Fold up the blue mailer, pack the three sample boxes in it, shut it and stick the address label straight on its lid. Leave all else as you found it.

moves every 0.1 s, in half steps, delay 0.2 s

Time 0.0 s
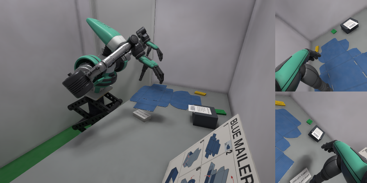C522 R519555422499600500596501471096t515488623i521606624m504606625r487607622l472604602e438546380 L531538506500600501405500530096t515512623i521394624m504394625r487393622l472396602e510518595

hold
R500500502
R500504506504500500500
R500510514510498502500
R500514524518496502500
R500520534526496504500
R498524544532496504500
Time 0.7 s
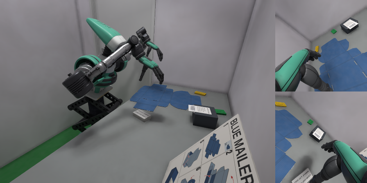C522 R519556424499600503596502472096t515488623i521606624m504606625r487607622l472604602e438546380 L531539506500600501405500530096t515512623i521394624m504394625r487393622l472396602e510518595

R497524554540496506500
R495522564550496508500
R493518572558498509500
R489510576566502513500
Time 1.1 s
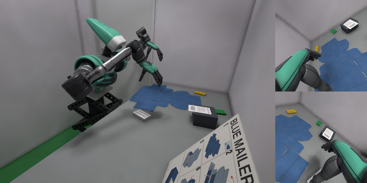C522 R519560434495596526596511476096t515488623i521606624m504606625r487607622l472604602e437549379 L531539506500600501405500530096t515512623i521394624m504394625r487393622l472396602e510518595

R487500576572506517500
R489488574580512523500
R493474568586516527500
R499458556592522533500
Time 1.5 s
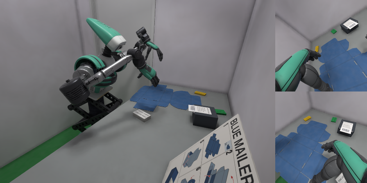C522 R517562451488573567594530484096t515488623i521606624m504606625r487607622l472604602e433554379 L531539506500600501405500530096t515512623i521394624m504394625r487393622l472396602e510518595

R508446540596526539500e470510498
R518438520598530545500e470508498
R528434500598532549500
R538436482599532553500
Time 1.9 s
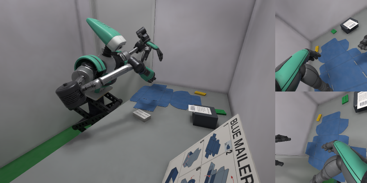C522 R517552465491513599582557500096t515488623i521606624m504606625r487607622l472604602e428558379 L531538506500600501405499530096t515512623i521394624m504394625r487393622l472396602e510518595

R546440468599530557500
R550450456597528561500
R551464448595526563500
R549478444595522565500e498510502
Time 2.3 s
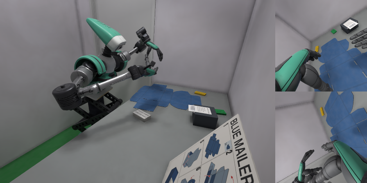C522 R526536461522447582560574532096t515488623i521606624m504606625r487607622l472604602e424561379 L531539506500600501405499530096t515512623i521394624m504394625r487393622l472396602e510518595

R547496446593518567500e500510502
R546516450589516567500e504514504
R540536460585512569500
R532558470583508573500
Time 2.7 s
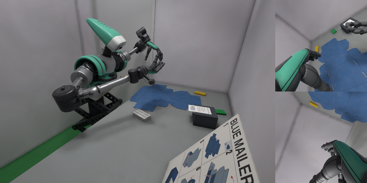C522 R538530448564429529534560572096t515488623i521606624m504606625r487607622l472604602e424563379 L531539506500600501405499530096t515512623i521394624m504394625r487393622l472396602e510518595

R524570480581508575500
R512582492575506577500e506518504
R498592504571504579500e504518504
R484594512567504581500e502516504
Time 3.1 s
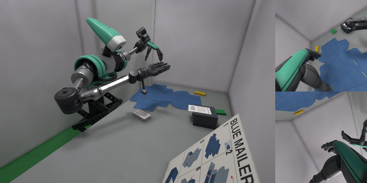C522 R546543439594468488519520596096t515488623i521606624m504606625r487607622l472604602e425566380 L531539506500600501405499530096t515512623i521394624m504394625r487393622l472396602e510518595

R472590514563506583500e502514506
R458586508557510585500e500514506 L498498500
R450574496549512584500e498514504
R446558483539514578500e496514504
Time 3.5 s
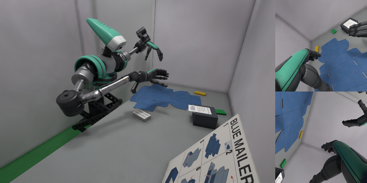C522 R544565440593534484523482596096t515488623i521606624m504606625r487607622l472604602e425570381 L531538506500600501405500530096t515512623i521394624m504394625r487393622l472396602e510518595

R446540469527516568500e494512504
R448524457519518558500e494510504
R450514450512518550500e494508502
R452508450510518544500e494508502
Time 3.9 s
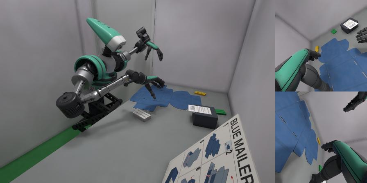C522 R531580438558581494545474585096t515488623i521606624m504606625r487607622l472604602e424572382 L531538506500600501405500530096t515512623i521394624m504394625r487393622l472396602e510517595

R454504452508518540500e494506502
R456500456506516536500e496504502
R458496460504512530500e496502502
R462496464502510526500e494502500
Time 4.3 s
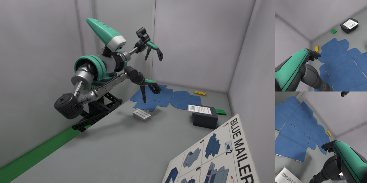C522 R519583428527596497563485576096t515488623i521606624m504606625r487607622l472604602e422574383 L531538506500600501405499530096t515512623i521394624m504394625r487393622l472396602e510518595

R468496470502510522500e496502500
R474496476502508518500e498502500
R480496482500506512500e498502500
R484496488500504508500e498500500
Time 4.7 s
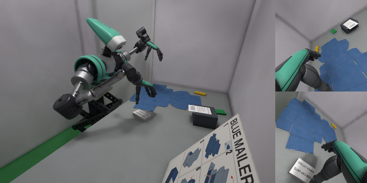C522 R510583421507600499571495570096t515488623i521606624m504606625r487607622l472604602e420575383 L531538506500600501405499530096t515512623i521394624m504394625r487393622l472396602e510518595

R492498494500502506500
hold
hold
R500502500
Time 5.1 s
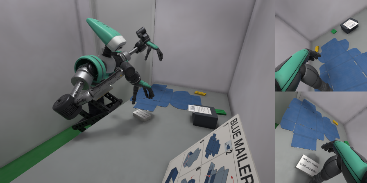C522 R506583418500600500573500568096t515488623i521606624m504606625r487607622l472604602e420575383 L531538506500600501405500530096t515512623i521394624m504394625r487393622l472396602e510518595

R498518500t500506501i500494501m500494500r500494500l500496502
R498538500t500511501i500489501m500488500r500488500l500491504
R500548500t500508501i500493501m500488500r500488500l500492504
R500548500t500506500i500495500m500495500r500495500
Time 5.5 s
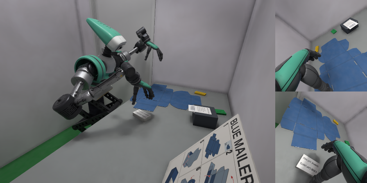C522 R506584418500600500573500568096t515489623i521604625m504605625r488605622l472603603e419575383 L531538506500600501405500530096t515512623i521394624m504394625r487393622l472396602e510518595

R500548500r500497500l500498501
R500548500t500511501i500494500m500498500
R498548500500498500500t500502500i500498500
R498548500t500507500i500497500m500497500
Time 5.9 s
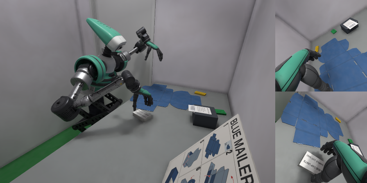C522 R506595418500600500573500568080t515499624i521594626m504595625r488595622l472595607e415579385 L531538506500600501405499530096t515512623i521394624m504394625r487393622l472396602e510518595

R500548500t500497500i500501500m500499500l501498501
R500544500t500497500
R500528500l501499501
Rl500501500
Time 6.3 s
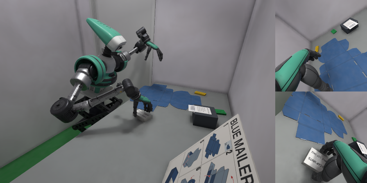C522 R506605418500600500573500569071t515505625i521591626m504592625r488593622l472595607e412583387 L531538506500600501405500530096t515512623i521394624m504394625r487393622l472396602e510518595

hold
hold
Rt500504500i500495500m500494500r500495500l500494502
Rt500510500i500490500m500489500r500489500l500490502
Rt500510500i500489500m500488500r500488500l500489501
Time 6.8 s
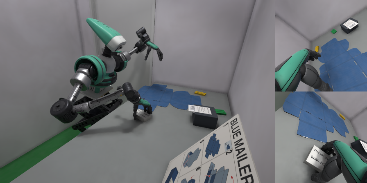C522 R506609418500600500573500569076t515501625i521592626m504592625r488593622l473594607e412584388 L531538506500600501405500530096t515512623i521394624m504394625r487393622l472396602e510518595

Rt500510500i500489500m500489500r500488500l500490500
Rt500509500i500495500m500502500r500495500l500496500
Rt500499500i500500499m500500499r500495500l500496500
Rt500508499i500497499m500498499r500499500
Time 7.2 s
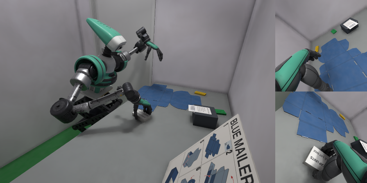C522 R506609418500600500573500569055t515510625i521581626m504581625r488580622l473581609e412584388 L531538506500600501405500530096t515512623i521394624m504394625r487393622l472396602e510518595

Rt500517498i500491499m500494499r500498500
Rt501524496i500489499m500493499r500497499
Rt500522497i500489499l500498500
Rt500524496i500486498m500492499
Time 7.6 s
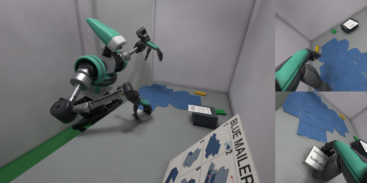C522 R506609418500600500573500569054t516511625i521580625m504580625r487579622l473578609e412584388 L531538506500600501405500530096t515512623i521394624m504394625r487393622l472396602e510518595

Rm500491499
Rm500492499l500498500
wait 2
R498468486500502498500
R496442468
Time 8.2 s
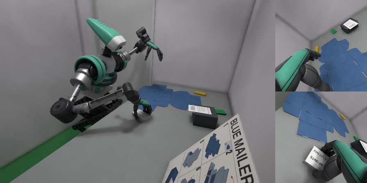C522 R506609418500600500573500569052t516512625i521579625m504579625r487578621l472577609e412584388 L531538506500600501405500530096t515512623i521394624m504394625r487393622l472396602e510518595

R491446442500506500500
R489466418500508502500
R487480400500510502500t498524496l501498500
R487486392500512500500
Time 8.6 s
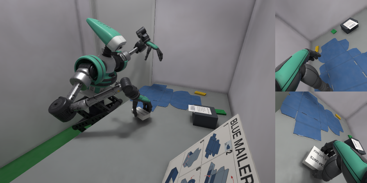C522 R505600409500600500575500566052t516512625i521579625m504579625r487578621l472577609e411581387 L531538506500600501405500530096t515512623i521394624m504394625r487393622l472396602e510518595

R485490390500512500500
R487492392500510500500
R487496390498510500500
R487500390498512502500
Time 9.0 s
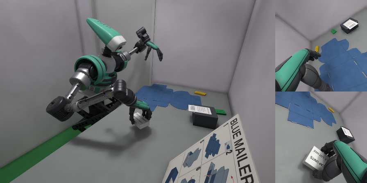C522 R502597386501600501580499560052t516512625i521579625m504579625r487578621l473577609e409580386 L531538506500600501405500530096t515512623i521394624m504394625r487393622l472396602e510518595

R487506390498512502500
R487508390498512500500
R487512390498512500500
R487514390498510500500
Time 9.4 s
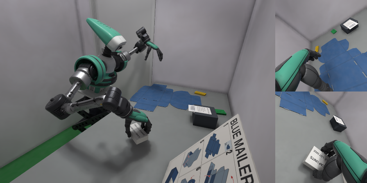C522 R499598363500600501585499553052t515512625i521579625m504579625r487578621l473577609e411576384 L531538506500600501405500530096t515512623i521394624m504394625r487393622l472396602e510518595

R487516392498510500500
R487518398498512500500
R491522420498510500500
R495528446
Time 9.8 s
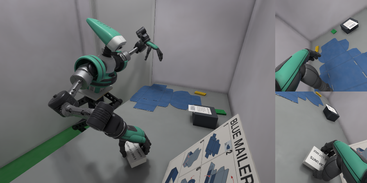C522 R496601340500600501589499546052t515512625i521579625m504579625r487578621l473577609e417570382 L531538506500600501405500530096t515512623i521394624m504394625r487393622l472396602e510518595

R498532470496502502500
R498532484
R500520494498502500500
hold
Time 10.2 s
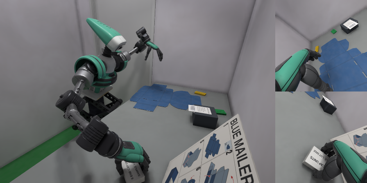C522 R495606330500600501590499543052t515512625i521579625m504579625r487578621l473577609e425569381 L531538506500600501405500530096t515512623i521394624m504394625r487393622l472396602e510518595

hold
hold
Rt498518498i500491499m501494499r501498500l500499500 L522522484t500498501i500502501m500503500r500503500l500502501
Rt499506500i500497500m500498500r500499500 L544542468t500492501i500508501m500508500r500508500l500506503
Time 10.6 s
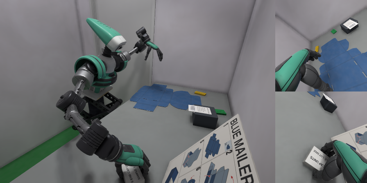C522 R495609329500600500591500542052t515512625i521579625m504579625r487578621l473577609e426570381 L531538506500600501405500530096t515512623i521394624m504394625r487393622l472396602e510518595

Rt500499500i500501500m500501500r500501500l500501500 L554552461t500489501i500511501m500512500r500512500l500508504
R500500500t500499500l500502500 L552552461t500488500i500513500m500512500r500512500
Rt500499500i500502500m500502500r500502500l500503500 L548556466t500488500i500511500m500512500r500512500l500504502e520514476
R498494500t500499500i500502500m500503500r500503500l500503500 L546558470500500500500t500497500i500501500m500501500r500506500l501506503e518514478
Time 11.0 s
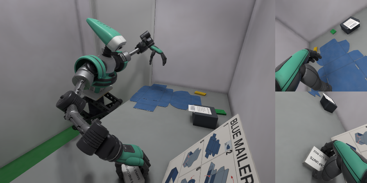C522 R495609329500600500591500542055t515509625i521580625m504579625r487579621l473578609e426570381 L540547499499600501405499530084t515503624i521404626m504404625r488403622l472402606e514520591

R498466500t500496500i500506500m500506500r500507500l500507500 L546562478500498502500t500486500i500507500m500505500r500506500l501509503e518520482
R502440504t500493500i500509500m500509500r500510500l501510500 L544566482t500495500i500504500m500504500e518524482
R514440524500504500500t500495500 L540570488500500502500i500504500r500503500e514524488
R528460548500510500500l500506499 L536572492500500504500t500496500i500502500m500502500
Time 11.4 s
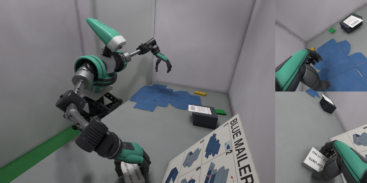C522 R495604329500600500591500542062t515507625i521584625m504584625r487584621l473584609e426569381 L549560493498600502405497530063t515491624i521413626m504411625r488413622l473412610e518523585

R543484570500514500500 L536574494500498504500t500501500i500501500m500502500
R553496587500516500500r500501500 L536574494500498504500
R557504595502518500500 L536576496500500504500m500501500
R559504595502520498500 L536574496502500504500t500502500
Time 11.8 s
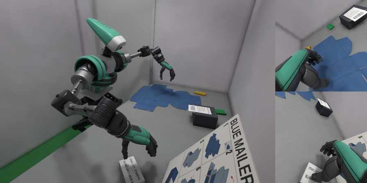C522 R500597338500600499593500536072t515503625i521590625m504590625r487590621l473592608e421569381 L556573491495600502405495529057t515488624i521416626m504415625r488415622l474417611e521529583

R559504595502520498500 L536574496502500504500e512528482
R559504595502520498500 L532570496500500504500e510522482
R559504593500520498500 L520542498
R557504593500520498500 L506516500
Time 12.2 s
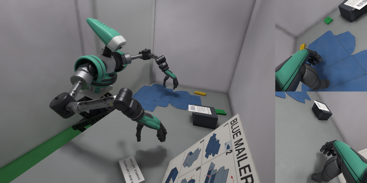C522 R514598360500600500598500521072t515503625i521590625m504590625r487591621l473592608e417573382 L565592490491599504405490529060t515490624i521416626m504416625r488415622l474417611e524536580

R557502595502518498500
R557502595502518498500
R559504593500520500500
R555504587500518500500
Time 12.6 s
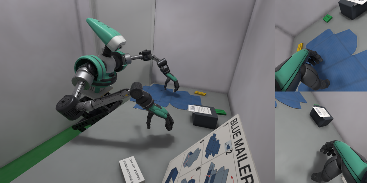C522 R527599381500600500600500507072t515503625i521590625m504590625r487591621l473592608e423577383 L566595489490599503405490529060t515491624i521416626m504416625r488415622l474417611e525538579

R535500556500512498500
R510500520
hold
hold
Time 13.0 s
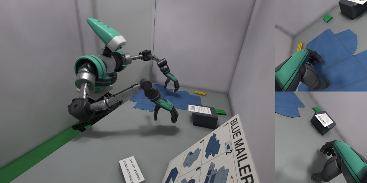C522 R536600395500600500600500496072t515503625i521590625m504590625r487591621l473592608e434582387 L567595490490599503405490529060t515491624i521416626m504416625r488415622l474417611e525538579

R500498500
hold
R500494500 L500494500
R498482500e498486502 L498480500e498512500
R498466500e496470508 L498464500e494514500
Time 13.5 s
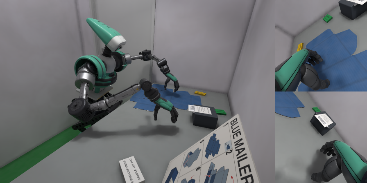C522 R536600395500600500600500496072t515503625i521590625m504590625r487591621l473592608e434582387 L566595489490599503405490529060t515491624i521416626m504416625r488415622l474417611e525538579

R498452500500500498500e496454512 L498454502500498498500e488498498
R496446502e496450512 L496448502e486488494
R498442500e500450512 L498442502e486486494
R500450498e500452512 L500450502e486482494
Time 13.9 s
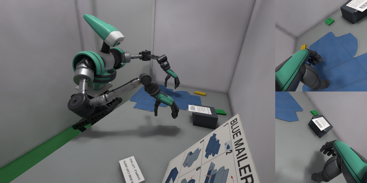C522 R536592395501600500600499496072t515503625i521590625m504590625r487591621l473592608e433576388 L566587489491600502405491529060t515491624i521416626m504416625r488415622l474417611e523539579

R500456500e498454512 L500460500e486476494
R500460502e496456512 L500462500e486474492
R500460500e496454510 L500458500e486472492
R500460500e496456510 L498460500e486474492
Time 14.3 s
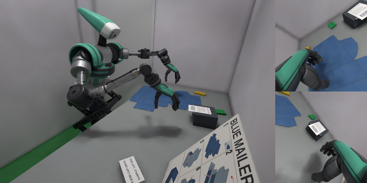C522 R536582395501600500600499496072t515503625i521590625m504590625r487591621l473592608e433565390 L566577489491600502405491529060t515491624i521416626m504416625r488415622l474417611e520535577

R500462500e498458510 L498462500e486476492
R500464500e498460510 L500464502e486476492
R500462500e498460510 L502464500e486476490
R500464500e498460512 L500466500e486478490
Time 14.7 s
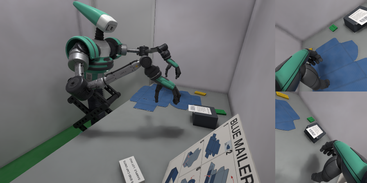C522 R536572395501600500600499496072t515503625i521590625m504590625r487591621l473592608e433556393 L566567489491600502405491529060t515491624i521416626m504416625r488415622l474417611e517529576

R500462500e500458512 L500464500502500500500e484480488
R500466500500500502500e500458512 L500466502502500502500e484484486
R500476500e498462512 L500476500e484490488
Re498480510 Le486506490
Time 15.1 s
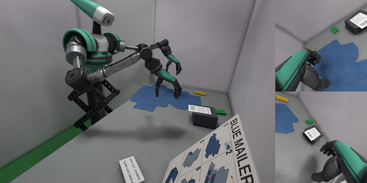C522 R536565395501600500600499496072t515503625i521590625m504590625r487591621l473592608e433547395 L566560490491600503405491529060t515491624i521416626m504416625r488415622l474417611e514524574

R500500500 L500502500
L500504500
hold
hold
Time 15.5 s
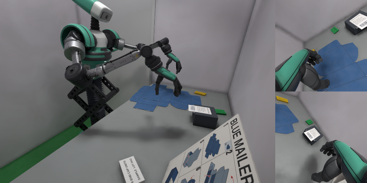C522 R536563395500600500600500496072t515503625i521590625m504590625r487591621l473592608e433542397 L566558490490599503405490528060t515491624i521416626m504416625r488415622l474417611e511524571

hold
B497497496
B490491485
B481484471
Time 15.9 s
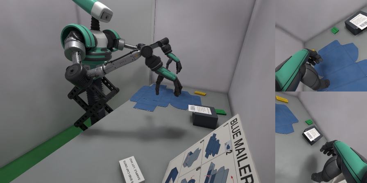C522 R536563395500600500600500496072t515503625i521590625m504590625r487591621l473592608e433542397 L566558489490599503405490529060t515491624i521416626m504416625r488415622l474417611e511524571

B473477459
B468473452
B468473450
B471475454
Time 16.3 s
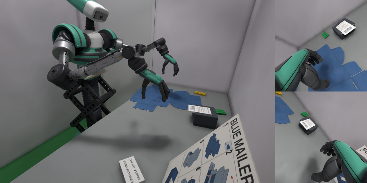C522 R514563379500600500599500487072t515503625i521590625m504590625r487591621l473592608e415542392 L553558470490599504408489538060t515491624i521416626m504416625r488415622l474417611e507524560

B476480463
B484487476
hold
hold
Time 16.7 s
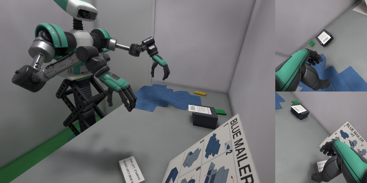C522 R482563362501600500597499475072t515503625i521590625m504590625r487591621l473592608e384542387 L532557448492599506413490549060t515491624i521416626m504416625r488415622l474417611e497524541

hold
hold
hold
hold
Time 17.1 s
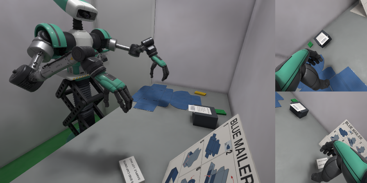C522 R481563362500600500597500474072t515503625i521590625m504590625r487591621l473592608e380542387 L532558447491599505414490549060t515491624i521416626m504416625r488415622l474417611e496524539

hold
hold
hold
hold
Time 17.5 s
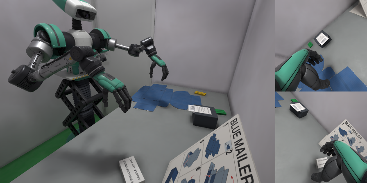C522 R480563362500600500597500474072t515503625i521590625m504590625r487591621l473592608e380542387 L531558447491599505414490549060t515491624i521416626m504416625r488415622l474417611e496524539

hold
Le492528490
L500500500e482552480
Le476558474
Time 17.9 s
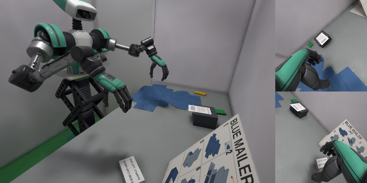C522 R480563362500600500597500474072t515503625i521590625m504590625r487591621l473592608e380542387 L531558447491599505414490549060t515491624i521416626m504416625r488415622l474417611e496524539

L498500500e474554472
Le472552470
Le470548466
L500500500e466544462
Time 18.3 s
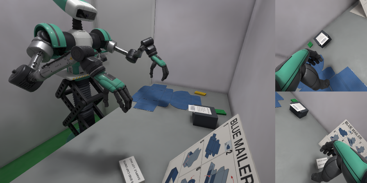C522 R480563362500600500597500474072t515503625i521590625m504590625r487591621l473592608e380542387 L531558447491599505414490549060t515491624i521416626m504416625r488415622l474417611e491535534

L500502500e472534468
L498502500502500500500e486516484
hold
hold
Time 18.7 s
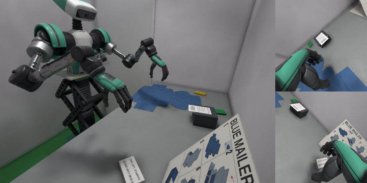C522 R480563362500600500597500474072t515503625i521590625m504590625r487591621l473592608e380542387 L531558447491599505413490549060t515491624i521416626m504416625r488415622l474417611e485544527

hold
hold
Re516524518
Re530542534
Re536546542
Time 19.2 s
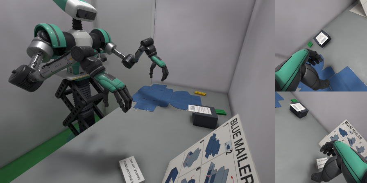C522 R480562362500600500597500474072t515503625i521590625m504590625r487591621l473592608e380542387 L531558447491599505413490549060t515491624i521416626m504416625r488415622l474417611e484545527

Re540540542
Re542536546
Re544532548
Re534520536
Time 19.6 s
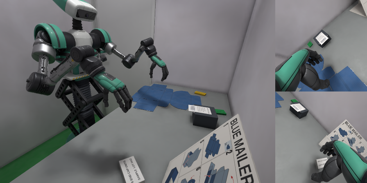C522 R480563362501600500597499474072t515503625i521590625m504590625r487591621l473592608e387551395 L531558447491599505413490549060t515491624i521416626m504416625r488415622l474417611e485545527

hold
hold
R520514538500502504500i500497500m500498500r500498500l500499501 L498512542
R543530574502502506500t500504500i500494500m500495500r500495500l500495501 L497526584
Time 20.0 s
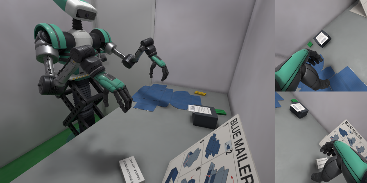C522 R480563362500600500597500474072t515503625i521590625m504590625r487591621l473592608e394556402 L531558447491599505413490549060t515491624i521416626m504416625r488415622l474417611e484545527

R553536593502502506500r500495500 L495534606
R553532593500504506500r500496500 L495534606500498502500
R551534590502504506500t500503500 L495534602
R551536588502504504500t500501500i500498500 L493532600
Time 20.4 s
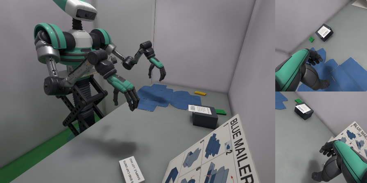C522 R489569377496600501596504472064t515506625i521585625m504586625r487586621l473587609e397558406 L531563464491600505413490549060t515491624i521416626m504416625r488415622l474417611e483551539

R551536588502504504500t500507500i500495500m500497500e528504530 L493532600
R551534590502504506500t500499500i500500501m500499500e524492510 L495534602502498502500
R551532590502504506500t500505500i500498500m500498500e526484502 L497534602
R551534588502502506500t499499500i500503500m500501500e530480502 L497532600
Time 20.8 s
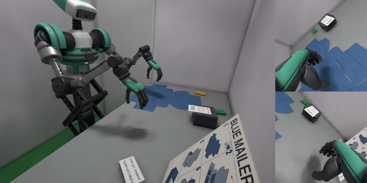C522 R500576396492600503595508469058t516510625i521582625m504584625r487585621l473587609e404560414 L529571485491599505413490548060t515491624i521416626m504416625r488415622l474417611e477556560

R551536588502502504500e536474502 L495532600502498502500
R549536588502504504500e540470506 L495534600502498504500
R549534588504504504500e546474526 L495532600
R551534588504504506500e552480547 L495532600502496502500
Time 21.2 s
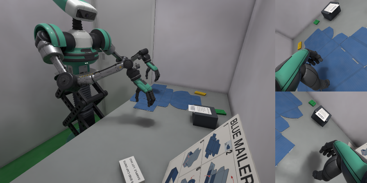C522 R511584415488599504594513467059t515510625i521584625m504584625r487585621l473587609e411555414 L529578507490599506412488547060t515491624i521416626m504416625r488415622l474417611e468555579

R551534590502504506500 L497534600502494504500
R551534590502504504500e553472559 L497534600502492508500
R551534592502502504500e555454553 L497532600504490508500
R547532582502502504500e554442551 L495534600504490506500
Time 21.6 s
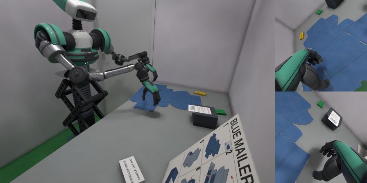C522 R521592434483598506592518465060t515510625i521584625m504584625r487585621l473587609e422550423 L528585528487599506411485544060t515491624i521416626m504416625r488415622l474417611e456552594

R528520550e534460536 L493534600504494506500
Re512486512 L493534600502496504500
L493532600502498502500
R500498498 L491530592502498502500
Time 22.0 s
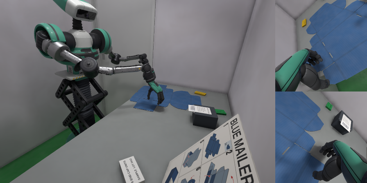C522 R529597448480598507591521464060t515510625i521584625m504584625r487585621l473587609e433540434 L527592550482598507410481538060t515491624i521416626m504416625r488415622l474417611e445550600

L495518558
hold
L502500502
hold
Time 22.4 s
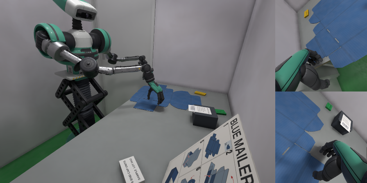C522 R529597447481598508591521464060t515510625i521584625m504584625r487585621l473587609e433540434 L526598566481598507409480537060t515491624i521416626m504416625r488415622l474417611e436550603

hold
hold
R498498500 L500498498
hold
hold
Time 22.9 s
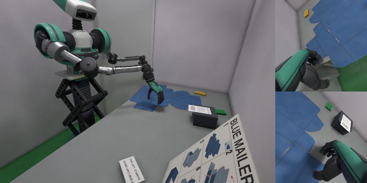C522 R529597447481598508591521464060t515510625i521584625m504584625r487585621l473587609e433540434 L526598566481598508409479537060t515491624i521416626m504416625r488415622l474417611e436550603

hold
R498518502 L500518498
R498536504e502500502 L500536498
R498542504e504496500 L500540498
R498534502e504494500 L500534498
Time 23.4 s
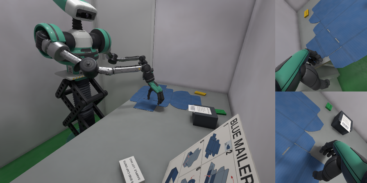C522 R529598447481598508591521464060t515510625i521584625m504584625r487585621l473587609e432541434 L526599565481598508409480537060t515491624i521416626m504416625r488415622l474417611e436550602

R498526502e502496502 L500528498
R498520500e502498502 L500520498
R498512502e502500500 L498512498
Re500502498 L496510500i500498500
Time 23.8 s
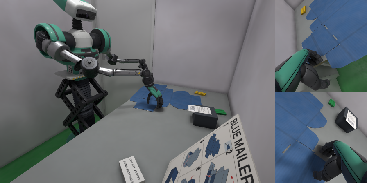C522 R528606448481598508591521464060t515510625i521584625m504584625r487585621l473587609e433540434 L527607565481598507409479537060t515491624i521416625m504416625r488415622l474417611e436552601

R500504500
Li501497500
R498502500
R492502504 L496506492
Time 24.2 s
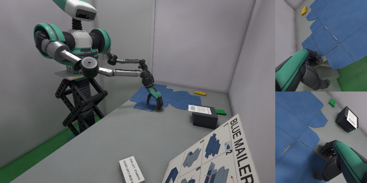C522 R528607448481598508591520464060t515510625i521584625m504584625r487585621l473587609e433540434 L527607565482598507409481537059t515491624i520418625m504416625r488415622l474417611e436553601

R482500506500502502500 L496502482i501496500
R472500504i500499500e482510462 L492500478m500499500
R464500498500504502500e478510454 L490500482502504502500
R456500494500506502500 L486500486502508502500i501497501
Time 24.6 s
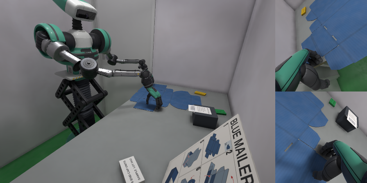C522 R527607449481598508591520464060t515510625i521585625m504584625r487585621l473587609e432541432 L527607564482598507409481537059t515491624i520417625m504416625r488415622l474417611e436553601

R452502494500508502500i500498500 L484500488500508502500
R452502494502508502500m500498500 L482502490500508502500
R452502494502508502500 L482502490500510502500i501500500
R452502494500508502500m500497500 L482504490500510502500
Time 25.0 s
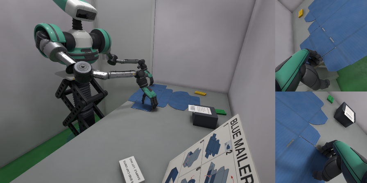C522 R518607448482598508589520460061t515509625i521584625m504586625r487585621l473587609e426545422 L524606560482598509411480540061t515491624i521414626m504415625r488415622l474417611e435553601

R452502494500508502500 L482504490500508502500i502501500
R452502492502508502500 L482502490500508502500l499496499
R454502492502508502500i500501500m500497500 L484502490500508502500i502501500
R470502496 L488502492500506502500i501501500
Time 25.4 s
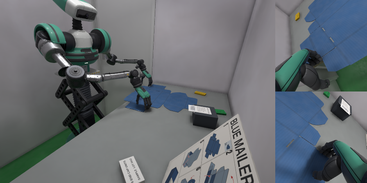C522 R509607448482598509587520455060t515509625i521583625m504585625r487585621l473587609e418549415 L522606559483598510413480545061t515491624i521414626m504415625r488415622l474417611e433552601

Ll499498499
Ll499498499
Rm501497500 L500502500
hold
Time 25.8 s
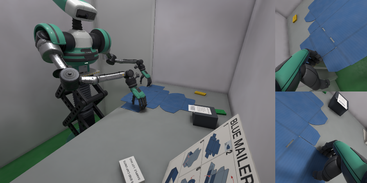C522 R502607446483598510585520451060t515509625i521584625m504585625r487585621l473587609e414550412 L519606557483598510415480548060t515491624i521415626m504415625r488415622l473415610e432552602

R500496502m501496500 L500496500
R502492502i500502500 L500492502
R514492498i500501500 L504492508
R522496496m500501500 L506498516500498500500i499500500
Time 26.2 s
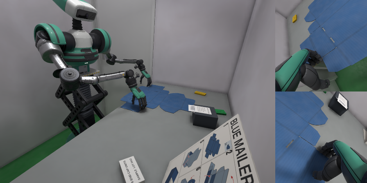C522 R502606447482598510585521451059t515509625i521584625m505583625r487585621l473587609e414550412 L519606557482598510415479549060t515491624i522416626m504415625r488415622l473416611e432552602

R516506498m499502500 L504508512
R504512500m499503500 L500514502
R492512502 L498510492
R484504500m500501500 L496502484
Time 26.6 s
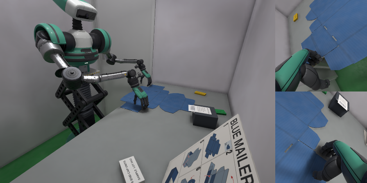C522 R505607446482598511585521452059t515509625i521585625m504583625r487585621l473587609e416550413 L520607559482598510415479548060t515491624i521415626m504415625r488415622l473416611e432552602

R476504490i500499500 L490500476500502500500
R472504476i500498500 L482500468
R468504460i499498500 L476500458
R463504448 L469500448
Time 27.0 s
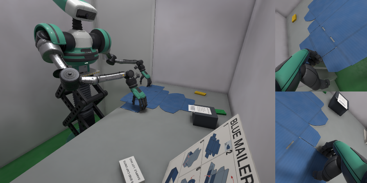C522 R502607445483598510585520452060t515509625i521585625m504584625r487585621l473587609e414551412 L518607556482598510415479548059t515491624i521416626m504416625r488415622l473416611e432552602

R463504440 L465500440
R463504438i500499500 L465500436m500499501
R461504438 L465500436
R465504442 L467500440i502498500
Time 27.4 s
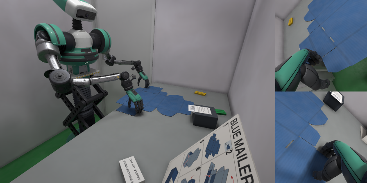C522 R495607434483598510585520452060t515509625i521584625m504585625r487585621l473587609e406551405 L511607545482598510415479548059t515491624i520417626m504416625r488415622l473416611e431554600

R478504462 L480500460m500498500
R490504484i500500501
Li501498499
R498504500
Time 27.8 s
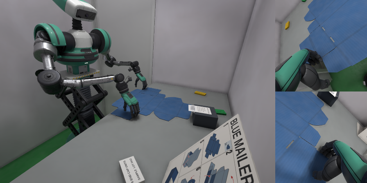C522 R489607425483598511585520452059t515509625i521584625m504584625r487585621l473587609e398550398 L506607535482598510415479548059t515491624i521416626m504416626r488415622l473416611e431557598

R494504494 L498502494m500498500
R480504470 L484502468i501497500m500497500
R465504440 L467502440
R457504424 L457500424
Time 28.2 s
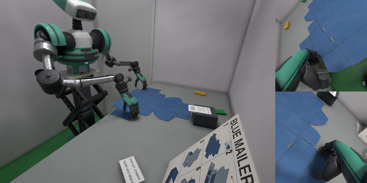C522 R489607425483598510585520452060t515509625i521584626m504585625r487585621l473587609e397550398 L506607535482598510415480548059t515491624i521416625m504417625r488415622l473416611e431557598

R455506422i500500499e448478465 L457502420m501496501
R455506424e450474466 L457502420500502500500i501498501
R457504424 L459502422
R459504424i499501500 L461502422
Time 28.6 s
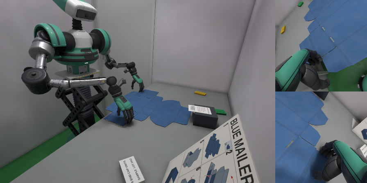C522 R480607409483598510585520452060t515509625i521584625m504585625r487585621l473587609e387547391 L497607520483598510415480548059t515491624i521416625m504417625r488415622l473416611e431561593

R461504424 L463504420i502497500
R463504424 L467504420m501495501
R465504422 L469504420i502495500
R469504422 L469506420m501493501
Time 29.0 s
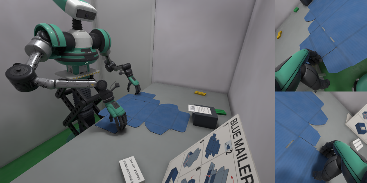C522 R472607394483598510585520452060t515509625i521585625m504585625r487585621l473587609e377542386 L489607504483598510415480548057t515491624i521418626m504418625r488415622l473416611e433568584

R469504422 L471506420i502492500m501491501
R471504428 L473508424i502490500m501490501
R473504434 L475510430i502488500m501490501
R479504446i500500501 L477510442i502486500m501489501
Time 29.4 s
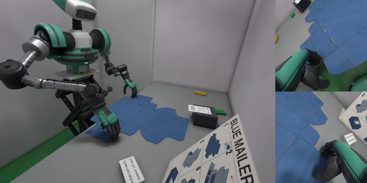C522 R465607378483598511585520452060t515509625i521585625m504584625r487585621l473587609e370538384 L482606489483598510414481548055t515491624i521422625m504419625r488415622l473416611e434573572

R484502458 L482510458i502487500m500492501
R494492474 L488502480i502489500
R504480486 L494490498m500497501
R512460494 L500470508i501495500m500499501
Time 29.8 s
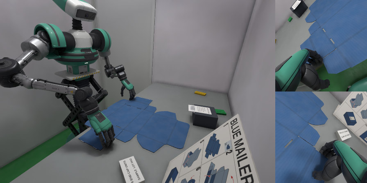C522 R461607368482598511585521452060t515509625i521584626m504584625r487585621l473587609e366535383 L479606478484598509414481548063t515491624i521414625m504411625r488415622l473416611e435576563

R510450496i500500499e506480492 L504454512i500499500m500505500
R506464498 L502466510i499506500m500506499l500498499
Li498508500m500505499l499497499
hold
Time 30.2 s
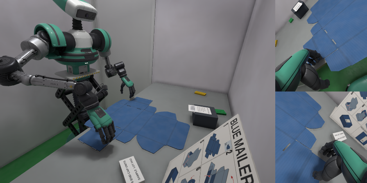C522 R463599366482598511585521451060t515509625i521584626m504584625r487585621l473587609e367533381 L479599480483598510415480549066t515491624i523407625m504412626r488415622l473416610e436576562

Lm500501500
hold
Li500501500
hold
L500500502
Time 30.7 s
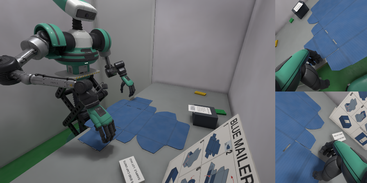C522 R463599366482598511585521452060t515509625i521585625m504584625r487585621l473587609e367532381 L479599480482598510415480549061t515491624i521415625m504415625r488415622l473416611e436576562

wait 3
Re500510504
Re498528512
R500500500e498544520
Re500550524
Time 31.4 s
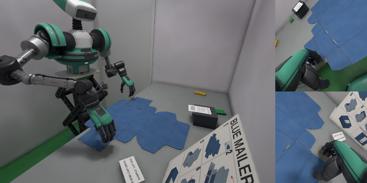C522 R463599366482598511585521452060t515509625i521585625m504584625r487585621l473587609e367533382 L479599480482598510415480549060t515491624i521416625m504415625r488415622l473416611e436576562

Re502552528
Re506554532
Re510556538
Re514558542
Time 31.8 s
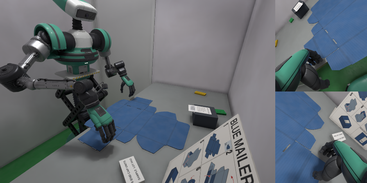C522 R463599366482598511585521452060t515509625i521585625m504584625r487585621l473587609e367543386 L479599480482598510415480549060t515491624i521416625m504415625r488415622l473416611e436576562

Re518556546
Re524554550
Re529550554
Re535548556
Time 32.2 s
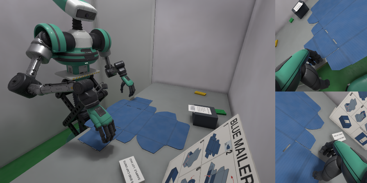C522 R463599366482598511585521451060t515509625i521585625m504584625r487585621l473587609e370555395 L479599480482598510415480549060t515491624i521416625m504415625r488415622l473416611e436576562

R500500500e537540556
Re524524538
hold
hold
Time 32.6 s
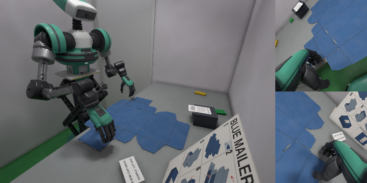C522 R463599366482598511585521451060t515509625i521585625m504584625r487585621l473587609e377565407 L479599480482598510415480549060t515491624i521416625m504415625r488415622l473416611e436576562

hold
R486500534498488492500i500498500m500499500r500499500l500499500 L524494490494488510500t500499500i500501500m500501500r500501500l499494498
R473502568498474484500t500504499i500495500m500495500r500495500l500495500 L548486480488478518500t500493500i500507500m500507500r500507500l499500498
R467504582498468482500i500495500 L558482475484474520500t500499500i500502500m500504500r500506500l499503499
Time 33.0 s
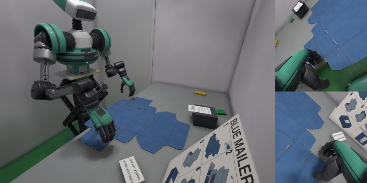C522 R463599366482598511585521451060t515509625i521585625m504584625r487585621l473587609e378566409 L479599480482598510415480549060t515491624i521416625m504415625r488415622l473416611e436576562

R467502580500468480500t500504500i500495500m500495500r500495500l499495500 L558484475484472520500t500491500i500504500r500506500l500506499e532500456
R467504580500468480500t500504500i500495500m500495500r500495500l499495500 L558484477484472522500t500499500m500502500r500502500l500498499e550492474
R469504580500466482500t500504500i500495500m500495500r500495500l500495500 L560484477484472520500t500496500i500505500m500505500r500504500l500502500e558486483
R469504580500466482500t500504500i500495500m500495500r500495500l500495500 L560484477484472520500t500497500i500505500l500504500e546488478
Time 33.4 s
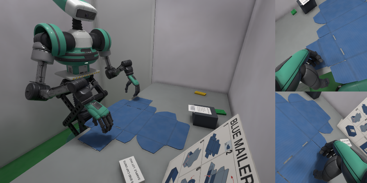C522 R457599381493600506595508470051t515513624i521579625m504580625r487580621l473582609e363570416 L489596475467594496411471536052t515487624i521419625m504420625r488421622l472419610e441577552

R467504580500468480500t500504500i500496500m500495500r500495500l500495500 L558484475482472520500t500494500i500503500m500501500e540488476
R467504580500468480500t500504500i500496500m500495500r500495500l500495500 L558484475482472520500t501482497i500508499m500504499e540484478
R469504580500468482500t500504500i500496500m500495500r500495500l500495500 L558484477484472520500t500499500i500501500m500501500e542482484
R469504580500468482500t500504500i500496500m500495500r500495500l500495500 L556488477484474520500e540482486
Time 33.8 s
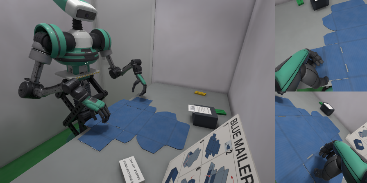C522 R451600398506600505600494494040t515518624i521573625m504573625r487574621l472575609e347571424 L501592469455586477411459522042t515482625i521425625m504424625r488425622l472422609e451574547

R467506578502468480500t500504500i500496500m500495500r500495500l500495500 L554490479484474520500e532484482
R469504576502468480500t500504500i500496500m500495500r500495500l500495500 L550490480484472520500e530482486
R471506572500470482500t500504500i500496500m500495500r500495500l500495500 L548492478484472520500e526484486
R477514558500476486500t500504500i500496500m500495500r500495500l500495500 L546498478484472520500e522486486
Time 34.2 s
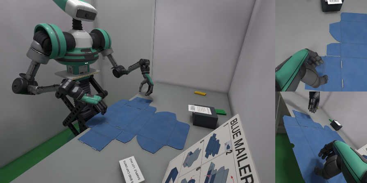C522 R445601416519598507596480517030t515522624i521568625m504567625r487568621l472569609e334567431 L513589463448575459416447510038t515479624i521426625m504425625r488425622l472423609e460570542

R482522540500482492500t500504500i500496500m500495500r500495500l500495500 L544500478484472520500e522486492
R490530522500490496500t500505500i500496500m500495500r500495500l500495500 L542500480484472520500e518486490
R496538508t500505500i500496500m500495500r500495500l500495500 L540502482484472520500e516488492
R500540500t500505500i500496500m500495500r500495500l500495500 L536506480484472520500e516488494
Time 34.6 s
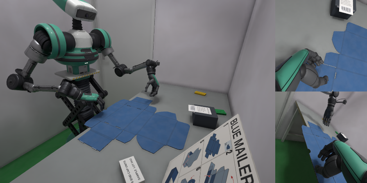C522 R440603428528595511589470534020t515527624i521563625m504561625r487561622l472563609e326562434 L523588458448561440424435500039t515480624i521426625m504425625r488425622l472423609e466567540

R500538500t500505500i500496500m500495500r500495500l500495500 L536508480484472520500e512490490
R500524500t500505500i500495500m500495500r500495500l500495500 L534508480484472520500e512490494
Rt500505500i500495500m500495500r500496500 L532510480484472520500e512490494
Rt500505500i500495500 L532510480486472520500e510492490
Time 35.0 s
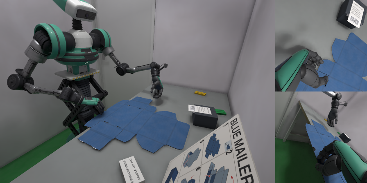C522 R440610429529595511588469535010t515532624i521559625m504556625r487556622l472557609e326563436 L530588453452547426434425495040t515480624i521426625m504425625r488425622l472423609e469564537

Rt500505500i500495500 L534508480484472520500e512490490
Rt500505500 L532510480484472520500e510490488
Rt500502499i500499499 L532510478484472520500e510488488
Rt500509497i500494498m500497499 L532510478484472520500e512488488
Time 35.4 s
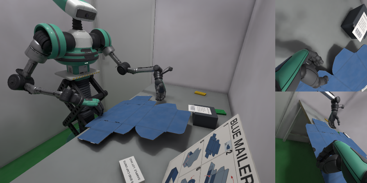C522 R440612430529595511588469535000t516539624i521553626m504551625r487552622l472553609e326563436 L538590447464529411451413492040t515480624i521426625m504425625r488425622l472423609e472562535

Rt501517493i499490496m500495497 L530510480486474520500e514488490
Rt502518493i499489496 L522518480490480514500e512490492
Rt501507497i500494498m500499499 L512524482494488508500e506492490
Rt501501499i500497499m500501500 L504518490496494504500
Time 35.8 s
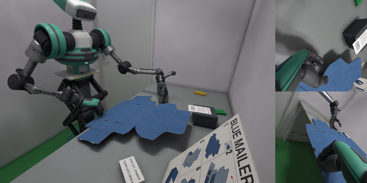C522 R440612430529595511588469536000t515543624i521551626m504549625r487552622l472553609e326563436 L546592442479513403466406494040t515480624i521426625m504425625r488425622l472423609e474559533

Ri500497499
Ri500498499
hold
L500502496502500500500
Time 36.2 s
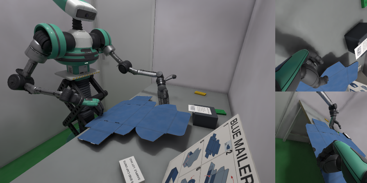C522 R440612430529595511588469536000t515542623i521552626m504550624r487552622l472553609e326563436 L547595440484509402470405496040t515480624i521426625m504425625r488425622l472423609e475558531

L498508474504496504500
L491514448506494508500
L485512434
L483504432502498502500
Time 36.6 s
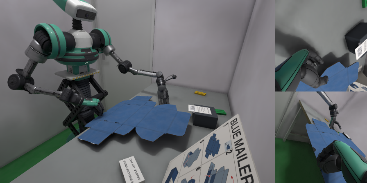C522 R440612430529595511588469536000t515542623i522552625m504550624r487552622l472553609e326563436 L547596438485510402471404494040t515480624i521426625m504425625r488425622l472423609e475557529

L483500436
L483498442498500500500
L486496452498502498500
R500500498i499497499 L488492462496502498500
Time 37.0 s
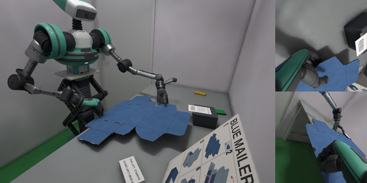C522 R440612430529595511588469536000t515542623i522552625m504550624r487552622l472553609e326563436 L544597424487512402474404492039t515480624i521426625m504425625r488425622l472423609e476552519

R500484496t501503500 L492494478
R502466496502500500500
R510458498504500496500
R520460500504502490500
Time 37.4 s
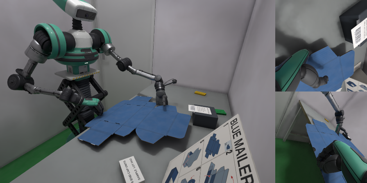C522 R440611429529595511588469535000t515542623i521552626m504550624r487551622l472553609e326563435 L541596416485509402473404495040t515480624i521426625m504425625r488425622l472423609e475549514

R534472500506506482500e514516516
R548484500508508474500t500502499i500497499e524522526 Li501500500
R558490499510508468500
R562492499512510466500
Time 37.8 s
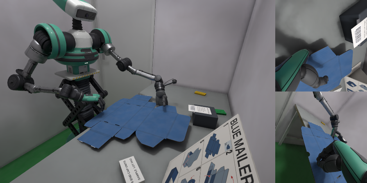C522 R444603429536592513586462533000t515542624i521552626m504550624r487551622l472553609e327564436 L541596416485509402473404495040t515480624i521426625m504425625r488425622l472423609e475549514

R560496499512510464500
R558496499512510466500t501503499
R552502501510508470500
R540512502508506476500e540522528 Li499500500
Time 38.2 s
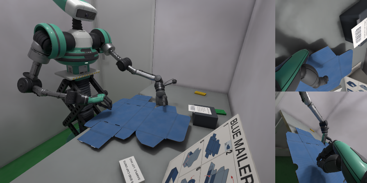C522 R458601429558580517576439523000t515542624i521552626m504550624r487551622l472553609e335570441 L541596416485509402473404495040t515480624i522426626m504425625r488425622l472423609e475549514

R524526500504504486500e524512510
R510536500e514506502
R502542500e510502498
R500542500e506502492
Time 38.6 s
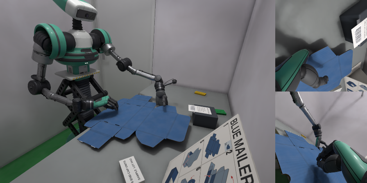C522 R467603429572567518565426516000t515542624i521552626m504550624r487551622l472553609e343574446 L541596416485509402473404495040t515480624i521425625m504425625r488425622l472423609e475549514

R498528500500500500500t501504499i500495499m500498500e502500492 Li500501500
Rt501509496i499489496m501495498e500500498
Rt502508497i498487495m501492498r500496500l500496500
Rt501503499i498490496m501494498
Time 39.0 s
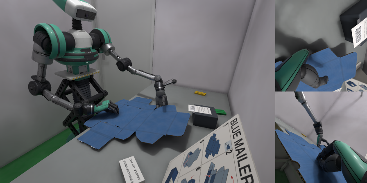C522 R467609429573566518564425516000t515548621i522555627m503551625r487551622l472553609e345574445 L541596416486509401473404495040t515480624i521425626m504425625r488425622l472423609e475549514

Rt501499501i499493498m500495499
Li501501499
L498488500500504494500t500505500i501496499m500496500r500495500l500495500
L490468506498512480500t500511500i501489500m500490500r500490500l500491500
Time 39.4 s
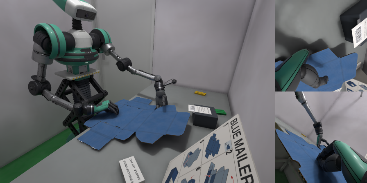C522 R467609429573566518564425516000t515548621i522554627m504551626r487548622l472549609e344574445 L541596416486509401473404495040t515480624i521425626m504425625r488425622l472423609e475549514

L480452510496518470500t500515500i500483500m500486500r500486500l499486499
L476446514494520468500t500511500i500484500l500488498
L472446514494520468500i500489499l501493498e499528556
L468450516494520468500i500495499l502499499e509518566
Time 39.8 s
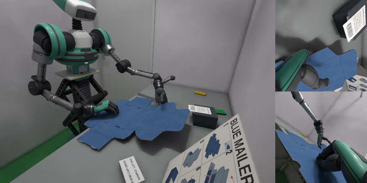C522 R467609429573566518564425516000t514548622i522554627m503550626r487547622l472549609e344574445 L538590417480510403461408499060t515490625i522414625m504416625r488415622l472413609e473555519

R502518500r500499500 L462454518494522470500e503518562
L460456520492520468500i499501500m499501500l501502501
L456460524492518468500i499505501l500501500
L454462526494516466500i500506501l500501500
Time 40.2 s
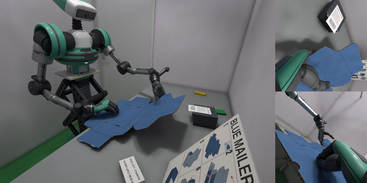C522 R467608429573566518564425516000t514547622i522554627m503550626r487547622l472549609e344574445 L530579421468511406441420510074t515496625i522404624m504410625r488410622l473406608e472560532

L450468526494516466500i500505501
L448476529494516468500r500501500l500503501
L448482531494516468500
L448486533492518468500r500502500
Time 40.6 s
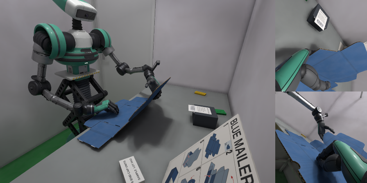C522 R467609429573566518564425516000t514547622i522554627m503550626r487547622l472549609e344574445 L520572427460515409425438523071t515496625i521409625m504410625r488409622l472406607e468565543

L446490533492518468500l501503501
L446498533492516468500l501503501
L446506535490516468500r500502500l501504501
L446512535490518468500l501504501
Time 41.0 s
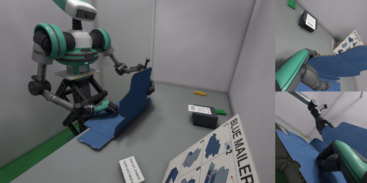C522 R467609429573566518564425516000t514548622i522554627m503550626r487547622l472549609e344574445 L508568435454520413416460535070t515496625i521410626m504411625r488409622l472408608e463568555

L446516535488516468500r500502500l501505502
L446522535488516468500
L448528535488516468500l502506502
L452532532488516470500r500499500l501504500
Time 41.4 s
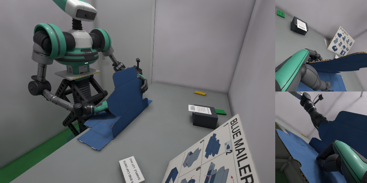C522 R467609429573566518564425516000t514548622i522554627m503550626r487546622l472549609e345574445 L497570443450525417413484548070t515496625i521410626m504411625r488410622l473411609e457568567

L454538530488518470500r500499500
L456544530486518468500l499500499
L460546528486518468500l499497499
L462550526486518470500l498495498
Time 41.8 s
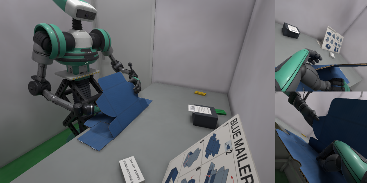C522 R467609429573566518564425516000t514548622i522554627m503550626r487546622l472549609e345574445 L487576449447529420418506556070t515496625i521410626m504411625r488411622l474415610e451567576

L470542520488514476500l498494498
L484524510494508488500l498495498
L502500498504502502500l498497499
L518478486514496516500r500502500
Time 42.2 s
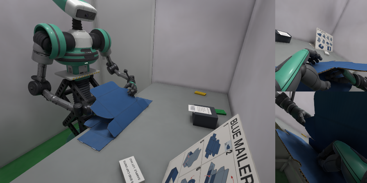C522 R467609429573566518564425516000t514548622i522554627m503550626r487546622l472549609e345574445 L478586456445533423430532564070t515496625i521410626m504411625r487409622l474412609e438572575

L532460478522492524500l497498499
L544450472526492526500r500502500l497498499
L560448465526494522500r500501500
L574450459524496518500
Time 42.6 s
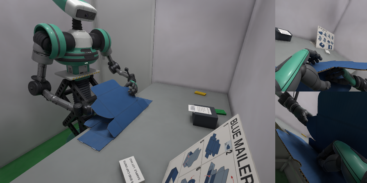C522 R467609429573566518564425516000t514548622i522554627m503550626r487546622l472549609e345574445 L481583454444535425427521565070t515496625i521410626m504411625r488410621l474411609e446569577

L586460457522500512500r500499500
L592474457518506502500l499496499
L596488463510510494500l500496499
L598502473506510492500
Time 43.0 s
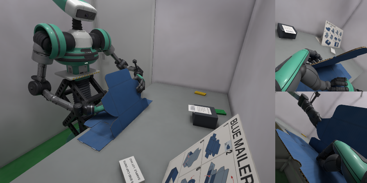C522 R467609429573566518564425516000t514548622i522554627m503550626r487546622l472549609e345574445 L492574447441539430424502565070t515496625i521410626m504411625r488411621l473412610e466562570

L596512493502506494500
L588516521500502496500
L580516547
L571512569
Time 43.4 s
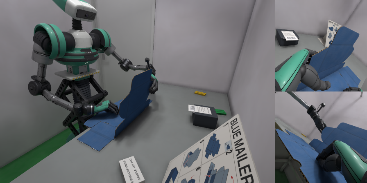C522 R467609429573566518564425516000t514548622i522554627m503550626r487546622l472549609e344574445 L515573441437546438430500571070t515496625i521410626m504411625r488410621l472409608e476558554

L553508563
L528502536
L508500508
hold
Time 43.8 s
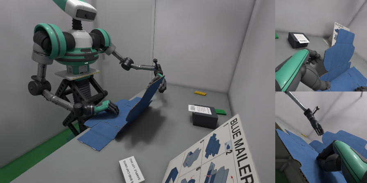C522 R467609429573566518564425516000t514548622i522554627m503550626r487546622l472549609e345574445 L530576453438547438429500571070t515496625i521410626m504411625r488410621l472408608e479555554

hold
hold
hold
L504504498
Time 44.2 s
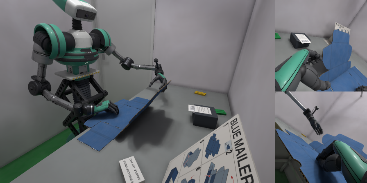C522 R467609429573566518564425516000t514548622i522554627m503550626r487546622l472549609e345574445 L530576454438547438429500571070t515496625i521410626m504411625r488410621l472408608e479555554

hold
hold
hold
R488478506t501497501i499498499m501498499r500502500l499501500 L488500500506512490500t500496500i500504500m500505500r500505500l500505501
R470448512t501488503i500504500m500506500r500507500l498510501 L474500502512522480500t500490500i500510500m500511500r500511500l500510501
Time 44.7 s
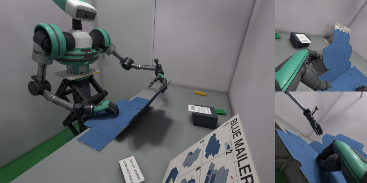C522 R467609429573566518564425516000t514548622i522554627m503550626r487546622l472549609e345574445 L531576454438547438429500571070t515496625i521410626m504411625r488410621l472408608e479555554

R448442515500502502500t501479502i500516500m500518501r499522501l499522501 L466496506514526476500t500489500i500511500m500512500r500512500l500512500
R428460513498502504500t500477502i500515499m499521501r500524500l501524500 L464496508514526476500t500489500i500511500m500510500r500510500l500509500
R416476513498502506500t500482500i499515499m501514499r501517500 L466496506514526476500t500497500i500505500r500505500l500504500
R412486509500502506500i499509499m501510499r501509499l501508499e426448529 L466500504514526476500t500498500i500504500r500503500l500502500
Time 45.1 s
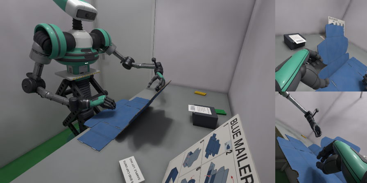C522 R459601431572568517566426515013t515533625i522562627m503561626r487560622l471564611e336571445 L525576455437560451441504581050t515486625i521420626m504422625r488421621l473420609e480553555

R416494507500502506500r500505500e436448533 L466500506514526476500t500501500i500501500
R428504507498502506500e452456536 L466498506514526476500t500495499i500504499m500502499
R454520504e478478530 L466498504514526476500t500498500i500501500m501500500
R478538498e502500518 L466502502514526476500t500496500i500502500m500501500
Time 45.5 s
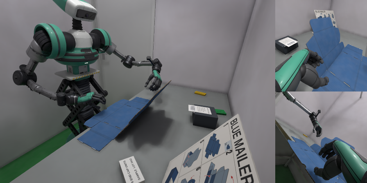C522 R441598433569571515570430515039t515520624i521574625m504574626r487574622l472576609e321560451 L518577457442576470458504591043t515483625i521425626m504425625r488425622l473423609e482551557

R498550494e518516510 L466506496514526476500t499500500i500499500m500499500
R506552494e524522506 L466510486512526474500i500499500
R504534498e514514502 L466516476512526474500t500501500
R502512500 L466520468510524472500
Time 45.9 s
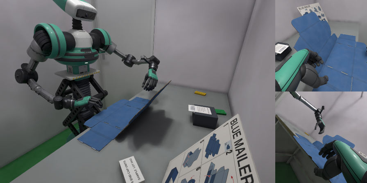C522 R437606433568572514570430515040t515520624i521574625m504575626r487575622l472576609e320559456 L511578458453588488477501597039t515480624i521427625m504426625r488425622l473423609e484548557

L468522460510524472500
L468526456510524472500
L468528454508524472500
L468528456508524472500
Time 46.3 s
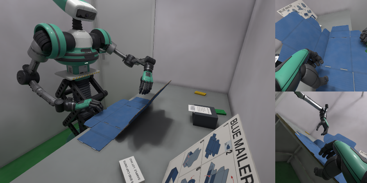C522 R438609432568572515570430515040t515520624i521574625m504575626r487575622l472576609e322561456 L505582452469595500493498600040t515481624i521426625m504425625r488425622l473423609e485548551

L468528456508524472500
L468528456508524472500
L468528454508524470500e500494456
L468530456508524472500
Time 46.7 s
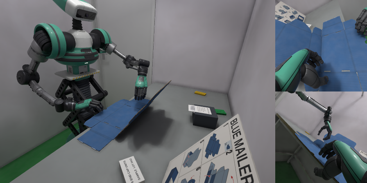C522 R438609432568572515570430515040t515520624i521574625m504575626r487575622l472576609e322561456 L499589443490599510510491599040t515481624i521426625m504425625r488425622l473423609e485548542

L472532462508520476500
L476536470506516480500
L486540482502510486500
L494546494500506494500
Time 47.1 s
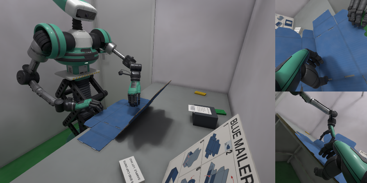C522 R438609432568572515570430515040t515520624i521574625m504575626r487575622l472576609e322561456 L493596434514598516525481595040t515481624i521426625m504425625r488425622l473423609e484548532

L498550500
L500546500500500500500
L498528500
L500520506
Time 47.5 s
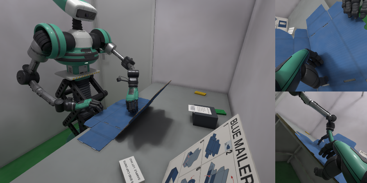C522 R438609432568572515570430515040t515520624i521574625m504575626r487575622l472576609e322561456 L492606432519597515528480594040t515481624i521427625m504425625r488425622l473423609e482550529

Li501494501
Li501493502
Li502492502
Li502491502
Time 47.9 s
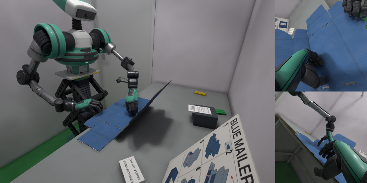C522 R438609432568572515570430515040t515520624i521574625m504575626r487575622l472576609e322561456 L491606431519597514527481594038t515481624i520430624m504425625r488425622l473423609e481551529

L502518508i502490502
R502500498 Li502490503
Li501489503
Li501488503
hold
Li502486502
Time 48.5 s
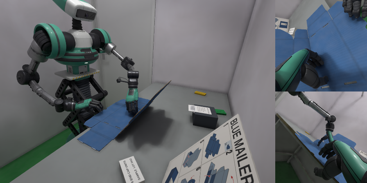C522 R438609432568572515570430515040t515520624i521574625m504575626r487575622l472576609e322561456 L491606431519597514527481594038t515481624i521430625m504425625r488425622l473423609e481551529

R514500492
R534500478500502500500 Li502485501
R544488474 Li502485501
R538466478 Li502484501
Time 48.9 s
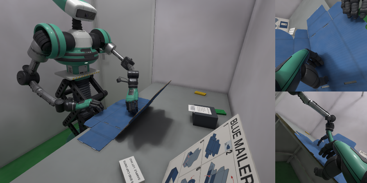C522 R439609431568572514570430515040t515520624i521574625m504575626r487575622l472576609e323561455 L491606431519597514527481594039t515481624i521429625m504425625r488425622l473423609e481551529

R530446482 Li502483501
R530432480
R540432476500500500500t497505500e503496434 Li502483501
R554444469t496508500 Li502483501
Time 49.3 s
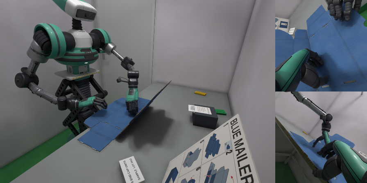C522 R446602427568572514570431515046t517514625i521574625m504575626r487575622l472576609e325564448 L492606431519597514527481594039t515481624i521428625m504425625r488425622l473423609e481551530

R564462463t496509500
R570480459t496511499
R568500459t495510499 Li502483501
R560516463 Li502482501
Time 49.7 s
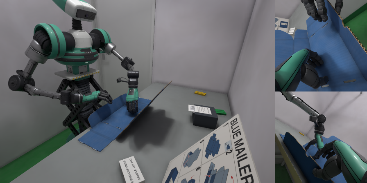C522 R457591421568572514571431515043t517516625i521574625m504575626r487575622l472576609e328564434 L492606431519597514527481594040t515481624i521427625m504425625r488425622l473423609e481551530

R544518474t495509499
R524510486t496507498
R492496504t496504499
R454480524 Li502481501
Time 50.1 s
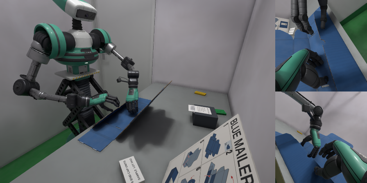C522 R467593415568572515571431515038t515522625i521574625m504575626r487575622l472576609e339569427 L492606431519597514527481594040t515481624i521427625m504425625r488425622l473423609e481551530

R428478531500498500500t498499500
R414486521500492502500t499496500 Li503481501
R410494501498486504500t500496500 Li503481501
R410498483498482506500t501496501e446458509 Li503481501
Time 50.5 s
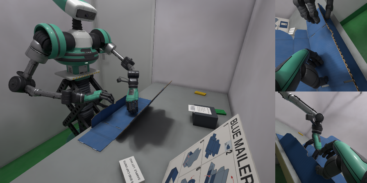C522 R459590419568572514571431515033t513526624i521574625m504575626r487575622l472576609e331565431 L492606431519597514527481594040t515481624i521427625m504425625r488425622l473423609e481551530

R414502467498480510500t503496501 Li503480501
R418506453498478512500
R419508445496478512500
R421508441496478512500 Li502480501
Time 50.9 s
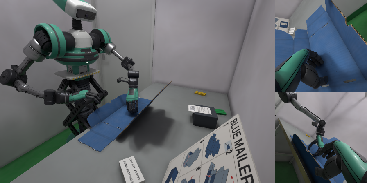C522 R439589417563575520571434524039t513521624i521574625m504575626r487575622l472576609e320557434 L492606431519597514527481594040t515481624i521427625m504425625r488425622l473423609e481551530

R440506451498482510500e490474468
R470504472498490506500 Li502479501
hold
hold
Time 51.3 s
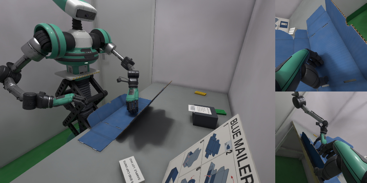C522 R422590406553580527571441537040t515519624i521574625m504575626r487575622l472576609e316551429 L492606432519597514527481594040t515481624i521427625m504425625r488425622l473423609e481551530

hold
R502502498
hold
R502504496 Li502478500
hold
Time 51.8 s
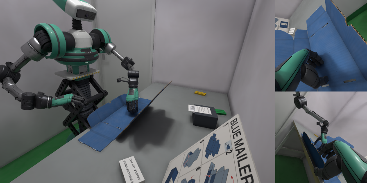C522 R422590406552581527572441538040t515519624i521574625m504575626r487575622l472576609e316550428 L492606432519597514527481594040t515481624i521427626m504425625r488425622l473423609e481551530

hold
R502502498 Li502478499
hold
R500506496500498502500 Li503477499
R492520492494494512500
R482536488486488522500
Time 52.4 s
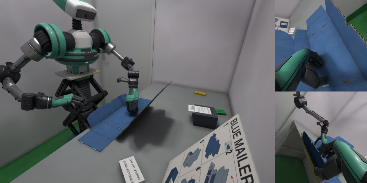C522 R422591406552581527572441538040t515519624i521574625m504575626r487575622l472576609e316550428 L492606432519597514527481594040t515481624i521426625m504425625r488425622l473423609e481551530

R478546488484486526500
R480546488484484528500 Li502478501
R496540482482484528500
R518530474482482524500
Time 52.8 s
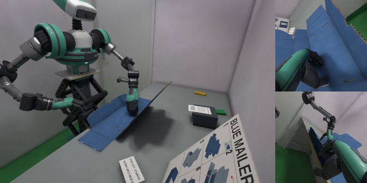C522 R418598404539589524575454547040t515519624i521574625m504575626r487575622l472576609e316547422 L492606432519597514527481594040t515481624i521426624m504425625r488425622l473423609e481551530

R552518465482480522500
R580508457482478520500e587470389
R586500453482480518500e597486409
R580500455484484516500l500501500e596528457
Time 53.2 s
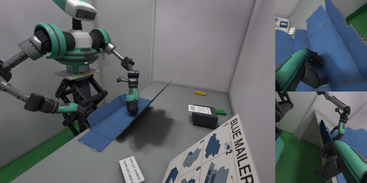C522 R421605399519597516574475562040t515519624i521574625m504575626r487575622l472576609e323543407 L492606432519597514527481594040t515481624i521426625m504425625r488425622l473423609e481551530

R584498475484486514500e598554485
R594496499484488514500
R594498525488490510500 Li503478500
R586498549494490504500
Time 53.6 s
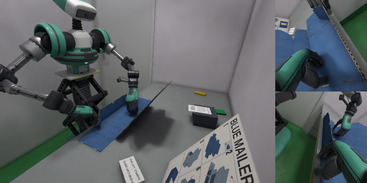C522 R437605391505600506567492574040t515519624i521574625m504575626r487575622l473577609e344546394 L492606432519597514527481594040t515481624i521426625m504425625r488425622l473423609e481551530

R565500565498488500500
R541500568500482500500
R513500558500482500500
R492500544500488498500
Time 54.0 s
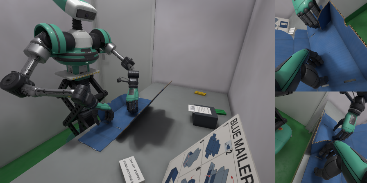C522 R454605400500600500560500580040t515519624i521573625m504574626r487575622l473577609e362553395 L492606432519597514527481594040t515481624i521426625m504425625r488425622l473423609e481551530

R484502526
R492502510502498500500i501502500
hold
Li502478500
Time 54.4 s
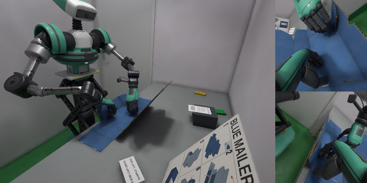C522 R454605410500600500553500585040t515519624i521574625m504575626r487575622l473577609e362555396 L492606432519597514527481594040t515481624i521426625m504425625r488425622l473423609e481551530

hold
R500502498
R512494480500504500500i500502501
R534484450500508500500
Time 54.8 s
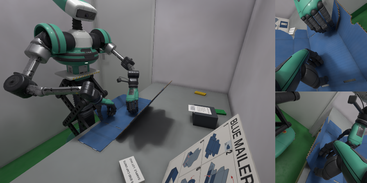C522 R454605410500600500552500585040t515519624i521574625m504575626r487575622l473577609e362555396 L492606432519597514527481594040t515481624i521426625m504425625r488425622l473423609e481551530

R531458436500514500500
R509430444500518500500
R494424450500522500500i500499500
R492436450502524502500
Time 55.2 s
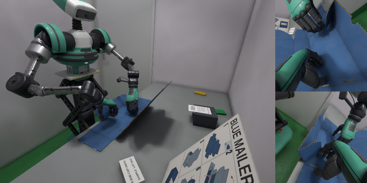C522 R458600402500600500557500582041t515519624i521575626m504575626r487575622l473577609e366554394 L492606432519597514527481594040t515481624i521426625m504425625r488425622l473423609e481551530

R499464444504528502500
R507492438506532502500
R511510436508536502500
R513516434508536502500
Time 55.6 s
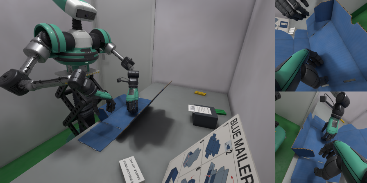C522 R457587392500600501571499570040t515519624i521575626m504575626r487575622l473577609e363548390 L492606432519597514527481594040t515481624i521426625m504425625r488425622l473423609e481551530

R513518434508536502500 Li502479501
R513518432508536502500
R513518432508536502500
R513518434508536502500
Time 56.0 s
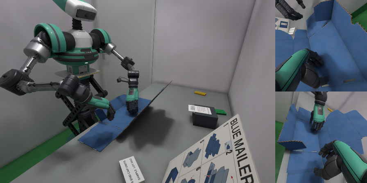C522 R459589378499600508587497549040t515519624i521575626m504575626r487575622l473577609e364549390 L492606432519597514527481594040t515481624i521426625m504425625r488425622l473423609e481551530

R519526440508534502500
R531538444508532504500
R546556454512526508500 Li502478500
R560568465514520512500
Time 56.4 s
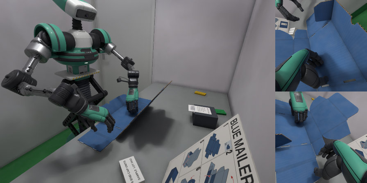C522 R462593365501599514597496524040t515519624i521575626m504575626r487575622l473577609e368549391 L492606432519597514527481594040t515481624i521426626m504425625r488425622l473423609e481551530

R560558499512516510500
R550536542510512506500 Li503478500
R515510564506510500500
R473484568500508494500 Li502477500
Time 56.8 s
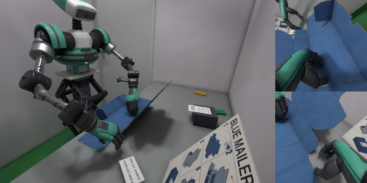C522 R473605360497597525600501508040t515519624i521575626m504575626r487575622l473577609e385549393 L492606432519597514528481594040t515481624i521427625m504425625r488425622l473423609e481551530

R455476572494508490500 Li502477500
R463480586492508486500i500500499
R487490592486512486500
R511496584482518492500i500500499
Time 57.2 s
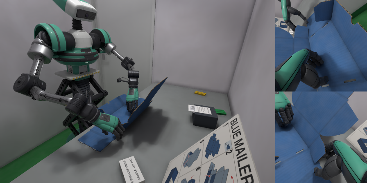C522 R470603374502597525600498501040t515519624i521575626m504575626r487575622l473577609e371555395 L492606432519597514527481594040t515481624i521427625m504425625r488425622l473423609e481551530

R529502572480524496500
R539506558480528500500 Li503476499
R544512544480528502500
R550514530484528502500i501501501
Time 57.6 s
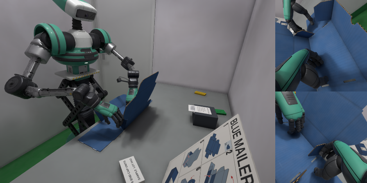C522 R471601391511599511599490488040t515519624i520574625m504575626r487575622l473577609e359559400 L492606432519597514527481594040t515481624i521426625m504425625r488425622l473423609e481551530

R540512518488520502500
R520508506
R506506498498502502500 Li502477500
hold
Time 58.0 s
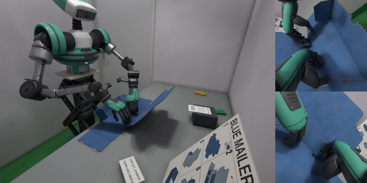C522 R480603398511599498595489471040t515519624i521574625m504575626r487575622l473577609e367566408 L492606432519597514527481594041t515481624i521425625m504425625r488425622l473423609e481551530

Ri500501500
Li502478501
R492484486504492500500
R478456470510478498500i500502500
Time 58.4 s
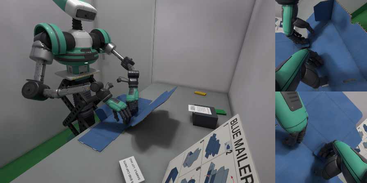C522 R480604398510599497595489470040t515519624i521574625m504575626r487575622l473577609e368566408 L492606432519597514527481594041t515481624i521425625m504425625r488425622l473423609e481551530

R480436456512468498500
R492428452508464500500
R504430456504464500500i500499500 L500498504
R510438462500464502500 L500458506
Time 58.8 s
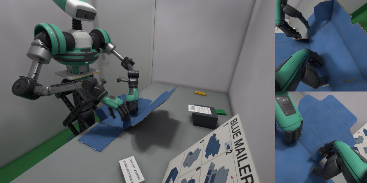C522 R477594392511599504598490486041t515519624i521575625m504575626r487575622l473577609e365561401 L492606432519597514527481594040t515481624i521426626m504425625r488425622l473423609e481551530

R508460482496464504500 L502424506i502485499
R502484510490466506500 L502404508500498500500i499511500
R496500528488468508500 L494420522496498502500i498518500
R496504534486468508500 L488444540488496506500i498518499
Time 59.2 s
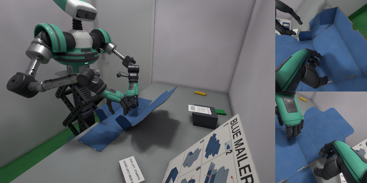C522 R478583387508600505599492512040t515519624i521574625m504575626r487575622l473577609e369553393 L492595433519597515527480594051t515481624i523404626m504425625r488425622l473423609e483548531

R498506532486468508500 L481474560480496510500i499510499e505508588
R498508532486468510500 L473496574476494512500
R496506532486468510500 L467506582472492514500
R496504532486468508500 L465510586470492516500
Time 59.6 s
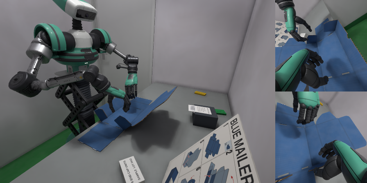C522 R477584393502600496593500536040t515519624i521574625m504575626r487575622l473577609e373551392 L489585442514599505525492596041t515481624i521425625m504425625r488425622l473423609e486547542

R496506532486468508500 L465512586470492516500
R496506532486468508500 L465512586470492514500
R496510530486468508500 L465512586470494514500
R496514528488470508500 L465512586470494516500
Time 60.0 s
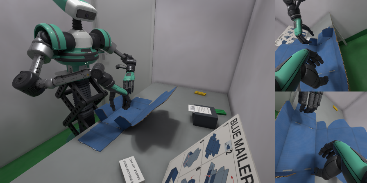C522 R476586400497599485582511557040t515519624i521574625m504575626r487575622l473577609e377550392 L481586459504599484519515597041t515481624i521425625m504425625r488425622l473423609e479549570

R496536522492478508500 L475510562478494512500
R498562514494486504500 L488506528
R500580506
R500582500 L500502500
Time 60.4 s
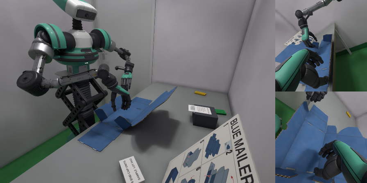C522 R476591405496597476569520570040t515519624i521574625m504575626r487575622l473577609e381550392 L475588474496594466513534593041t515481624i521425625m504425625r488425622l473423609e470538593

R500570500500500500500
R500554500
R500534500
hold
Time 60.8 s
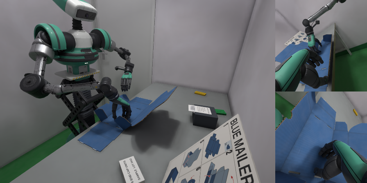C522 R476606405496597476567521571040t515519624i521574625m504575626r487575622l473577609e381554396 L475588474496594466512534593041t515481624i521425625m504425625r488425622l473423609e470537594

Ri500506502
Ri500508502
Ri500509502
Ri500510503
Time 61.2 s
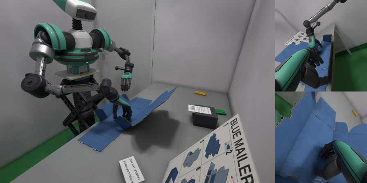C522 R476607406498597477568519571037t515519624i521569624m504574625r487575622l473577609e381555397 L475588474496594466512534593041t515481624i521425625m504425625r488425622l473423609e470537594

Ri501511503
Ri501512503 L502498496
Ri501513502
Ri501514502
Ri501515502
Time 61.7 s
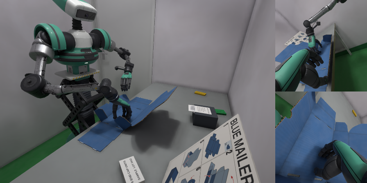C522 R476607406498597477568519571038t515519624i521569625m504574625r487575622l473577609e381555396 L475588474496594466512534593041t515481624i521425625m504425625r488425622l473423609e470538594

Ri501515502
Ri501516502 L496506502
Ri501517502 L472528520502498500500
Ri501518502 L448552540504496500500
L440560549504496500500
R496524496i501519501 L450556540506498500500
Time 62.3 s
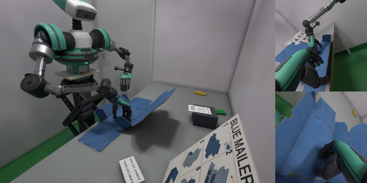C522 R476607406498597477568519571038t515519624i521570625m504574625r487575622l473577609e380555396 L472590476496594467512533593041t515481624i521425625m504425625r488425622l473423609e469537596

Ri501519501 L488542514510504498500
Ri501520501 L530526486516510498500
Ri501520501 L566512461522516498500
Ri501521501 L584504449524520498500
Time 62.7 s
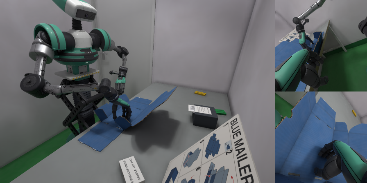C522 R476607405498597477568519571039t515519624i521571625m504574625r487575622l473577609e380555396 L463602484497596471511529595041t515481624i521425625m504425625r488425622l473423609e465535600

L589498441524520496500l499499500
Ri501522501 L581496435524518496500
L561498421522514496500
Ri501523501 L539498408518512496500
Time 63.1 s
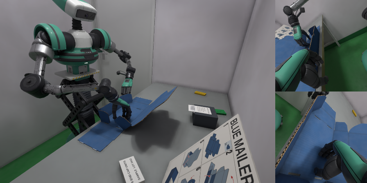C522 R476607405498597477568519571039t515519624i521572625m504574625r487575622l473577609e380555396 L478603475497599487525513596041t515481624i521425625m504425625r488425622l473424609e473545585

L509498400510510496500
Ri501524500 L483500404504510498500
L465502426500514500500
Ri501525500 L458502450500518500500
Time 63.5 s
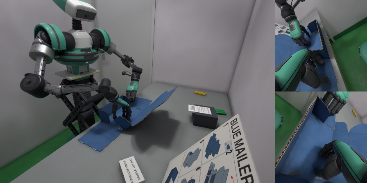C522 R476607405498597477568519571039t515519624i521572625m504574625r487575622l473577609e380555396 L486603458500600500535500594040t515481624i521426625m504426625r488425622l473423609e480552561

L458502478500514500500
L464502494498508500500
Ri501525500 L480502502
L494502500500500500500i501499500
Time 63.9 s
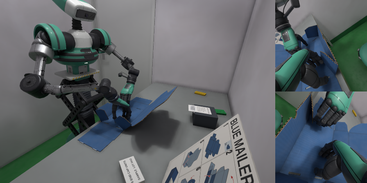C522 R476607405498597477568519571039t515519624i521573625m504574625r487575622l473577609e380555396 L478603447500600500545500589040t515481624i521426625m504425625r488425622l472423609e480555549

Ri501526500
hold
Ri501525500
Li500499501
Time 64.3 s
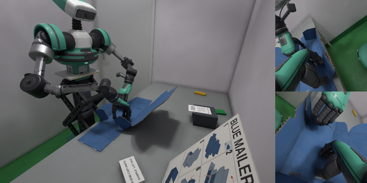C522 R476607405498597477568519571039t515519624i521573625m504574625r487575622l473577609e380555396 L475603447501600500546500589040t515481624i521426625m504425625r488425622l472423609e479555550

L504504500
hold
hold
L510502498
L542492496500496500500
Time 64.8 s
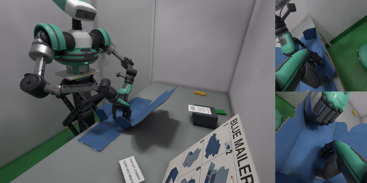C522 R476607405498597477567519571039t515519624i521573625m504574625r487575622l473577609e380555396 L475603447500600500546500589040t515481624i521425626m504425625r488425622l472423609e479555550

L572476495500490500500i500500499e520478494
L568448509500484502500
L548426524500480502500
L538426530500478502500
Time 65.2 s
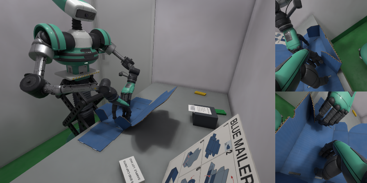C522 R476607405498597477568519571039t515519624i521573625m504574625r487575622l473577609e380555396 L482601447501600500543500590040t515481624i521425626m504425625r488425622l473423609e481553550

L542444528500474502500
L552472525502470504500
Ri501524501 L562498523502466508500
L566512521500464508500
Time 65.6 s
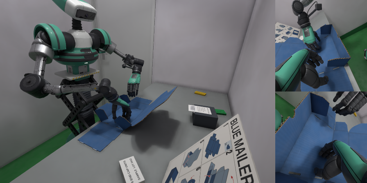C522 R476607405498597477568519571040t515519624i521573625m504574625r487575622l473577609e380555396 L491586453500600499527501596040t515481624i521425625m504425625r488425622l472423609e484548557

L568518521500464508500
L568518519500464508500
Ri501525500 L568518519502464508500
L568518519502462508500
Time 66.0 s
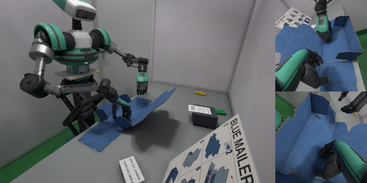C522 R476607405498597477567519571039t515519624i521573625m504574625r487575622l473577609e380555396 L503586457495600499505501600040t515481624i521425625m504425625r488425622l472423609e484547561

L568522519500464508500
Ri501526500 L566532509500466510500
Ri501526499 L562546497502470512500
L556564479504476516500
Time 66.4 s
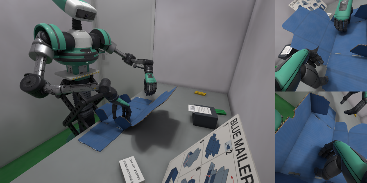C522 R476607405498597477567519571039t515519624i521573625m504574625r487575622l473577609e380555396 L518590462488599497475500597040t515481624i521425625m504425625r488425622l472423609e484547562

L546574464504480520500
Ri501526500 L511556444502484516500
Ri501527500 L475528436500488510500
L444494463494492500500
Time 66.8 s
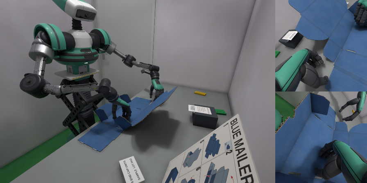C522 R476607405498597477567519571040t515519624i521573625m504574625r487575622l473577609e380555396 L529602458476597496457493590040t515481624i521425625m504425625r488425622l472423609e484549551

L424474493492494492500e485512564
L414472495488492484500i500501500
L412480473486490478500
L424490453492484476500
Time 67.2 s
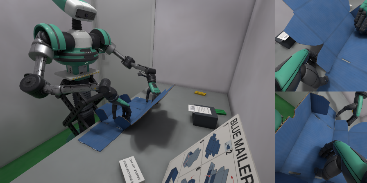C522 R476607405498597477567519571040t515519624i521574625m504574625r487575622l473577609e380555396 L519602451475597491451495587041t515481624i521425625m504425625r488425622l472423609e482552552

L441496441502480476500i501500501
L461502432508476480500
L477512434512472482500
L491518438514472486500
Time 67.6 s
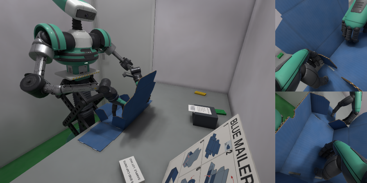C522 R476607405498597477567519571040t515519624i521573625m504574625r487575622l473577609e380555396 L503599444493598484441509580040t515481624i520427625m504426625r488425622l472423609e476558555

L501520446512474488500
L504514466508484492500i500498500
L504508486
hold
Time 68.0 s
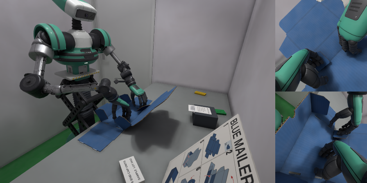C522 R476607405498597477567519571040t515519624i521574625m504574625r487575622l473577609e380555396 L500601432507599492427511568040t515481624i521427626m504425625r488425622l472423609e471562538

Ri501527499
hold
Li500498499
L506504498
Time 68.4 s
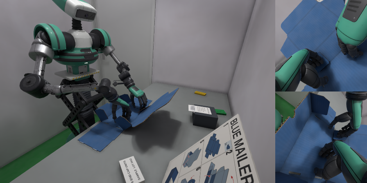C522 R476607405498597477567519571040t515519624i521574625m504574625r487575622l473577609e380555396 L500602430509599493426511566040t515481624i521426626m504425625r488425622l472423609e471563535

hold
hold
hold
Re502514514
Re504532532 Li499499501
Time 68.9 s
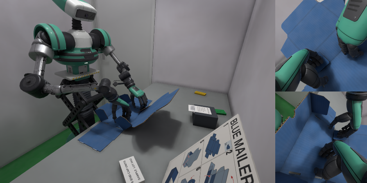C522 R476607405498597477567519571040t515519624i521574625m504574625r487575622l473577609e380555396 L500602430509599493426511566040t515481624i521425625m504425625r488425622l472423609e471563535

Re506544548
Ri500527499e509548558
Re511544562
Re515542564
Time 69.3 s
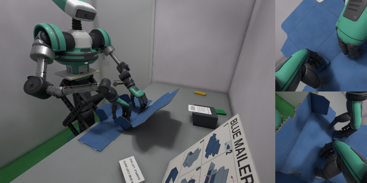C522 R476607405498597477568518571040t515519624i521574625m504574625r487575622l473577609e381560401 L500602430509599493426511566041t515481624i521425625m504425625r488425622l472423609e471563535

Re517536562
Li501500500
hold
Ri501527500
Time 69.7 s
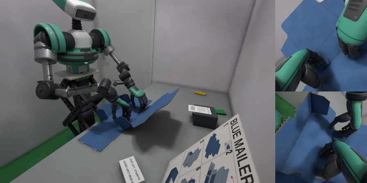C522 R476607405498597477568518571040t515519624i521574625m504574625r487575622l473577609e384568413 L500602430509599493426511566041t515481624i520425625m504425625r488425622l472423609e471563535

Re502506510
Ri502526500
L506496502498502502500
L516470518494514506500
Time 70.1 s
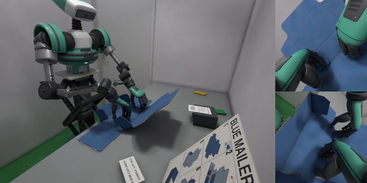C522 R476607405498597477567519571040t515519624i521574625m504574625r487575622l473577609e384569415 L500602430509599493426511566040t515481624i521425625m504425625r488425622l472423609e471562535

L526444534492528510500
R500526502i501526499 L542428532494536508500
L550428522498538506500
L550436510500538504500
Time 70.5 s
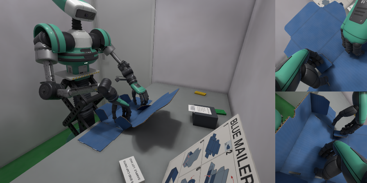C522 R476607405498597477568519571040t515519624i521574625m504574625r487575622l473577609e384569415 L503596434504599489432511573040t515481624i521426625m504425625r488425622l472423609e474560542

R500514500 L540450504502538502500
R500476500 L524472500504536500500
R500432502 L508490498506536498500
R496406502496500498500i500497501 L498498498506536498500
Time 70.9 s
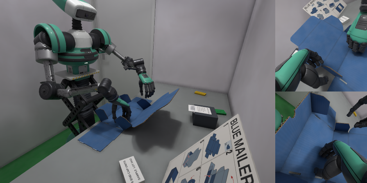C522 R475607405497597476568519571040t515519624i521575625m504574625r487575622l473577609e384569415 L511582437499599489455510589040t515481624i521425625m504425625r488425622l472423609e483552546

R484412502496496494500i499480501 L494496498506538498500
R464440504492492486500i499478501 L494498498506538498500
R450468504490488478500i499485499 L494498496506536498500
R438490507488484472500e402518513 L494500496506536500500
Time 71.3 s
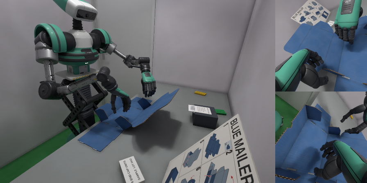C522 R475591405499597474567520572048t515519624i522589626m504574625r487575622l473577609e385567412 L512581437498600494481506598040t515481624i521425625m504425625r488425622l472423609e486548544

R432498509486482470500e388514521 L494498496508536500500
R430500509486482470500e382504527 L496498498506536498500
R432500509486482470500 L494498498506536498500
R432502509486482470500 L494500498506536498500
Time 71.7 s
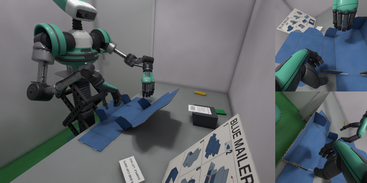C522 R463586406521592467562514577040t515519624i521575625m504574625r487575622l473577609e366570414 L511581436499600499508501600040t515481624i521425625m504425625r488425622l472423609e487544539

R432502509486482470500 L494500496508538498500
R432502507488482468500e389472563 L496498496508538498500
R438502505488484472500 L496498496506532498500
R462502502492492484500 L496500500504518498500
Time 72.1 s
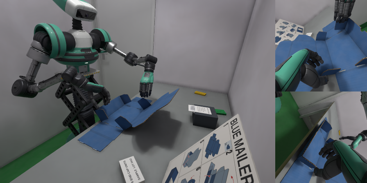C522 R451586408543582462555509583040t515519624i521575625m504574625r487575622l473577609e340567422 L510581436501600503532497595040t515481624i521425625m504425625r488425622l472423609e488541532

hold
L502500500500502500500
R502502500500500500500
L500500500
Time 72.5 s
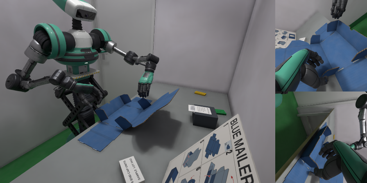C522 R441585409559571461549507587040t515519624i521575625m504574625r487575622l473577609e327562431 L509580436503600507549493587040t515481624i521425625m504425625r488425622l472423609e488539527

hold
hold
hold
L500500502
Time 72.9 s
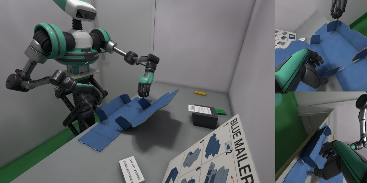C522 R442585409559571461549507587040t515519624i521575625m504574625r487575622l473577609e327562432 L509580435503600506550493587040t515481624i521425625m504425625r488425622l472423609e488539527

R498498502 L498498502
L496498502
hold
hold
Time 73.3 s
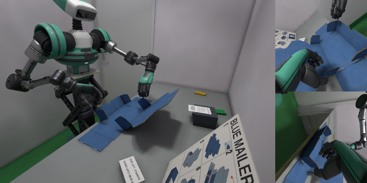C522 R441585409559571461549507587040t515519624i521575625m504574625r487575622l473577609e327562432 L509580436503600506549493587040t515481624i521425625m504425625r488425622l472423609e488539528

hold
R516510492504500506500t500503500i500497500m500496500r500496500l500497500 L498520502498500496500t500496500i500504500m500503500r500504500l500504500
R530522482506502512500t500504500i500496500m500495500r500494500l500496500 L494540504496500492500t500495500i500505500m500504500r500505500l500505500
R536528478508502516500t500504500i500496500m500495500l500496500 L494552506496500492500t500495500i500505500m500504500r500505500l500505500e494520524
R536528480508502516500t500505500i500496500m500495500r500494500l500496500 L494550506496500490500t500495500i500505500m500504500r500505500l500505500
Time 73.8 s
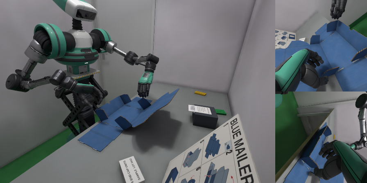C522 R442585409558572462549507587040t515519624i521574625m504574625r487575622l473577609e328563430 L509580436503600506549493587040t515481624i521425625m504425625r488425622l472423609e488539528

R534528480508500514500t500505500i500496500m500495500r500494500l500495500 L494548506494502490500t500496500i500505500m500504500r500505500l500505500
R530526482508500514500t500505500i500496500m500495500r500494500l500495500 L494544506494502492500t500496500i500505500m500504500r500505500l500505500
R520514488t500505500i500496500m500494500r500494500l500495500 L496528504t500495500i500505500m500504500r500505500l500505500
Rt500505500i500496500m500495500r500494500l500495500 Lt500495500i500505500m500504500r500505500l500505500
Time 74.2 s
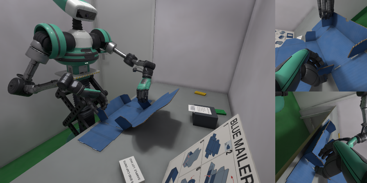C522 R450593404548581466549507587028t515525625i521569625m504567626r487566622l473571609e339566421 L508592437511599502549493587027t515474625i521433626m504431625r488433622l472431609e487544533

R500500500t500505500i500496500m500494500r500494500l500495500 Lt500495500i500506500m500504500r500505500l500505500
Rt500505500i500496500m500494500r500494500l500494500 Lt500495500i500506500m500504500r500505500l500505500
Rt500505500i500496500m500494500r500494500l500494500 Lt499495500i500506500m500504500r500505500l500505500
Rt500505500i500496501m500494500r500494500l500494500 Lt499495500i500506500m500504501r500505500l500505500
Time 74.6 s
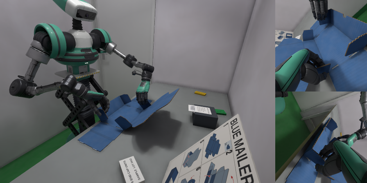C522 R452595402545583468549507587016t515531625i521564625m504560626r487559622l473564609e343566418 L507596437513599501549493587016t516469625i521439626m504436625r488439622l472437609e486546534

Rt500505499i500496500m500494499l500494500 Lt500495500i500506500m500504501r500505500l500505500
Rt500505500i500494500l500494500 Lt500495500i500505500m500505500r500505500l500505500
Rt499505500i500493500 Li500503500m500506500l500504500
Rt499500500m500499500 Lt500500499m500506499r500501500
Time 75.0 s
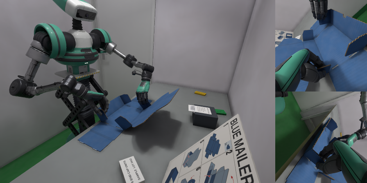C522 R452595402545583468549507587005t516536625i521560626m504554626r487553622l472558610e343566418 L507596437513599501549493587005t515463625i521445626m504440626r488445622l472442609e486546534

Rt500506498i500497499m500498499r500497500l500496500 Lt500495499i499505499m500501500r500501499l500503500
Rt502518493i500492496m500494497 Lt502484494i499510496m500502498r500503499l500504500
Rt504529486i499487493m500492495 Lt503472489i498515494m501504497r500503499
Rt504531485i499485492m501491495 Lt504466484i498518492m501507496r501504498
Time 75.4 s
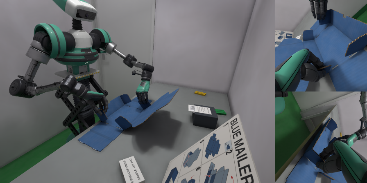C522 R452595403546583468549507587001t515537625i521554626m504552626r487551622l473553610e343566418 L507596437513599501549493587001t515463625i522448626m504447626r487447622l472447609e486546534

Ri499484493m501490495r500499500 Li498519491r501505498l501503499
Rt503528486 Li499521491
R502500518502504504500 L504500512498504496500r501504498
R508500548504512508500i498483492e510514520 L508502534494510488500
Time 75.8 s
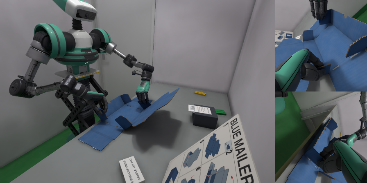C522 R452595403546583468549507587000t516541624i521554625m504552625r487548622l472550610e343566418 L507596437513599501549493587000t515460625i521448626m504447624r488448622l472450610e486546534

R513502570508516512500e520520528 L512504550490514482500i498520491m500505497l502502499
R515502574510518514500e528522526 L513504556486516480500
R517502568510518516500e536522520 L509504552484518480500r500502499
R519502562512516518500e544522518 L504506550484518478500
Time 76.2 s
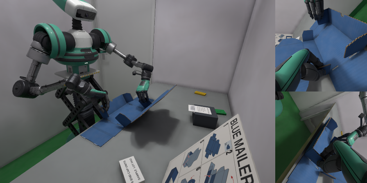C522 R453595411539586468554507584000t515541624i517554625m503552625r487548622l472550610e345569421 L509596443520598496554493584000t515460625i521448626m504448624r488449621l472451609e486547542

R516504548516512520500e548516514 L500508542482514474500
R516504524516508520500 L492508528480510472500
R514508504516506520500 L486510518480506472500
R514508494518504520500 L484512510478504472500
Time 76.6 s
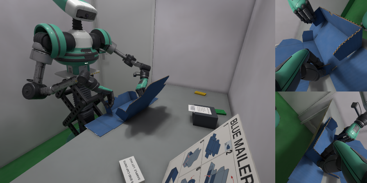C522 R457596424524593472563507577000t515541624i516553625m503551625r487548622l472550610e354573425 L511598453535592480563493578000t515460625i522448626m504448624r488449621l473451609e484548558

R512508490518502520500 L484512508478504472500
R512508490516502518500 L484514506478504472500m500504498l499500500
R510506492512502514500 L484514506478504474500
R506504496508502510500 L486514506480502476500
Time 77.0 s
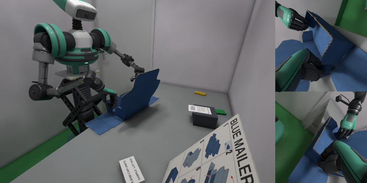C522 R459598424509598484564507577000t515541624i517553625m503552625r487548622l472550610e364574423 L509599455551578465564493577000t516460625i522448626m504448624r488450621l473451609e478550569

R504502498504502506500t503528486m502489494 L488512504484502478500
L488512502486504482500
R500500500500500500500 L492512502488502484500
L494516502488502484500
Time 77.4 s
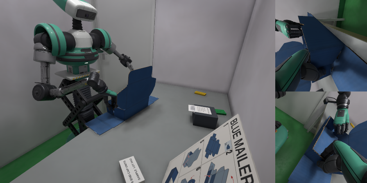C522 R460599423500600491564507576000t515541624i517553625m504552625r487548622l472550610e369573421 L507602456563562454563493577000t516460625i522447626m504448624r488450621l472451609e473552576

L496514500492502488500
hold
R502500498 Lt501468484i497522490r500500501l501501500
hold
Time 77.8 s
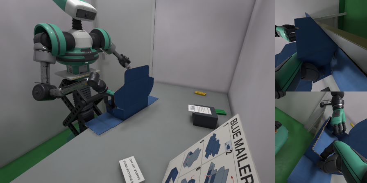C522 R460599423500600491564507577000t515541624i517553625m505552625r487548622l472550610e369573421 L506602456568552448564493577000t516460625i522448626m504448624r488450621l472451609e470554578

Lm500503499r500502499
hold
Rt500515494i502491496m500494497
R502498500t501500500i500499500m500499500
R502494500t500499500i499501500m500501500r500501500l500501500
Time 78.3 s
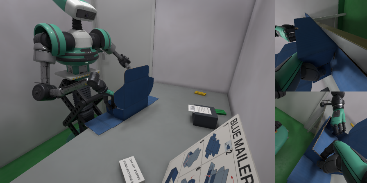C522 R460599423500600491564507577000t515541624i517553625m505552625r487548622l472550610e369573421 L506602456568553449564493577000t516460625i522448626m504449624r488451621l473452609e470554577

R502488500t500499500i499502500m500502500r500502500l500502500
R500468498t499499500i499503500m500502500r500503500l500503500 Lt500468484
R496440494502500498500t499498500i499503500m500503500r500504500l500504500
R486438486506504494500t499492499i500509500m500507500r500512500l500511500e500498496
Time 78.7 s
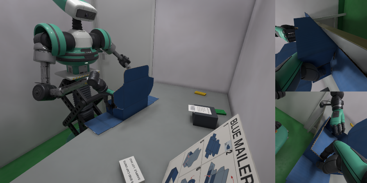C522 R460597423500600491564507576001t516538625i517555625m505554626r487549622l473551610e370573421 L506602456568553449564493577000t516460625i522448626m504449624r488450621l473452609e470554577

R474462472514508488500t500487500i502515501m500512500r500516500l499519500
R462486460520512480500t500484500i502515501m500515501r500518500l499519500
R456500452524514476500i503512500m500510499r501511500l500513500
R452506450524514476500i502506500m499508499r500509500l501508499
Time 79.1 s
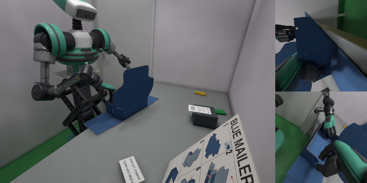C522 R456587419507600498567497574021t515528624i518565625m505564626r487563622l472566610e368573420 L506602456567553448564493577000t516460625i522448626m504448624r488450621l473452609e470554577

R452510450524514476500i502503500
R452510450524514474500e460508544
R454510450526514474500e472508544 Lt499469484
R454510452526514476500e480504536
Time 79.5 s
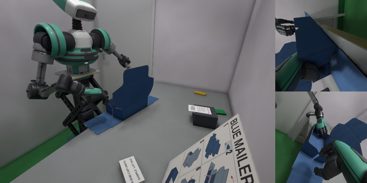C522 R447588409527595513572471564039t515520624i520574625m504574625r487574622l473577609e355574427 L505602456567553448564493576000t516460625i522448626m504448624r488450621l473452609e470554577

R454510452524514476500
R454512452524514476500
R456514454524514478500
R460528462520512482500
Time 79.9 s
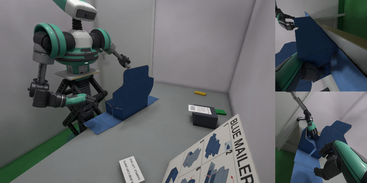C522 R437589399547584526569447548040t515519624i521574625m504575625r487575622l473577609e350575435 L505602456568553448564493577000t516460625i522448626m504448624r488450621l473452609e470554577

R468552474514508486500
R476576486508504492500e486496498
R482594496e486494492
R486580502
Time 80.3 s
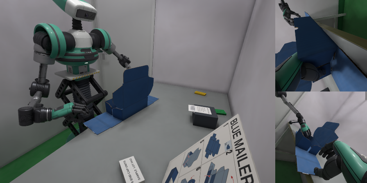C522 R430595393559574532565433536040t515519624i521574625m504575625r487575622l473577609e350575438 L505602456567553448564493576000t516460625i522448626m504448624r488450621l473452609e470554577

R494540502
R498510502
hold
hold
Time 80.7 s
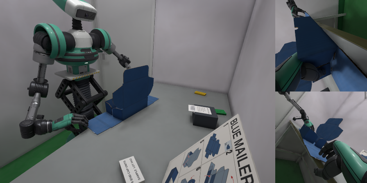C522 R427610393560573532564431534040t515519624i521574625m504575625r487575622l473577609e349575437 L505602456567553448564493576000t516460625i522448626m504448624r488450621l473452609e470554577

R512500520500504500500
R522500540500506500500e484500532
R524490548e472496528 Lt498469485m501502499l501501499
R522476542500504498500e466490516
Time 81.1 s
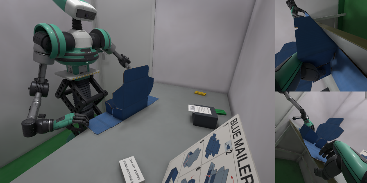C522 R428610395561573531565432533040t515519624i521574625m504575625r487575622l473577609e349575439 L505602456567553448564493577000t516460625i522448626m504448624r488450621l473452609e470554577

R522450528502502496500e468488504
R522426516504500492500e480492498
R524416514506500490500
R528416516506502490500
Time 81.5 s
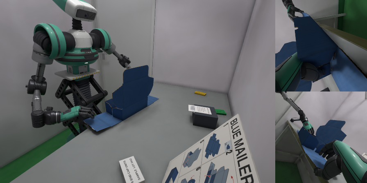C522 R433602403562572530565431532040t515519624i521574625m504575625r487575622l473577609e342573443 L505602456568553448564493577000t515460625i522448626m504448624r488450621l473453608e470554577

R532420524506502488500
R536426532506502486500t500502500e492496502 Ll500499501
R540432540508502484500e492496506
R544440546508504484500t500503500e494498508
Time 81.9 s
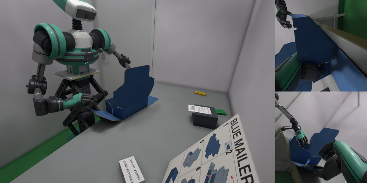C522 R440585407568566532559424528042t515517625i521574625m504575625r487575622l473577609e342573444 L506602456568552448564493577000t515460625i522448626m505448624r488451621l473453608e470554578

R551454554508504484500e498500512
R555464559508504484500t500504499e498500510
R559476561508506484500e500500510
R559490563506506486500e502502504
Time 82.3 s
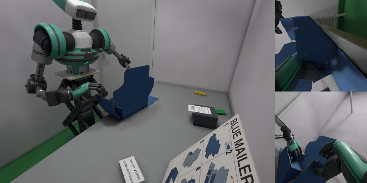C522 R448574416575557534552418523041t515518625i521574625m504575625r487575622l473577609e340573445 L506602456568552448564493577000t515460625i522448626m505448624r488451621l473452609e470554578

R555508559504504490500e510506508
R544522548502502494500t500501500e514506506
R520528518e508504504
R496528490e500500502
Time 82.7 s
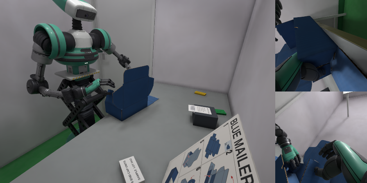C522 R462572430581548533544412518039t515521624i521574625m504575625r487575622l473577609e341573446 L505602456568553448564493577000t515460625i522448626m505448624r488450621l473452609e470554577

R484530476t500498501e498500502
R484528476t500496501e498500500
R492518486t500495501 L500514504496500496500
R498508496500500500500t500494501
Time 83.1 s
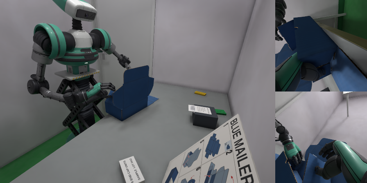C522 R461577428582547533544412518036t515524624i521574625m504575625r487575622l473577609e341573447 L505602456568553448564493577000t515460625i522448626m505448624r488450621l473452609e470554577

Rt501494501
Rt501493501
R502502500t501491501i500502500m500502500r500502500l500502500
R494510490502500498500t502484500i500508500m500507500r500508500l500504500
R486520478t502481500i500510500m500509500r500510500l500507501
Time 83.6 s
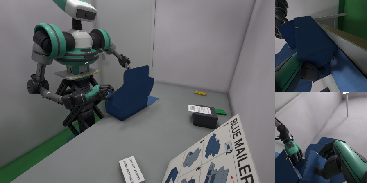C522 R460579427582547533543412518037t514522624i521574625m504575625r487575622l473577609e341573447 L505602456568553448564493577000t515460625i522448626m505448624r488450621l473452609e470554578

R486526478502500496500t502484499
R490524482t500498500i500504500l500503500
R496528490498500502500t499505500l500502500
R502530498498498506500
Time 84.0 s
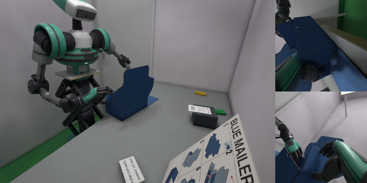C522 R457582423583545534542411517064t516504624i521584625m504583625r487584622l473584610e342574447 L505602456568553448564493577000t515460625i522448626m505448624r488450621l473452609e470554578

R508524502496496512500
R512516504492494516500
R514510504490492518500t500501500
R516506506490492522500i501498500
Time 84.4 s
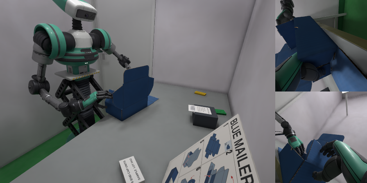C522 R457588422581548534545412518062t515508624i521586625m504584625r487585622l473586610e343574446 L505602456568553448564493577000t515460625i522448626m505448624r488450621l473452609e470554578

R518506506486490526500i501497500
R520506506484488528500i500497500e499482428 Li497523489m500501499l501501499
R520506504484490530500i500497500
R518506504482490530500
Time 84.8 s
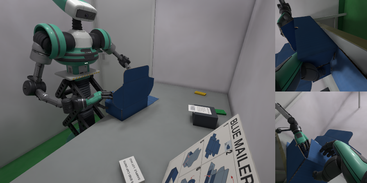C522 R460590424570563535556422528061t515509624i522586625m504584625r487585622l473586610e342572436 L505602456568553448564493577000t515460625i522448626m505448624r488450621l473452609e470554578

R516508504482490530500i500498500
R516508506482490530500i499498501
R516508506482490528500
R516510506480490528500i499500500
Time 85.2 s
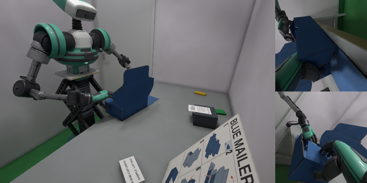C522 R462592424551580531568440542060t515509624i522584625m504584625r487585622l473586610e344568421 L505602456568553448564493577000t515460625i522448626m504448624r488450621l473452609e470554577

R516510506478490528500m500501500
R514512506478492528500i500501500
R512512504480492528500i500501500
R510512502480492526500i500501500
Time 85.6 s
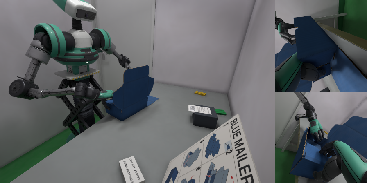C522 R465595425531593522575462554059t515509624i521583625m504584625r487585622l473586610e352564410 L505602456568553449564493577000t515460625i522448626m504448624r488450621l473452609e470554578

R508506500488494516500
R502502500496498506500m501499501
hold
Lm500501500l499500500
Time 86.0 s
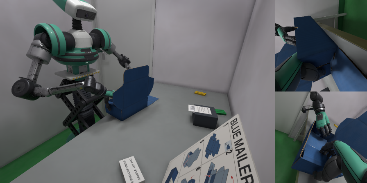C522 R466597425513599511577483562060t515509624i521584626m504585625r487585622l473586610e361563405 L505602456568553449564493577000t515460625i522448626m504448624r488450621l473452609e470554577

Rm500498500
R502502502t500503500i500497500m500499500r500498500l500499500
R502508500496496506500t500505500i500495500r500495500l500496500
R504514498492494510500t500505500
R504518498490494512500t500504500i500501500r500495500l500497500
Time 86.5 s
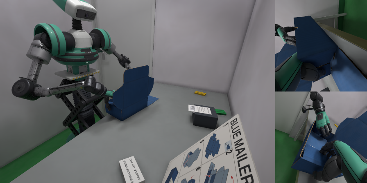C522 R466597425513599511577483562060t515510624i521583625m504586626r487584622l473586610e361563405 L505602456568553448564493577000t515460625i522448626m504448625r488450621l472452609e470554578

R504516498490494510500t500504500r500500499l500497500
R502516498492492508500t500504500m500501500
R498516498494492506500t500504500l499497500
R496514498494492506500t500504500i500496500m500498500r500499500l499500500
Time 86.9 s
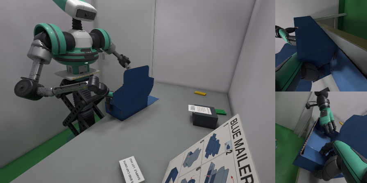C522 R466600425506600506575492566054t515514624i521581626m504585626r487580622l473582610e365562403 L505602456568553448564493577000t515460625i522448626m504448625r488450621l472452609e470554578

R496514498496494506500t500505499
R498512498498494504500t500505499i500495499m500496499l500500499
R498510498498496502500t500505499i500495499m500496499l500498500
R496510498
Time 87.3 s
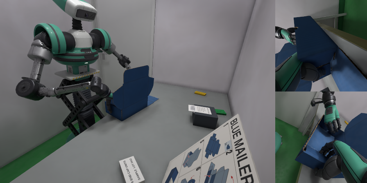C522 R466603424501600501571498571048t515519624i520581625m504584626r487581621l472580610e368562403 L505602456568553448564493577000t515460625i522448626m504448625r488450621l472452609e470554578

R496508498i501496500l500498500
R496506496t500504500i501496500m500498500l500498500
R496506496m500498500
R496506494t500503500i500496500m500498500l500498500
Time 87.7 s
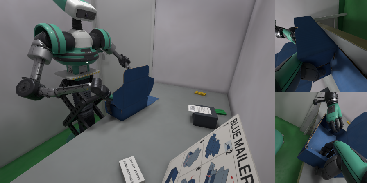C522 R465605424500600500570499572041t515523623i520578625m504580625r487580621l472578609e367562403 L505602456568553448564493577000t515460625i522448626m504448625r488450621l472452609e470554578

R496504492t500503500i500496500m500498500l500498500
R494500492i500496500m500498500l500498500
R494500492t500502500i500496500m500498500r500499500l500498500
R494500490t500502500i500495500m500497500l500498500
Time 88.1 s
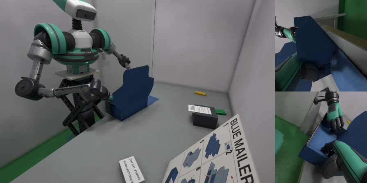C522 R464606423500600500570499572036t515526624i521576625m504578625r487580621l472575609e366562403 L505602456568553448564493577000t515460625i522448626m504448625r488450621l472452609e470554578

Rt500503499i500494500l500498500
R500498496t500505499i500493499m500497500r500499500
R500500500t500505499i499492499m500496500l500499500 L500500500500500500500
Rt500505499i499491499m500495500r500499500l500499500
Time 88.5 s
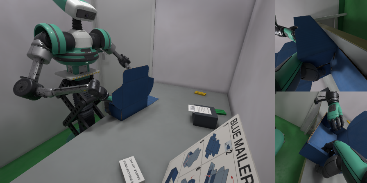C522 R463606421500600501570499572033t515529623i521576626m504577625r487579621l472573609e365561402 L505602456568553448564493577000t515460625i522448626m504448625r488450621l472452609e470554578

Rt501506499i499491499m500495499r500499500l500498500
Rt501508498i500492499r500498500l500497500
Rt501509497i500491498m500496499
Rt501511497i500490498m500496499l500498500
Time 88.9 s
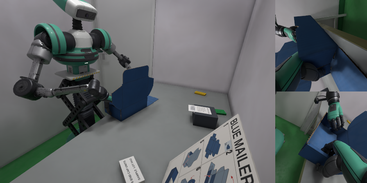C522 R463606421500600500570500572026t515532623i521572625m504574625r487578621l472572609e365561402 L505602456567554449564493577000t515460625i522448626m504447625r488450621l472452609e470554577

Rt501511497m500495499r500498500
R500500498t501512496i499490498 L502506500498500498500
R500500496t501514495i499489498m500495499r500498500l500499500 L504512502496500494500
R500500494t501515495i499488498r500498500 L504516504496502492500
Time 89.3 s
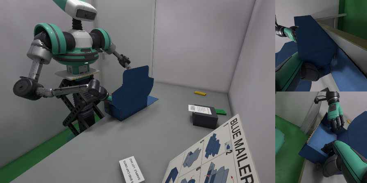C522 R463606421500600500570500572024t516533623i521571625m504573625r487577621l472569609e365561402 L505602456567553449564493577000t515460625i522448626m504447625r488450621l472452609e470554577

R500500494t502515495i500487497m500494499r500498500
R500502494t502516494i500485496m500493498r500497500l500498500
R500502494 Lt504468484i497520491m500506496
Rt502517493i499484496m500492498r500497500
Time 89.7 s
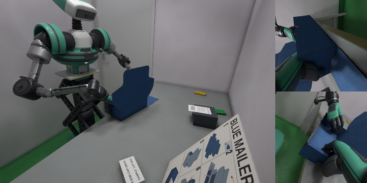C522 R463606421501600501569499572023t516535622i521572626m504573625r487574621l472569609e365561402 L505602456568552448564493577000t515460625i522448626m504447625r488450621l472452609e470554577

Rt502518493l500498500
Rt502519493i499484496r500497500 Lm500504498
Rt502520492i499483496m500492498l500497499
Rt502521491i499482495m500491498r500497499
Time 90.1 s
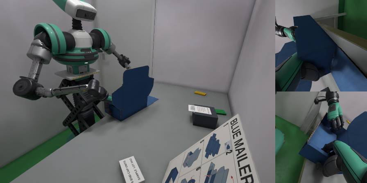C522 R463606421501600501569499572021t516535622i521571625m504572625r487572621l472569610e365561402 L506602456568552448564493577000t516460625i523448626m504448624r488450621l472452609e470554577

Rt502522491i499482495r500496499
hold
R504500500
Rt502521491i500485496m500494499r501498500l500498500
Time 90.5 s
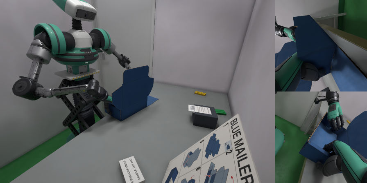C522 R462606420500600500569499572014t516538622i521567625m504568625r487569621l472566609e365561402 L505602456568552448564493577000t516460625i523448626m504448624r488450621l472452609e470554577

hold
Rt502522490m500494498r500498500l500499500
Rt502523489i499487495
Ri499488496m500496499r500498500l500499500
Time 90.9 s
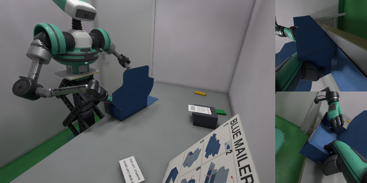C522 R462606420500600500570500572009t516540622i522563625m504565624r488566621l472565609e365561402 L505602456568552448564493577000t516460625i523448626m504448624r488450621l472452609e470554577

Rt503521490m500495498
Rm500496499r500498500
R504500504
R502500502t503522490i499488496m500495498 Lt501468484i496521490l501500500
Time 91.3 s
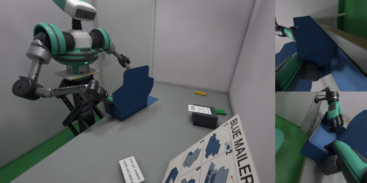C522 R462606420500600500570500572004t515542621i521560624m504562624r488565621l472564609e365561402 L505602456568552448564493577000t516460625i523448626m504448624r488450621l472452609e470554577

R500500500r500498500
R500498500m500495498
R500500500
Rt503520490m500494498r500497499
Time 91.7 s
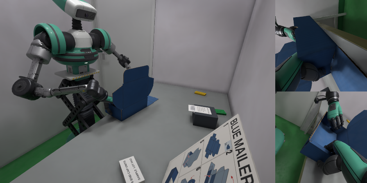C522 R462606419500600500570500572004t515543621i521561625m504562624r488564621l472564609e365561402 L506602456568552449564493577000t516460625i522448626m504448624r488450621l473452609e470554577

Rl500499500
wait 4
R504500498
hold
hold
Rt503520491i499486495m501493497
hold
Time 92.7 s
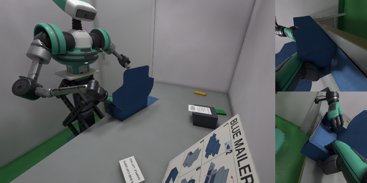C522 R462606419500600500569499572004t515543622i521561625m504562624r487563621l472564609e365561402 L506602456568552449564493577000t516460625i522448626m504448624r488450621l473452609e470554577

R502502500
R502508500
R502514500 Lt500468484m501503499
R502518500
R502524500500500502500
R502530500
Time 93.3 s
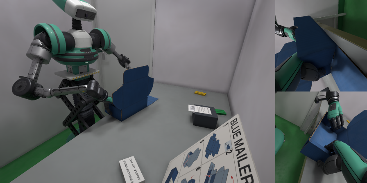C522 R462606419501600500569499572004t515543622i520561625m505562624r487563621l472564609e365561402 L505602456568552449564493577000t515460625i522448626m504448624r488450621l473452609e470554577

R502532500t503522490i500485495m500494499
hold
hold
R500528500
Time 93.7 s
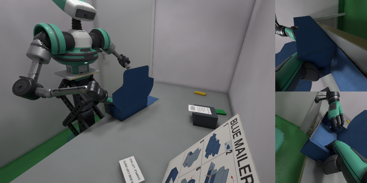C522 R462607419502600500569499572003t515542622i521560624m505561624r487563621l472564609e365561402 L505602456568552449564493577000t515460625i522448626m505448624r488450621l473452609e470554577

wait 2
R498518498 L504508500506502506500
R498510496 L504502500514504518500
R502506492500494504500 L502496502512498518500
R508504488498488502500 L498496506510490514500
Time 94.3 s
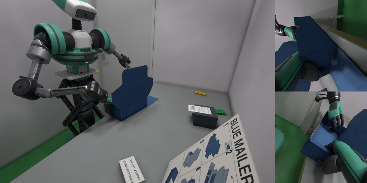C522 R462607419501600501569499572004t515542622i522560625m504562624r487563621l472564609e365561402 L505603456565558451564492576000t515460625i522448626m505448624r488450621l473452609e471553577

R514504484498482500500 L488498510506484508500
R518504484500476500500 L484500516502478502500
R524504484500474502500 L480502518500474500500
R526504484500474502500 L480502516500474500500
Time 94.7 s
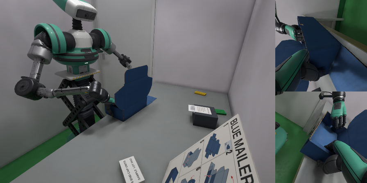C522 R464607417501600500561499579004t516542622i522561625m504562625r487563621l472564609e368561401 L504602458563566460559493581000t515460625i522448626m505448624r488450621l473451609e472553576

R526504486500474500500 L482502516500474502500
R526504488498476500500 L482502514500474502500
R522508492498480500500 L484502510500480502500
R514510494500486500500 L488500508502486502500
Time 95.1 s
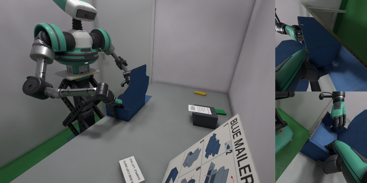C522 R469607414500600501547499588004t516542622i522561625m504562625r487563621l472564609e378559400 L501602462569566470545493589000t515460625i522448626m505448624r488450621l473451609e462560578

R506514496 L496500504502492506500t500468484i497522490m500502499
R504516498 L502498500502496508500
R502516498 L506496498504498510500
R502516498498500502500 L508494496504498512500
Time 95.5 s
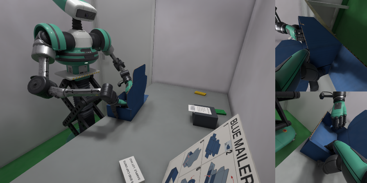C522 R472607413501600501537499593004t516542622i522561625m504562625r487563621l472564609e384558400 L499602464570568479534494594000t515460625i521448626m504448624r488449621l473451609e456563578

hold
hold
hold
R502514498t501512495i499492498m500497499r500499500 Lt500483494i499511496m500501500r500502499
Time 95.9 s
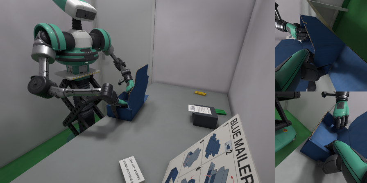C522 R472607413500600500537499593004t516542622i522561625m504562625r487563621l472564609e385558401 L499601464567572481534493594000t514460625i521448626m504448624r487449621l473451609e459563577

R502510498t501500500i500499500m500499500r500499500 Lt499500500i500499500m500501500r500501500l500501500
R502508498t500499500i500501500m500501500r500501500l500501500 L502498500500500502500t500501500m500499500r500499500l500499500
R502502498t500499500i500501500m500502500r500502500l500502500 L500490500502500504500t500501499i500498500m500498499r500498500l500498500
R500482498t499498500i500502500m500502500r500503500l500503500 L496462502504498510500t500501499i500498500m500497500r500497500l500497500
R498458500t500498500i500503500m500503500r500503500l500504500 L490432504504498514500t500501499i500497500m500497500r500497500
R500432506498502500500t499487501i500509500m500508500r500509500l500508500 L488418508502498518500t500507500i500488501m500491501r500491500l499489500
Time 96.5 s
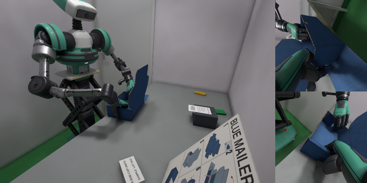C522 R472608413500600500537500593007t517540623i522562625m504563625r487563621l472564609e385558400 L500601464566572481534493594001t514463625i520446626m504447624r487448621l473450609e460562577

R504418512496504498500t499482501i500512500m500511500r500511501l500511500 L490424516500498522500t500512500i500487500m500488501r501492500l499481500
R512432526488508498500t499484501i499508500m500508500l500508500 L496448532492498526500t500515500i500486500m500486501r501488500l499480500
R520458540482514498500r500503500 L500478548484496526500t501512500i500489499m500486501r500486501l500486500e491466558
R527478554476520498500t500496500r500499500 L503500558478496526500m500492500r500490500l501492500
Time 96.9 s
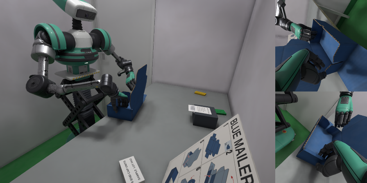C522 R473595414501600498539501592027t516529624i522571626m504571625r487572621l473573609e385556398 L497586466557581483534496594017t514469625i520436627m504438625r487440621l472439609e465558577

R529494556474522498500r500499500 L505508564476496526500r499493500
R522524546478516498500 L507510566474494526500t500501500r500497500
R514552530486510498500 L507512564474494524500i501500500
R506572514 L505514562474496524500e477432556
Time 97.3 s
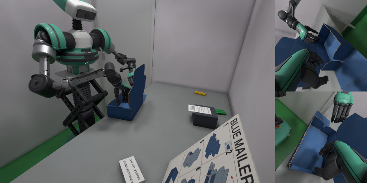C522 R478589423500598482550516585039t515520624i521574625m504575625r487575622l473577609e388556399 L497584477541587473531515594040t515481624i520426626m504425625r488427621l473424610e462548592

R502580502498502498500 L507514562474496526500e448480540
R500570500 L507514564474494526500e420528523
R498550500 L505516566474494526500
R498526500 L505516566474494526500
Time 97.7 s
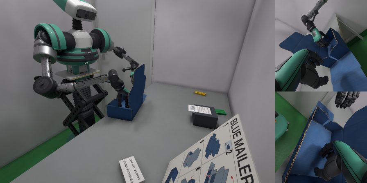C522 R480603426500597475555521581040t515520624i521574625m504575625r487575622l473577609e388559403 L498586490525587457522538590041t515481624i521426626m504425625r488425622l473423609e456536605

L505518566474494524500
Ri501505501 L505520562476496524500
Ri501506502 L505526556478496524500
Ri501507502 L500546542484496518500e474528482
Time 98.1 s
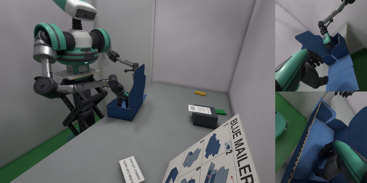C522 R480607427502597476555519581037t515520624i520570624m504575625r487575622l473577609e387560404 L498588504512580442509558581041t515481624i521426626m504425625r488425622l473423609e437546605

Ri501508502 L494568528490498512500e486530478
Ri501509502 L490588514494500508500e494534472
L490592506
Ri502510502 L494560500
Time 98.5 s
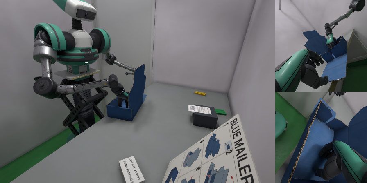C522 R480607427502597476555519581038t515520624i521570624m504575625r487575622l473577609e387561404 L498595513505574432499568574041t515481624i521426626m504425625r488425622l473423609e431553601

Ri502511502 L498522498
Ri502512502
hold
Ri501513502
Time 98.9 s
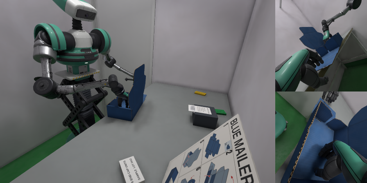C522 R480607427502597477555519581038t515520624i521571624m504575625r487575622l473577609e387561404 L497610514503572431498569572041t515481624i521426626m504425625r488425622l473423609e430558596

hold
Ri501514502
L504500498
Ri501515502
hold
Ri501515502
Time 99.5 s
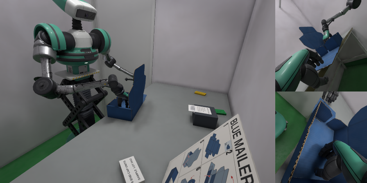C522 R480607427502597476555519581038t515520624i521572625m504575625r487575622l473577609e387561404 L497610514503572431498569572041t515481624i521426626m504425625r488425622l473423609e431558596

Ri501516502
L496500488
Ri501517501 L482502470500498500500
L472500456500496500500
Ri501518501 L472496452500494500500
L480474458498496500500e488496506
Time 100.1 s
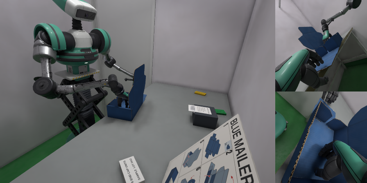C522 R480607427502597477555519581038t515520624i521572626m504575625r487575622l473577609e387561404 L496609512503572431498569572041t515481624i521426626m504425625r488425622l473423609e429559596

Ri502518501 L492444466496498500500e498486516
Ri502519501 L500424472492500500500e502484516
L502416470490500500500t500499500e502486512
L500416464488500498500e500492506
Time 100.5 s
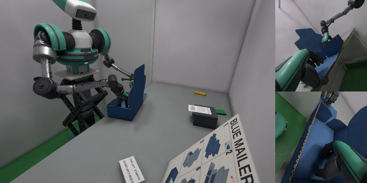C522 R480607427502597477555519581039t515520624i521572625m504575625r487575622l473577609e387561404 L490606503505572431496569572041t515481624i521426626m504425625r488425622l473423609e426558597

Ri501520500 L496420458486498498500t500498500e498500500
L492426450482498498500e498508492
L487434440482496498500e498516484
Ri502520501 L485444430482496500500t500497499
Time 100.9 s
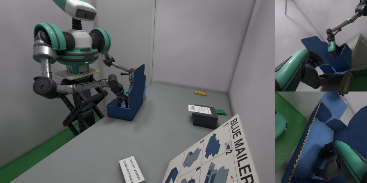C522 R480607427502597476555519581039t515520624i521573625m504575625r487575622l473577609e387560404 L490585495506566425496575565042t515482625i521426626m504425625r488425622l473423609e427556599

L481456424482496500500
Ri502520501 L477468420482496498500t499497499
L475482414484494498500e494540450
Ri501521501 L477498416486496498500e495538446
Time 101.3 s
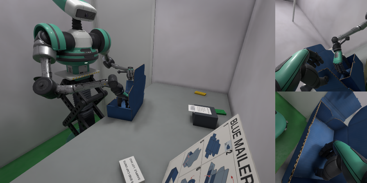C522 R480607427502597476555519581039t515520624i521573625m504575625r487575622l473577609e387560404 L486573481509555417495583555041t515481624i521426626m504425625r488425622l473423609e427560594

L481516424492498498500t500498500e495536446
L490528452496498500500e492526458
L502530492t502499501
R498522500 L512530518
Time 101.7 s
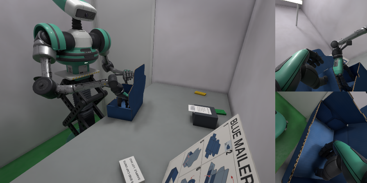C522 R480607426502597476555519581039t515520624i521574625m504575625r487575622l473577609e387560404 L481571464512547412495588547040t513480624i521426626m504425625r488425622l473423609e426569583

L516532528t502503501
L514524522t501505501
Ri502522500 L508514510t501506501
Lt501507501
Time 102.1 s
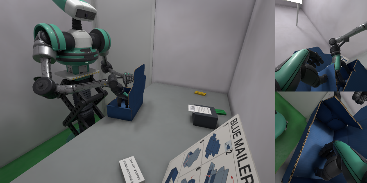C522 R480607427502597476555519581039t515520624i521574625m504575625r487575622l473577609e387560404 L482577465513546412494589546035t515475624i521426626m504425625r488425622l473423609e423570580

Lt501508501
Lt501509501
L506510506500500500500t501515501i500496500m500496500r500496500l500496500
L512516520498500500500t501522500i500490499m500491500r500490500l500490500
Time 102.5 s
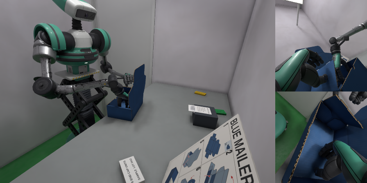C522 R480607426502597476555519581039t515520624i521574625m504575625r487575622l473577609e387560404 L482578467513546412494589546035t515476624i521426626m504425625r488425622l473423609e422570581

Ri501523500 L514522528496500500500t501523499m500491500
L512528524496500500500t501520499
L510530514500500500500t500505499
L508532504506500502500t499494500
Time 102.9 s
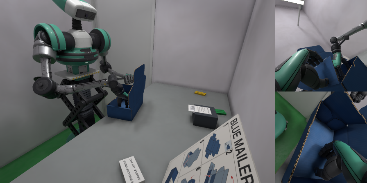C522 R480607426502597476555519581039t515520624i521574625m504575625r487575622l473577609e387560404 L484580471513545411495589544060t515493624i521417625m504418625r488417622l473414610e420570580

L508528496510502502500t499491501i499502501
L506522490514504502500t500493501i499502501e532494516
Ri502523499 L506514486518506502500
L506510484522510504500i500503500
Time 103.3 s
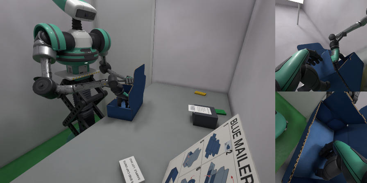C522 R480607426502597476555519581039t515520624i521574625m504575625r487575622l473577609e387561404 L485586472512547413495588547064t515495624i521414625m504416625r488416622l473413609e420570579

Ri502524499 L508506484526510504500
Ri502523500 L510506482532510502500
L510506482534510502500
L510506484534510502500i500502500
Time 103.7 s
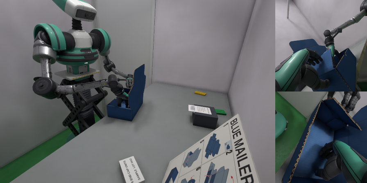C522 R480607426502597476555519581040t515520624i521574624m504575625r487575622l473577609e387561404 L485588469506560420497580560061t515491625i521415626m504416625r488416622l473413609e432567585

L508508484534510500500
L510508484534510500500
Ri501523501 L510508486534510500500i501500500
Ri501522501 L508510486536510500500e566470475
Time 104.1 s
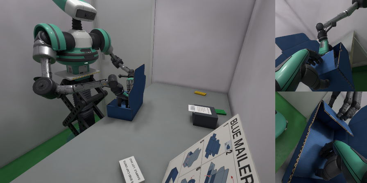C522 R480607426502597476555519581040t515520624i521574624m504575625r487575622l473577609e387561404 L486590466500578437502563578060t515491625i521417625m504416625r488416622l473413609e453557589

L506512484536508498500i500499500e552484467
L506512484536508498500
L506514486534508498500i500498500
L506514488534508498500i500499500
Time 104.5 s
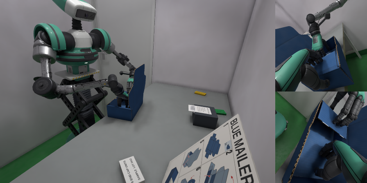C522 R480607426502597476555519581040t515520624i521574625m504575625r487575622l473577609e387560404 L486593464497591459509541591060t515491625i522417625m504415625r488415622l473413609e468551585

L504510490528506498500
hold
L504502498
hold
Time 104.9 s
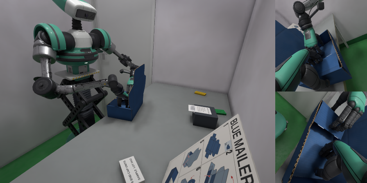C522 R480607426502597476555519581040t515520624i521574625m504575625r487575622l473577609e387560404 L487596462498598482516518597061t515491625i521416625m504415625r488415622l473413609e474552575

hold
L504510498506502500500t500495500i500505500r500505500l500504500
L506516498514506498500
L506518498516508498500t500501500i500505500r500505500
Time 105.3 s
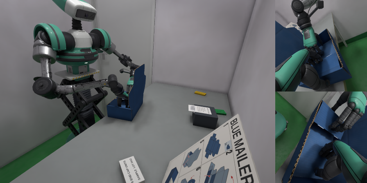C522 R480607426502597476555519581040t515520624i521574625m504575625r487575622l473577609e387560404 L487595462498598483516517597061t515492625i521416625m504415625r488415622l473413609e474552575

Ri502522500 L508518498514506498500t500495500i500502500m500502500r500503500l499503500
L506518500512506498500t500494500i500502500r500501500
L504516502510508498500t500492499i500502500m500503500r500501500l500503500
L502516502506508500500i500504500m500503500r500501500l500503500
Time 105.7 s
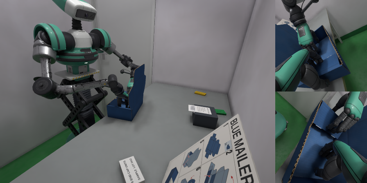C522 R480607426502597476555519581040t515520624i521574625m504575625r487575622l473577609e387560404 L488599462500600493521507598055t516488625i521421625m504416625r488421622l473419610e476552570

L500516502506508500500t500495500i500505500m500504500l500504500
L500516504t500495500i500505500
L502514504504504500500t500495500i500505500m500503500r500501500l500503500
L504512504t500494499i500505499m500503499l500503500
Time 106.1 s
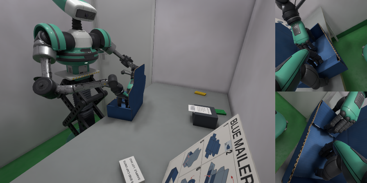C522 R480607426502597476555519581040t515520624i521574625m504575625r487575622l473577609e387560404 L488602463501600498527501596047t515484624i521424625m504420625r488422622l473423610e477552568

L504508504t500494499i500505499m500504499l500503500
L504508506t500493499i500505499m500503500r500501500l500503500
L504508506t500493499i500505499m500503500
Ri501522500 L504508506t500493499i500507499m500503500r500501500l500502500
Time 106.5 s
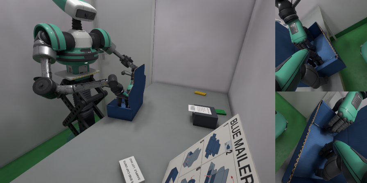C522 R480607426502597476555519581040t515520624i521574625m504575625r487575622l473577609e387560404 L488603464501600500528500596039t515480624i521427625m504423624r488423622l473426610e477553568

L504506506t500493499i500507499m500503500r500502500l500502500
L506502508t500493499i500508499m500503500l500502500
L506500510t501492499i500508499m500503500r500502500l500503500
L508500510t501492499i500509499m500503500r500502500
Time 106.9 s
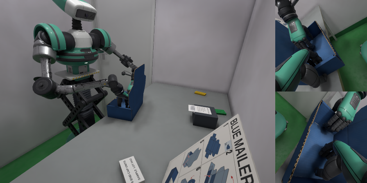C522 R480607426502597477555519581040t515520624i521574625m504575625r487575622l473577609e387560404 L488604466501600500528500596029t515473623i521430624m504428625r488424622l473429610e477552569

L508500510t501492498i500512497m500505499r500502500l500503500
L506502508t500492498i499515497m500506499r500502500l500503500
L506502508t500492498i499516496m500507498r500502500l500503500
Lt501491498m500507498r500503499
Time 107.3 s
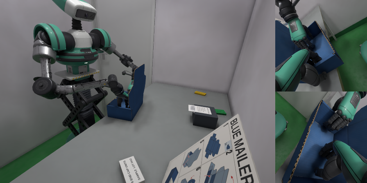C522 R480607426502597477555519581040t515520624i521574625m504575625r487575622l473577609e387561404 L489604467501600499528501596023t516468623i521431625m504429625r488427622l473432610e476552571

Lt501490497i500517495m500508498l500502499
Ri501521500 Lt501489497i500518495r500502500
Lt501488496i499519494m500509497l500502499
Lt501487496r500502500
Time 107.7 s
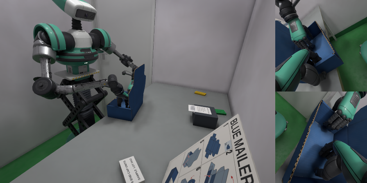C522 R480607426502597477555518581040t515520624i521575625m504575625r487575622l473577609e387561404 L489604467501600499528501596021t515467623i521431626m504430625r488429621l473434609e476552571

Lt501486495i499519494r500503499l500501500
Lt502485495i500520494m500509497
Ri501520500 L506502504t502485494
Ri501520501 Lt502483494i499520493m500509497r500502500l500501500
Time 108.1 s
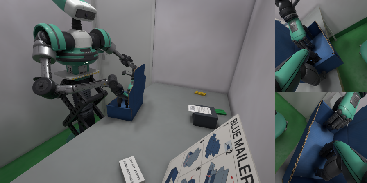C522 R480607426502597477555518581040t515520624i521574625m504575625r487575622l473577609e387561404 L489604467501600499528501596018t515466622i521433625m504432624r488431621l472434609e476552571

L504502500t502483494i499519494m500509498
Lt502482494i499519494
Lt502481493m500507498r500502500l500501500
Lt501482493i499513495
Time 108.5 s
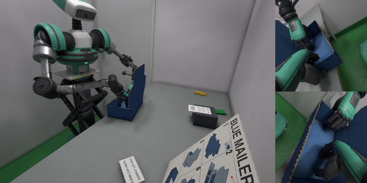C522 R480607427502597477555519581039t515520624i521573626m504575625r487575622l473577609e387560404 L489604468501600500528500596008t516463622i521441624m504438623r488433621l473435609e476552571

Ri502522500 L502500496t501481492i499514494m500504499
Lr500502500
Ri502523500 Lt502480492i499514494
L504500498i499515494m501504499
Lm501505499r500502500
L504500498
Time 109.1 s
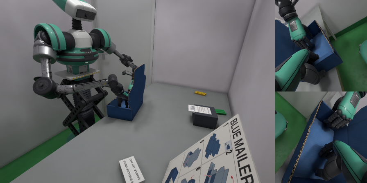C522 R480607427502597476555519581039t515520624i521573626m504575625r487575622l473577609e387560404 L489604468501600500528500596004t516462622i521443624m504441623r488436621l473436609e476552571

Lt502479492i499516494m500506498
Ri501523499
Li499516493m500507497r500502500
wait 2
L502506500
L502512500
L504518500t501478490r500502500
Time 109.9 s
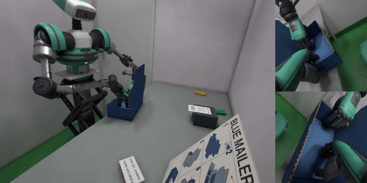C522 R480607426502597476555519581040t515520624i521574625m504575625r487575622l473577609e387561404 L489604468501600499528500596004t516462623i522444625m504442624r488440621l473436609e476551571

Ri502522501 L504524502
L504530502
L504534502t502475488i498514494m500505498r500502500
Ri502521500 L504534504
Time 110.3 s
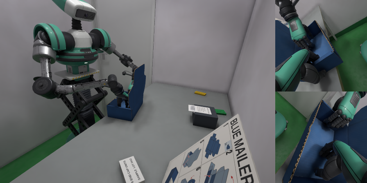C522 R480607426502597476555519581040t515520624i521575625m504575625r487575622l473577609e387560404 L489604468501600499528501596004t516462623i522444624m504442623r488441621l473436609e476552571

L504534504
hold
Ri503521500 Li499513495r500503499
hold
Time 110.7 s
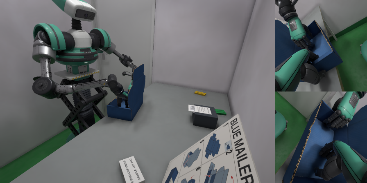C522 R480607426502597476555519581040t515520624i521575625m504575625r487575622l473577609e387560404 L489605468501600498528501596003t516462622i521444624m504443623r488441621l473436609e476552571

hold
R498480498498496506500t500502500i501506501m500497500r500497500l500496500 L504530504
R496440496500494506500t500504500i500498500m500496500r500495500l500494500 L504526506
R498418488504492502500i499493499m500496500r500495500l500494500 L506524508
R492426484508488502500t500503500i499493499m500496500r500495500l500496500 L504522510
R486448478516484504500t500503501i500494500m500496501r500496500
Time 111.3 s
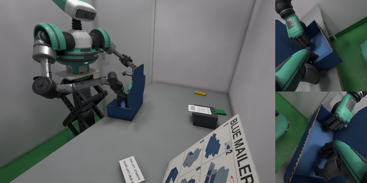C522 R479601426501597476553520582040t515521624i522581626m504572625r487572622l473573609e388559403 L489605468501600498528501596003t516462622i522444624m504442623r488442621l473436609e476552572

R484468470524480506500i500495500m500496500
R484480464528478506500t500503500i500495500
R484488464526480504500t500501500i500498500
R486510460516488504500t500506499i500496500m500498500
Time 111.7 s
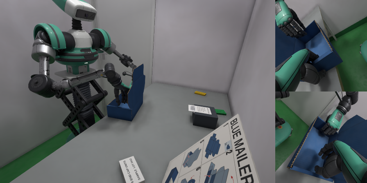C522 R476589422501599488543511590029t515525625i521571626m504568625r487567622l473570609e388555399 L489605468501600498528502596004t516461622i522443624m504442623r488441621l473436609e476552572

R488534458t500501500i500498500m499500500
R494552472t500503499
R500558490500500500500t500498500i500499500m500501500
R502540502
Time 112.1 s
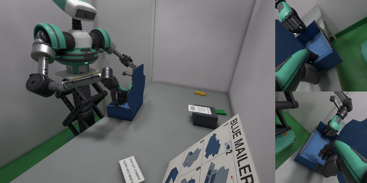C522 R472590414500600500534500594022t515529624i521568626m504566625r487567622l473570609e386554397 L489605468501600498528502596004t516461622i522443624m504442623r488441621l473436609e476552572

R502516502i500499500
hold
hold
Rt500504500i500495500m500495500r500495500l500495500
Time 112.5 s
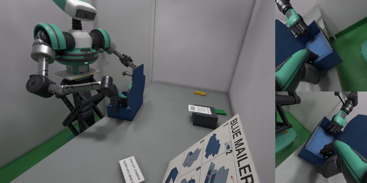C522 R472598413500600500534500594024t515528624i521567625m504566625r487567622l473570609e385556398 L489605468501600498528502596004t516461622i522443624m504442623r488441621l473436609e476552572

hold
Rt500504500i500494500r500495500l500495500
Rt500503500i500494500m500495500r500495500l500496500
Rt500503500i500494500m500495500r500495500l500496500
Rt500503500i500499499m499500500r500500499l500496500
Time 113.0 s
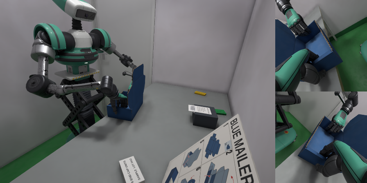C522 R472598413500600500534500594016t515531624i521562626m504562625r487562622l473565609e385556398 L489605468501600498528502596004t516461622i522443624m504442623r488441621l473436609e476552572

Rt500504500i500500499m500501499r500501499l500496500
R502502496l500496500
Rt499504500m500501500l500501500
Rt499504500l500501500
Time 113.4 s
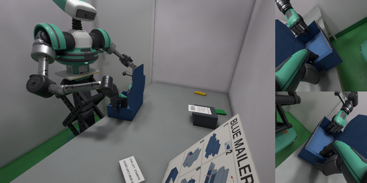C522 R472598414500600500534500594010t516535624i521560625m504561625r487561621l473560609e385556398 L490605468501600498528502596004t516461622i522443624m504442623r488441621l473436609e476552572

Rt500504500
Rt501505498i500496499m500499499l500499500
Rt502515493i499490496m500495498r501498499
Rt503525488i499484494m501492497r501496499l500497499
Rt503527487i499484494
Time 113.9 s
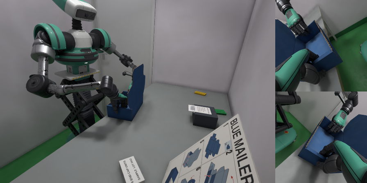C522 R472598413500600500534500594008t515538624i521560625m504562625r487562621l473561609e385556398 L490605468501600498528502596004t516461622i522443624m504442623r488441621l473436609e476552572

Rt503526488 L504522508
L504518508
Rr500496499 L504512508
R500500490500504500500 L506506496504502500500
R494500474500510500500 L512504474502508500500
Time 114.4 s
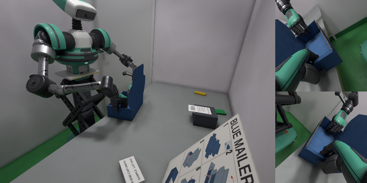C522 R472598413500600500534500594004t515540623i521559625m505560625r488561621l473561609e385556398 L490605468501600498528501596004t516461622i522443625m504442624r488441621l473436609e476552572

R488500454500514500500 L516504450502512500500
R483500442500516500500 L517504436502514500500
R483502436500520500500 L517504430502516500500
R483502438500520500500 L517504428500518500500
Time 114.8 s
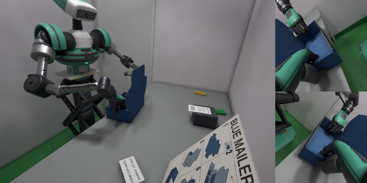C522 R470598407500600500540500592004t515540623i521559625m505560625r487561621l473561609e383555397 L492605461501600499534501594004t516461622i522443625m504441624r487441621l473436609e478553565

R481500438500520502500 L517504426500518500500
R481500438500520502500 L517502426502518498500
R483500438500520500500 L517502426502518498500
R483502440500520500500 L517502426500518500500
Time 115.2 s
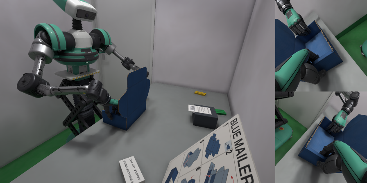C522 R467598395500600501552500586004t515540623i521559625m505560625r487561621l473561609e379553395 L495605445500600499547501588004t516461622i522443625m504441624r487441621l473436609e481554546

R483500442498520500500 L517502426500516500500
R483500444498520500500 L517504428500516498500
R488500454500516500500 L511508444500514498500
R492500474 L506514472
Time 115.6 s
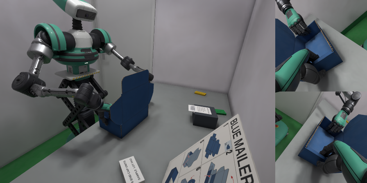C522 R463598383500600500563500578004t515540623i521559625m505560625r487561621l473561609e375552393 L499605429500600500558501582004t516461622i522443625m504441624r487441621l473436609e481549525

R496500490 L504518494
hold
Rt504525488i499484493r500495498l501497500
hold
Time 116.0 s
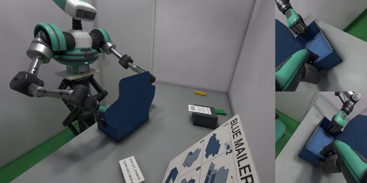C522 R462598379500600500566499575004t515540623i521559625m505560625r487561622l472561609e374551392 L499605423500600499562501579004t516461622i522443625m504442624r488441621l473436609e478544512

hold
R502502498500500500500
hold
hold
hold
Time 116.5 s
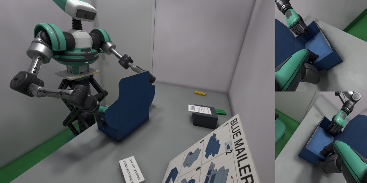C522 R462599379500600500566500575004t515540623i520559625m505560625r487561621l473561609e374551392 L499605423501600499562501579004t516461622i522443625m504442624r488441621l473436609e478544512

R502502498500500500500
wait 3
R502502498500500500500
hold
hold
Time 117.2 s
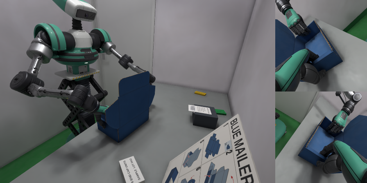C522 R462599379501600500565500576004t516540623i520559625m505560625r487560621l473561609e374551392 L499605423501600499562501579004t516461622i522443625m504442624r488441621l473436609e478544512

hold
Rt502520491i500487495m500495498r501496499
Rt501508497i500495498m500498499r500499500l500499500
Rt500499500i500501500m500501500r500501500l500501500
Rt500499500i499501500l500502500
Rt500499500i500502500m500502500r500502500l500502500
Rt500498500i500502500m500502500r500503500l500503500
Rt500494500i500505500m500505500r500505500l500506500
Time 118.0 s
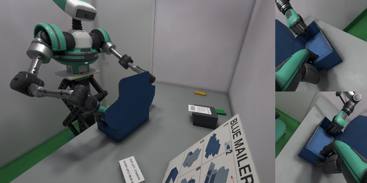C522 R462599379501600500565500576008t516538624i521560625m504561625r487561621l473561610e374551392 L499605423501600499562501579004t516461622i522443625m504442624r488441621l473436609e478544512

Rt500486500i500511500m500510500r500510500l500509500
Rt500482500i500515500m500514500r500510500l500511500
Rt500480500i500517500m500515500r500515500l500513500
Rt500484500i500513500m500514500r500513500l500512500
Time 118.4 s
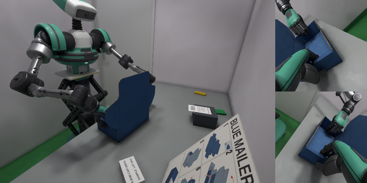C522 R462599379501600500565500576019t515532624i521566625m504567625r487567621l473568610e374551392 L499605423501600499562501579004t516461622i522443625m504442624r488441621l473436609e478544512

Ri500507500m500508500
Rl500506500
Rl499504499
hold
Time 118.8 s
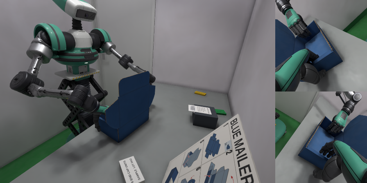C522 R462599379501600500565500576057t515511624i521584625m504584625r487583621l473583610e374551392 L499605423501600499562501579004t516461622i522443625m504442624r488441621l473436609e478544512

hold
Rl500501500
hold
R502496500
R498462504500504502500
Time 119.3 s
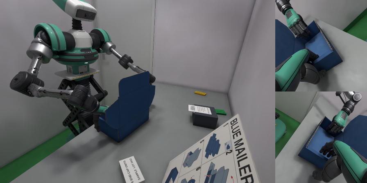C522 R462599379501600500565499576059t515510624i521584625m504584625r487584621l472587609e374551392 L499605423501600499562501579004t516461622i522443625m504442624r488441621l473436609e478544512

R494424508500506502500
R496412514500514500500
R502422516502522500500
R506434516502530502500
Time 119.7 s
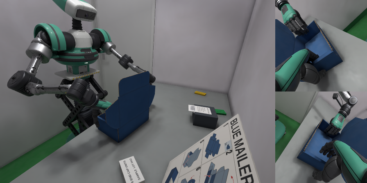C522 R461590380500600500567500574059t515510624i521584625m504584625r487584621l472587609e372549391 L499605423501600499562501579004t516461622i522443625m504442624r488441621l473436609e478544512

R510440514502536502500
R512440514500538500500
R512438514500538500500
R514436512502538500500
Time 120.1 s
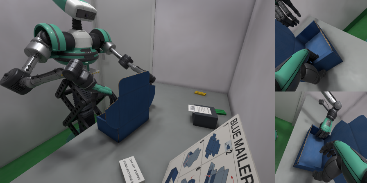C522 R462577383500600500579500562059t515510624i521584625m504584625r487584621l472587609e368546389 L499605423501600499562501579004t516461622i522443625m504442624r488441621l473436609e478544512

R518434510502538500500
R520434510500538500500
R520436510500538500500
R522438508500538500500
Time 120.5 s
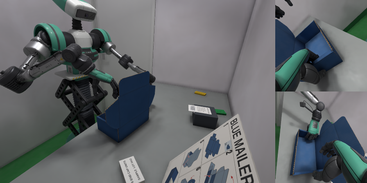C522 R465561386500600500594500534059t515510624i521584625m504584625r487584621l472587609e367544387 L499605423501600499562501579004t516461622i522443625m504442624r488441621l473436609e478544512

R526438504500538500500
R530440504502538500500
R532444502502538500500
R536450500500538500500
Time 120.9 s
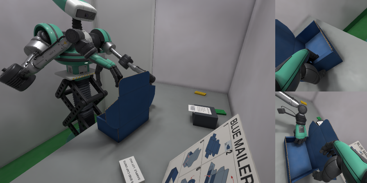C522 R469547388500600500600500506059t515510624i521584625m504585625r487584621l472587609e373540385 L499605423501600499562501579004t516461622i522443625m504442624r488441621l473436609e478544512

R542454498500538500500
R548460496500538500500
R552468493500536500500
R558478491500536500500
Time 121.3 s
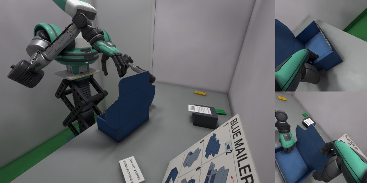C522 R476536388500600500597500477059t515510624i521584625m504585625r487584621l472587609e385536385 L499605423501600499562501579004t516461622i522443625m504442624r488441621l473436609e478544512

R566488487500538500500
R574500483498538500500
R576510481498536500500
R552510487498524500500
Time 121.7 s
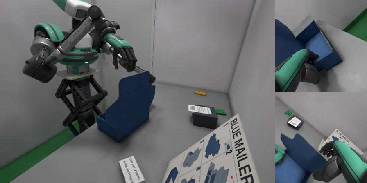C522 R488530386500600501587501451059t515510624i521584625m504585625r487584621l472587609e399531388 L499605423501600499562501579004t516461622i522443625m504442624r488441621l473436609e478544512

R522506494
R504504496500500498500
hold
R502508498
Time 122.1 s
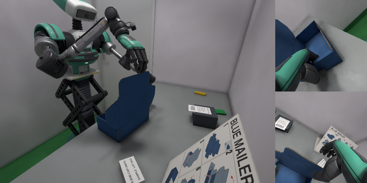C522 R498531384499600500577501437059t515510624i521584625m504585625r487584621l472587609e409528392 L499605423500600499562501578004t516461622i522443625m504442624r488441621l473436609e478544512

R504540500
R504578498
R504596496
R504594494
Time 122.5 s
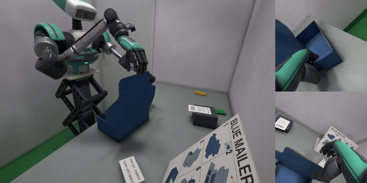C522 R498534384500600500578500437059t515510624i521584625m504585625r487584621l472587609e407530392 L499605423501600499562501579004t516461622i522443625m504442624r488441621l473436609e478544512

R506582494
R508568494
R506548496494502494500
R504532498490502488500
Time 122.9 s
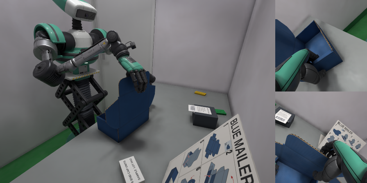C522 R499553383500600500578500437059t515510624i521584625m504585625r487584621l472587609e402539393 L499605423501600499562501579004t516461622i522443625m504442624r488441621l473436609e478544512

R502522500488500484500
R500528500488500484500e464518494
R504538498488500482500
R508546494488500482500
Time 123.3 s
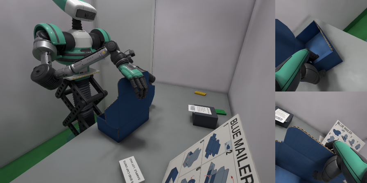C522 R500559383508599493577490437059t515510624i521584625m504585625r487584621l472587609e398543393 L499605423501600499562501579004t516461622i522443625m504442624r488441621l473436609e478544512

R510556494490500484500
R512566492492500482500
R514576492492500480500
R516570488490500478500
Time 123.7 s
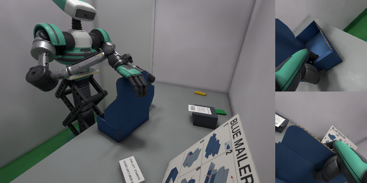C522 R500558382519596481575473439060t516509624i521584625m504585625r487584621l471587609e393545392 L499605423501600498562501579004t515461622i522443625m504442624r487441621l473436609e478544512

R516538488486500474500
R514534490484500474500
R510530494490500482500
Rl501496501
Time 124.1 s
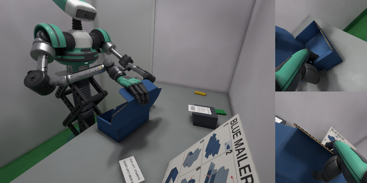C522 R503568380531591473571458443060t516509624i521584625m504585625r487584621l472589609e387550394 L499605423501600499562501579004t516461622i522443625m504442624r487441621l473436609e479544512

R504520498502500498500
hold
Rl501494502
L502502498500500500500
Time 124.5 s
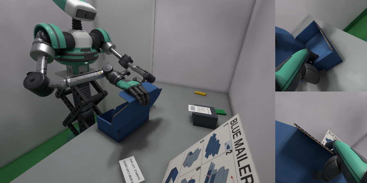C522 R504569379539586467567449446060t516510624i521584625m504585625r487584621l472591608e385552395 L499605423501600499562501579004t516461622i522443625m504442624r487441621l473436609e478544512

Rl501493502
Rl501491503
Ri501500500l501490503
Rl501489503
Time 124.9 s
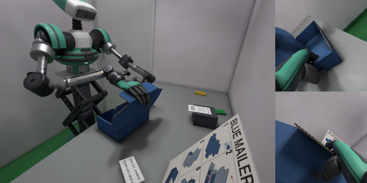C522 R505570379539586467567449446060t516510624i521584625m504585625r487584621l472592608e385553395 L499605423501600498562501578004t516461622i522443625m504442624r487441621l473436609e479544513

L502502498
Rl502488503
Ri499500500l502487503
hold
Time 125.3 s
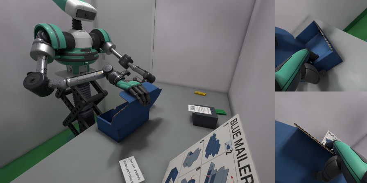C522 R505569379539586467567449446060t516510624i522584625m504585625r487584621l472590608e385552395 L499605423501600498562501578004t516461622i522443625m504442624r487441621l473436609e479544513

R498516502t499498500i500502500m500501500r500502500l502489502 Lt502480492i499512496m500505499r500503499
R486488512504500498500t499492500i500507500m500507500r500508500l502495502 Lt501492497i499505498m500502499r500501500
R474454522502502494500t500489500i500511500m500511500r500511500l501500500 Lt500501500i500499500m500499500r500499500
R466428528500502494500l501503499 Ll500498500
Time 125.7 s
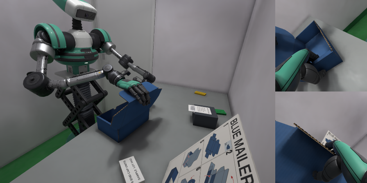C522 R505569379539586467567449447060t516510624i521584625m504585625r487584621l472588609e385552395 L499605423501600498562501578004t516461622i522443625m504442624r487441621l473436609e479544513

R460416532l500509497 Lt500501500i500498500m500498500r500498500l500497500
R454418536502500500500t500498500l499510497e488478480 L500504502t500502500i500498500m500497500r500497500l500497500
R450422536504500504500 L500506504502498500500t499506500i500494500m500494500r500494500l500495500
R454432520504494508500 L498502504t499513501i500487500m500489501r500491500l500490500
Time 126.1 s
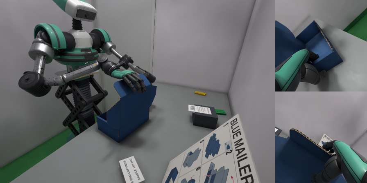C522 R498556384541585466566447446081t515499624i521595625m504595625r487595621l473589609e382551393 L500605422501600499562501579008t516463623i522441625m504440624r487440621l473435609e479544513

R460442500504488510500 L498492502t499512501i499487500m500490501r500490500l500492500
R470460474502478514500 L498472500t500509501i499493500m500494501l500496500
R476472454502472516500 L498450500500498500500
R479476444504470518500 L500426502
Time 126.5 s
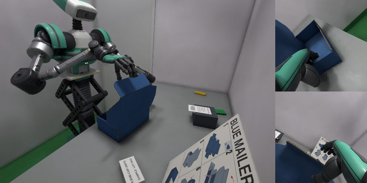C522 R488542389539587470570451448082t515498624i521595625m504596625r487595621l472596607e378545388 L499605423501600499561500579030t515474624i522429625m504430625r487430622l473425609e479545513

R479478442504470516500 L500412506500496500500
R481480440502468516500 L504422522500486500500
R483482438502468516500 L508444540500476500500
R489484430502470516500 L513466556500468502500
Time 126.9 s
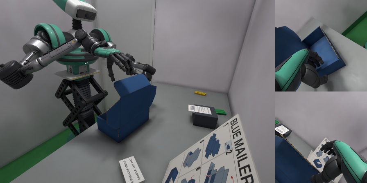C522 R484537379533592480585462464083t515498624i521595625m504596625r487595621l472596607e370536383 L499590424501600499560500580035t515478624i521428625m504428625r487427621l473425609e482543518

R493484426502472514500 L517480566500464502500
R496490450502480508500 L519494572500462502500e507514594
R498496482 L519500576500460500500
L519506582500460500500
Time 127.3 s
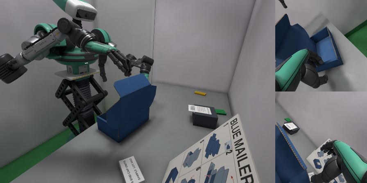C522 R481533364525596488595473484083t515498624i521595625m504596625r487595621l472596607e370529380 L502581435501600499541500591035t515478624i521428625m504428625r487427621l473425609e486545533

L519510586500462502500
L521516588500462502500
L521522588500462500500
L523528592502462500500
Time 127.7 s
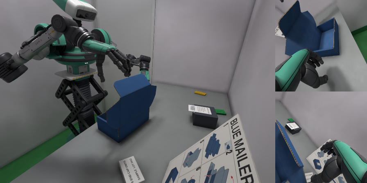C522 R480533362525596489596474487083t515498624i521595625m504596625r487595621l472596607e370529380 L506582452501600499512501599035t515478624i521428625m504428625r487427621l473425609e485547554

L523530594502462500500
L523532594500462500500
L523534594500462500500
L523536594500462500500
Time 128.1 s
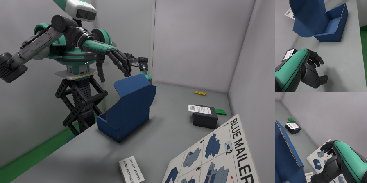C522 R480533362525596489596474487083t515498624i521595625m504596625r487595621l472596607e370529380 L511588471501600499483501599035t515478624i521428625m504428625r487427621l473425609e479546574

L523534592500462500500
L521532588500462500500
L519528584500462500500
L519522578502462500500
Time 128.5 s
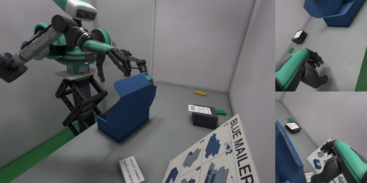C522 R480533362525596489596474487083t515498624i521595625m504596625r487595621l472596607e370529380 L516595491501600499456501590035t515478624i521428625m504428625r487427621l473425609e472539591

L517514568502464500500
L510508542500476500500
L504502516
hold
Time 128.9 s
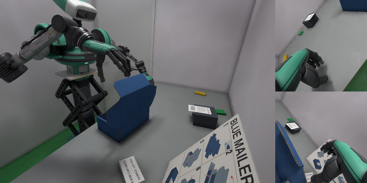C522 R480533362525596489596474487083t515498624i521595625m504596625r487595621l472596607e370529380 L520600507501600499433501574035t515478624i521428625m504428625r487427621l473425609e468531600

hold
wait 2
L498500500
R498498500
L498500502
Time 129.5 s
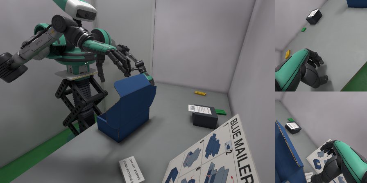C522 R480533362525596489596474487083t515498624i521595625m504596625r487595621l472596607e370529380 L521601509501600499430501572035t515478624i521428625m504428625r487427621l473425609e467529601

hold
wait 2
B502499500
B507495500
L500500498 B515488501
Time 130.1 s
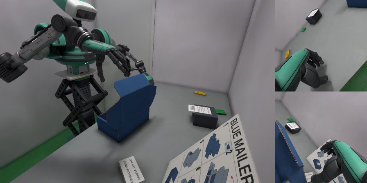C522 R480533362525596489596474487083t515498624i521595625m504596625r487595621l472596607e370529380 L521601510501600499430501572035t515478624i521428625m504428625r487427621l473425609e467529601

B523481501
B529477501
R502506492 B534473501
B537471501
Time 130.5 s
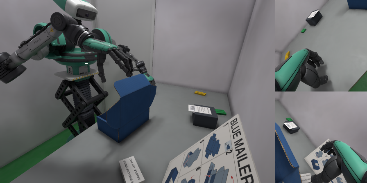C522 R482532358525596489596474487083t515498624i521595625m504596625r487595621l472596607e373529373 L522600506501600499430502571035t515478624i521428625m504428625r487427621l473425609e470529594

B537471501
B534473501
B531475501
B525480501
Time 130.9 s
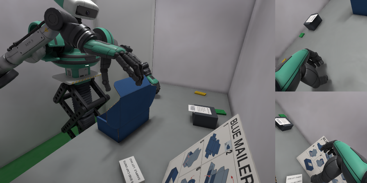C522 R490533340525596489596474488083t515498624i521595625m504596625r487595621l472596607e380529355 L530601487501600499430501571035t515478624i521428625m504428625r487427621l473425609e477529577

B518486501
B510493500
hold
hold
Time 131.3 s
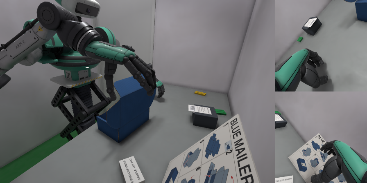C522 R497534324525596490596474488083t515498624i521595625m504596625r487595621l472596607e386529342 L536601472501600500430501571035t515478624i521428625m504428625r487427621l473425609e481529564

hold
hold
hold
hold
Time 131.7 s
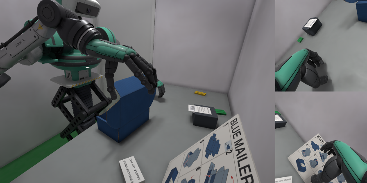C522 R497533324525596489596474488083t515498624i521595625m504596625r487595621l472596607e386529341 L536601472501600499430501571035t515478624i521428625m504428625r487427621l473425609e482529563

hold
R498504502500498500500
R498540502500490506500
R498578502500482510500
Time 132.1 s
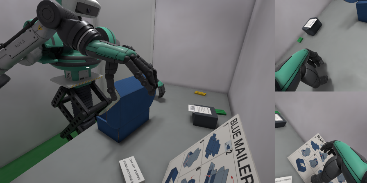C522 R497533324525596489596474488083t515498624i521595625m504596625r487595621l472596607e386529341 L536601472501600499430501571035t515478624i521428625m504428625r487427621l473425609e482529563

R498596504502478512500
R498598506502476512500
R496596506502476512500
R496596506502478512500
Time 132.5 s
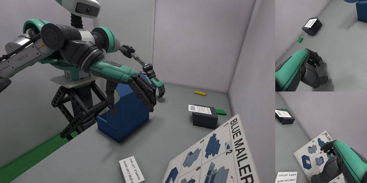C522 R496547325520598493598480499083t515498624i521595625m504596625r487595621l472596607e385532342 L536601472501600499430501571035t515478624i521428625m504428625r487427621l473425609e482529563

R496596506502478512500
R498598506500476512500
R498598506500476512500
R496598506502476512500
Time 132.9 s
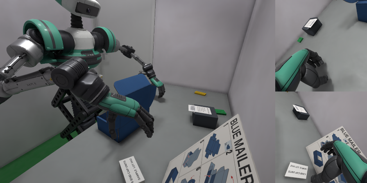C522 R495568326512599497598488515083t515498624i521595625m504596625r487595621l472596607e387537345 L536601472501600499430501571035t515478624i521428625m504428625r487427621l473425609e482529563

R496596506502478512500
R498588506500480512500
R498554504500486508500
R498518502
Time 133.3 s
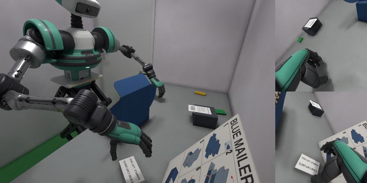C522 R494589328504600500595497532083t515498624i521595625m504596625r487595621l472596607e393543348 L536601472501600499430501571035t515478624i521428625m504428625r487427621l473425609e482529563

R500500500
hold
R500502500t500503500i500497500m500497500r500498500l500498501
R500522500t500507501m500498500
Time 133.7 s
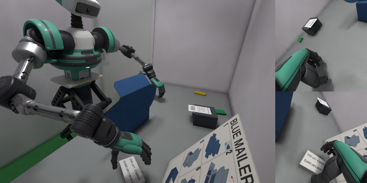C522 R494596328500600500592500538083t515498624i521595625m504596625r487595621l472596607e396544350 L536601472501600499430501571035t515478624i521428625m504428625r487427621l473425609e482529563

R498546502t500503500m500498500
R498558502
R498554502498502500500
R500534502t500499500
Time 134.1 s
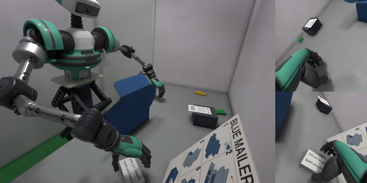C522 R494601328500600500592500538076t515502624i521593625m504594625r487594621l472594607e397546351 L536601472501600499430501571035t515478624i521428625m504428625r487427621l473425609e482529563

hold
hold
hold
Rt500507500i500494500m500494500r500494500l500495502
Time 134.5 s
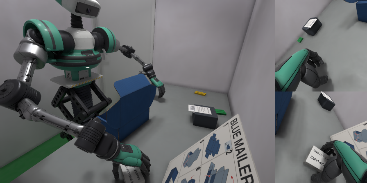C522 R493609329500600499593500537077t515501624i521593625m504593625r487594621l472594607e398548352 L536601472501600499430501571035t515478624i521428625m504428625r487427621l473425609e482529563

Rt500512500i500488500m500488500r500488500l500489502
Rt500513500i500488500m500488500r500488500l500488501
Rt500511500i500489500m500488500r500488500l500490500
Rt500504500i500498500m499500500r500495500l500497500
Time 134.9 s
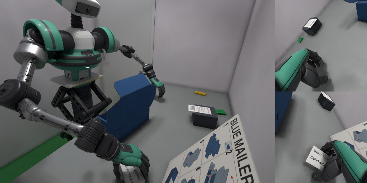C522 R493608329500600499593500537060t515509624i521584625m504585625r487585621l472586610e398548352 L536601472501600499430501571035t515478624i521428625m504428625r487427621l473425609e482529563

Rt500514499i500495500m499500500r501499500
Rt501523496i500492499m500499499r501498500
Rt501524496i500490499m500496499
Rt500524496i500486498m501492499l500498500
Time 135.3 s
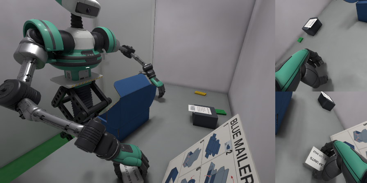C522 R493608329500600499593500537054t516512624i521581626m504582625r487581622l472581610e398548352 L536601472501600499430501571035t515478624i521428625m504428625r487427621l473425609e482529563

Ri500485498l500499500
hold
Rm500493499
hold
hold
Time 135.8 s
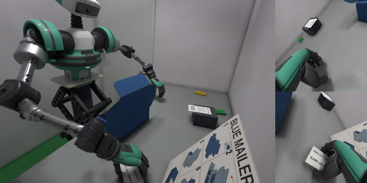C522 R493608329500600499593500537052t516514624i521581625m504581625r488581622l472580610e398548352 L536601472501600499430501571035t515478624i521428625m504428625r487427621l473425609e482529563

Re506516512
Re510528524
Re514532530
Re516530532
Re518530532
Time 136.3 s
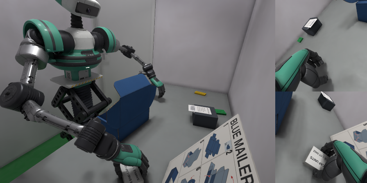C522 R493608329500600499593500538052t516514624i521581625m504581625r488581622l472580610e399551355 L536601472501600499430501571035t515478624i521428625m504428625r487427621l473425609e482529563

Re522528534
Re518520526
hold
hold
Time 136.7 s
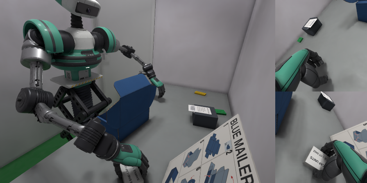C522 R493608329500600500593500538052t516514624i521581625m504581625r488581622l472580610e402558362 L536601472501600499430501571035t515478624i521428625m504428625r487427621l473425609e482529563

R498496500
R492472500
R482450504500498500500t499523496l501499500
R454450510
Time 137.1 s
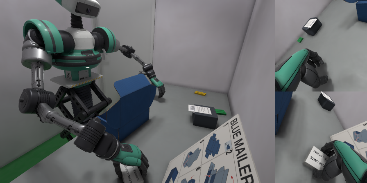C522 R493608329500600499593500538052t516514624i521581625m504581625r488581622l472580610e403559363 L536601472501600499430501571035t515478624i521428625m504428625r487427621l473425609e482529563

R424462519500496498500
R404472523498492498500
R398474525498492498500e404512511
R398472529498492500500
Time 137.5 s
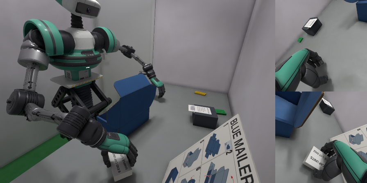C522 R482598331502600498592499540052t516514624i521580625m504581625r488581622l473580609e392560362 L536601472501600499430501571035t515478624i521428625m504428625r487427621l473425609e482529563

R402470535498490500500
R408464543498486498500
R414462551496484498500
R435460567494480498500
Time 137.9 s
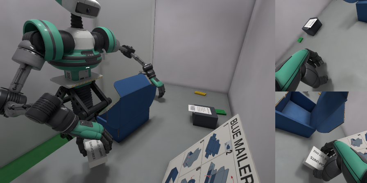C522 R460592338503600496589499546052t516514624i521580625m504581625r488581622l473580609e371562365 L536601472501600499430501571035t515478624i521428625m504428625r487427621l473425609e482529563

R461462582494478496500
R493470594494476496500e482506522
R521478598494478496500
R541486598496480496500
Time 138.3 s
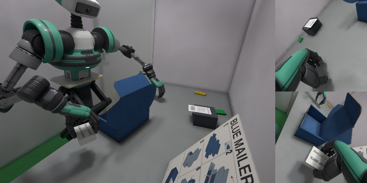C522 R449584353508599491581499558052t516514624i521580625m504581625r488581622l473580609e356560372 L536601472501600499430501571035t515478624i521428625m504428625r487427621l473425609e482529563

R551492594496482496500
R555496591496484496500e546516494
R559500589496486496500e556522499
R561504587496486496500e562524503
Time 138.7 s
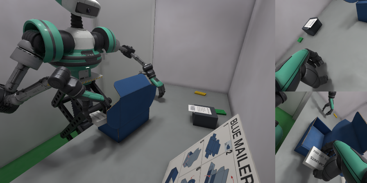C522 R458581373511599488572500569052t516514624i521580625m504581625r488581622l473580609e360562372 L536601472501600499430501571035t515478624i521428625m504428625r487427621l473425609e482529563

R559512581498488496500
R549530564500490498500
R534548542502494500500
R518568520504496502500
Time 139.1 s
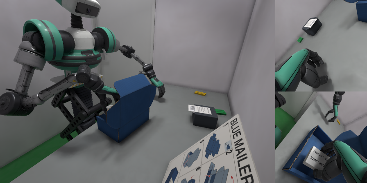C522 R471583391514598487565501576052t516514624i521580625m504581625r488581622l473580609e373567372 L536601472501600499430501571035t515478624i521428625m504428625r487427621l473425609e482529563

R506580506508498506500
R502576500512500512500
R502564498514502516500
R504546496512500516500e518508512
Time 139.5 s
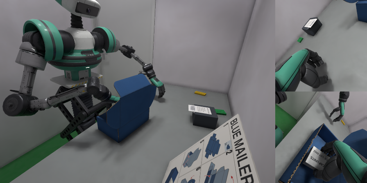C522 R474596395512599490563500577052t516514624i521580625m504581625r488581622l473580609e375569375 L536601472501600499430501571035t515478624i521428625m504428625r487427621l473425609e482529563

R502532498510500512500e518506510
R500514500506500506500
R500504500
Rr500496499l499500500
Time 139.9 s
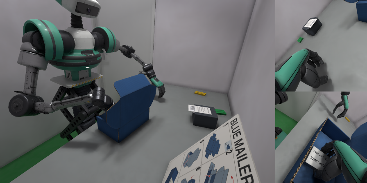C522 R474607395500600500564500577052t516514624i521580625m504581625r488581622l473580609e379570377 L536601472501600499430501571035t515478624i521428625m504428625r487427621l473425609e482529563

R500500500
hold
hold
R500500498
R500502498
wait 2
Le496508500
Le486524500
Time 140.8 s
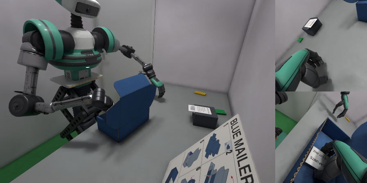C522 R474607395500600500564500577052t516514624i521580625m504581625r487581621l472581609e379571377 L536601472501600499430501571035t515478624i521428625m504428625r487427621l473425609e482529563

L500500498e478540498
Le472548494
L498500500e468554490
Le464558486
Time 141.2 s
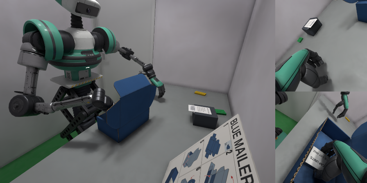C522 R474607395501600500563500577052t516514624i521580625m504581625r487581621l472581609e379571377 L536601472501600499430501571035t515478624i521428625m504428625r487427621l473425609e479534563

Le468554484
hold
hold
hold
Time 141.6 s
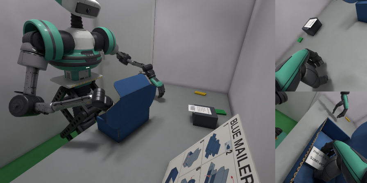C522 R474607395501600500564500577052t516514624i521580625m504581625r487581621l472581609e379571377 L536601472501600499429501571035t515478624i521428625m504428625r487427621l473425609e472545560

hold
Rt499514498i500492499m500496499r500498500l500499500 L492500536500486500500t500505500i500495500m500495500r500495500l500495500e474488520
Rt500502500i500499500m500499500r500499500l500499500 L483500572500470500500t500511500i500490500m500489500r500490500l500492500e448478540
Rt500499500i500501500m500501500r500501500l500501500 L479500588500464500500t500516500i500485500m500485500r500486500l500485500e432478543
Rt500499500i500502500m500502500r500502500l500502500 L479500588500464500500m500488500r500488500e424490533
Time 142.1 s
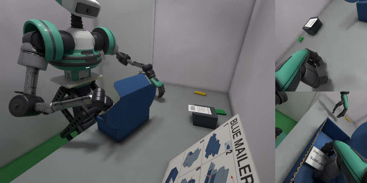C522 R474607395500600500564500577052t516514624i521580625m504581625r487581621l472581609e379571377 L536600473501600499429501570035t515478624i521427625m504428625r487427622l473425609e470545562

Rt500499500i500502500m500502500r500503500 L481500588500464502500e418500523
R500496500498500498500t500498500i500502500m500503500r500503500l500503500 L479502588500464502500e414506515
R498470502492500490500t500492500i500507500m500507500r500507500l500506500 L479500588502464500500
R496442502484500480500t500492500i500507500m500507500r500507500l500507500 L479500590502464500500
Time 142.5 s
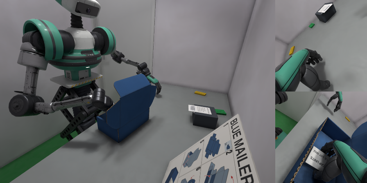C522 R474608395500600500564500577057t516511624i521582625m504583625r487583621l472582609e379571377 L532600491501600499413502549066t515493624i521413625m504412625r487412622l473409609e454542569

R494418502484500480500 L479500590502464500500
R494408498486502484500i500502500l500503499 L479500590500462502500
R484422480492508490500l500503499 L481500590500464502500
R470444456498516496500e468486490 L481502590502464500500
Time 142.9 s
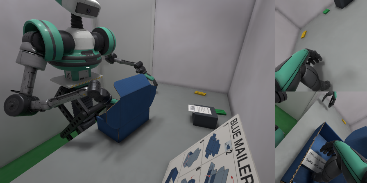C522 R474597395511599491564500577071t515503624i521590625m504590625r487591622l472590609e375569376 L527600513501600499402501522068t515495624i521412625m504411625r487411622l473410609e436544570

R453468434504524500500e448484499 L481500588502464500500
R443482421506528502500e436482505 L479500588500462500500
R441492415506532504500t500501500 L479500588500464500500
R443496415506536504500 L481500588502464500500e458520468
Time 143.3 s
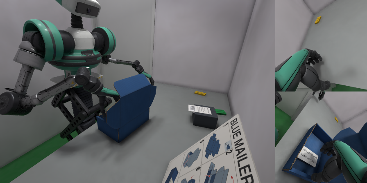C522 R468584386515598487572499570073t515502624i521590625m504591625r487591621l472593608e368566373 L524600532501600499400501495068t515495624i521412625m504411625r487411622l473410609e422544567

R445500419508536502500 L481500588502464502500e466528464
R447502423508536502500 L481500588500464502500e474518474
R453506428506538504500 L481500588500464500500e482506484
R457510434506538504500 L483500582500466500500
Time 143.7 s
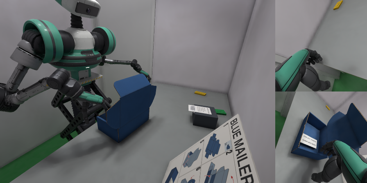C522 R455582369510599489587496550072t515503624i521590625m504591625r487591621l472593608e355563377 L519600551501600499405501468068t515495624i521412625m504411625r487411622l473410609e413547561

R463514438506536504500 L489500552502478500500
R469520442506536504500
R475524446506538504500
R479530448506538502500
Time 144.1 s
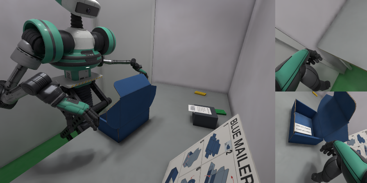C522 R446584355506600492597496524072t515503624i521590625m504591625r487591621l472593608e349563383 L516601567501600499415500448068t515495624i521412625m504411625r487411622l473410609e410548559

R486536450506536502500
R491542448506536502500
R499550442506536502500e526518508
R505552442506534502500
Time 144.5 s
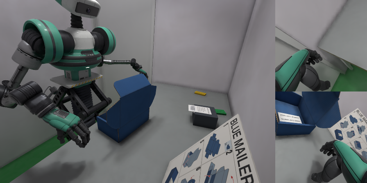C522 R441590345503600496600497500072t515503624i521590625m504591625r487591621l472593608e349565387 L516600567501600500415501447068t515495624i521412625m504411625r487411622l473410609e410548558

R506534462502522502500
hold
hold
hold
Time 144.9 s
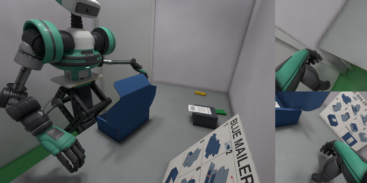C522 R441600333500600500597500474072t515503624i521590625m504591625r487591621l472593608e354568388 L516600567501600500415501448068t515495624i521412625m504411625r487411622l473410609e410548558

hold
hold
hold
R500500500 L500498498
hold
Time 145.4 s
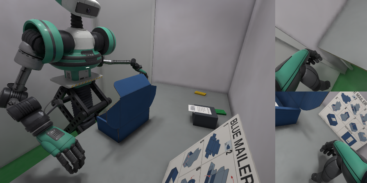C522 R441600333500600499596500474072t515503624i521590625m504591625r487591621l472593608e354568388 L516600567501600500415501448068t515495624i521412625m504411625r487411622l473410609e410548558

hold
hold
B500501498
B498503492
B496507482
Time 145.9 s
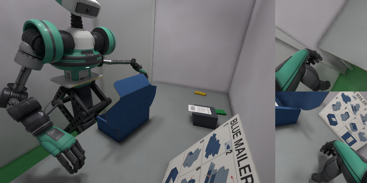C522 R441600333500600499597500474072t515503624i521590625m504591625r487591621l472593608e354568388 L516600567501600500415501448068t515495624i521412625m504411625r487411622l473410609e410548558

B494512473
B493516464
B491519455
B489522447
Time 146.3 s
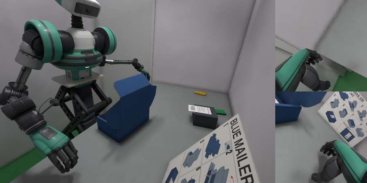C522 R433601335500600500595500468072t515503624i521590625m504591625r487591621l472593608e350568394 L522600564501600500412501453068t515495624i521412625m504411625r487411622l473410609e414548561

B487526440
L500500502 B487529433
B486531428
B485533424
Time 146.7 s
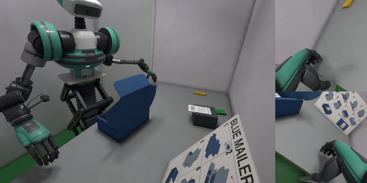C522 R413601343500600500588500453072t515503624i521590625m504591625r487591621l472593608e341568413 L538600554501600500405501468068t515495624i521412625m504411625r487411622l473410609e430548569

B484534421
B484535418
B484536417
B484536418
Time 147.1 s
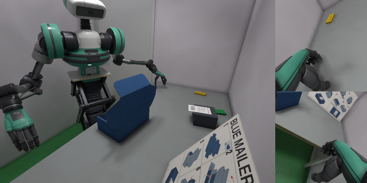C522 R387600359500600499575500434072t515503624i521590625m504591625r487591621l472593608e334568444 L557600537501600500400501490068t515495624i521412625m504411625r487411622l473410609e455548576

B485535419
B485534421
B485532425
B486530430
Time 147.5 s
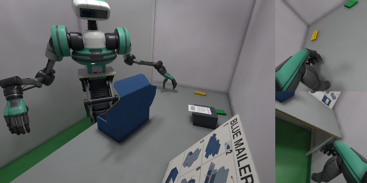C522 R365600383500600499557500418072t515503624i521590625m504591625r487591621l472593608e333568478 L573600514501600499401501515068t515495624i521412625m504411625r487411622l473410609e483548576

B487528436
L500500498 B488525442
B490522449
B491518457
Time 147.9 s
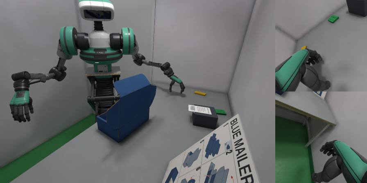C522 R351600407500600499539500408072t515503624i521590625m504591625r487591621l472593608e339568507 L581600493500600499406501534068t515495624i521412625m504411625r487411622l473410609e506548572

B493514466
B495510476
B497506485
hold
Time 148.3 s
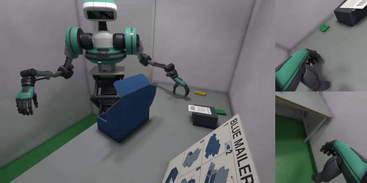C522 R346600420499600499529500404072t515503624i521590625m504591625r487591621l472593608e346568524 L584601480500600499411501545068t515495624i521412625m504411625r487411622l473410609e520548566

hold
L502498502500498500500 B500500500
L520498510500486500500
L540498520500472500500
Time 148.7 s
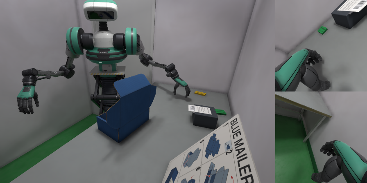C522 R344600423500600500526500403072t515503624i521590625m504591625r487591621l472593608e348568527 L584600477500600499412501547068t515495624i521412625m504411625r487411622l473410609e523548565

L548496524500464500500
L550496526500464500500
L550496526500464500500
L548496524500464500500
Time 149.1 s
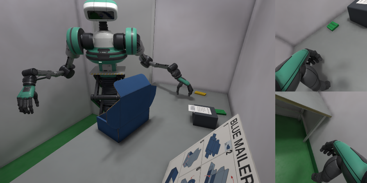C522 R344600424499600500526500403072t515503624i521590625m504591625r487591621l472593608e348568527 L592600481500600499404500528068t515495624i521412625m504411625r487411622l473410609e524551562

L548496524500464500500
L550496526502464500500e524508476
L550496526502464498500e526504474
L550494524500464498500
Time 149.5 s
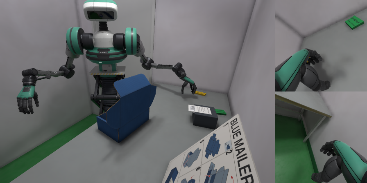C522 R344600423499600500526500403072t515503624i521590625m504591625r487591621l472593608e348568527 L603599486500600499400500502068t515495624i521412625m504411625r487411622l473410609e526555556

L550494524500464500500
L548496526500466500500
L548496526500466500500
L548496524502464500500
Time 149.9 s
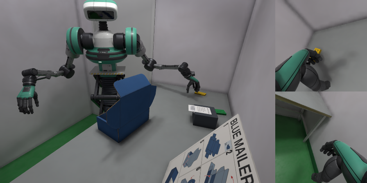C522 R344600423499600500526500403072t515503624i521590625m504591625r487591621l472593608e348568527 L614599492500600499403500475068t515495624i521412625m504411625r487411622l473410609e532556550

L550496524502464500500
L550496524500464498500
L550496526500464498500
L548496526502466500500e540482464
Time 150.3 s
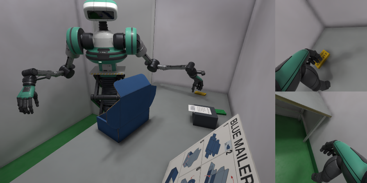C522 R344600423500600500526500403072t515503624i521590625m504591625r487591621l472593608e348568527 L625598497500600500413499451068t515495624i521412625m504411625r487411622l473410609e538557542

L548496526502466500500
L546494522500466500500
L528496514500478500500
hold
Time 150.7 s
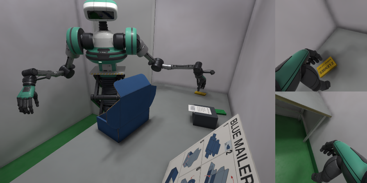C522 R344600423500600500526500403072t515503624i521590625m504591625r487591621l472593608e348568527 L635597502500600500429500430068t515495624i521412625m504411625r487411622l473410609e546554534

hold
L500498500
L500504502t500498500i500502500m500503500r500503500l499501500
L504524510500498498500l499500500
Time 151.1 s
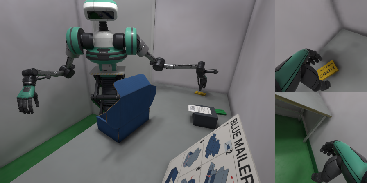C522 R344600423500600500526500403072t515503624i521590625m504591625r487591621l472593608e348568527 L638597503500600500434500425068t515495624i521412625m504411625r487411622l473410609e548552530

L504544520500496500500l499499500
L502550516500496500500l499496499
L502546506l499497499
L500528500l500499500
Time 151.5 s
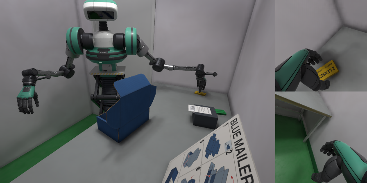C522 R344600423499600500526500403072t515503624i521590625m504591625r487591621l472593608e348568527 L638602505500600500435500424064t515493624i521413625m504414625r487413622l473412610e548553530

Ll500502500
hold
Ll500499500
hold
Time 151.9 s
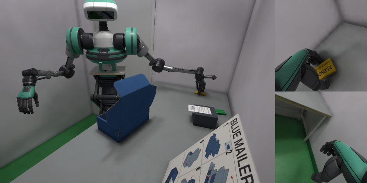C522 R344600423499600500526500403072t515503624i521590625m504591625r487591621l472593608e348568527 L638608506500600500435500424064t515493624i521414625m504414625r487413622l473412610e547554529

hold
Lt500493500i500507500m500506500r500506500l500503500
Lt500488500i500512500m500511500r500511500l500509500
Lt500487500i500513500m500512500r500512500l500509500
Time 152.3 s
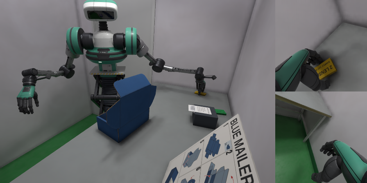C522 R344600423499600500526500403072t515503624i521590625m504591625r487591621l472593608e348568527 L638608506500600500435500424064t515493624i521414625m504414625r487413622l473411609e547554529

Lt500489500i500511500m500511500r500512500
Lt500499500i500501500m500501500r500505500l499506499
Lt500490498i500503499m500500499r500501500
Lt501480496i500507498m500502498r500502499
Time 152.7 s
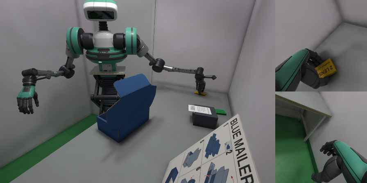C522 R344600423499600500526500403072t515503624i521590625m504591625r487591621l472593608e348568527 L638608506500600500435500424042t515483624i521426625m504426626r487426622l473421610e547554529

Lt501477495i500510498m500504498
Lt501478495i500513498m500507498l500501500
Lm501508499l500503500
Lt500479495
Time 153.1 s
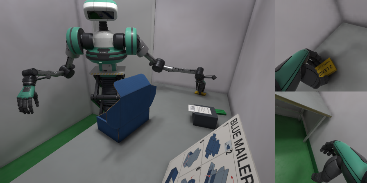C522 R344600423499600500526500403072t515503624i521590625m504591625r487591621l472593608e348568527 L638608506500600500435500424040t516480624i521425625m504425625r487426622l472426609e547554529

hold
hold
L500474500500502500500
L500450498500506500500
L500452492502518498500
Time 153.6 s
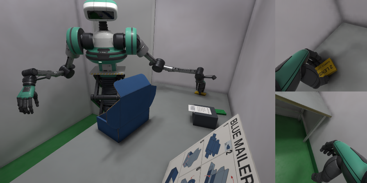C522 R344600423499600500526500403072t515503624i521590625m504591625r487591621l472593608e348568527 L638608506500600500435500424039t516480624i521426625m504426625r487426622l472429609e547554529

L500470488504528498500e496492528
L500482486502534498500
L502484484502538498500
L500486484502538498500
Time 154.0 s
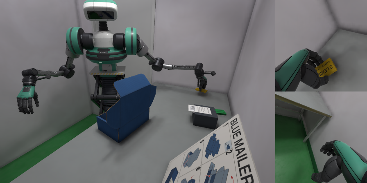C522 R344600423500600500526500403072t515503624i521590625m504591625r487591621l472593608e348568527 L638600505501600501427502432039t516480624i521426625m504426625r487426622l472429609e547553533

L500486484504538498500
L500486484504538498500
L498486484502538498500
L496488484502538498500
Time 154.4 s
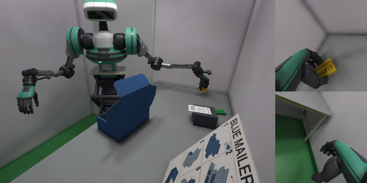C522 R344600423499600500526500403072t515503624i521590625m504591625r487591621l472593608e348568527 L638597501503600503411504455039t516480624i521426625m504426625r487426622l472429609e545552539

L492490486502538496500t499478495m500506498r501503499e490492530
L490490484502538496500
L490490484502538498500
L490490484502538498500
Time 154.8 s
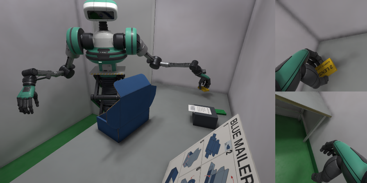C522 R344600423499600500526500403072t515503624i521590625m504591625r487591621l472593608e348568527 L637594498507600504401507486039t516480624i521426625m504426625r487426621l472429609e543551544

L490492484502538498500
L486492484504538498500
L484492484504538498500
L480492484502538498500e492482526
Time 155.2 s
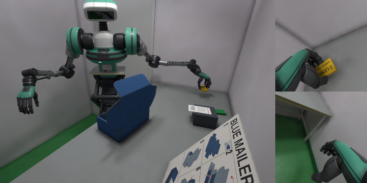C522 R344600423499600500526500403072t515503624i521590625m504591625r487591621l472593608e348568527 L635592494510599504401509514039t515480624i521426625m504426625r488426621l472429609e541549549

L478492484502536498500e492480526
L476494484502536498500
L476494482502538498500
L474494482502538498500
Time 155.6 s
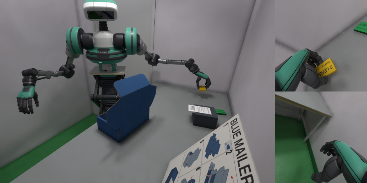C522 R344600423499600500526500403072t515503624i521590625m504591625r487591621l472593608e348568527 L631590491512599503408510538039t515480624i521426625m504426625r488426621l472429609e539545554

L472494482502538498500
L468496484502538498500e488500512
L462496482502538498500e484508508
L460496480502538498500e486508506
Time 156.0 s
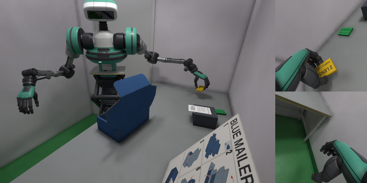C522 R344600423499600500526500403072t515503624i521590625m504591625r487591621l472593608e348568527 L626589487515599502423510562039t515480624i521426625m504426625r488426621l472429609e538542558

L458496480504538498500e486514502
L454496480504538498500e486512502
L450496478502538498500
L446496479502538498500
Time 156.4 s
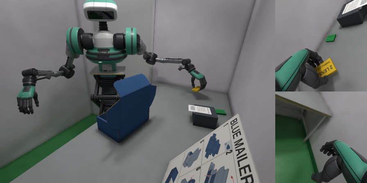C522 R344600423499600500526500403072t515503624i521590625m504591625r487591621l472593608e348568527 L617588483517599500443510582039t515480624i521426625m504426625r488426621l472429609e535544560

L440498479504538500500
L436496477504538500500e484512504
L432496475504538498500e482520498
L424496471502538498500
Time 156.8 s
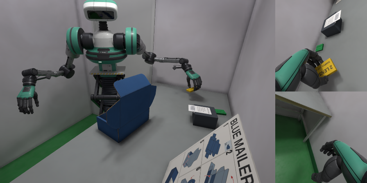C522 R344600423499600500526500403072t515503624i521590625m504591625r487591621l472593608e348568527 L604588478518598497472508596039t515480624i521426625m504426625r488426621l472429609e533543562

L416496469502538498500
L412496469504538500500
L408496467504536500500
L406496463504534500500e490512498
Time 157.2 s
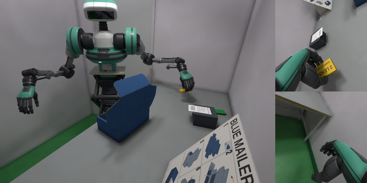C522 R344600423499600500526500403072t515503624i521590625m504591625r487591621l472593608e348568527 L587587472519598493500507600039t515480624i521426625m504426625r488426621l472429609e529546563

L402496461502532498500t501478495r500502500e486524490
L402496459502530498500e492518490
L408496461502526500500e504506494
L442496475502516500500
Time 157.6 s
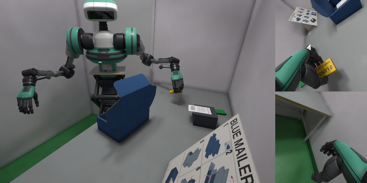C522 R344600423499600500526500403072t515503624i521590625m504591625r487591621l472593608e348568527 L566586464519598491525504597039t515480624i521426625m504426625r488426621l472429609e527547563

hold
hold
hold
hold
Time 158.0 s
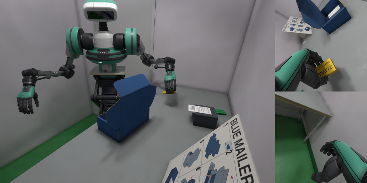C522 R344600423499600500526500403072t515503624i521590625m504591625r487591621l472593608e348568527 L556585460519598490534503594039t515480624i521426625m504426625r488425622l472429609e527548562

hold
L460498480500508500500
L420496461500516500500
L402494451502520500500
L404494449502520498500
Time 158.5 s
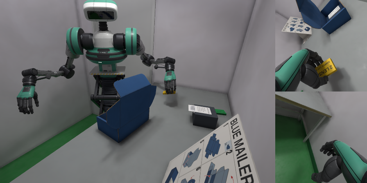C522 R344600423499600500526500403072t515503624i521590625m504591625r487591621l472593608e348568527 L556585459518598490535503594039t515480624i521426625m504426625r488425622l472429609e528548562

L405494447502518498500
L407496447500516500500
L409494443500514500500
L409494441500512500500
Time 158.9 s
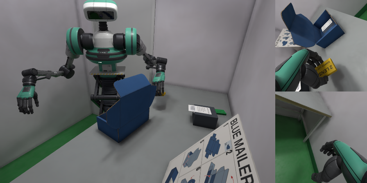C522 R344600423499600500526500403072t515503624i521590625m504591625r487591621l472593608e348568527 L532584447518598489549501587039t515480624i521426625m504426625r488425622l472429609e535550554

L413494437500510500500e537520406
L415496433500508500500e529522396
L417494429500508500500e519522388
L419496429500508502500e501526386
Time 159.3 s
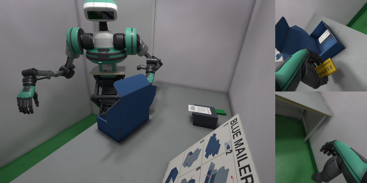C522 R344600423499600500526500403072t515503624i521590625m504591625r487591621l472593608e348568527 L513583435517598488557500582039t515480624i521426625m504426625r488425622l472429609e544554537

L419496429500508502500e483532390
L423502433500506502500e467534402
L437518447500506504500
L456540464
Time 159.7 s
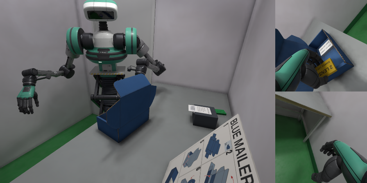C522 R344600423499600500526500403072t515503624i521590625m504591625r487591621l472593608e348568527 L498583422517598488561499579039t515480624i521426625m504426625r488425622l472429609e545559513

L478564480502502508500
L494578492506502510500
L502576498510500516500
L504566500512500518500
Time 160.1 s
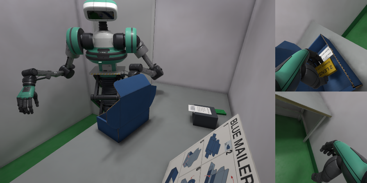C522 R344600423499600500526500403072t515503624i521590625m504591625r487591621l472593608e348568527 L486591412514598489564499577039t515480624i521426625m504426625r488425622l472429609e538564503

L504550498512500516500
L502532498510500514500
L500514500
hold
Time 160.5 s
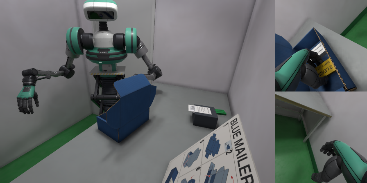C522 R344600423499600500526500403072t515503624i521590625m504591625r487591621l472593608e348568527 L486604412505600496564500577039t515480624i521426625m504426625r488425622l472429609e537565505

hold
L500502500
Lt502483496i499510498m500505499
Lt500494499i500503500m500502500r500501500
Lt500501500i500499500m500499500r500499500l500499500
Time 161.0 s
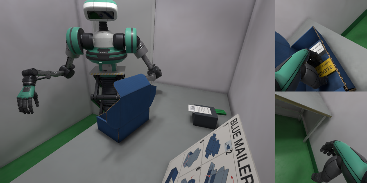C522 R344600423500600500526500403072t515503624i521590625m504591625r487591621l472593608e348568527 L486607412500600499564500577039t516480624i521426625m504426625r488425622l472429609e536565505

Lt500501500i500499500r500498500l500498500
Lt500501500i500498500m500498500r500497500l500497500
Lt500502500i500498500m500497500r500497500l500497500
Lt500506500i500494500m500494500r500495500l500493500
Lt500511500i500489500m500490500r500490500l500485500
Lt500514500i500483500m500487500r500487500l501484499
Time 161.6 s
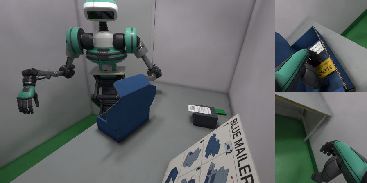C522 R344600423500600500526500403072t515503624i521590625m504591625r487591621l472593608e348568527 L486607412500600500564500577045t515483624i521423625m504423625r487423622l472426609e536565505

Lt500510500i500489500
Li500496500m500493500l500496499
Lm500496500l500498499
Lm500499500
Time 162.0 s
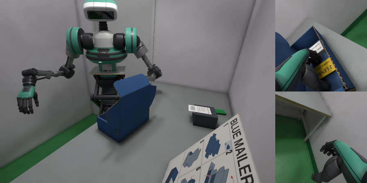C522 R344600423499600500526500403072t515503624i521590625m504591625r487591621l472593608e348568527 L486607412500600500564500577072t515496624i521408626m504410625r487410622l473409608e536565505

hold
hold
Lm500501500l499497499
L500494500500500498500
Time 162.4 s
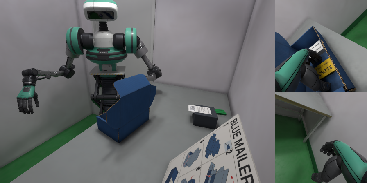C522 R344600423499600500526500403072t515503624i521590625m504591625r487591621l472593608e348568527 L486607412500600500564500577075t515498624i521408626m504408625r487408622l473410609e536565505

L498470502492500488500
L496440502484500480500
L496416504482500480500
L502406506488500484500
L524422516492500490500e522484502
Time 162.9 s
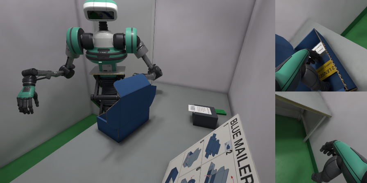C522 R344600423499600500526500403072t515503624i521590625m504591625r487591621l472593608e348568527 L486601412508600494564500577075t515498624i521408626m504408625r487408622l473408608e538565505

L548450528496500494500e532476530
L572476543500498498500e543466560
L587492553e543456582
L593500557e533458594
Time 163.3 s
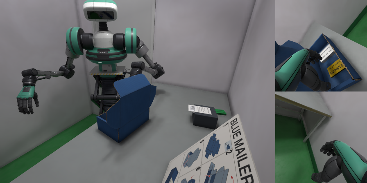C522 R344601423500600500526500403072t515503624i521590625m504591625r487591621l472593608e348568527 L491585415516598486564500577075t515498624i521408626m504408625r487408622l473408608e543561507

L595500555500498498500e515464596
L595502555e497472592
L595502555e485480586
L595502555502498500500
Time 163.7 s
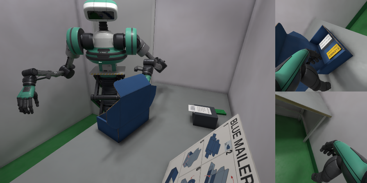C522 R344600423500600500526500403072t515503624i521590625m504591625r487591621l472593608e348568527 L510583426516598486563501578075t515498624i521408626m504408625r487408622l473408608e549553526

L597502555
L599502553502496498500
L598504551
L598504551500496500500
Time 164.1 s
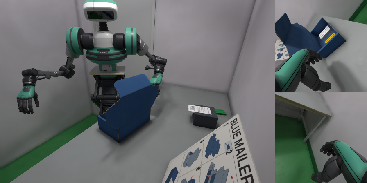C522 R344600423500600500526500403072t515503624i521590625m504591625r487591621l472593608e348568527 L530583437517598486562500578075t515498624i521408626m504408625r487408622l473408608e545549543

L598502549500496500500
L600502549
L600504547502496498500
L598504545500496498500
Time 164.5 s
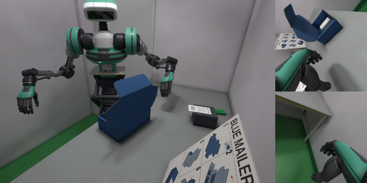C522 R344600423500600500526500403072t515503624i521590625m504591625r487591621l472593608e348568527 L551584448518597486560500580075t515498624i521408626m504408625r487408622l473408608e540548552

L598504541500496498500
L600504537500494498500
L602504533500494498500
L602504531500494498500
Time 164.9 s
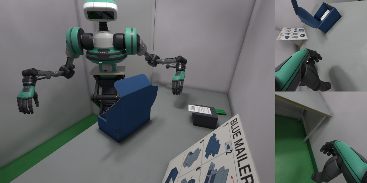C522 R344600423500600500526500403072t515503624i521590625m504591625r487591621l472593608e348568527 L570585457518597486558500581075t515498624i521408626m504408625r487408622l473408608e539547553

L604506527500494496500e532482476
L604508517500492496500
L604510505500490496500
L602514485500486496500
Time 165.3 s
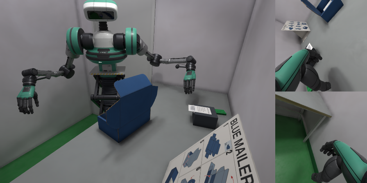C522 R344600423500600500526500403072t515503624i521590625m504591625r487591621l472593608e348568527 L595586464520597487555500584075t515498624i521408626m504408625r487408622l473408608e545545548

L596516465500484494500
L577518441498482494500
L559520419498480492500
L541520406498478492500
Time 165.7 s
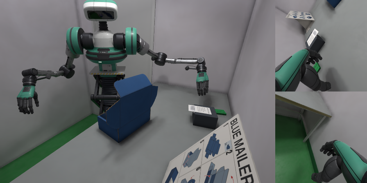C522 R344600424500600500526500403072t515503624i521590625m504591625r487591621l472593608e348568527 L617589462523597488547500588075t515498624i521408626m504408625r487408622l473408608e554541536

L529520398498478492500
L527522396496474490500
L527520404496472490500e509490430
L517510438496482492500e506492456
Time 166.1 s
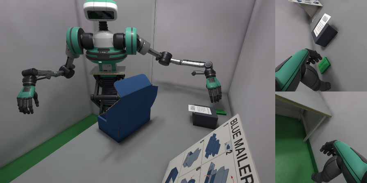C522 R344600423499600500526500403072t515503624i521590625m504591625r487591621l472593608e348568527 L627594443528596491533499594075t515498624i521408626m504408625r487408622l473408608e559538520

hold
hold
hold
hold
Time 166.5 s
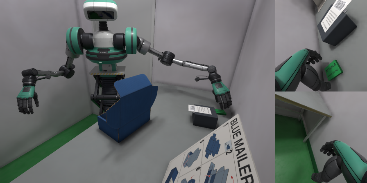C522 R344600423499600500526500403072t515503624i521590625m504591625r487591621l472593608e348568527 L631597430533594494520499598075t515498624i521408626m504408625r487408622l473408608e561537510

L500524498t500497500i500502500m500503500r500503500l500502501
L502546500t500496500i500501500m500501500
L502556500500498500500t500489500i500504500m500503499
L502552500t500499500i500499500m500501500
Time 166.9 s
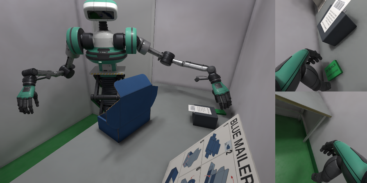C522 R344600423499600500526500403072t515503624i521590625m504591625r487591621l472593608e348568527 L631598430534594493521500598074t515498624i521409626m504409625r487409622l473408608e560538509

L500532500t500493500i500504500m500503500
Lt500504500i500501500m500501500
hold
Lm500499500
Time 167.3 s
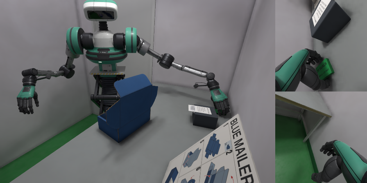C522 R344600423499600500526500403072t515503624i521590625m504591625r487591621l472593608e348568527 L631608429534594493520500598065t515492624i521411626m504412625r487411622l473410609e558541504

hold
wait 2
L502500502
hold
hold
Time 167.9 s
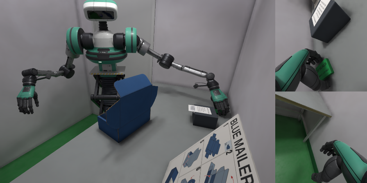C522 R344600423500600500526500403072t515503624i521590625m504591625r487591621l472593608e348568527 L631608430534594493520500598067t515494624i521412626m504412625r487411622l473410609e558541504

hold
Lt500494500i500505500m500506500r500505500l500505500
Lt500489500i500510500m500511500r500511500l500511500
Lt500488500i500511500m500512500r500512500l499511500
Lt500489500i500511500m500512500r500512500l499511500
Lt500496500i500510500m500501500r500505500l500505500
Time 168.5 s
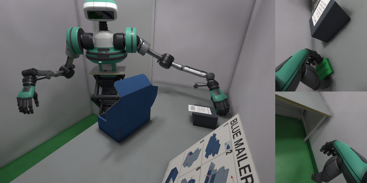C522 R344600423500600500526500403072t515503624i521590625m504591625r487591621l472593608e348568527 L631608430534594493520500598062t515492624i521414626m504415625r487414622l473414609e558541504

Lt500494499i500501499m500501499l500501500
Lt501484497i500504499m500503498l500499500
Lt501477495i500508498m500506498
Lt501480496i500510499
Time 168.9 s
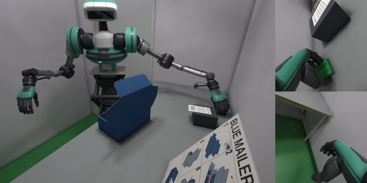C522 R344600423500600500526500403072t515503624i521590625m504591625r487591621l472593608e348568527 L631608430534594493520500598047t515485625i521424626m504423626r487426622l473425609e558541504

Lt501479495i500513498m500510498r500503500l500503500
hold
hold
L496472500
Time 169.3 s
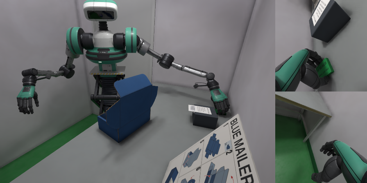C522 R344600423500600500526500403072t515503624i521590625m504591625r487591621l472593608e348568527 L631608430534594493520500598044t516481624i521422625m504422625r487427622l472426609e558541504

L488444500
L462432500500504500500
L434436501500510500500
L420438499500514502500
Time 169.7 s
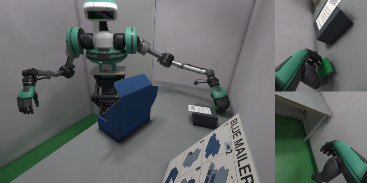C522 R344600423499600500526500403072t515503624i521590625m504591625r487591621l472593608e348568527 L629601430534594493520500598043t516481624i521422625m503424625r487429622l473427609e559540509

L416440497500516502500
L412444491500518502500
L410452487502520502500
L408464479500520502500
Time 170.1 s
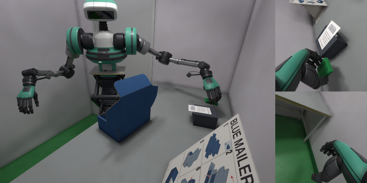C522 R344600423500600500526500403072t515503624i521590625m504591625r487591621l472593608e348568527 L612588430533594489530500595043t516481624i521422625m503424625r487429622l473427609e559538524

L406476471500518500500e498498512
L402486467500518502500e502494504
L408492469500516502500
L444496481500510502500t500480496i499514498m501507499
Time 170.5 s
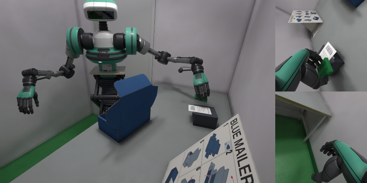C522 R344600423499600500526500403072t515503624i521590625m504591625r487591621l472593608e348568527 L592581425532594485543500590043t516481624i521422625m503424625r487429622l473427609e558538529

L480498492
hold
hold
hold
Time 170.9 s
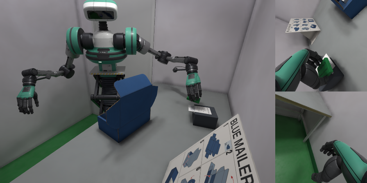C522 R344600423499600500526500403072t515503624i521590625m504591625r487591621l472593608e348568527 L582580421530594484548500588043t515481624i521422626m504424625r487429622l473427609e558537529

B501497506
B502491518
B504484531
B505478542
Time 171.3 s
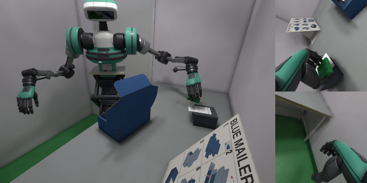C522 R345600422499600500527500404072t515503624i521590625m504591625r487591621l472593608e348568526 L583580423530594484547500588043t515481624i521422626m504424625r487429622l473427609e558538529

B507473552
B508469561
B510465569
Lt502480495m501508498 B511463574
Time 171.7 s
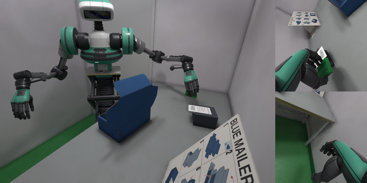C522 R349600407500600499540500408072t515503624i521590625m504591625r487591621l472593608e339568513 L584580440532594488535500594043t515481624i521422626m504424625r487429622l473427609e547538541

B512461577
B511461578
B511461577
B510463573
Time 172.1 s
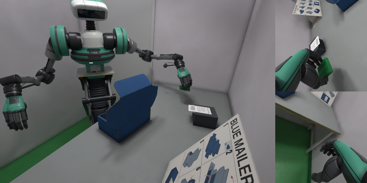C522 R359600388500600499557500418072t515503624i521590625m504591625r487591621l472593608e328568486 L584580465534594494516500599043t515481624i521422626m504424625r487429622l473427609e526538558

B509466566
B508471558
B507475549
B505481538
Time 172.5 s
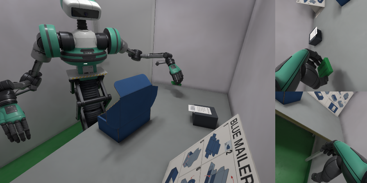C522 R374600368500600500573500432072t515503624i521590625m504591625r487591621l472593608e323568458 L577580492534594502495500600043t515481624i521422626m504424625r487429622l473427609e500538571

B503487526
B501493513
hold
hold
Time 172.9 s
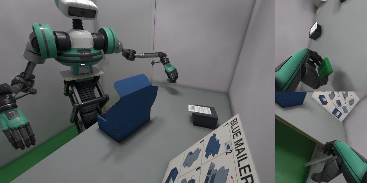C522 R384601359500600500581500441072t515503624i521590625m504591625r487591621l472593608e323568443 L571580507534594506482500598043t515481624i521422626m504424625r487429622l473427609e486538575

hold
hold
hold
hold
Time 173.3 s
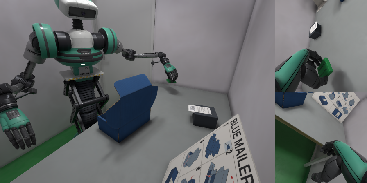C522 R385600359500600499581500441072t515503624i521590625m504591625r487591621l472593608e322568442 L571580507533594506482500598043t515481624i521422626m504424625r487429622l473427609e485538575

hold
L472500468500508498500
L441502437500516498500
L429500423500520498500
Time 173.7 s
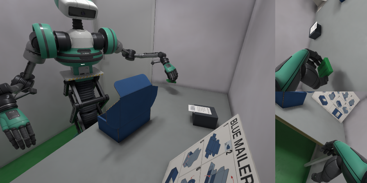C522 R385600359500600499581500441072t515503624i521590625m504591625r487591621l472593608e322568442 L570580506534594506483500598043t515481624i521422626m504424625r487429622l472427609e485538575

L429498423498522496500
L431496421498522496500
L431496423498522498500e516488496
L433492423498524498500
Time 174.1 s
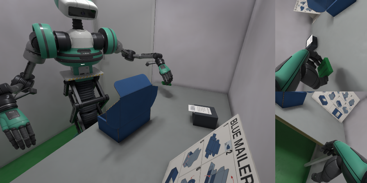C522 R385600359500600499581500441072t515503624i521590625m504591625r487591621l472593608e322568442 L555580490537593500498501600043t515481624i521422626m504424625r487429622l472427609e484539575

L431492423498524498500
L433490421498522496500
L433490421498522496500t502480496i498515497
L433492421498522498500
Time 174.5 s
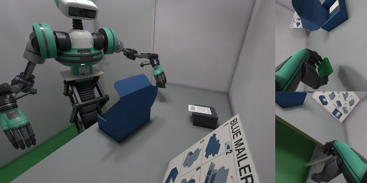C522 R385600359500600499581500441072t515503624i521590625m504591625r487591621l472593608e322568442 L541578473538592493515501599043t515481624i521422626m504424625r487429622l472427609e488536574

L435492421498522498500
L435494423498520496500e546480456
L437496425498520496500e527528448
L433498423498520498500
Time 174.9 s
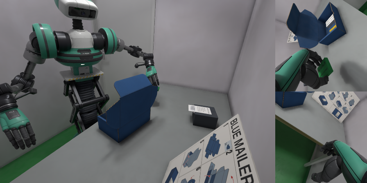C522 R385600359500600499581500441072t515503624i521590625m504591625r487591621l472593608e322568442 L526577456539591487530501595042t516481624i520422625m504425625r487429622l472427609e498529568

L433500421498520498500
L433500419498518498500
L431502419498516498500
L431504421498516498500
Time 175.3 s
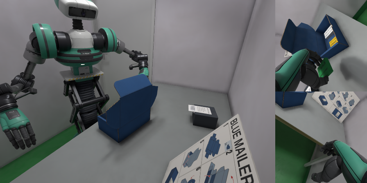C522 R385600359500600499581500441072t515503624i521590625m504591625r487591621l472593608e322568442 L512577439539590480544501590042t516481624i520422625m504425625r487429622l472427609e502539555

L431508423498516498500
L431510423500516498500
L433510423500516498500
L433512423498514498500
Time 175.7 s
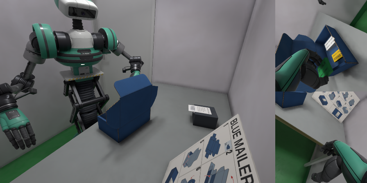C522 R385600359500600499581500441072t515503624i521590625m504591625r487591621l472593608e322568442 L497578422538589475554500584042t516481624i520422625m504425625r487429622l472427609e501552536

L431514423498512500500t500479496i500514498
L431516423498512500500
L435520427498512498500
L451536444498510498500
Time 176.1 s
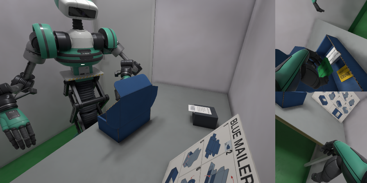C522 R385600359500600499581500441072t515503624i521590625m504591625r487591621l472593608e322568442 L482581405536589472562500578043t516481624i521422625m504425625r487429622l472427609e497558518

L470552466498506500500
L486564486
L496568498
L502556502
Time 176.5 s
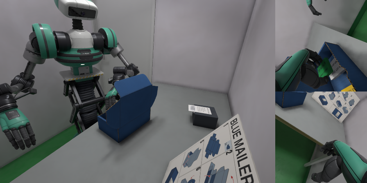C522 R385600359500600499581500441072t515503624i521590625m504591625r487591621l472593608e322568442 L473589394535588469567500574043t516481624i521422626m504425625r487429622l472427609e491561506

L502538502
L500520502
hold
hold
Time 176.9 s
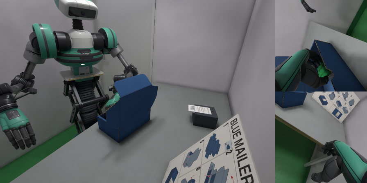C522 R385600359500600499581500441072t515503624i521590625m504591625r487591621l472593608e322568442 L473600394535588469567500574043t516481624i521422626m504425625r487429622l472427609e488564508

hold
R536484492512502492500t500503500i500497500m500497500r500497500l500497501 Lt500484497i500510498m500505499
R574466485522502482500t500509500i500492500m500492500r500491500l500492501 Lt500495500i500504500m500502500
R590458481526502478500t500512500i500488500m500488500r500488500l500489501 Lt500501500i500499500m500499500r500499500l500499500
R590460481528504478500t500503500i500499500m500499500r500494500l500495500 Lt500501500i500499500r500498500l500498500
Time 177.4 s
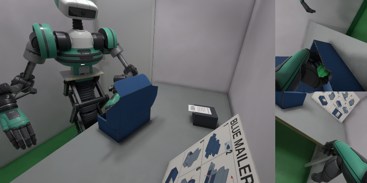C522 R387599359502600503581500441071t515504624i521590625m504590625r487591621l472592608e324568439 L472600395535588468567500575043t516481624i521422626m504425625r487429622l472427609e488564508

R590458481528504478500t500510500i500495500m500498500r500495500l500496500 Lt500501500i500498500m500497500r500497500l500497500
R590460483526504478500t499502500i500496500m500496500 L502496500t500502500i500498500m500496501r500497500l500497500
R588460483526504478500t500503500i500495500m500495500 L500468500t500507500i500495500m500493501r500493500l500493500
R588462483528502478500i500499500m500499500l500499500 L502438498502500502500m500493501r500491500l500493500
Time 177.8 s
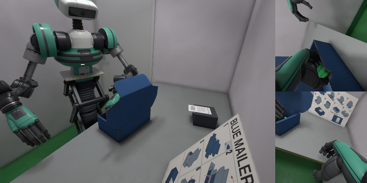C522 R407591355518596522579499439055t515513625i521583626m504583625r487580622l473582609e336569425 L472600395535588468567500575046t516484625i521420626m504424624r487427622l473425609e488564508

R590462483526502478500t500510499i500496500m500499500 L506424500508500510500t499504500i500498500m500497500
R590462483526504478500t500501500i500499500 L514428504514498518500i500501500r500496500l500495500
R588462483526504478500t500499500m500498500e578486471 L518448512512492526500l500497500
R588462483526504478500 L522468522506484528500t500499500
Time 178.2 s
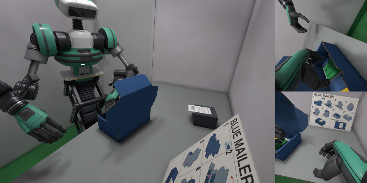C522 R427582352533585540578499438046t515518624i521577625m504579625r487578622l473580609e350568414 L473590395532590471567500574058t516490625i521416626m504417626r487418622l473418609e491561506

R590462483526504478500i500501500 L524482530502478530500
R590462485526506478500 L524486536500476530500
R590464485526506478500 L524488536498474530500e494516546
R584466485526504480500 L528488536498474528500
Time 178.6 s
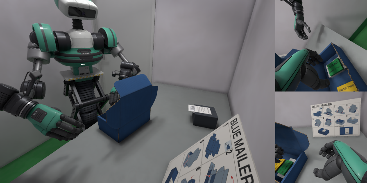C522 R447574349547569555576499436045t515517624i521577626m504578625r487578622l473580609e367564408 L477582399516596479558508581057t515489625i521417626m504417625r487417622l473415609e493559508

R552480491516502488500 L530490538498474528500
L530490538498474528500
R498500500 L530490538498476528500
L534490538498476528500
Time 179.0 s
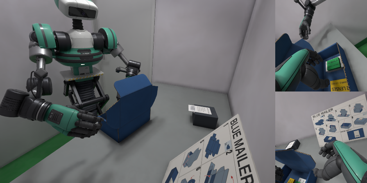C522 R464566346556552565575501434045t515517624i521577626m504577625r487578622l473580609e379557403 L482579407499598479539520590057t515489625i521417626m504417625r487417622l473415609e492562518

L538490540498474530500
L538492540498474530500
L540492538498476528500
R500500500 L542490536498476528500
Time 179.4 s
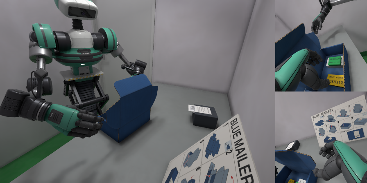C522 R463566346557552564575500434045t515517624i521577626m504577625r487578622l473580609e379558403 L489577415482595476516527595057t515489625i521417626m504417625r487417622l473415609e491563528

L542490536498476528500
L544492536498476530500
L546492536498474530500
L548490532498474528500
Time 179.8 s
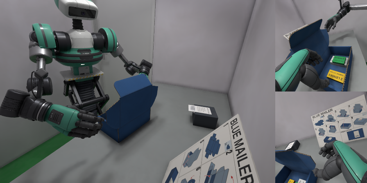C522 R464566346557552564575500433045t515517624i521577626m504577625r487578622l473580609e379558403 L498575423467589470492529595057t515489625i521417626m504417625r487417622l473415609e489563537

L548490530498476528500e486504514
L550492528498476530500
L550492522498474530500
L552490517500474528500
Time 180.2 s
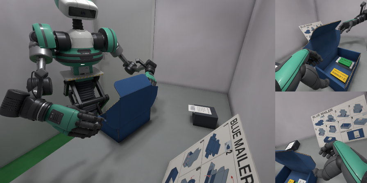C522 R464566346557552564575500433045t515517624i521577626m504577625r487578622l473580609e379558403 L508573429455580461469526591057t515489625i521417626m504417625r487417622l473415609e487563542

L552488511498476528500
L552488505498476528500
L550488496498474528500
L548486486498474528500
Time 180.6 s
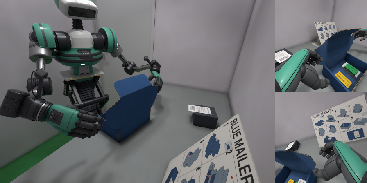C522 R464566346557552564575500433045t515517624i521577626m504577625r487578622l473580609e379557403 L519570433446569451447518583057t515489625i521417626m504417625r487417622l473415609e486563543

L546484470498474528500
L542484460498476528500
L526490470498486516500
L508496488500494504500
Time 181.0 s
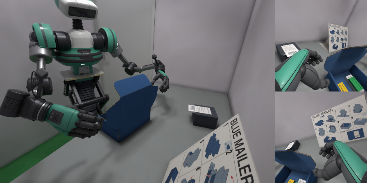C522 R464566346557552564575500433045t515517624i521577626m504577625r487578622l473580609e379557403 L529567429443556440430505572057t515489625i521417626m504417625r487417622l473415609e488563538

L500498500500498500500
L498498502
hold
hold
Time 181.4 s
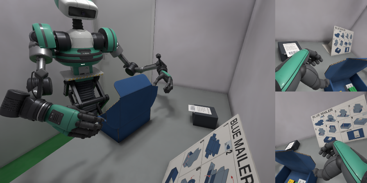C522 R464567346557552564575500433045t515517624i521577626m504577625r487578622l473580609e379557403 L532566425443552436426500567057t515489625i521417626m504417625r487417622l473415609e489563535

hold
L498500500
hold
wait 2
R510498512t500505500i500495500m500495500r500495500l500496500e496504502 L492500490t500495500i500504500m500505500r500505500l500505500
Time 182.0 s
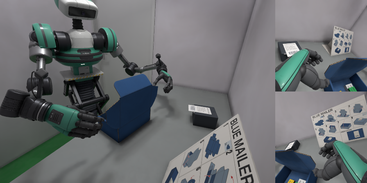C522 R464566346557552564575500433045t515517624i521577626m504577625r487578622l473580609e379557403 L532566425443551436426500567057t515489625i521417626m504417625r487417622l473415609e489563535

R522498522e492508504 L484500478
R526498526i500495500m500495500r500495500l500496500e496510508 L480498474i500504500m500505500r500505500l500504500
R524498526t500504500i500495500m500495500r500495500l500496500e500508510 L482498474t500496500i500505500m500505500r500505500l500504500
R522496524t500504500i500495500m500495500r500495500l500496500e500506510 L482498476t500496500i500505500m500505500r500505500l500504500
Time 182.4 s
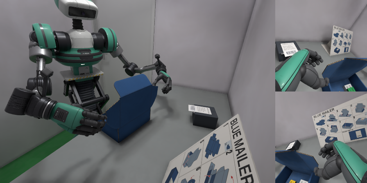C522 R466566349557552564575500433039t515520624i521573626m504574625r487575622l473577609e378558404 L530566423443551436426500567050t515486625i521420626m504421625r487421622l473419609e489564534

R518498522t500504500i500494500m500495500r500495500l500496500e498506506 L484498478t500496500i500506500m500505500r500505500l500504500
R518500520t500504500i500494500m500495500r500495500l500495500e494506504 L484500478t500496500i500506500m500505500r500506500l500504500
R516500518t500504500i500494500m500495500r500495500l500495500e494504504 L484500480t500495500i500507500m500505500r500506500l500504500
R510500512t500504500i500494500m500495500r500495500l500495500e496502504 L490498488t500495500i500507500m500505500r500506500l500504500
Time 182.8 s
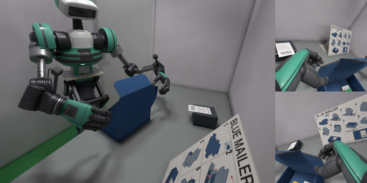C522 R471566354557552564575500433027t515525624i521566626m504567625r487568622l473572609e378560406 L526566417443551436426500567039t515481625i521427626m504427625r487427622l473424609e488564531

Rt500505500i500494500m500495500r500495500l500495500 Lt500495500i500507500m500505500r500506500l500505500
Rt500505500i500494500m500495500r500495500l500495500 L500500500t500495500i500507500m500505500r500506500l500505500
Rt499505500i500494500m500495500r500495500l500495500 Lt500495500i500507500m500505500r500506500l500505500
Rt499505500i500494500m500495500r500495500l500495500 Lt500494500i500507500m500505500r500506500l500505500
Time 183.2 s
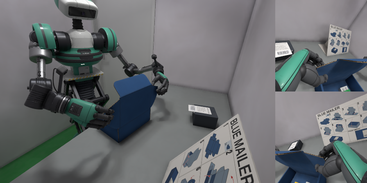C522 R473566356557552564575500433015t516530625i521559626m504561625r487562622l473565609e377560406 L524565415443551436426500567026t515475625i521435626m504434625r487435622l473429609e488565529

Rt500505500i500493500m500495500r500495500l500495500 Lt500494500i500507500m500505500r500506500l500505500
Rt500505500i500496499m500495500r500495500l500495500 Lt499494500i500507500m500505500r500506500l500505500
Rt500505500i500499499m500495500r500495500l500495500 Lt499494500i500507500m500505500r500506500l500505500
Rt500502499i500497499m500500499r500494500l500493500 Lt500494500m500506500r500506500l500505500
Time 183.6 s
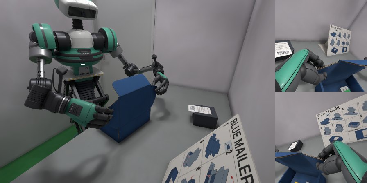C522 R473566356557552564575500433003t515536625i521553626m504555626r487555622l473559609e377560406 L524566415443551436426500567012t516469625i521444626m504440626r487442622l473436609e488565529

Rt501508497i499493498m500499499r500494500l500492500 Lt500494500m500506500l500505500
Rt502515494i499488496m500497498r501497499 Lt500499499m500506499l500505500
Rt502520492i498487495m500496498r501496498 Lt501491497i499506498m500501499r500505499l500509500
Rr501496498 Lt502484494i499510496m500501498l500508500
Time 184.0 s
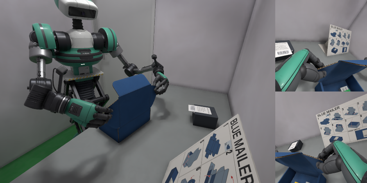C522 R473566356557552564575500433000t515537624i521551626m504553625r487550623l472551610e377560406 L524566415443551436426500567001t515464626i521449626m504447626r487449622l473442609e488565529

Rt502520492m500497498r501497499 Lt502478492i499513495m500502498
Lt502479492r501503499
Rr501496498 Li498514494r501504498
hold
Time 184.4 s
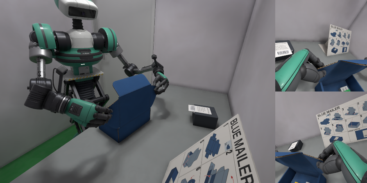C522 R473566356557552564575500433000t515538624i519551626m504551624r487550622l473549609e377560406 L524566415443551436426500567000t515463624i522449626m504449624r487451622l473450610e488565529

hold
hold
R492500508500514500500 L490502506502486500500
R484500518500528500500 L480502512502474500500
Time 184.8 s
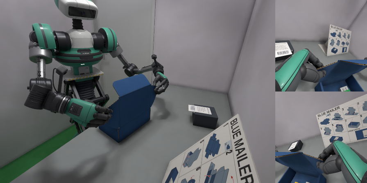C522 R473566356557552564575500433000t515538624i519551626m504551624r487550622l473549609e377560406 L524565414443551436426500567000t515463624i518450625m504449624r487452622l473451609e488565529

R480500526500532500500 L472500516500468500500
R482500526500532500500 L470502512500468500500
R486500528502532500500e460532546 L470502506500468500500
R490500530502532500500e456526540 L468502504500468500500
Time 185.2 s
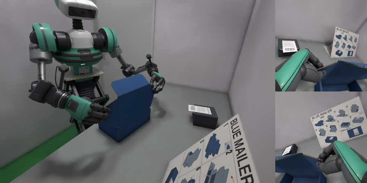C522 R470566359568552552561500421000t514538624i519551626m504552624r487551622l473549609e372567413 L521565417456552427414500552000t514462624i518450625m504449624r487451622l473451609e483568534

R494500534502532498500e466524544 L464502502500468500500
R498502536502532498500e476522546 L464504498500468502500
R502502536500530500500e482518544 L466504494500468502500
R504502536500530500500e488514544 L466504492500468502500e428518473
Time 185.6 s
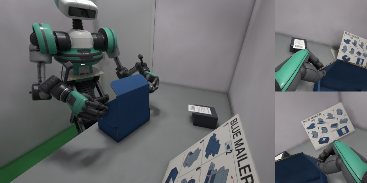C522 R468566363579552534540500408000t514538624i519551626m504552624r487550622l473549609e363573422 L516565418475552418405501530000t514462624i518448626m504449624r487452621l473451609e469574535

R508502534502530500500t503519493i501486495m501497500r500498499e496514546 L466506490500470500500e442512479
R510504534502532500500e506512546 L466506488500470500500t501482493r501501500e450508478
R512504534502532498500e512512548 L466506484500470502500e456506472
R514500534500530498500t500519493i497487495m500498499e518510548 L466508480500470502500e462504470
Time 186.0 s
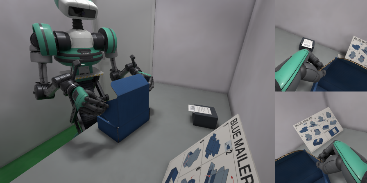C522 R467566369584552514517500401000t516538624i522553626m504551624r488548621l473549609e360576432 L512565418496551414400501506000t515461624i518447626m504449624r487453621l473451609e454578529

R518500534500528500500e524506544 L466508478500472502500e470502468
R520502532500528500500e528504538 L468508476500472502500t502481493r500502499e480500466
R520504530502528498500e526502530 L468510474500474502500e490500466
R518508528502526498500t499517493i499483494m500496498e520500522 L468512476500478504500e498500472
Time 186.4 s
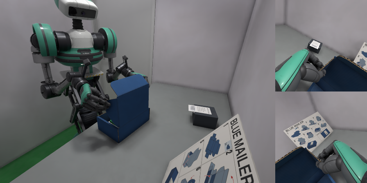C522 R468566373585552496495499400000t517538624i521554627m504551625r488547621l473549609e364578442 L509565417515551415401501484000t516461624i517445627m504447624r488453622l473451609e446579524

R506516532502516500500e496500508 L462520486500488504500e508500496
R494526534502504500500e468502496 L458530498500498504500e516500524
R484534534e450502490 L456538508500504504500e522500542
R480542532e444500485 L460544512e524498546
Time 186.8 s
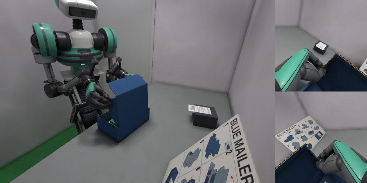C522 R469567378583551477474499403001t516538624i520556627m504553625r488547621l473549609e366578447 L504567417532551420407502463001t517459624i517442627m503445626r488452622l473451609e445579520

R480546526e444496483 L468548514e528496548
R480548520e450494492 L474550516e530492548
R480548512e456494500 L482550520e522492546
R478546504 L490548522e508492542
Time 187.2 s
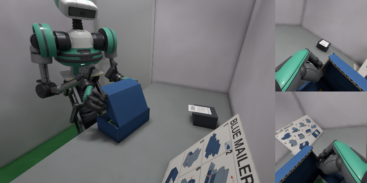C522 R463574383583550477474499403001t514539624i520556627m504552625r488547621l473549609e355579445 L498574421533550420407502463001t517459623i518441628m503444626r488453622l473451609e449579529

R486530502 L496532514
R498514502
L500508502i502519493m501504498
hold
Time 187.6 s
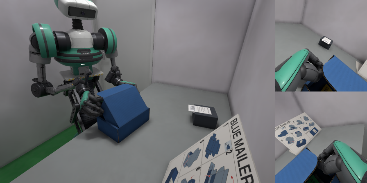C522 R458581383584550478475499403000t513538624i520554626m504551625r488547621l473549609e347578446 L496580425531550419406501465000t517460624i518443627m503446625r488453621l473451609e452577537

R502500500500500500500
hold
Ri500483493
hold
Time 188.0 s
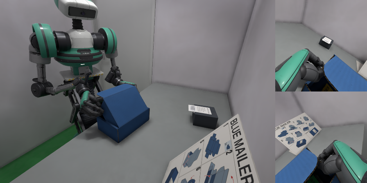C522 R458581384584550478475499403000t513537624i520553626m504551625r488547621l473549609e347578447 L496581425531551420407501464000t519460624i522443627m504447625r488455621l473451609e452577537

R500500500500500500500t502519493i499486494m501498499
hold
hold
Lt497482492i497520493m500502499
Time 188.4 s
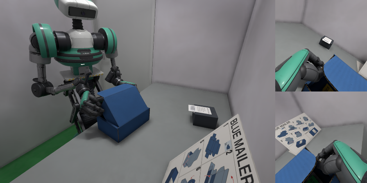C522 R458581384584550477474499403000t516537624i524553626m504550624r488547621l473549609e347578447 L496581425531551420407501464000t519460624i522443627m504447625r488455621l473451609e452577537

Rt501518493m500499499
Rt500509498i499493498 Lt497485494i499518494m500501500
Rt500499500i500501500m500500501 Lt498487495i503515495
Rm500501500r500501500l500501500 Lt498488496i503513496
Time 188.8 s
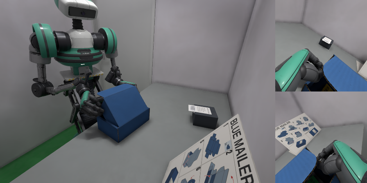C522 R458581384584550477474499403000t515537624i522553626m505551624r488547621l473549609e347578447 L496580425531551420407501465000t518460623i517444627m504446625r488455621l473451609e452577537

Rt500499500i501505501m500502500r500502500l500502500 Lt496489496m500499500
Rt500499499i500504500m500503499r500503500l500503500 Lt495490497r500499500
Rt500498499i500505499m500504500r500504500l500504500 Lt496490497m500501499
Rt501492500i500512499m500511501r500510500l499514501
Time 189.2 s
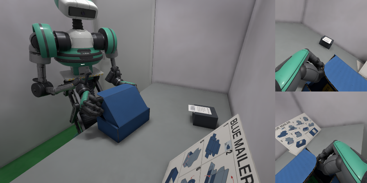C522 R458581383584550477474499403004t514534625i522554627m505552624r488549621l473550609e347578447 L496581425531551420407500464001t520461624i521445627m504447625r488455621l473451609e452577537

R502500500t500487500i500518497m500515501r500515501l499520500 Li499512496
Rt500484500i499524497m500519501r500518501l500518500 Lt497490497r500499500
Rt500485500i499516499r500518501l500517499 Li499510497
Rt500492500i499508501m500511500l500512499
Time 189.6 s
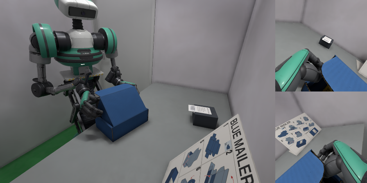C522 R458581383584550478475499403027t515525624i522568625m505565625r488561621l472567610e347578447 L496581425530551420406500465000t519462624i522447626m504448624r488454621l473451609e452577537

Ri500501501r500510500 Lt498490497
Ri500499501 Lr500499500
Rl500501500
hold
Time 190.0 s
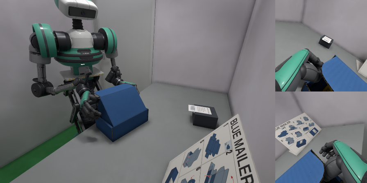C522 R458581383584550478475499403050t515514624i521580625m504579625r488578622l472581609e347578447 L496581425530551419406500465000t519462624i522446627m504448624r488453621l473451609e452577537

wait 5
R486504512502498502500
R464512532502496504500
R444510527
R436502499500500500500e434480505
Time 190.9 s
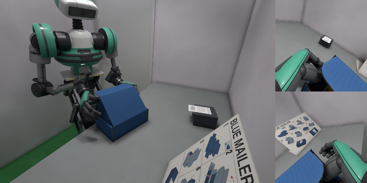C522 R457581384583551478475500403050t515514624i521580625m504579625r488580622l472582609e346577447 L496581425530551419406500465000t519462624i522446627m504448624r488452621l473451609e452577537

R444490469500498502500e442478475
R458478450498494506500e456478448
R480464450496486514500
R506454462492480522500
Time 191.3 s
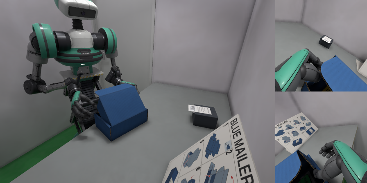C522 R445582385583552480477500403050t515514624i521580625m504579625r488580622l472582609e333574448 L496581425529551419406500466000t519462624i522446627m504448624r488452621l473451609e452577537

R520448474490476526500
R524448482492474526500
R522448490492474528500
R522450496490474528500
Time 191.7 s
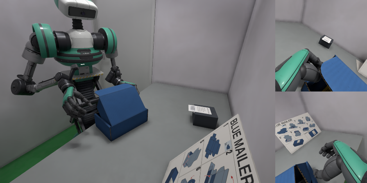C522 R444573377577562488491493401050t515514624i521580625m504579625r488580622l472582609e331569431 L496581425529551419406500466000t519462624i522446627m504448624r488452621l473451609e452577537

R522454502490474526500e527470428
R522456508492474526500
R522460512492474528500
R524462516492474526500
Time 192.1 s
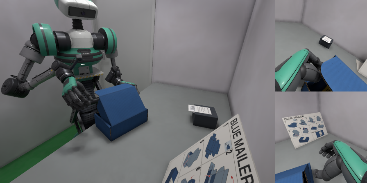C522 R448565376566575496509487401050t515514624i521580625m504579625r488580622l472582609e336564414 L496581425529551419406500466000t519462624i522446627m504448624r488452621l473451609e452577537

R526466522492474526500
R530470528492474526500
R532476532490474526500
R536480536490474528500
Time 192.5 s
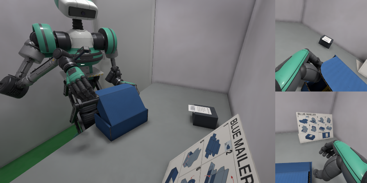C522 R452557379550586503531485406050t515514624i521580625m504579625r488580622l472582609e346558403 L496581425529551419406500466000t519462624i522446627m504448624r488452621l473451609e452577537

R540484540492474528500
R544490542492474526500
R548496546492474526500
R552500547492476526500
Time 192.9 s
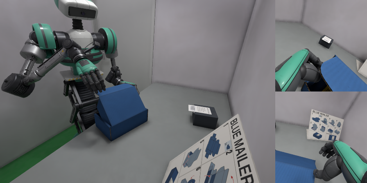C522 R460552387528596505553488416050t515514624i521580625m504579625r488580622l472582609e361554396 L496581425530551419406500466000t519462624i522446627m504448624r488452621l473451609e452577537

R554508549492476524500
R556516549492476524500
R542528538494482518500 Lt499490497i499509497r500499500
R522538522496490508500
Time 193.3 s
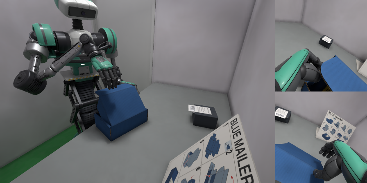C522 R470552397509600502570496428050t515514624i521580625m504579625r488580622l472582609e377549395 L496581425530551419406500466000t519462624i522446627m504448624r488452621l473451609e452577537

R506534508
R500518502500500500500
hold
hold
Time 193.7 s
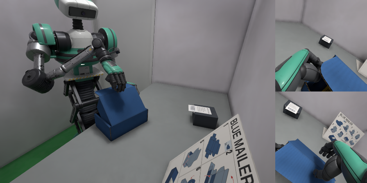C522 R476559403500600500576500435050t515514624i521580625m504579625r488580622l472582609e383549397 L496581425529551419406500466000t520461624i522446627m504448624r488451621l473451609e452577537

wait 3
R502498500
hold
hold
Lt499491497r500499500
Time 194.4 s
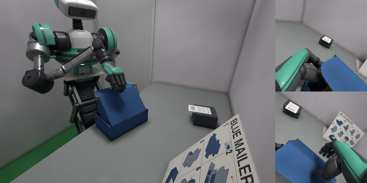C522 R476560402500600500576500435050t515514624i521580625m504579625r488580622l472582609e383549397 L496581425529551419406500466000t520461624i522446627m504448624r488451621l473451609e452577537

R500500502 Lt499496499i499504499
R498500502500502500500e498494496 Lt500501500i500499500r500501500
R498500502 Lm500499500r500499500l500499500
R498498502500502500500 Lt500501500i500497501m500498500r500498500l500498500
Lt500501500i501494501m500497500r500497500l500497500
R498500502500502500500 Lt500503499i500495500m500496500r500496500l500496500
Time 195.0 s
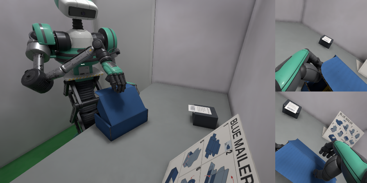C522 R476560403500600500575500434050t515514624i521580625m504579625r488580622l472582609e383548397 L496581425529551419406500466001t520463625i522446627m504448624r488451621l473451609e452577538

Lt498509500i500488499m500490501r500492500l499486500
R498500502500502500500 L496500504t497508500m500491501r500487501
R498500502 L480504524t496505500i499492498m500493501l500492500
R498500504500502500500 L466506546l500494500
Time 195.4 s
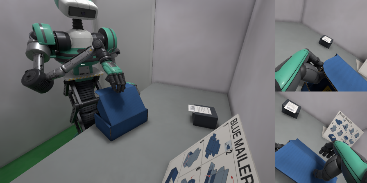C522 R475560403500600500574500433050t515515624i521580625m504579625r488580622l472582609e383548397 L496581425529551419406500466006t520465624i522444627m504444624r488447621l473447609e452577538

R496500504t501499500 L483502560t498500500i499500499r500497500
R498500504500502500500 L511496562m500499500e513476566
L541494554502504500500i500501500e535472560
R500502500500502500500 L556494537504512500500e550470552
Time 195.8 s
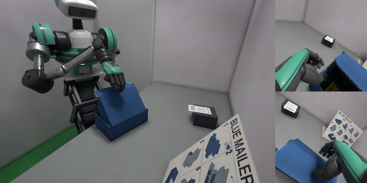C522 R475560404500600500573500432050t515515624i521580625m504579625r488580622l472582609e383549397 L492582434529551419406500466022t516472624i521434626m504435625r488435622l472433610e449575547

R498502500500502500500 L558494509506522502500e564472535
R498500502500502500500 L550496488510530502500e574472517
R498500502500502500500 L546496474510534502500e582468507
R498500502500502500500 L546498472510536502500e588462503
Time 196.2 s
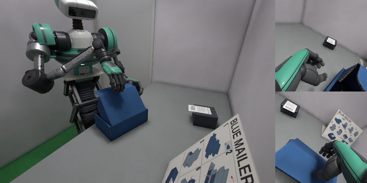C522 R474560404500600500572500431050t515514624i521580625m504579625r488580622l472582609e383549397 L501581441522554418403500474022t515472625i521435626m504435625r488434621l472432609e460569558

R498500502500502500500 L546498472510536502500e590456499
R498500502500502500500 L544498470512536502500
R498500502500502500500t499500500 L546496470512536502500
R498500502500502500500 L546496470510536504500
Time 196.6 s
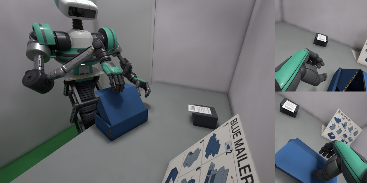C522 R474560404500600500571500430050t515514624i521580625m504579625r488580622l472582609e383549397 L510581435500560420400500501022t515472625i521435626m504434625r488434621l472432609e478561558

R498500502500502500500 L546498470510536504500
R498500502500502500500 L544498470512536502500
R498500500500502500500 L544500470512536502500
R498500500500502500500 L542500470510536502500
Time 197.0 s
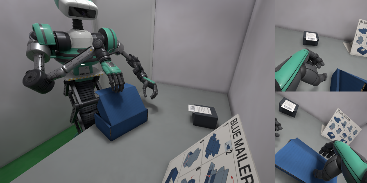C522 R474560405500600500570500429050t515515624i521580625m504579625r488580622l472582609e384549398 L518581428478565428404497527022t515472625i521435626m504434625r488434621l472432609e495549555

R498500502500502500500 L536504464510534502500
R498500502500502500500 L528508458510534502500
R498500502500502500500 L514514450510536502500
R498500502500502500500t501499500 L505516446512536502500e515508416
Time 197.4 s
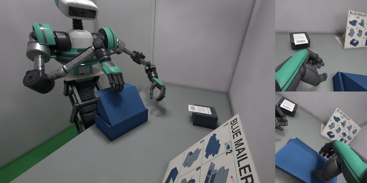C522 R473560405500600500569500428050t515515624i521580625m504579625r488580622l472582609e384550398 L526582422459570441414493551022t515472625i521435626m504434625r488434621l472432609e506541546

R498500502500502500500 L499518444512536502500
R496500502 L499518442510536502500
R496500502500502500500 L497520442510536502500
Rt500499501 L495520442510536502500
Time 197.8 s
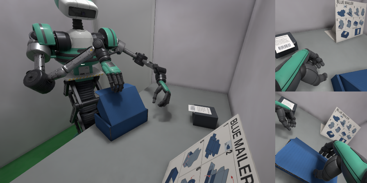C522 R473560405500600500568500427050t515514624i521580625m504579625r488580622l472582609e384550398 L527585411445573460431487571022t515472625i521435626m504434625r488434621l472432609e509542528

R498500502500502500500 L485522442508534502500
L471524442508532500500
R498500502500502500500 L449530444508526500500
R496504502 L431532447508522500500
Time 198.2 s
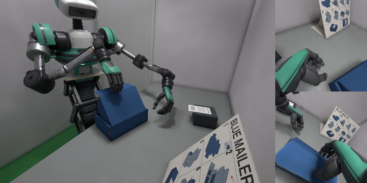C522 R473560406500600500567500426050t515514625i521580625m504579625r488580622l472582609e384550398 L525590399435573481452480586022t515472625i521435626m504434625r488434621l472432609e506542504

R492518508498502498500t500499499 L426534453506520500500
R488534512496502496500 L430528461504516498500
R492542508494500496500t500499499 L446520479502508498500
R502540500494500494500 L462510496502504500500
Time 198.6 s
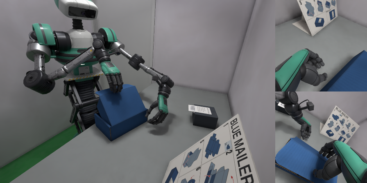C522 R472561406500600500566500425050t515514625i521580625m504579625r488580622l472582609e383551399 L512597388432574497469475592022t515472625i521435626m504434625r488434621l472432609e498540485

R510534492492500492500t500502500m499500500 L482504504
R514528486490500492500t500506500i500498500r500496500l500496500 L494500504500500500500
R512530484488500490500t501511500i500496500m500498500r500494500l500495500 L496500506
R510530486488500488500r500495500 L492502510
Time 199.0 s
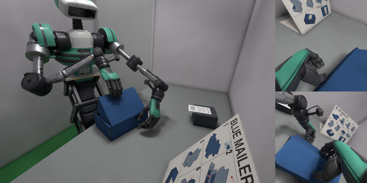C522 R472569407505600495566493425055t515510624i521580625m504580625r488580622l472582609e378554400 L503599386433574502473474593022t515472625i521435626m504434625r488434621l472432609e496542484

R506520492492500492500r500499500l500498500 L492502508
Rr500499500 Lt500504501
Lt500507501
R500504498t500506500 Lt500508501
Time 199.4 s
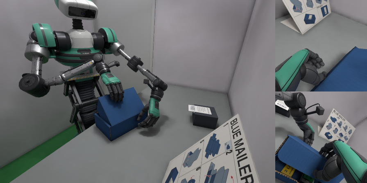C522 R474573404511599488565484426050t515512624i521577625m504578625r488575622l472577609e375555400 L502599388433574501473474593017t515467624i521435626m504434625r488434621l472432609e497544487

Rt500504500i500500499m500501500 Lt500509501
R500506498498500500500t500502500i500501500 Lt500510502
R498514502496500496500 Lt500510502
R494522506492500494500 Lt501511502
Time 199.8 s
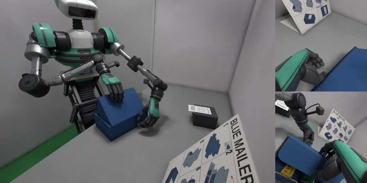C522 R474574404512598487565483426050t514513625i521577625m504579625r488575622l472577609e375556400 L502599388433574501473474593018t515468623i521435626m504434625r488434621l472432609e497544487

R492526508490500492500t501502500 Lt501511502
R492528508490502490500t501503500 Lt501512502
R492528508488502490500t501505500e478506502
R490528508490500490500t501509500i500498500m500499500 Lt501512502
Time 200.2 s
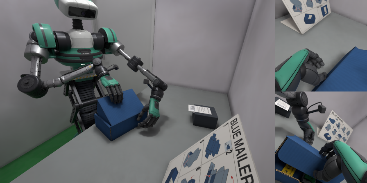C522 R473577406516597481564475427053t514511624i521578625m504579625r488575621l472577609e372557401 L502599388433574501473474593019t515469624i521435626m504434625r488434621l472432609e497544487

R490524510492500492500t502510499 Lt501512502
R490524512494500494500 Lt501512501
R488522512498500498500m500498500r500499500 Lt500512501
R486520514502500502500t501507500m500498500
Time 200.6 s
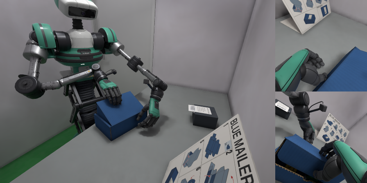C522 R471582408522594474562466429052t514512624i521578625m504580625r488576622l472577609e368559402 L502599388433574501473474593022t515472625i521435626m504434625r488434621l472432609e497543487

R482512520506500504500t500504500m500498500r500499500 Lt501508501
R480504524506500506500i500499500m500498500r500499500 Lt501505501
R480506522508500508500i500498500m500496500 Lt500497500
R482512520510500510500t501505500i500497500 Lt500494499
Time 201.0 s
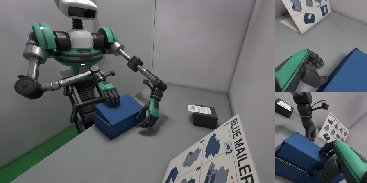C522 R469585411522594475562466430054t515512624i521580626m504582626r487577622l472577609e365560403 L502599388433574501473474593030t515480625i521435626m504434625r488434621l472432609e497544487

R486518516512500510500t500498500i500500499m500497500r500504500l500505500 Lt500492499
R490520512510502508500m500497499
R494516506t500497500i500501500m500496499
R498506504502500502500 Lt499498500
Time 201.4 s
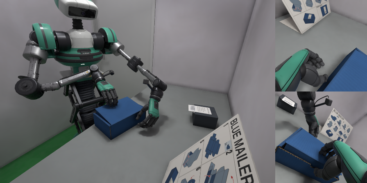C522 R465587415516597481564475427048t515517624i521578625m504582626r487578622l472579609e364561404 L502599388433574501473474593025t516474625i521435626m504434625r488434621l472432609e497544487

hold
R500500500m500496500
R500502500m500496500
R498512500502500502500
R496520502504500502500m500496500 L500498502
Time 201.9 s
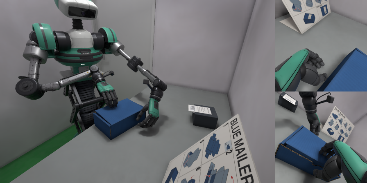C522 R464588416515597482564477427050t515515624i521579625m504581625r487580622l472581609e364562405 L502599388433574501473474593022t515472625i521435626m504434625r488434621l472432609e497544487

R496520500504500502500
R498518500
hold
Rm499498500
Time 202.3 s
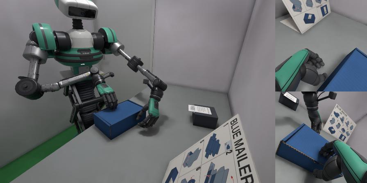C522 R464591416514598484565479427049t515514624i521579625m504578625r487580622l472581609e363562406 L502599388433574501473474593022t515472625i521435626m504434625r488434621l472432609e497544487

hold
hold
R494478502t500504500i500496500m500496501r500496500l500495500 L526470502t500504500i500496500m500497500r500497500l500496500
R492450502t500505500i500495500r500495500l500494500 L552440507t500506500i500494500m500494500r500494500l500494500
R492430500t500505500i500495500m500495500r500495500 L554416515
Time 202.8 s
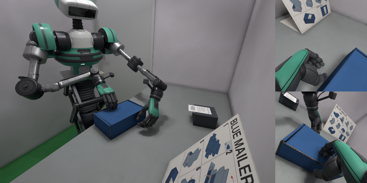C522 R464592416515598484564478427049t515514624i521579625m504578625r487580622l472581609e363562406 L502599388433574501473474593022t515472625i521435626m504434625r488434621l472432609e497544487

R492432502t500501500i500499500m500499500r500496500e518486486 L542412524500498498500
R496456502t500506499i500497499m500498499l500499500 L534424528498494492500
Rt500501500i500498500m500499500 L532446526496490486500
R500498500t500503500i500497500 L532472524492486480500
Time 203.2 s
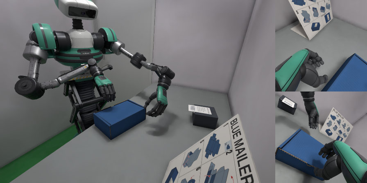C522 R462578416514598484565479427040t515519624i521574625m504573625r488574622l473576609e365561404 L513582392434575500471475592033t515477625i521429626m504429625r488428621l472426609e503538490

Rt501508499i500495500m500497500 L532488522490482474500
Rt500500501i500500501m501500500 L530498524490480472500
Rt500498500i500502500m500501500 L528500522490480472500
L530500522490480470500
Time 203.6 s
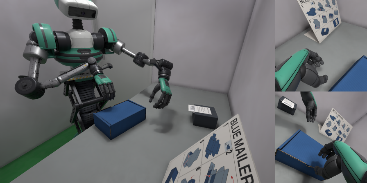C522 R462578416514598485565479427030t516525624i521570625m504571625r488573622l473575609e366560403 L520577396448585488458486589034t515478625i521429626m504429625r488428621l472426609e508538503

L530500522490480470500e511494552
Rt500499500 L528502522492480470500
L528500522490480470500
L528502522490480470500
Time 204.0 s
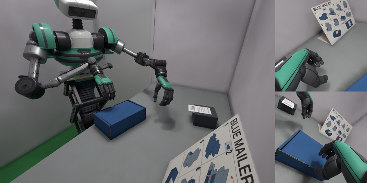C522 R462578416514598485565479427036t515522624i521573625m504573625r488573622l473575609e366560403 L528577400470592475443504582034t515478625i521429626m504429625r488428621l472426609e510539515

L528500520490480470500
L528502520490480470500
L530502520490478470500
L528502520490480470500
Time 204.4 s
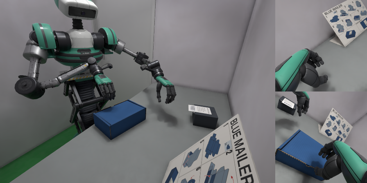C522 R462578416514598485565479427036t515521624i521573625m504573625r488573622l473575609e366560403 L535577404495594465435524572034t515478625i521429626m504429625r488428621l472426609e510540523

L528502520490480470500
L528504520490478470500
L528504518490478470500
L528504518492480468500
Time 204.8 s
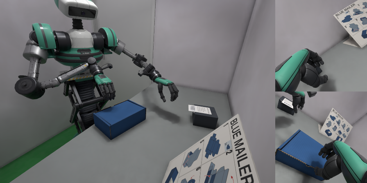C522 R462578416514598485565479427036t515521624i521573625m504573625r488573622l473575609e366560403 L542578409521589459432543559034t515478625i521429626m504429625r488428621l472426609e507544528

L530504520492480468500
L530506520490478470500
L530506518490478470500
L528506518490478468500
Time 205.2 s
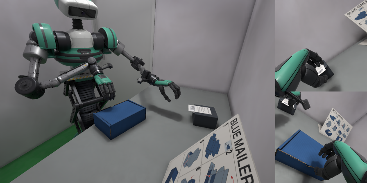C522 R462578416514598485565479427036t515521624i521573625m504573625r488573622l473575609e366560403 L548578412543580457435560546034t515478625i521429626m504429625r488428621l472426609e502551529

L530506518490480468500
L530506518490480470500e486518480
L528506516492480472500
L518502510494486480500
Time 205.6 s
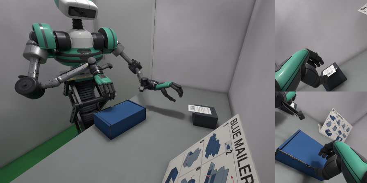C522 R462578416514598485565479427036t515521624i521573625m504573625r488573622l473575609e366560403 L556579416565564460444577531034t515478625i521429626m504429625r488428621l472426609e497557527

hold
hold
hold
hold
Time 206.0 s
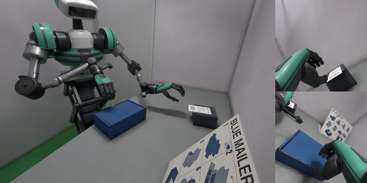C522 R462578416514598485565479427036t515521624i521573625m504573625r488573622l473575609e366560403 L560579418577553464452585522034t515478625i521429626m504429625r488428621l472426609e495559524

L508528496
L518554492
L524562490
L528550488500502500500
L534532486
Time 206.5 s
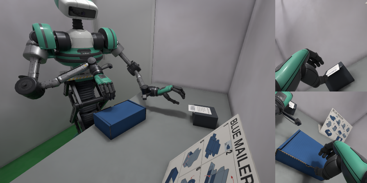C522 R462578416514598484565479427036t515521624i521573625m504573625r488573622l473575609e366560403 L562585417577553464452585522034t515478625i521429626m504428625r488428621l472426609e494560521

L540512484
L542504482
L540502484
L524500490
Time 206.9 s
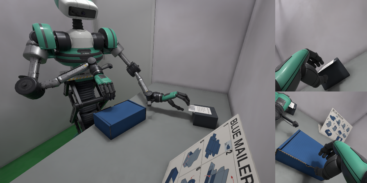C522 R462578416514598484565479427036t515521624i521573625m504573625r488573622l473575609e366560403 L568592414577553464452585522034t515478625i521429626m504428625r488428621l472426609e494560513

hold
hold
hold
hold
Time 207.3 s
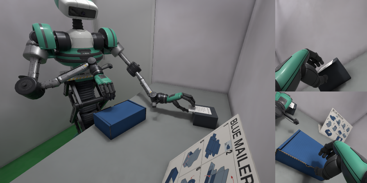C522 R462578416514598485565479427036t515521624i521573625m504573625r488573622l473575609e366560403 L575593411577553464452585523034t515478625i521429626m504428625r488428621l472426609e494558508

hold
Lt500494500i500506500m500505500r500505500l500505500
hold
Lt500494500i500506500m500505500r500505500l500505500
Lt500495500i500506500m500505500r500505500l500505500
Lt500495500i500506500m500505500r500505500l500506500
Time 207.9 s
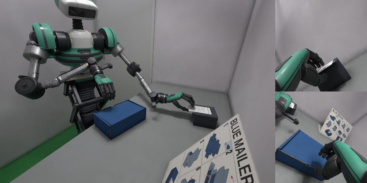C522 R462578416514598485565479427036t515521624i521573625m504573625r488573622l473575609e366560403 L575593411577553464452585522024t515473625i521434626m504433625r488432621l472431610e494558508

Lt500495500i500506500m500505500r500505500l500506500
Lt500495500i500506500m500505500r500505500l500506500
Lt500495500i500506500m500505500r500505500l500506500
Lt500495500i500507500m500505500r500505500l500506500
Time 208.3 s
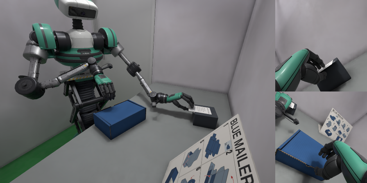C522 R462578416514598485565479427036t515521624i521573625m504573625r488573622l473575609e366560403 L575593411577553464452585522012t515467625i521441626m504439625r488438622l472437610e494558508

Lt500495500i500506500m500505500r500505500l500506500
Lt500495500i500501499m500505500r500505500l500505500
Lt500499500i500500499m500505500r500505500
Lt500494498i500507498m500500499r500508500l500505499
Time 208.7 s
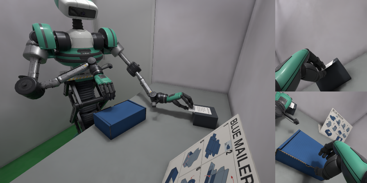C522 R462578416514598485565479427036t515521624i521573625m504573625r488573622l473575609e366560403 L575592412577553464452585522002t515463625i521446627m504445625r488444622l472445610e494558508

Lt501488496i500508497m500501498
Lt502483494i499510496m500502498
Lr500503498
Li499511496r500504498
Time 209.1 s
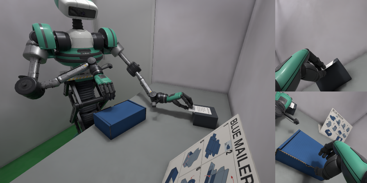C522 R462578416514598485565479427036t515521624i521573625m504573625r488573622l473575609e366560403 L575592412577552464453585522001t515462625i522447626m504446624r487450623l472450609e495558508

hold
Lt501487495r501504498
hold
hold
R498496462500486502500 L498490500
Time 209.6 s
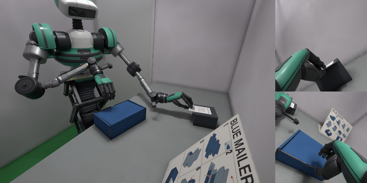C522 R462578416514598485565479427036t515521624i521573625m504573625r488573622l473575609e366560403 L575592412577552464453585522000t515460624i522447626m504447624r487449622l472450609e495558508

R497492424500470506500 L494474500
R495488410500462506500 L490460502
R493488416500462504500 L486448506
R493488422500462504500 L484440508t502489496m500504498e514492532
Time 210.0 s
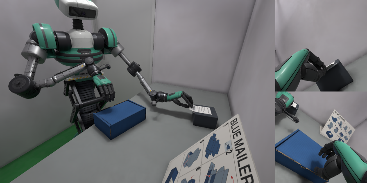C522 R462577409513598486572481434036t515521624i521573625m504573625r488573622l473575609e361557399 L574590411577553464453585523000t515459624i522449626m504447624r487451622l472450609e495558510

R495490428502462506500 L480436508
R497490436502464506500 L462438506
R497492442500464504500 L440444505500502500500
R496492450500462504500 L414464499500506500500
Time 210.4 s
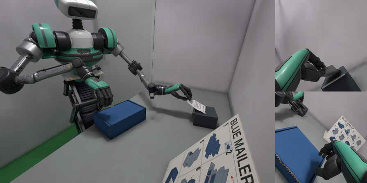C522 R460575393512599490589485457036t515521624i521573625m504573625r487573622l473575609e350546392 L571577413577553464452585522000t515459624i522449626m504446625r488453621l472450609e497557517

R496492456500462504500 L398484493500510500500
R498492462500464504500 L392496489500512500500e484514518
R500494466502464506500 L392498487498512500500e486512514
R500494472502464506500 L390498487498514500500
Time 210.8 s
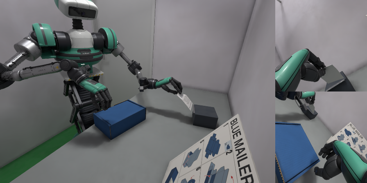C522 R460574382511599494598488483036t515521624i521573625m504573625r487573622l473575609e347539388 L554569413575553461453585525000t515459624i522449626m504446625r488453620l472450609e496559524

R500496478500464506500 L390496487500518502500
R500496484500462506500 L392492487498522502500t502489497m501505498r500499500
R502494488500462504500e526488492 L392492489498526502500
R502496492500464504500 L392494487498526500500
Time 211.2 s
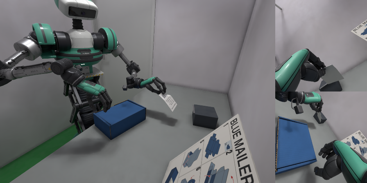C522 R459573376508600497599493509036t515521624i521573625m504573625r487573622l473575609e350536386 L530568411570553453455585529000t515459624i522449626m504446625r488453620l472450609e492562527

R500498494500464506500 L392496487498522500500e488508502
R500498494500464506500 L392498487498518502500
R502496494500462506500 L392500487500514502500
R502496494500462506500 L390502487500510500500
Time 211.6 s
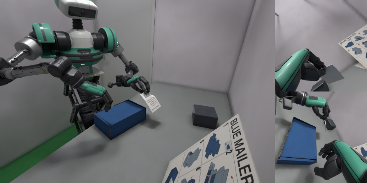C522 R459572374505600499593496536036t515521624i521573625m504573625r487573622l473575609e356534384 L507567408560553440460585535000t515459624i522449626m504446625r488452620l472450609e489564529

R502498494500466506500 L390502487498508500500t503489496m500506497e460528470
R500500496500480504500 L390504487500506500500e458526468
R500500498500492502500 L398502487500506500500
L436500491
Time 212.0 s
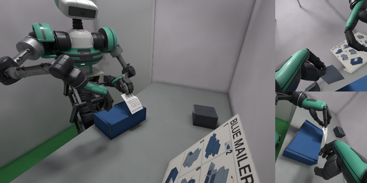C522 R460572372501600500580499560037t515521624i521573625m504573625r487573622l473575609e365533384 L483567405555553435462585537000t515459624i522449626m504446625r488452621l472450609e482569525

L478500498
hold
L502500500
L502502498498500502500
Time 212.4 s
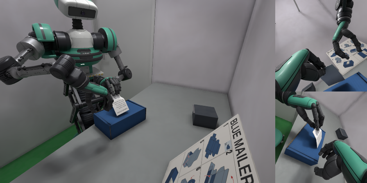C522 R460572372500600500578500563037t515521624i521573625m504573625r487573622l473575609e366532384 L469567404554553434463585538000t515459624i522449626m504447625r488452620l472450609e475573521

L506510496492494508500
L512522496488490512500
L508528498492492510500
L500532504496496504500
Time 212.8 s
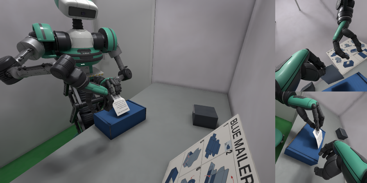C522 R460572372500600500578500563037t515521624i521573625m504573625r487573622l473575609e366532384 L470568403553553434461585536000t515459624i522449626m504447625r488452620l472450609e474573520

L490534512
R504500504 L484536516
R524510528 L482536518
R549520554 L486538516
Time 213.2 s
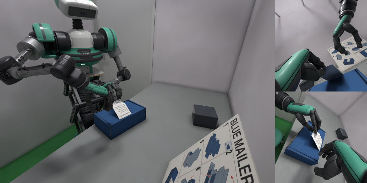C522 R460572372500600500578500562037t515521624i521573625m504573625r487573622l473575609e366532384 L470575404553552433456584531000t515459624i522449626m504447625r488452620l472450609e472574521

R561524565 L488536514
R563524565 L490534512e498500502
R559524563 L494520506
R553526557
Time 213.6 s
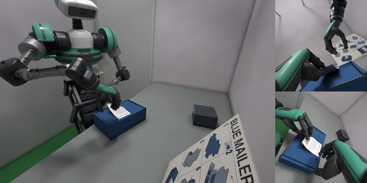C522 R468576381500600500578500563037t515521624i521573625m504573625r487573622l473575609e372535386 L467583407553552434456584531000t515459624i522449626m504447625r488452620l472450609e470575524

R536532540
R522536524e514510510
R508536510e504508506
R502534502
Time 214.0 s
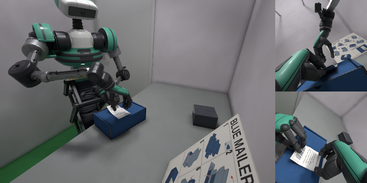C522 R479582393499600500578500563037t515521624i521573625m504573625r487573622l473575609e381538389 L466585408553552434456584531000t515459624i522449626m504447625r488451621l472450609e470575523

R500528500
R500520500
R500510500
hold
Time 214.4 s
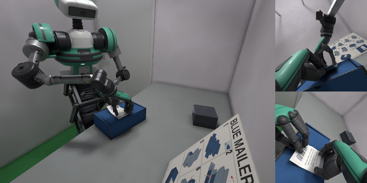C522 R480589394500600500578500562037t515521624i521573625m504573625r487573622l473575609e381540391 L466585408553552434456584531000t515459624i522449626m504447625r488451621l472450609e470574524

hold
hold
Rt499501500
L502500500
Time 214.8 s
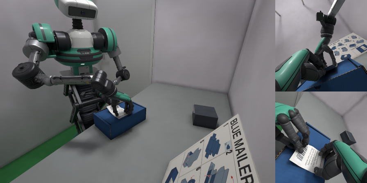C522 R480589394500600500578500562037t515521624i521572625m504573625r487573622l473575609e382540391 L466585408553552434456584531000t515459624i522449626m504447625r488451621l472450609e470574523

Ri500500501m501500501
Lt503490497m501505497r500502499
Rt499502501
hold
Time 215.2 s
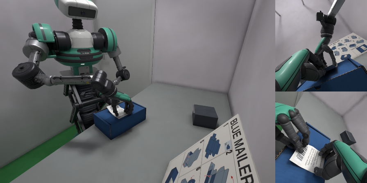C522 R480589394500600500578500562036t515521624i521572625m504572625r487573622l473575609e382540391 L466585408553552433456584531000t515459624i522449626m504447625r488451621l472450609e470574524

Ri500501500 Lt502492498i498506498m500504498
Rt500501500 L502498500t500497499i499502499m500501499r501500500
Lt500501500i500499500m500499500r500499500l500499500
Rm499500500 Lt500501500i501498500m500498500r500498500l500498500
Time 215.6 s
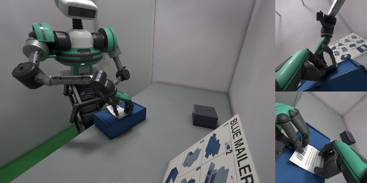C522 R480589394500600500578500562035t515522625i521572626m505572626r487573622l473575609e381540391 L466585408553552433456584531000t516460625i522449626m505447624r487452621l472450609e470574524

Lt500501499i501496500m500497500r499497500l500497500
Rt500500499 Lt500501499i501494501m500497500r500497500l500497500
Lt500505499i501489500m500494500r500492500l500494500
Lt499511499i500485498m500489501r500487501l499486500
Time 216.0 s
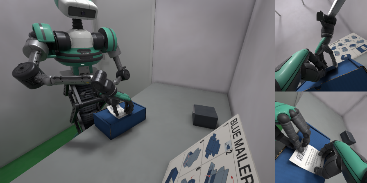C522 R480589394500600500578500562035t515522625i521572626m504572625r487573622l473575609e382540391 L466585408553552434456584531000t516463625i522450625m505445624r487449621l472448609e470574524

Rm500501500 Lt499512500i499486499m499491501l499490500
Ri500501500 Lt499510500i499492500m499495501r500492501l500491500
Lt499506500l501495500
hold
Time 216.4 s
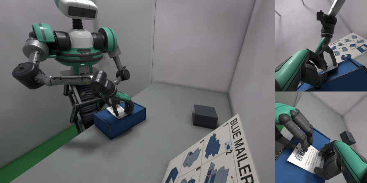C522 R480589394501600500578499563035t515521624i521572626m504572625r487573622l473575609e381540391 L466585408553552434456584531020t516471624i522437624m505436625r487438621l472437609e470574524

L496498500t499503500r500499500
L496496500
Ri499501500 L496496502t499502500
Rm500501501 L490498510t499500500
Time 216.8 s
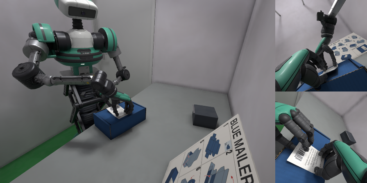C522 R480589394500600500578500563036t515521624i521572625m504572625r487573622l473575609e381540391 L466585408554552434456584530026t515475624i521434625m504434625r487434622l473432609e470574523

L484498516t500498500
Rt500500501 L484498516t501496501
L484498516
L482498518
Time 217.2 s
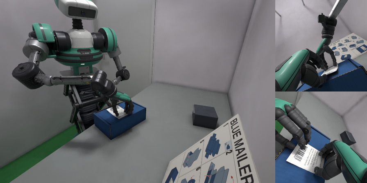C522 R480589394501600500578500563036t515521624i520572625m504572625r487573622l473575609e381540391 L464584410553552434456584531026t514475624i521434625m504435625r487434622l473432609e470575525

Ri501500500m501502501 L480496520
L482488528
L488482538
L513476552
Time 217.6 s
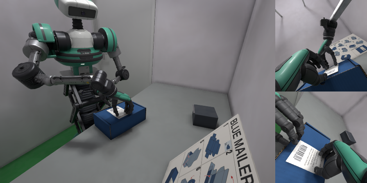C522 R480589394500600500578500562036t515522625i521573625m504572625r487573622l473575609e381540391 L460583415553552434455584531023t515472625i521434625m504435625r487434622l473432609e468575527

L539470562
Rm500502501 L555464565e555462563
L557464567e559454563
Rt499499499 L559464567e557444565
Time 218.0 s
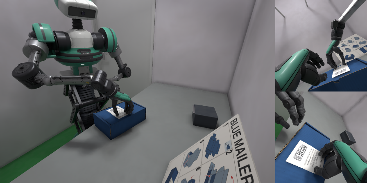C522 R480589394500600500578500562035t515522625i521573625m505572625r487573622l473575609e381540391 L464578427553553434455584531023t515472625i521434625m504435625r487434622l473432609e473572537

Rm499502500 L555466563e551440562
L534478540
Rt500499500
Rm500502501
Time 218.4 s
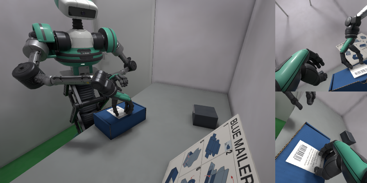C522 R480589394500600500578500562036t515521624i521572625m504572625r487573622l473575609e381540391 L476570440553553433455584531023t515472625i521434625m504435625r487434622l473432609e485560551

Rt500502500i500499500m500501500
R498506500t501506499i500497499m500499500
R494494502t501508499i500496499m500498500
R486484506500502500500
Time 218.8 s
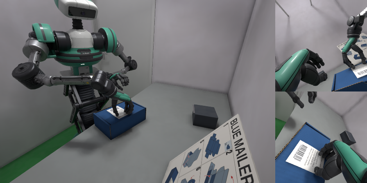C522 R480589394501600500578500562036t515521624i521573625m504573625r487573622l473575609e381540391 L476570441553553434455584531023t515472625i521434625m504435625r487434622l473432609e486558553

R472480522t499496501i500502501m500501501
R462488536
R470498530m500501500
R488502512
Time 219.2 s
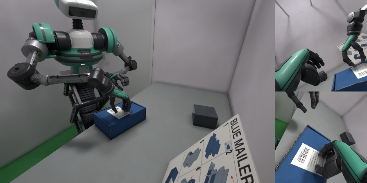C522 R476587397501600500579500562030t515526624i521571625m504572625r487573622l473575609e377540390 L477570441553553434455584531023t515472625i521434625m504435625r487434622l473432609e486558553

Rt500499500
R502500500
R498500502
R496504504
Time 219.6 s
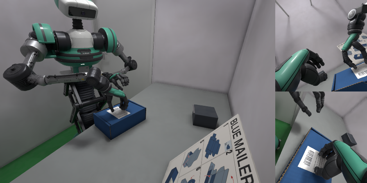C522 R474587400501600500579500562035t515522624i521572625m504572625r487573622l473575609e373541389 L477570441553553434455584531023t515472625i521434625m504435625r487434622l473432609e486559553

R494512506
R496518504
R498520502
R500512500500500502500
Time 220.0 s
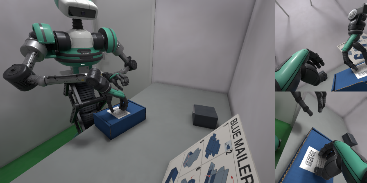C522 R473588401501600500579500562035t515522624i521572625m504572625r487573622l473575609e373542389 L476570441553552434455584531023t515472625i521434625m504435625r487434622l473432609e486559553

R498504502
R494492504i500501500
R488482512
R474482526 L500500500
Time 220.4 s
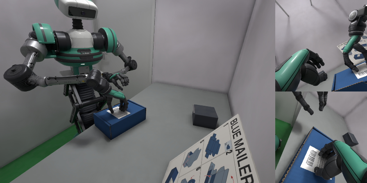C522 R473589401500600500579500562035t515521624i521572625m504572625r487573622l473575609e373543390 L476570441553552434455584531023t515472625i521434625m504435625r487434622l473432609e486558553

R464490538
R470504530
R484512516
R496520506
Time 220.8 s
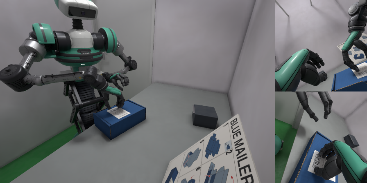C522 R468587406500600500579500562036t515521624i521573625m504572625r487573622l473575609e368543389 L477570441553553434455584531023t515472625i521434625m504435625r487434622l473432609e486559553

R500520502
R500512500
R498498500
R498474500
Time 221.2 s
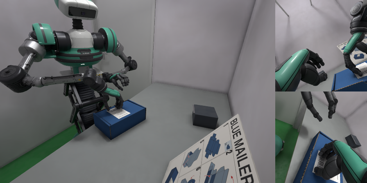C522 R466590408500600500579500562036t515521624i521572625m504571625r487573622l473575609e366544390 L477570441553553434455584531023t515472625i521434625m504435625r487434622l473432609e486558553

R496446494
R484436482
R466442468
R446452451
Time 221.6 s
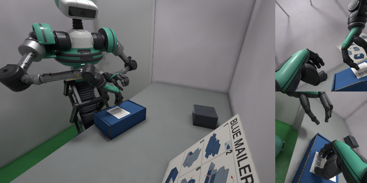C522 R465583407500600500579500562036t515521624i521573625m504572625r487573622l473575609e365542389 L477570441553553434455584531023t515472625i521434625m504435625r487434622l473432609e486559553

R433456439e438466485
R427458433
R425458431
R425460431
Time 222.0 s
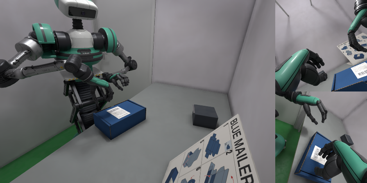C522 R453572396500600500579500562036t515521624i521573625m504572625r487573622l473575609e356536385 L477570441553553434455584531023t515472625i521434625m504435625r487434622l473432609e486558553

R435466441
R464480466
R488494488
R500500498
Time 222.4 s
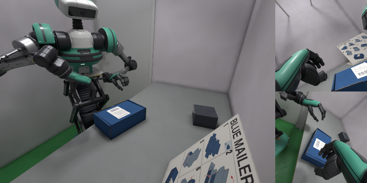C522 R439564383500600500579500562036t515521624i521573625m504572625r487573622l473575609e343530385 L477570441553552434455584531023t515472625i521434625m504435625r487434622l473432609e486558553

hold
hold
hold
L498498500
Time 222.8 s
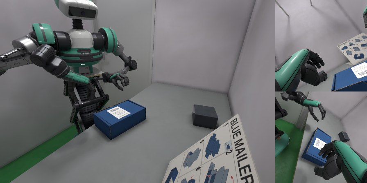C522 R439564383500600500579500562036t515521624i521573625m504572625r487573622l473575609e342530385 L477570441553553434455584531023t515472625i521434625m504435625r487434622l473432609e486559553

hold
hold
hold
hold
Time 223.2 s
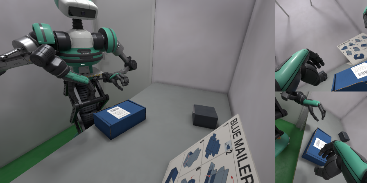C522 R439564383500600500579500562036t515521624i521573625m504572625r487573622l473575609e342530385 L476570441553553434455584531023t515472625i521434625m504435625r487434622l473432609e486559552

hold
hold
hold
hold
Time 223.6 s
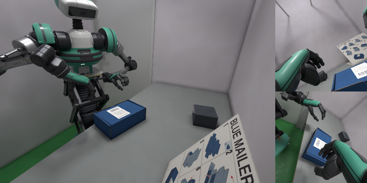C522 R439564383500600500579500562036t515521624i521573625m504572625r487573622l473575609e342530385 L476570441553553434455584531023t515472625i521434625m504435625r487434622l473432609e486559552

done
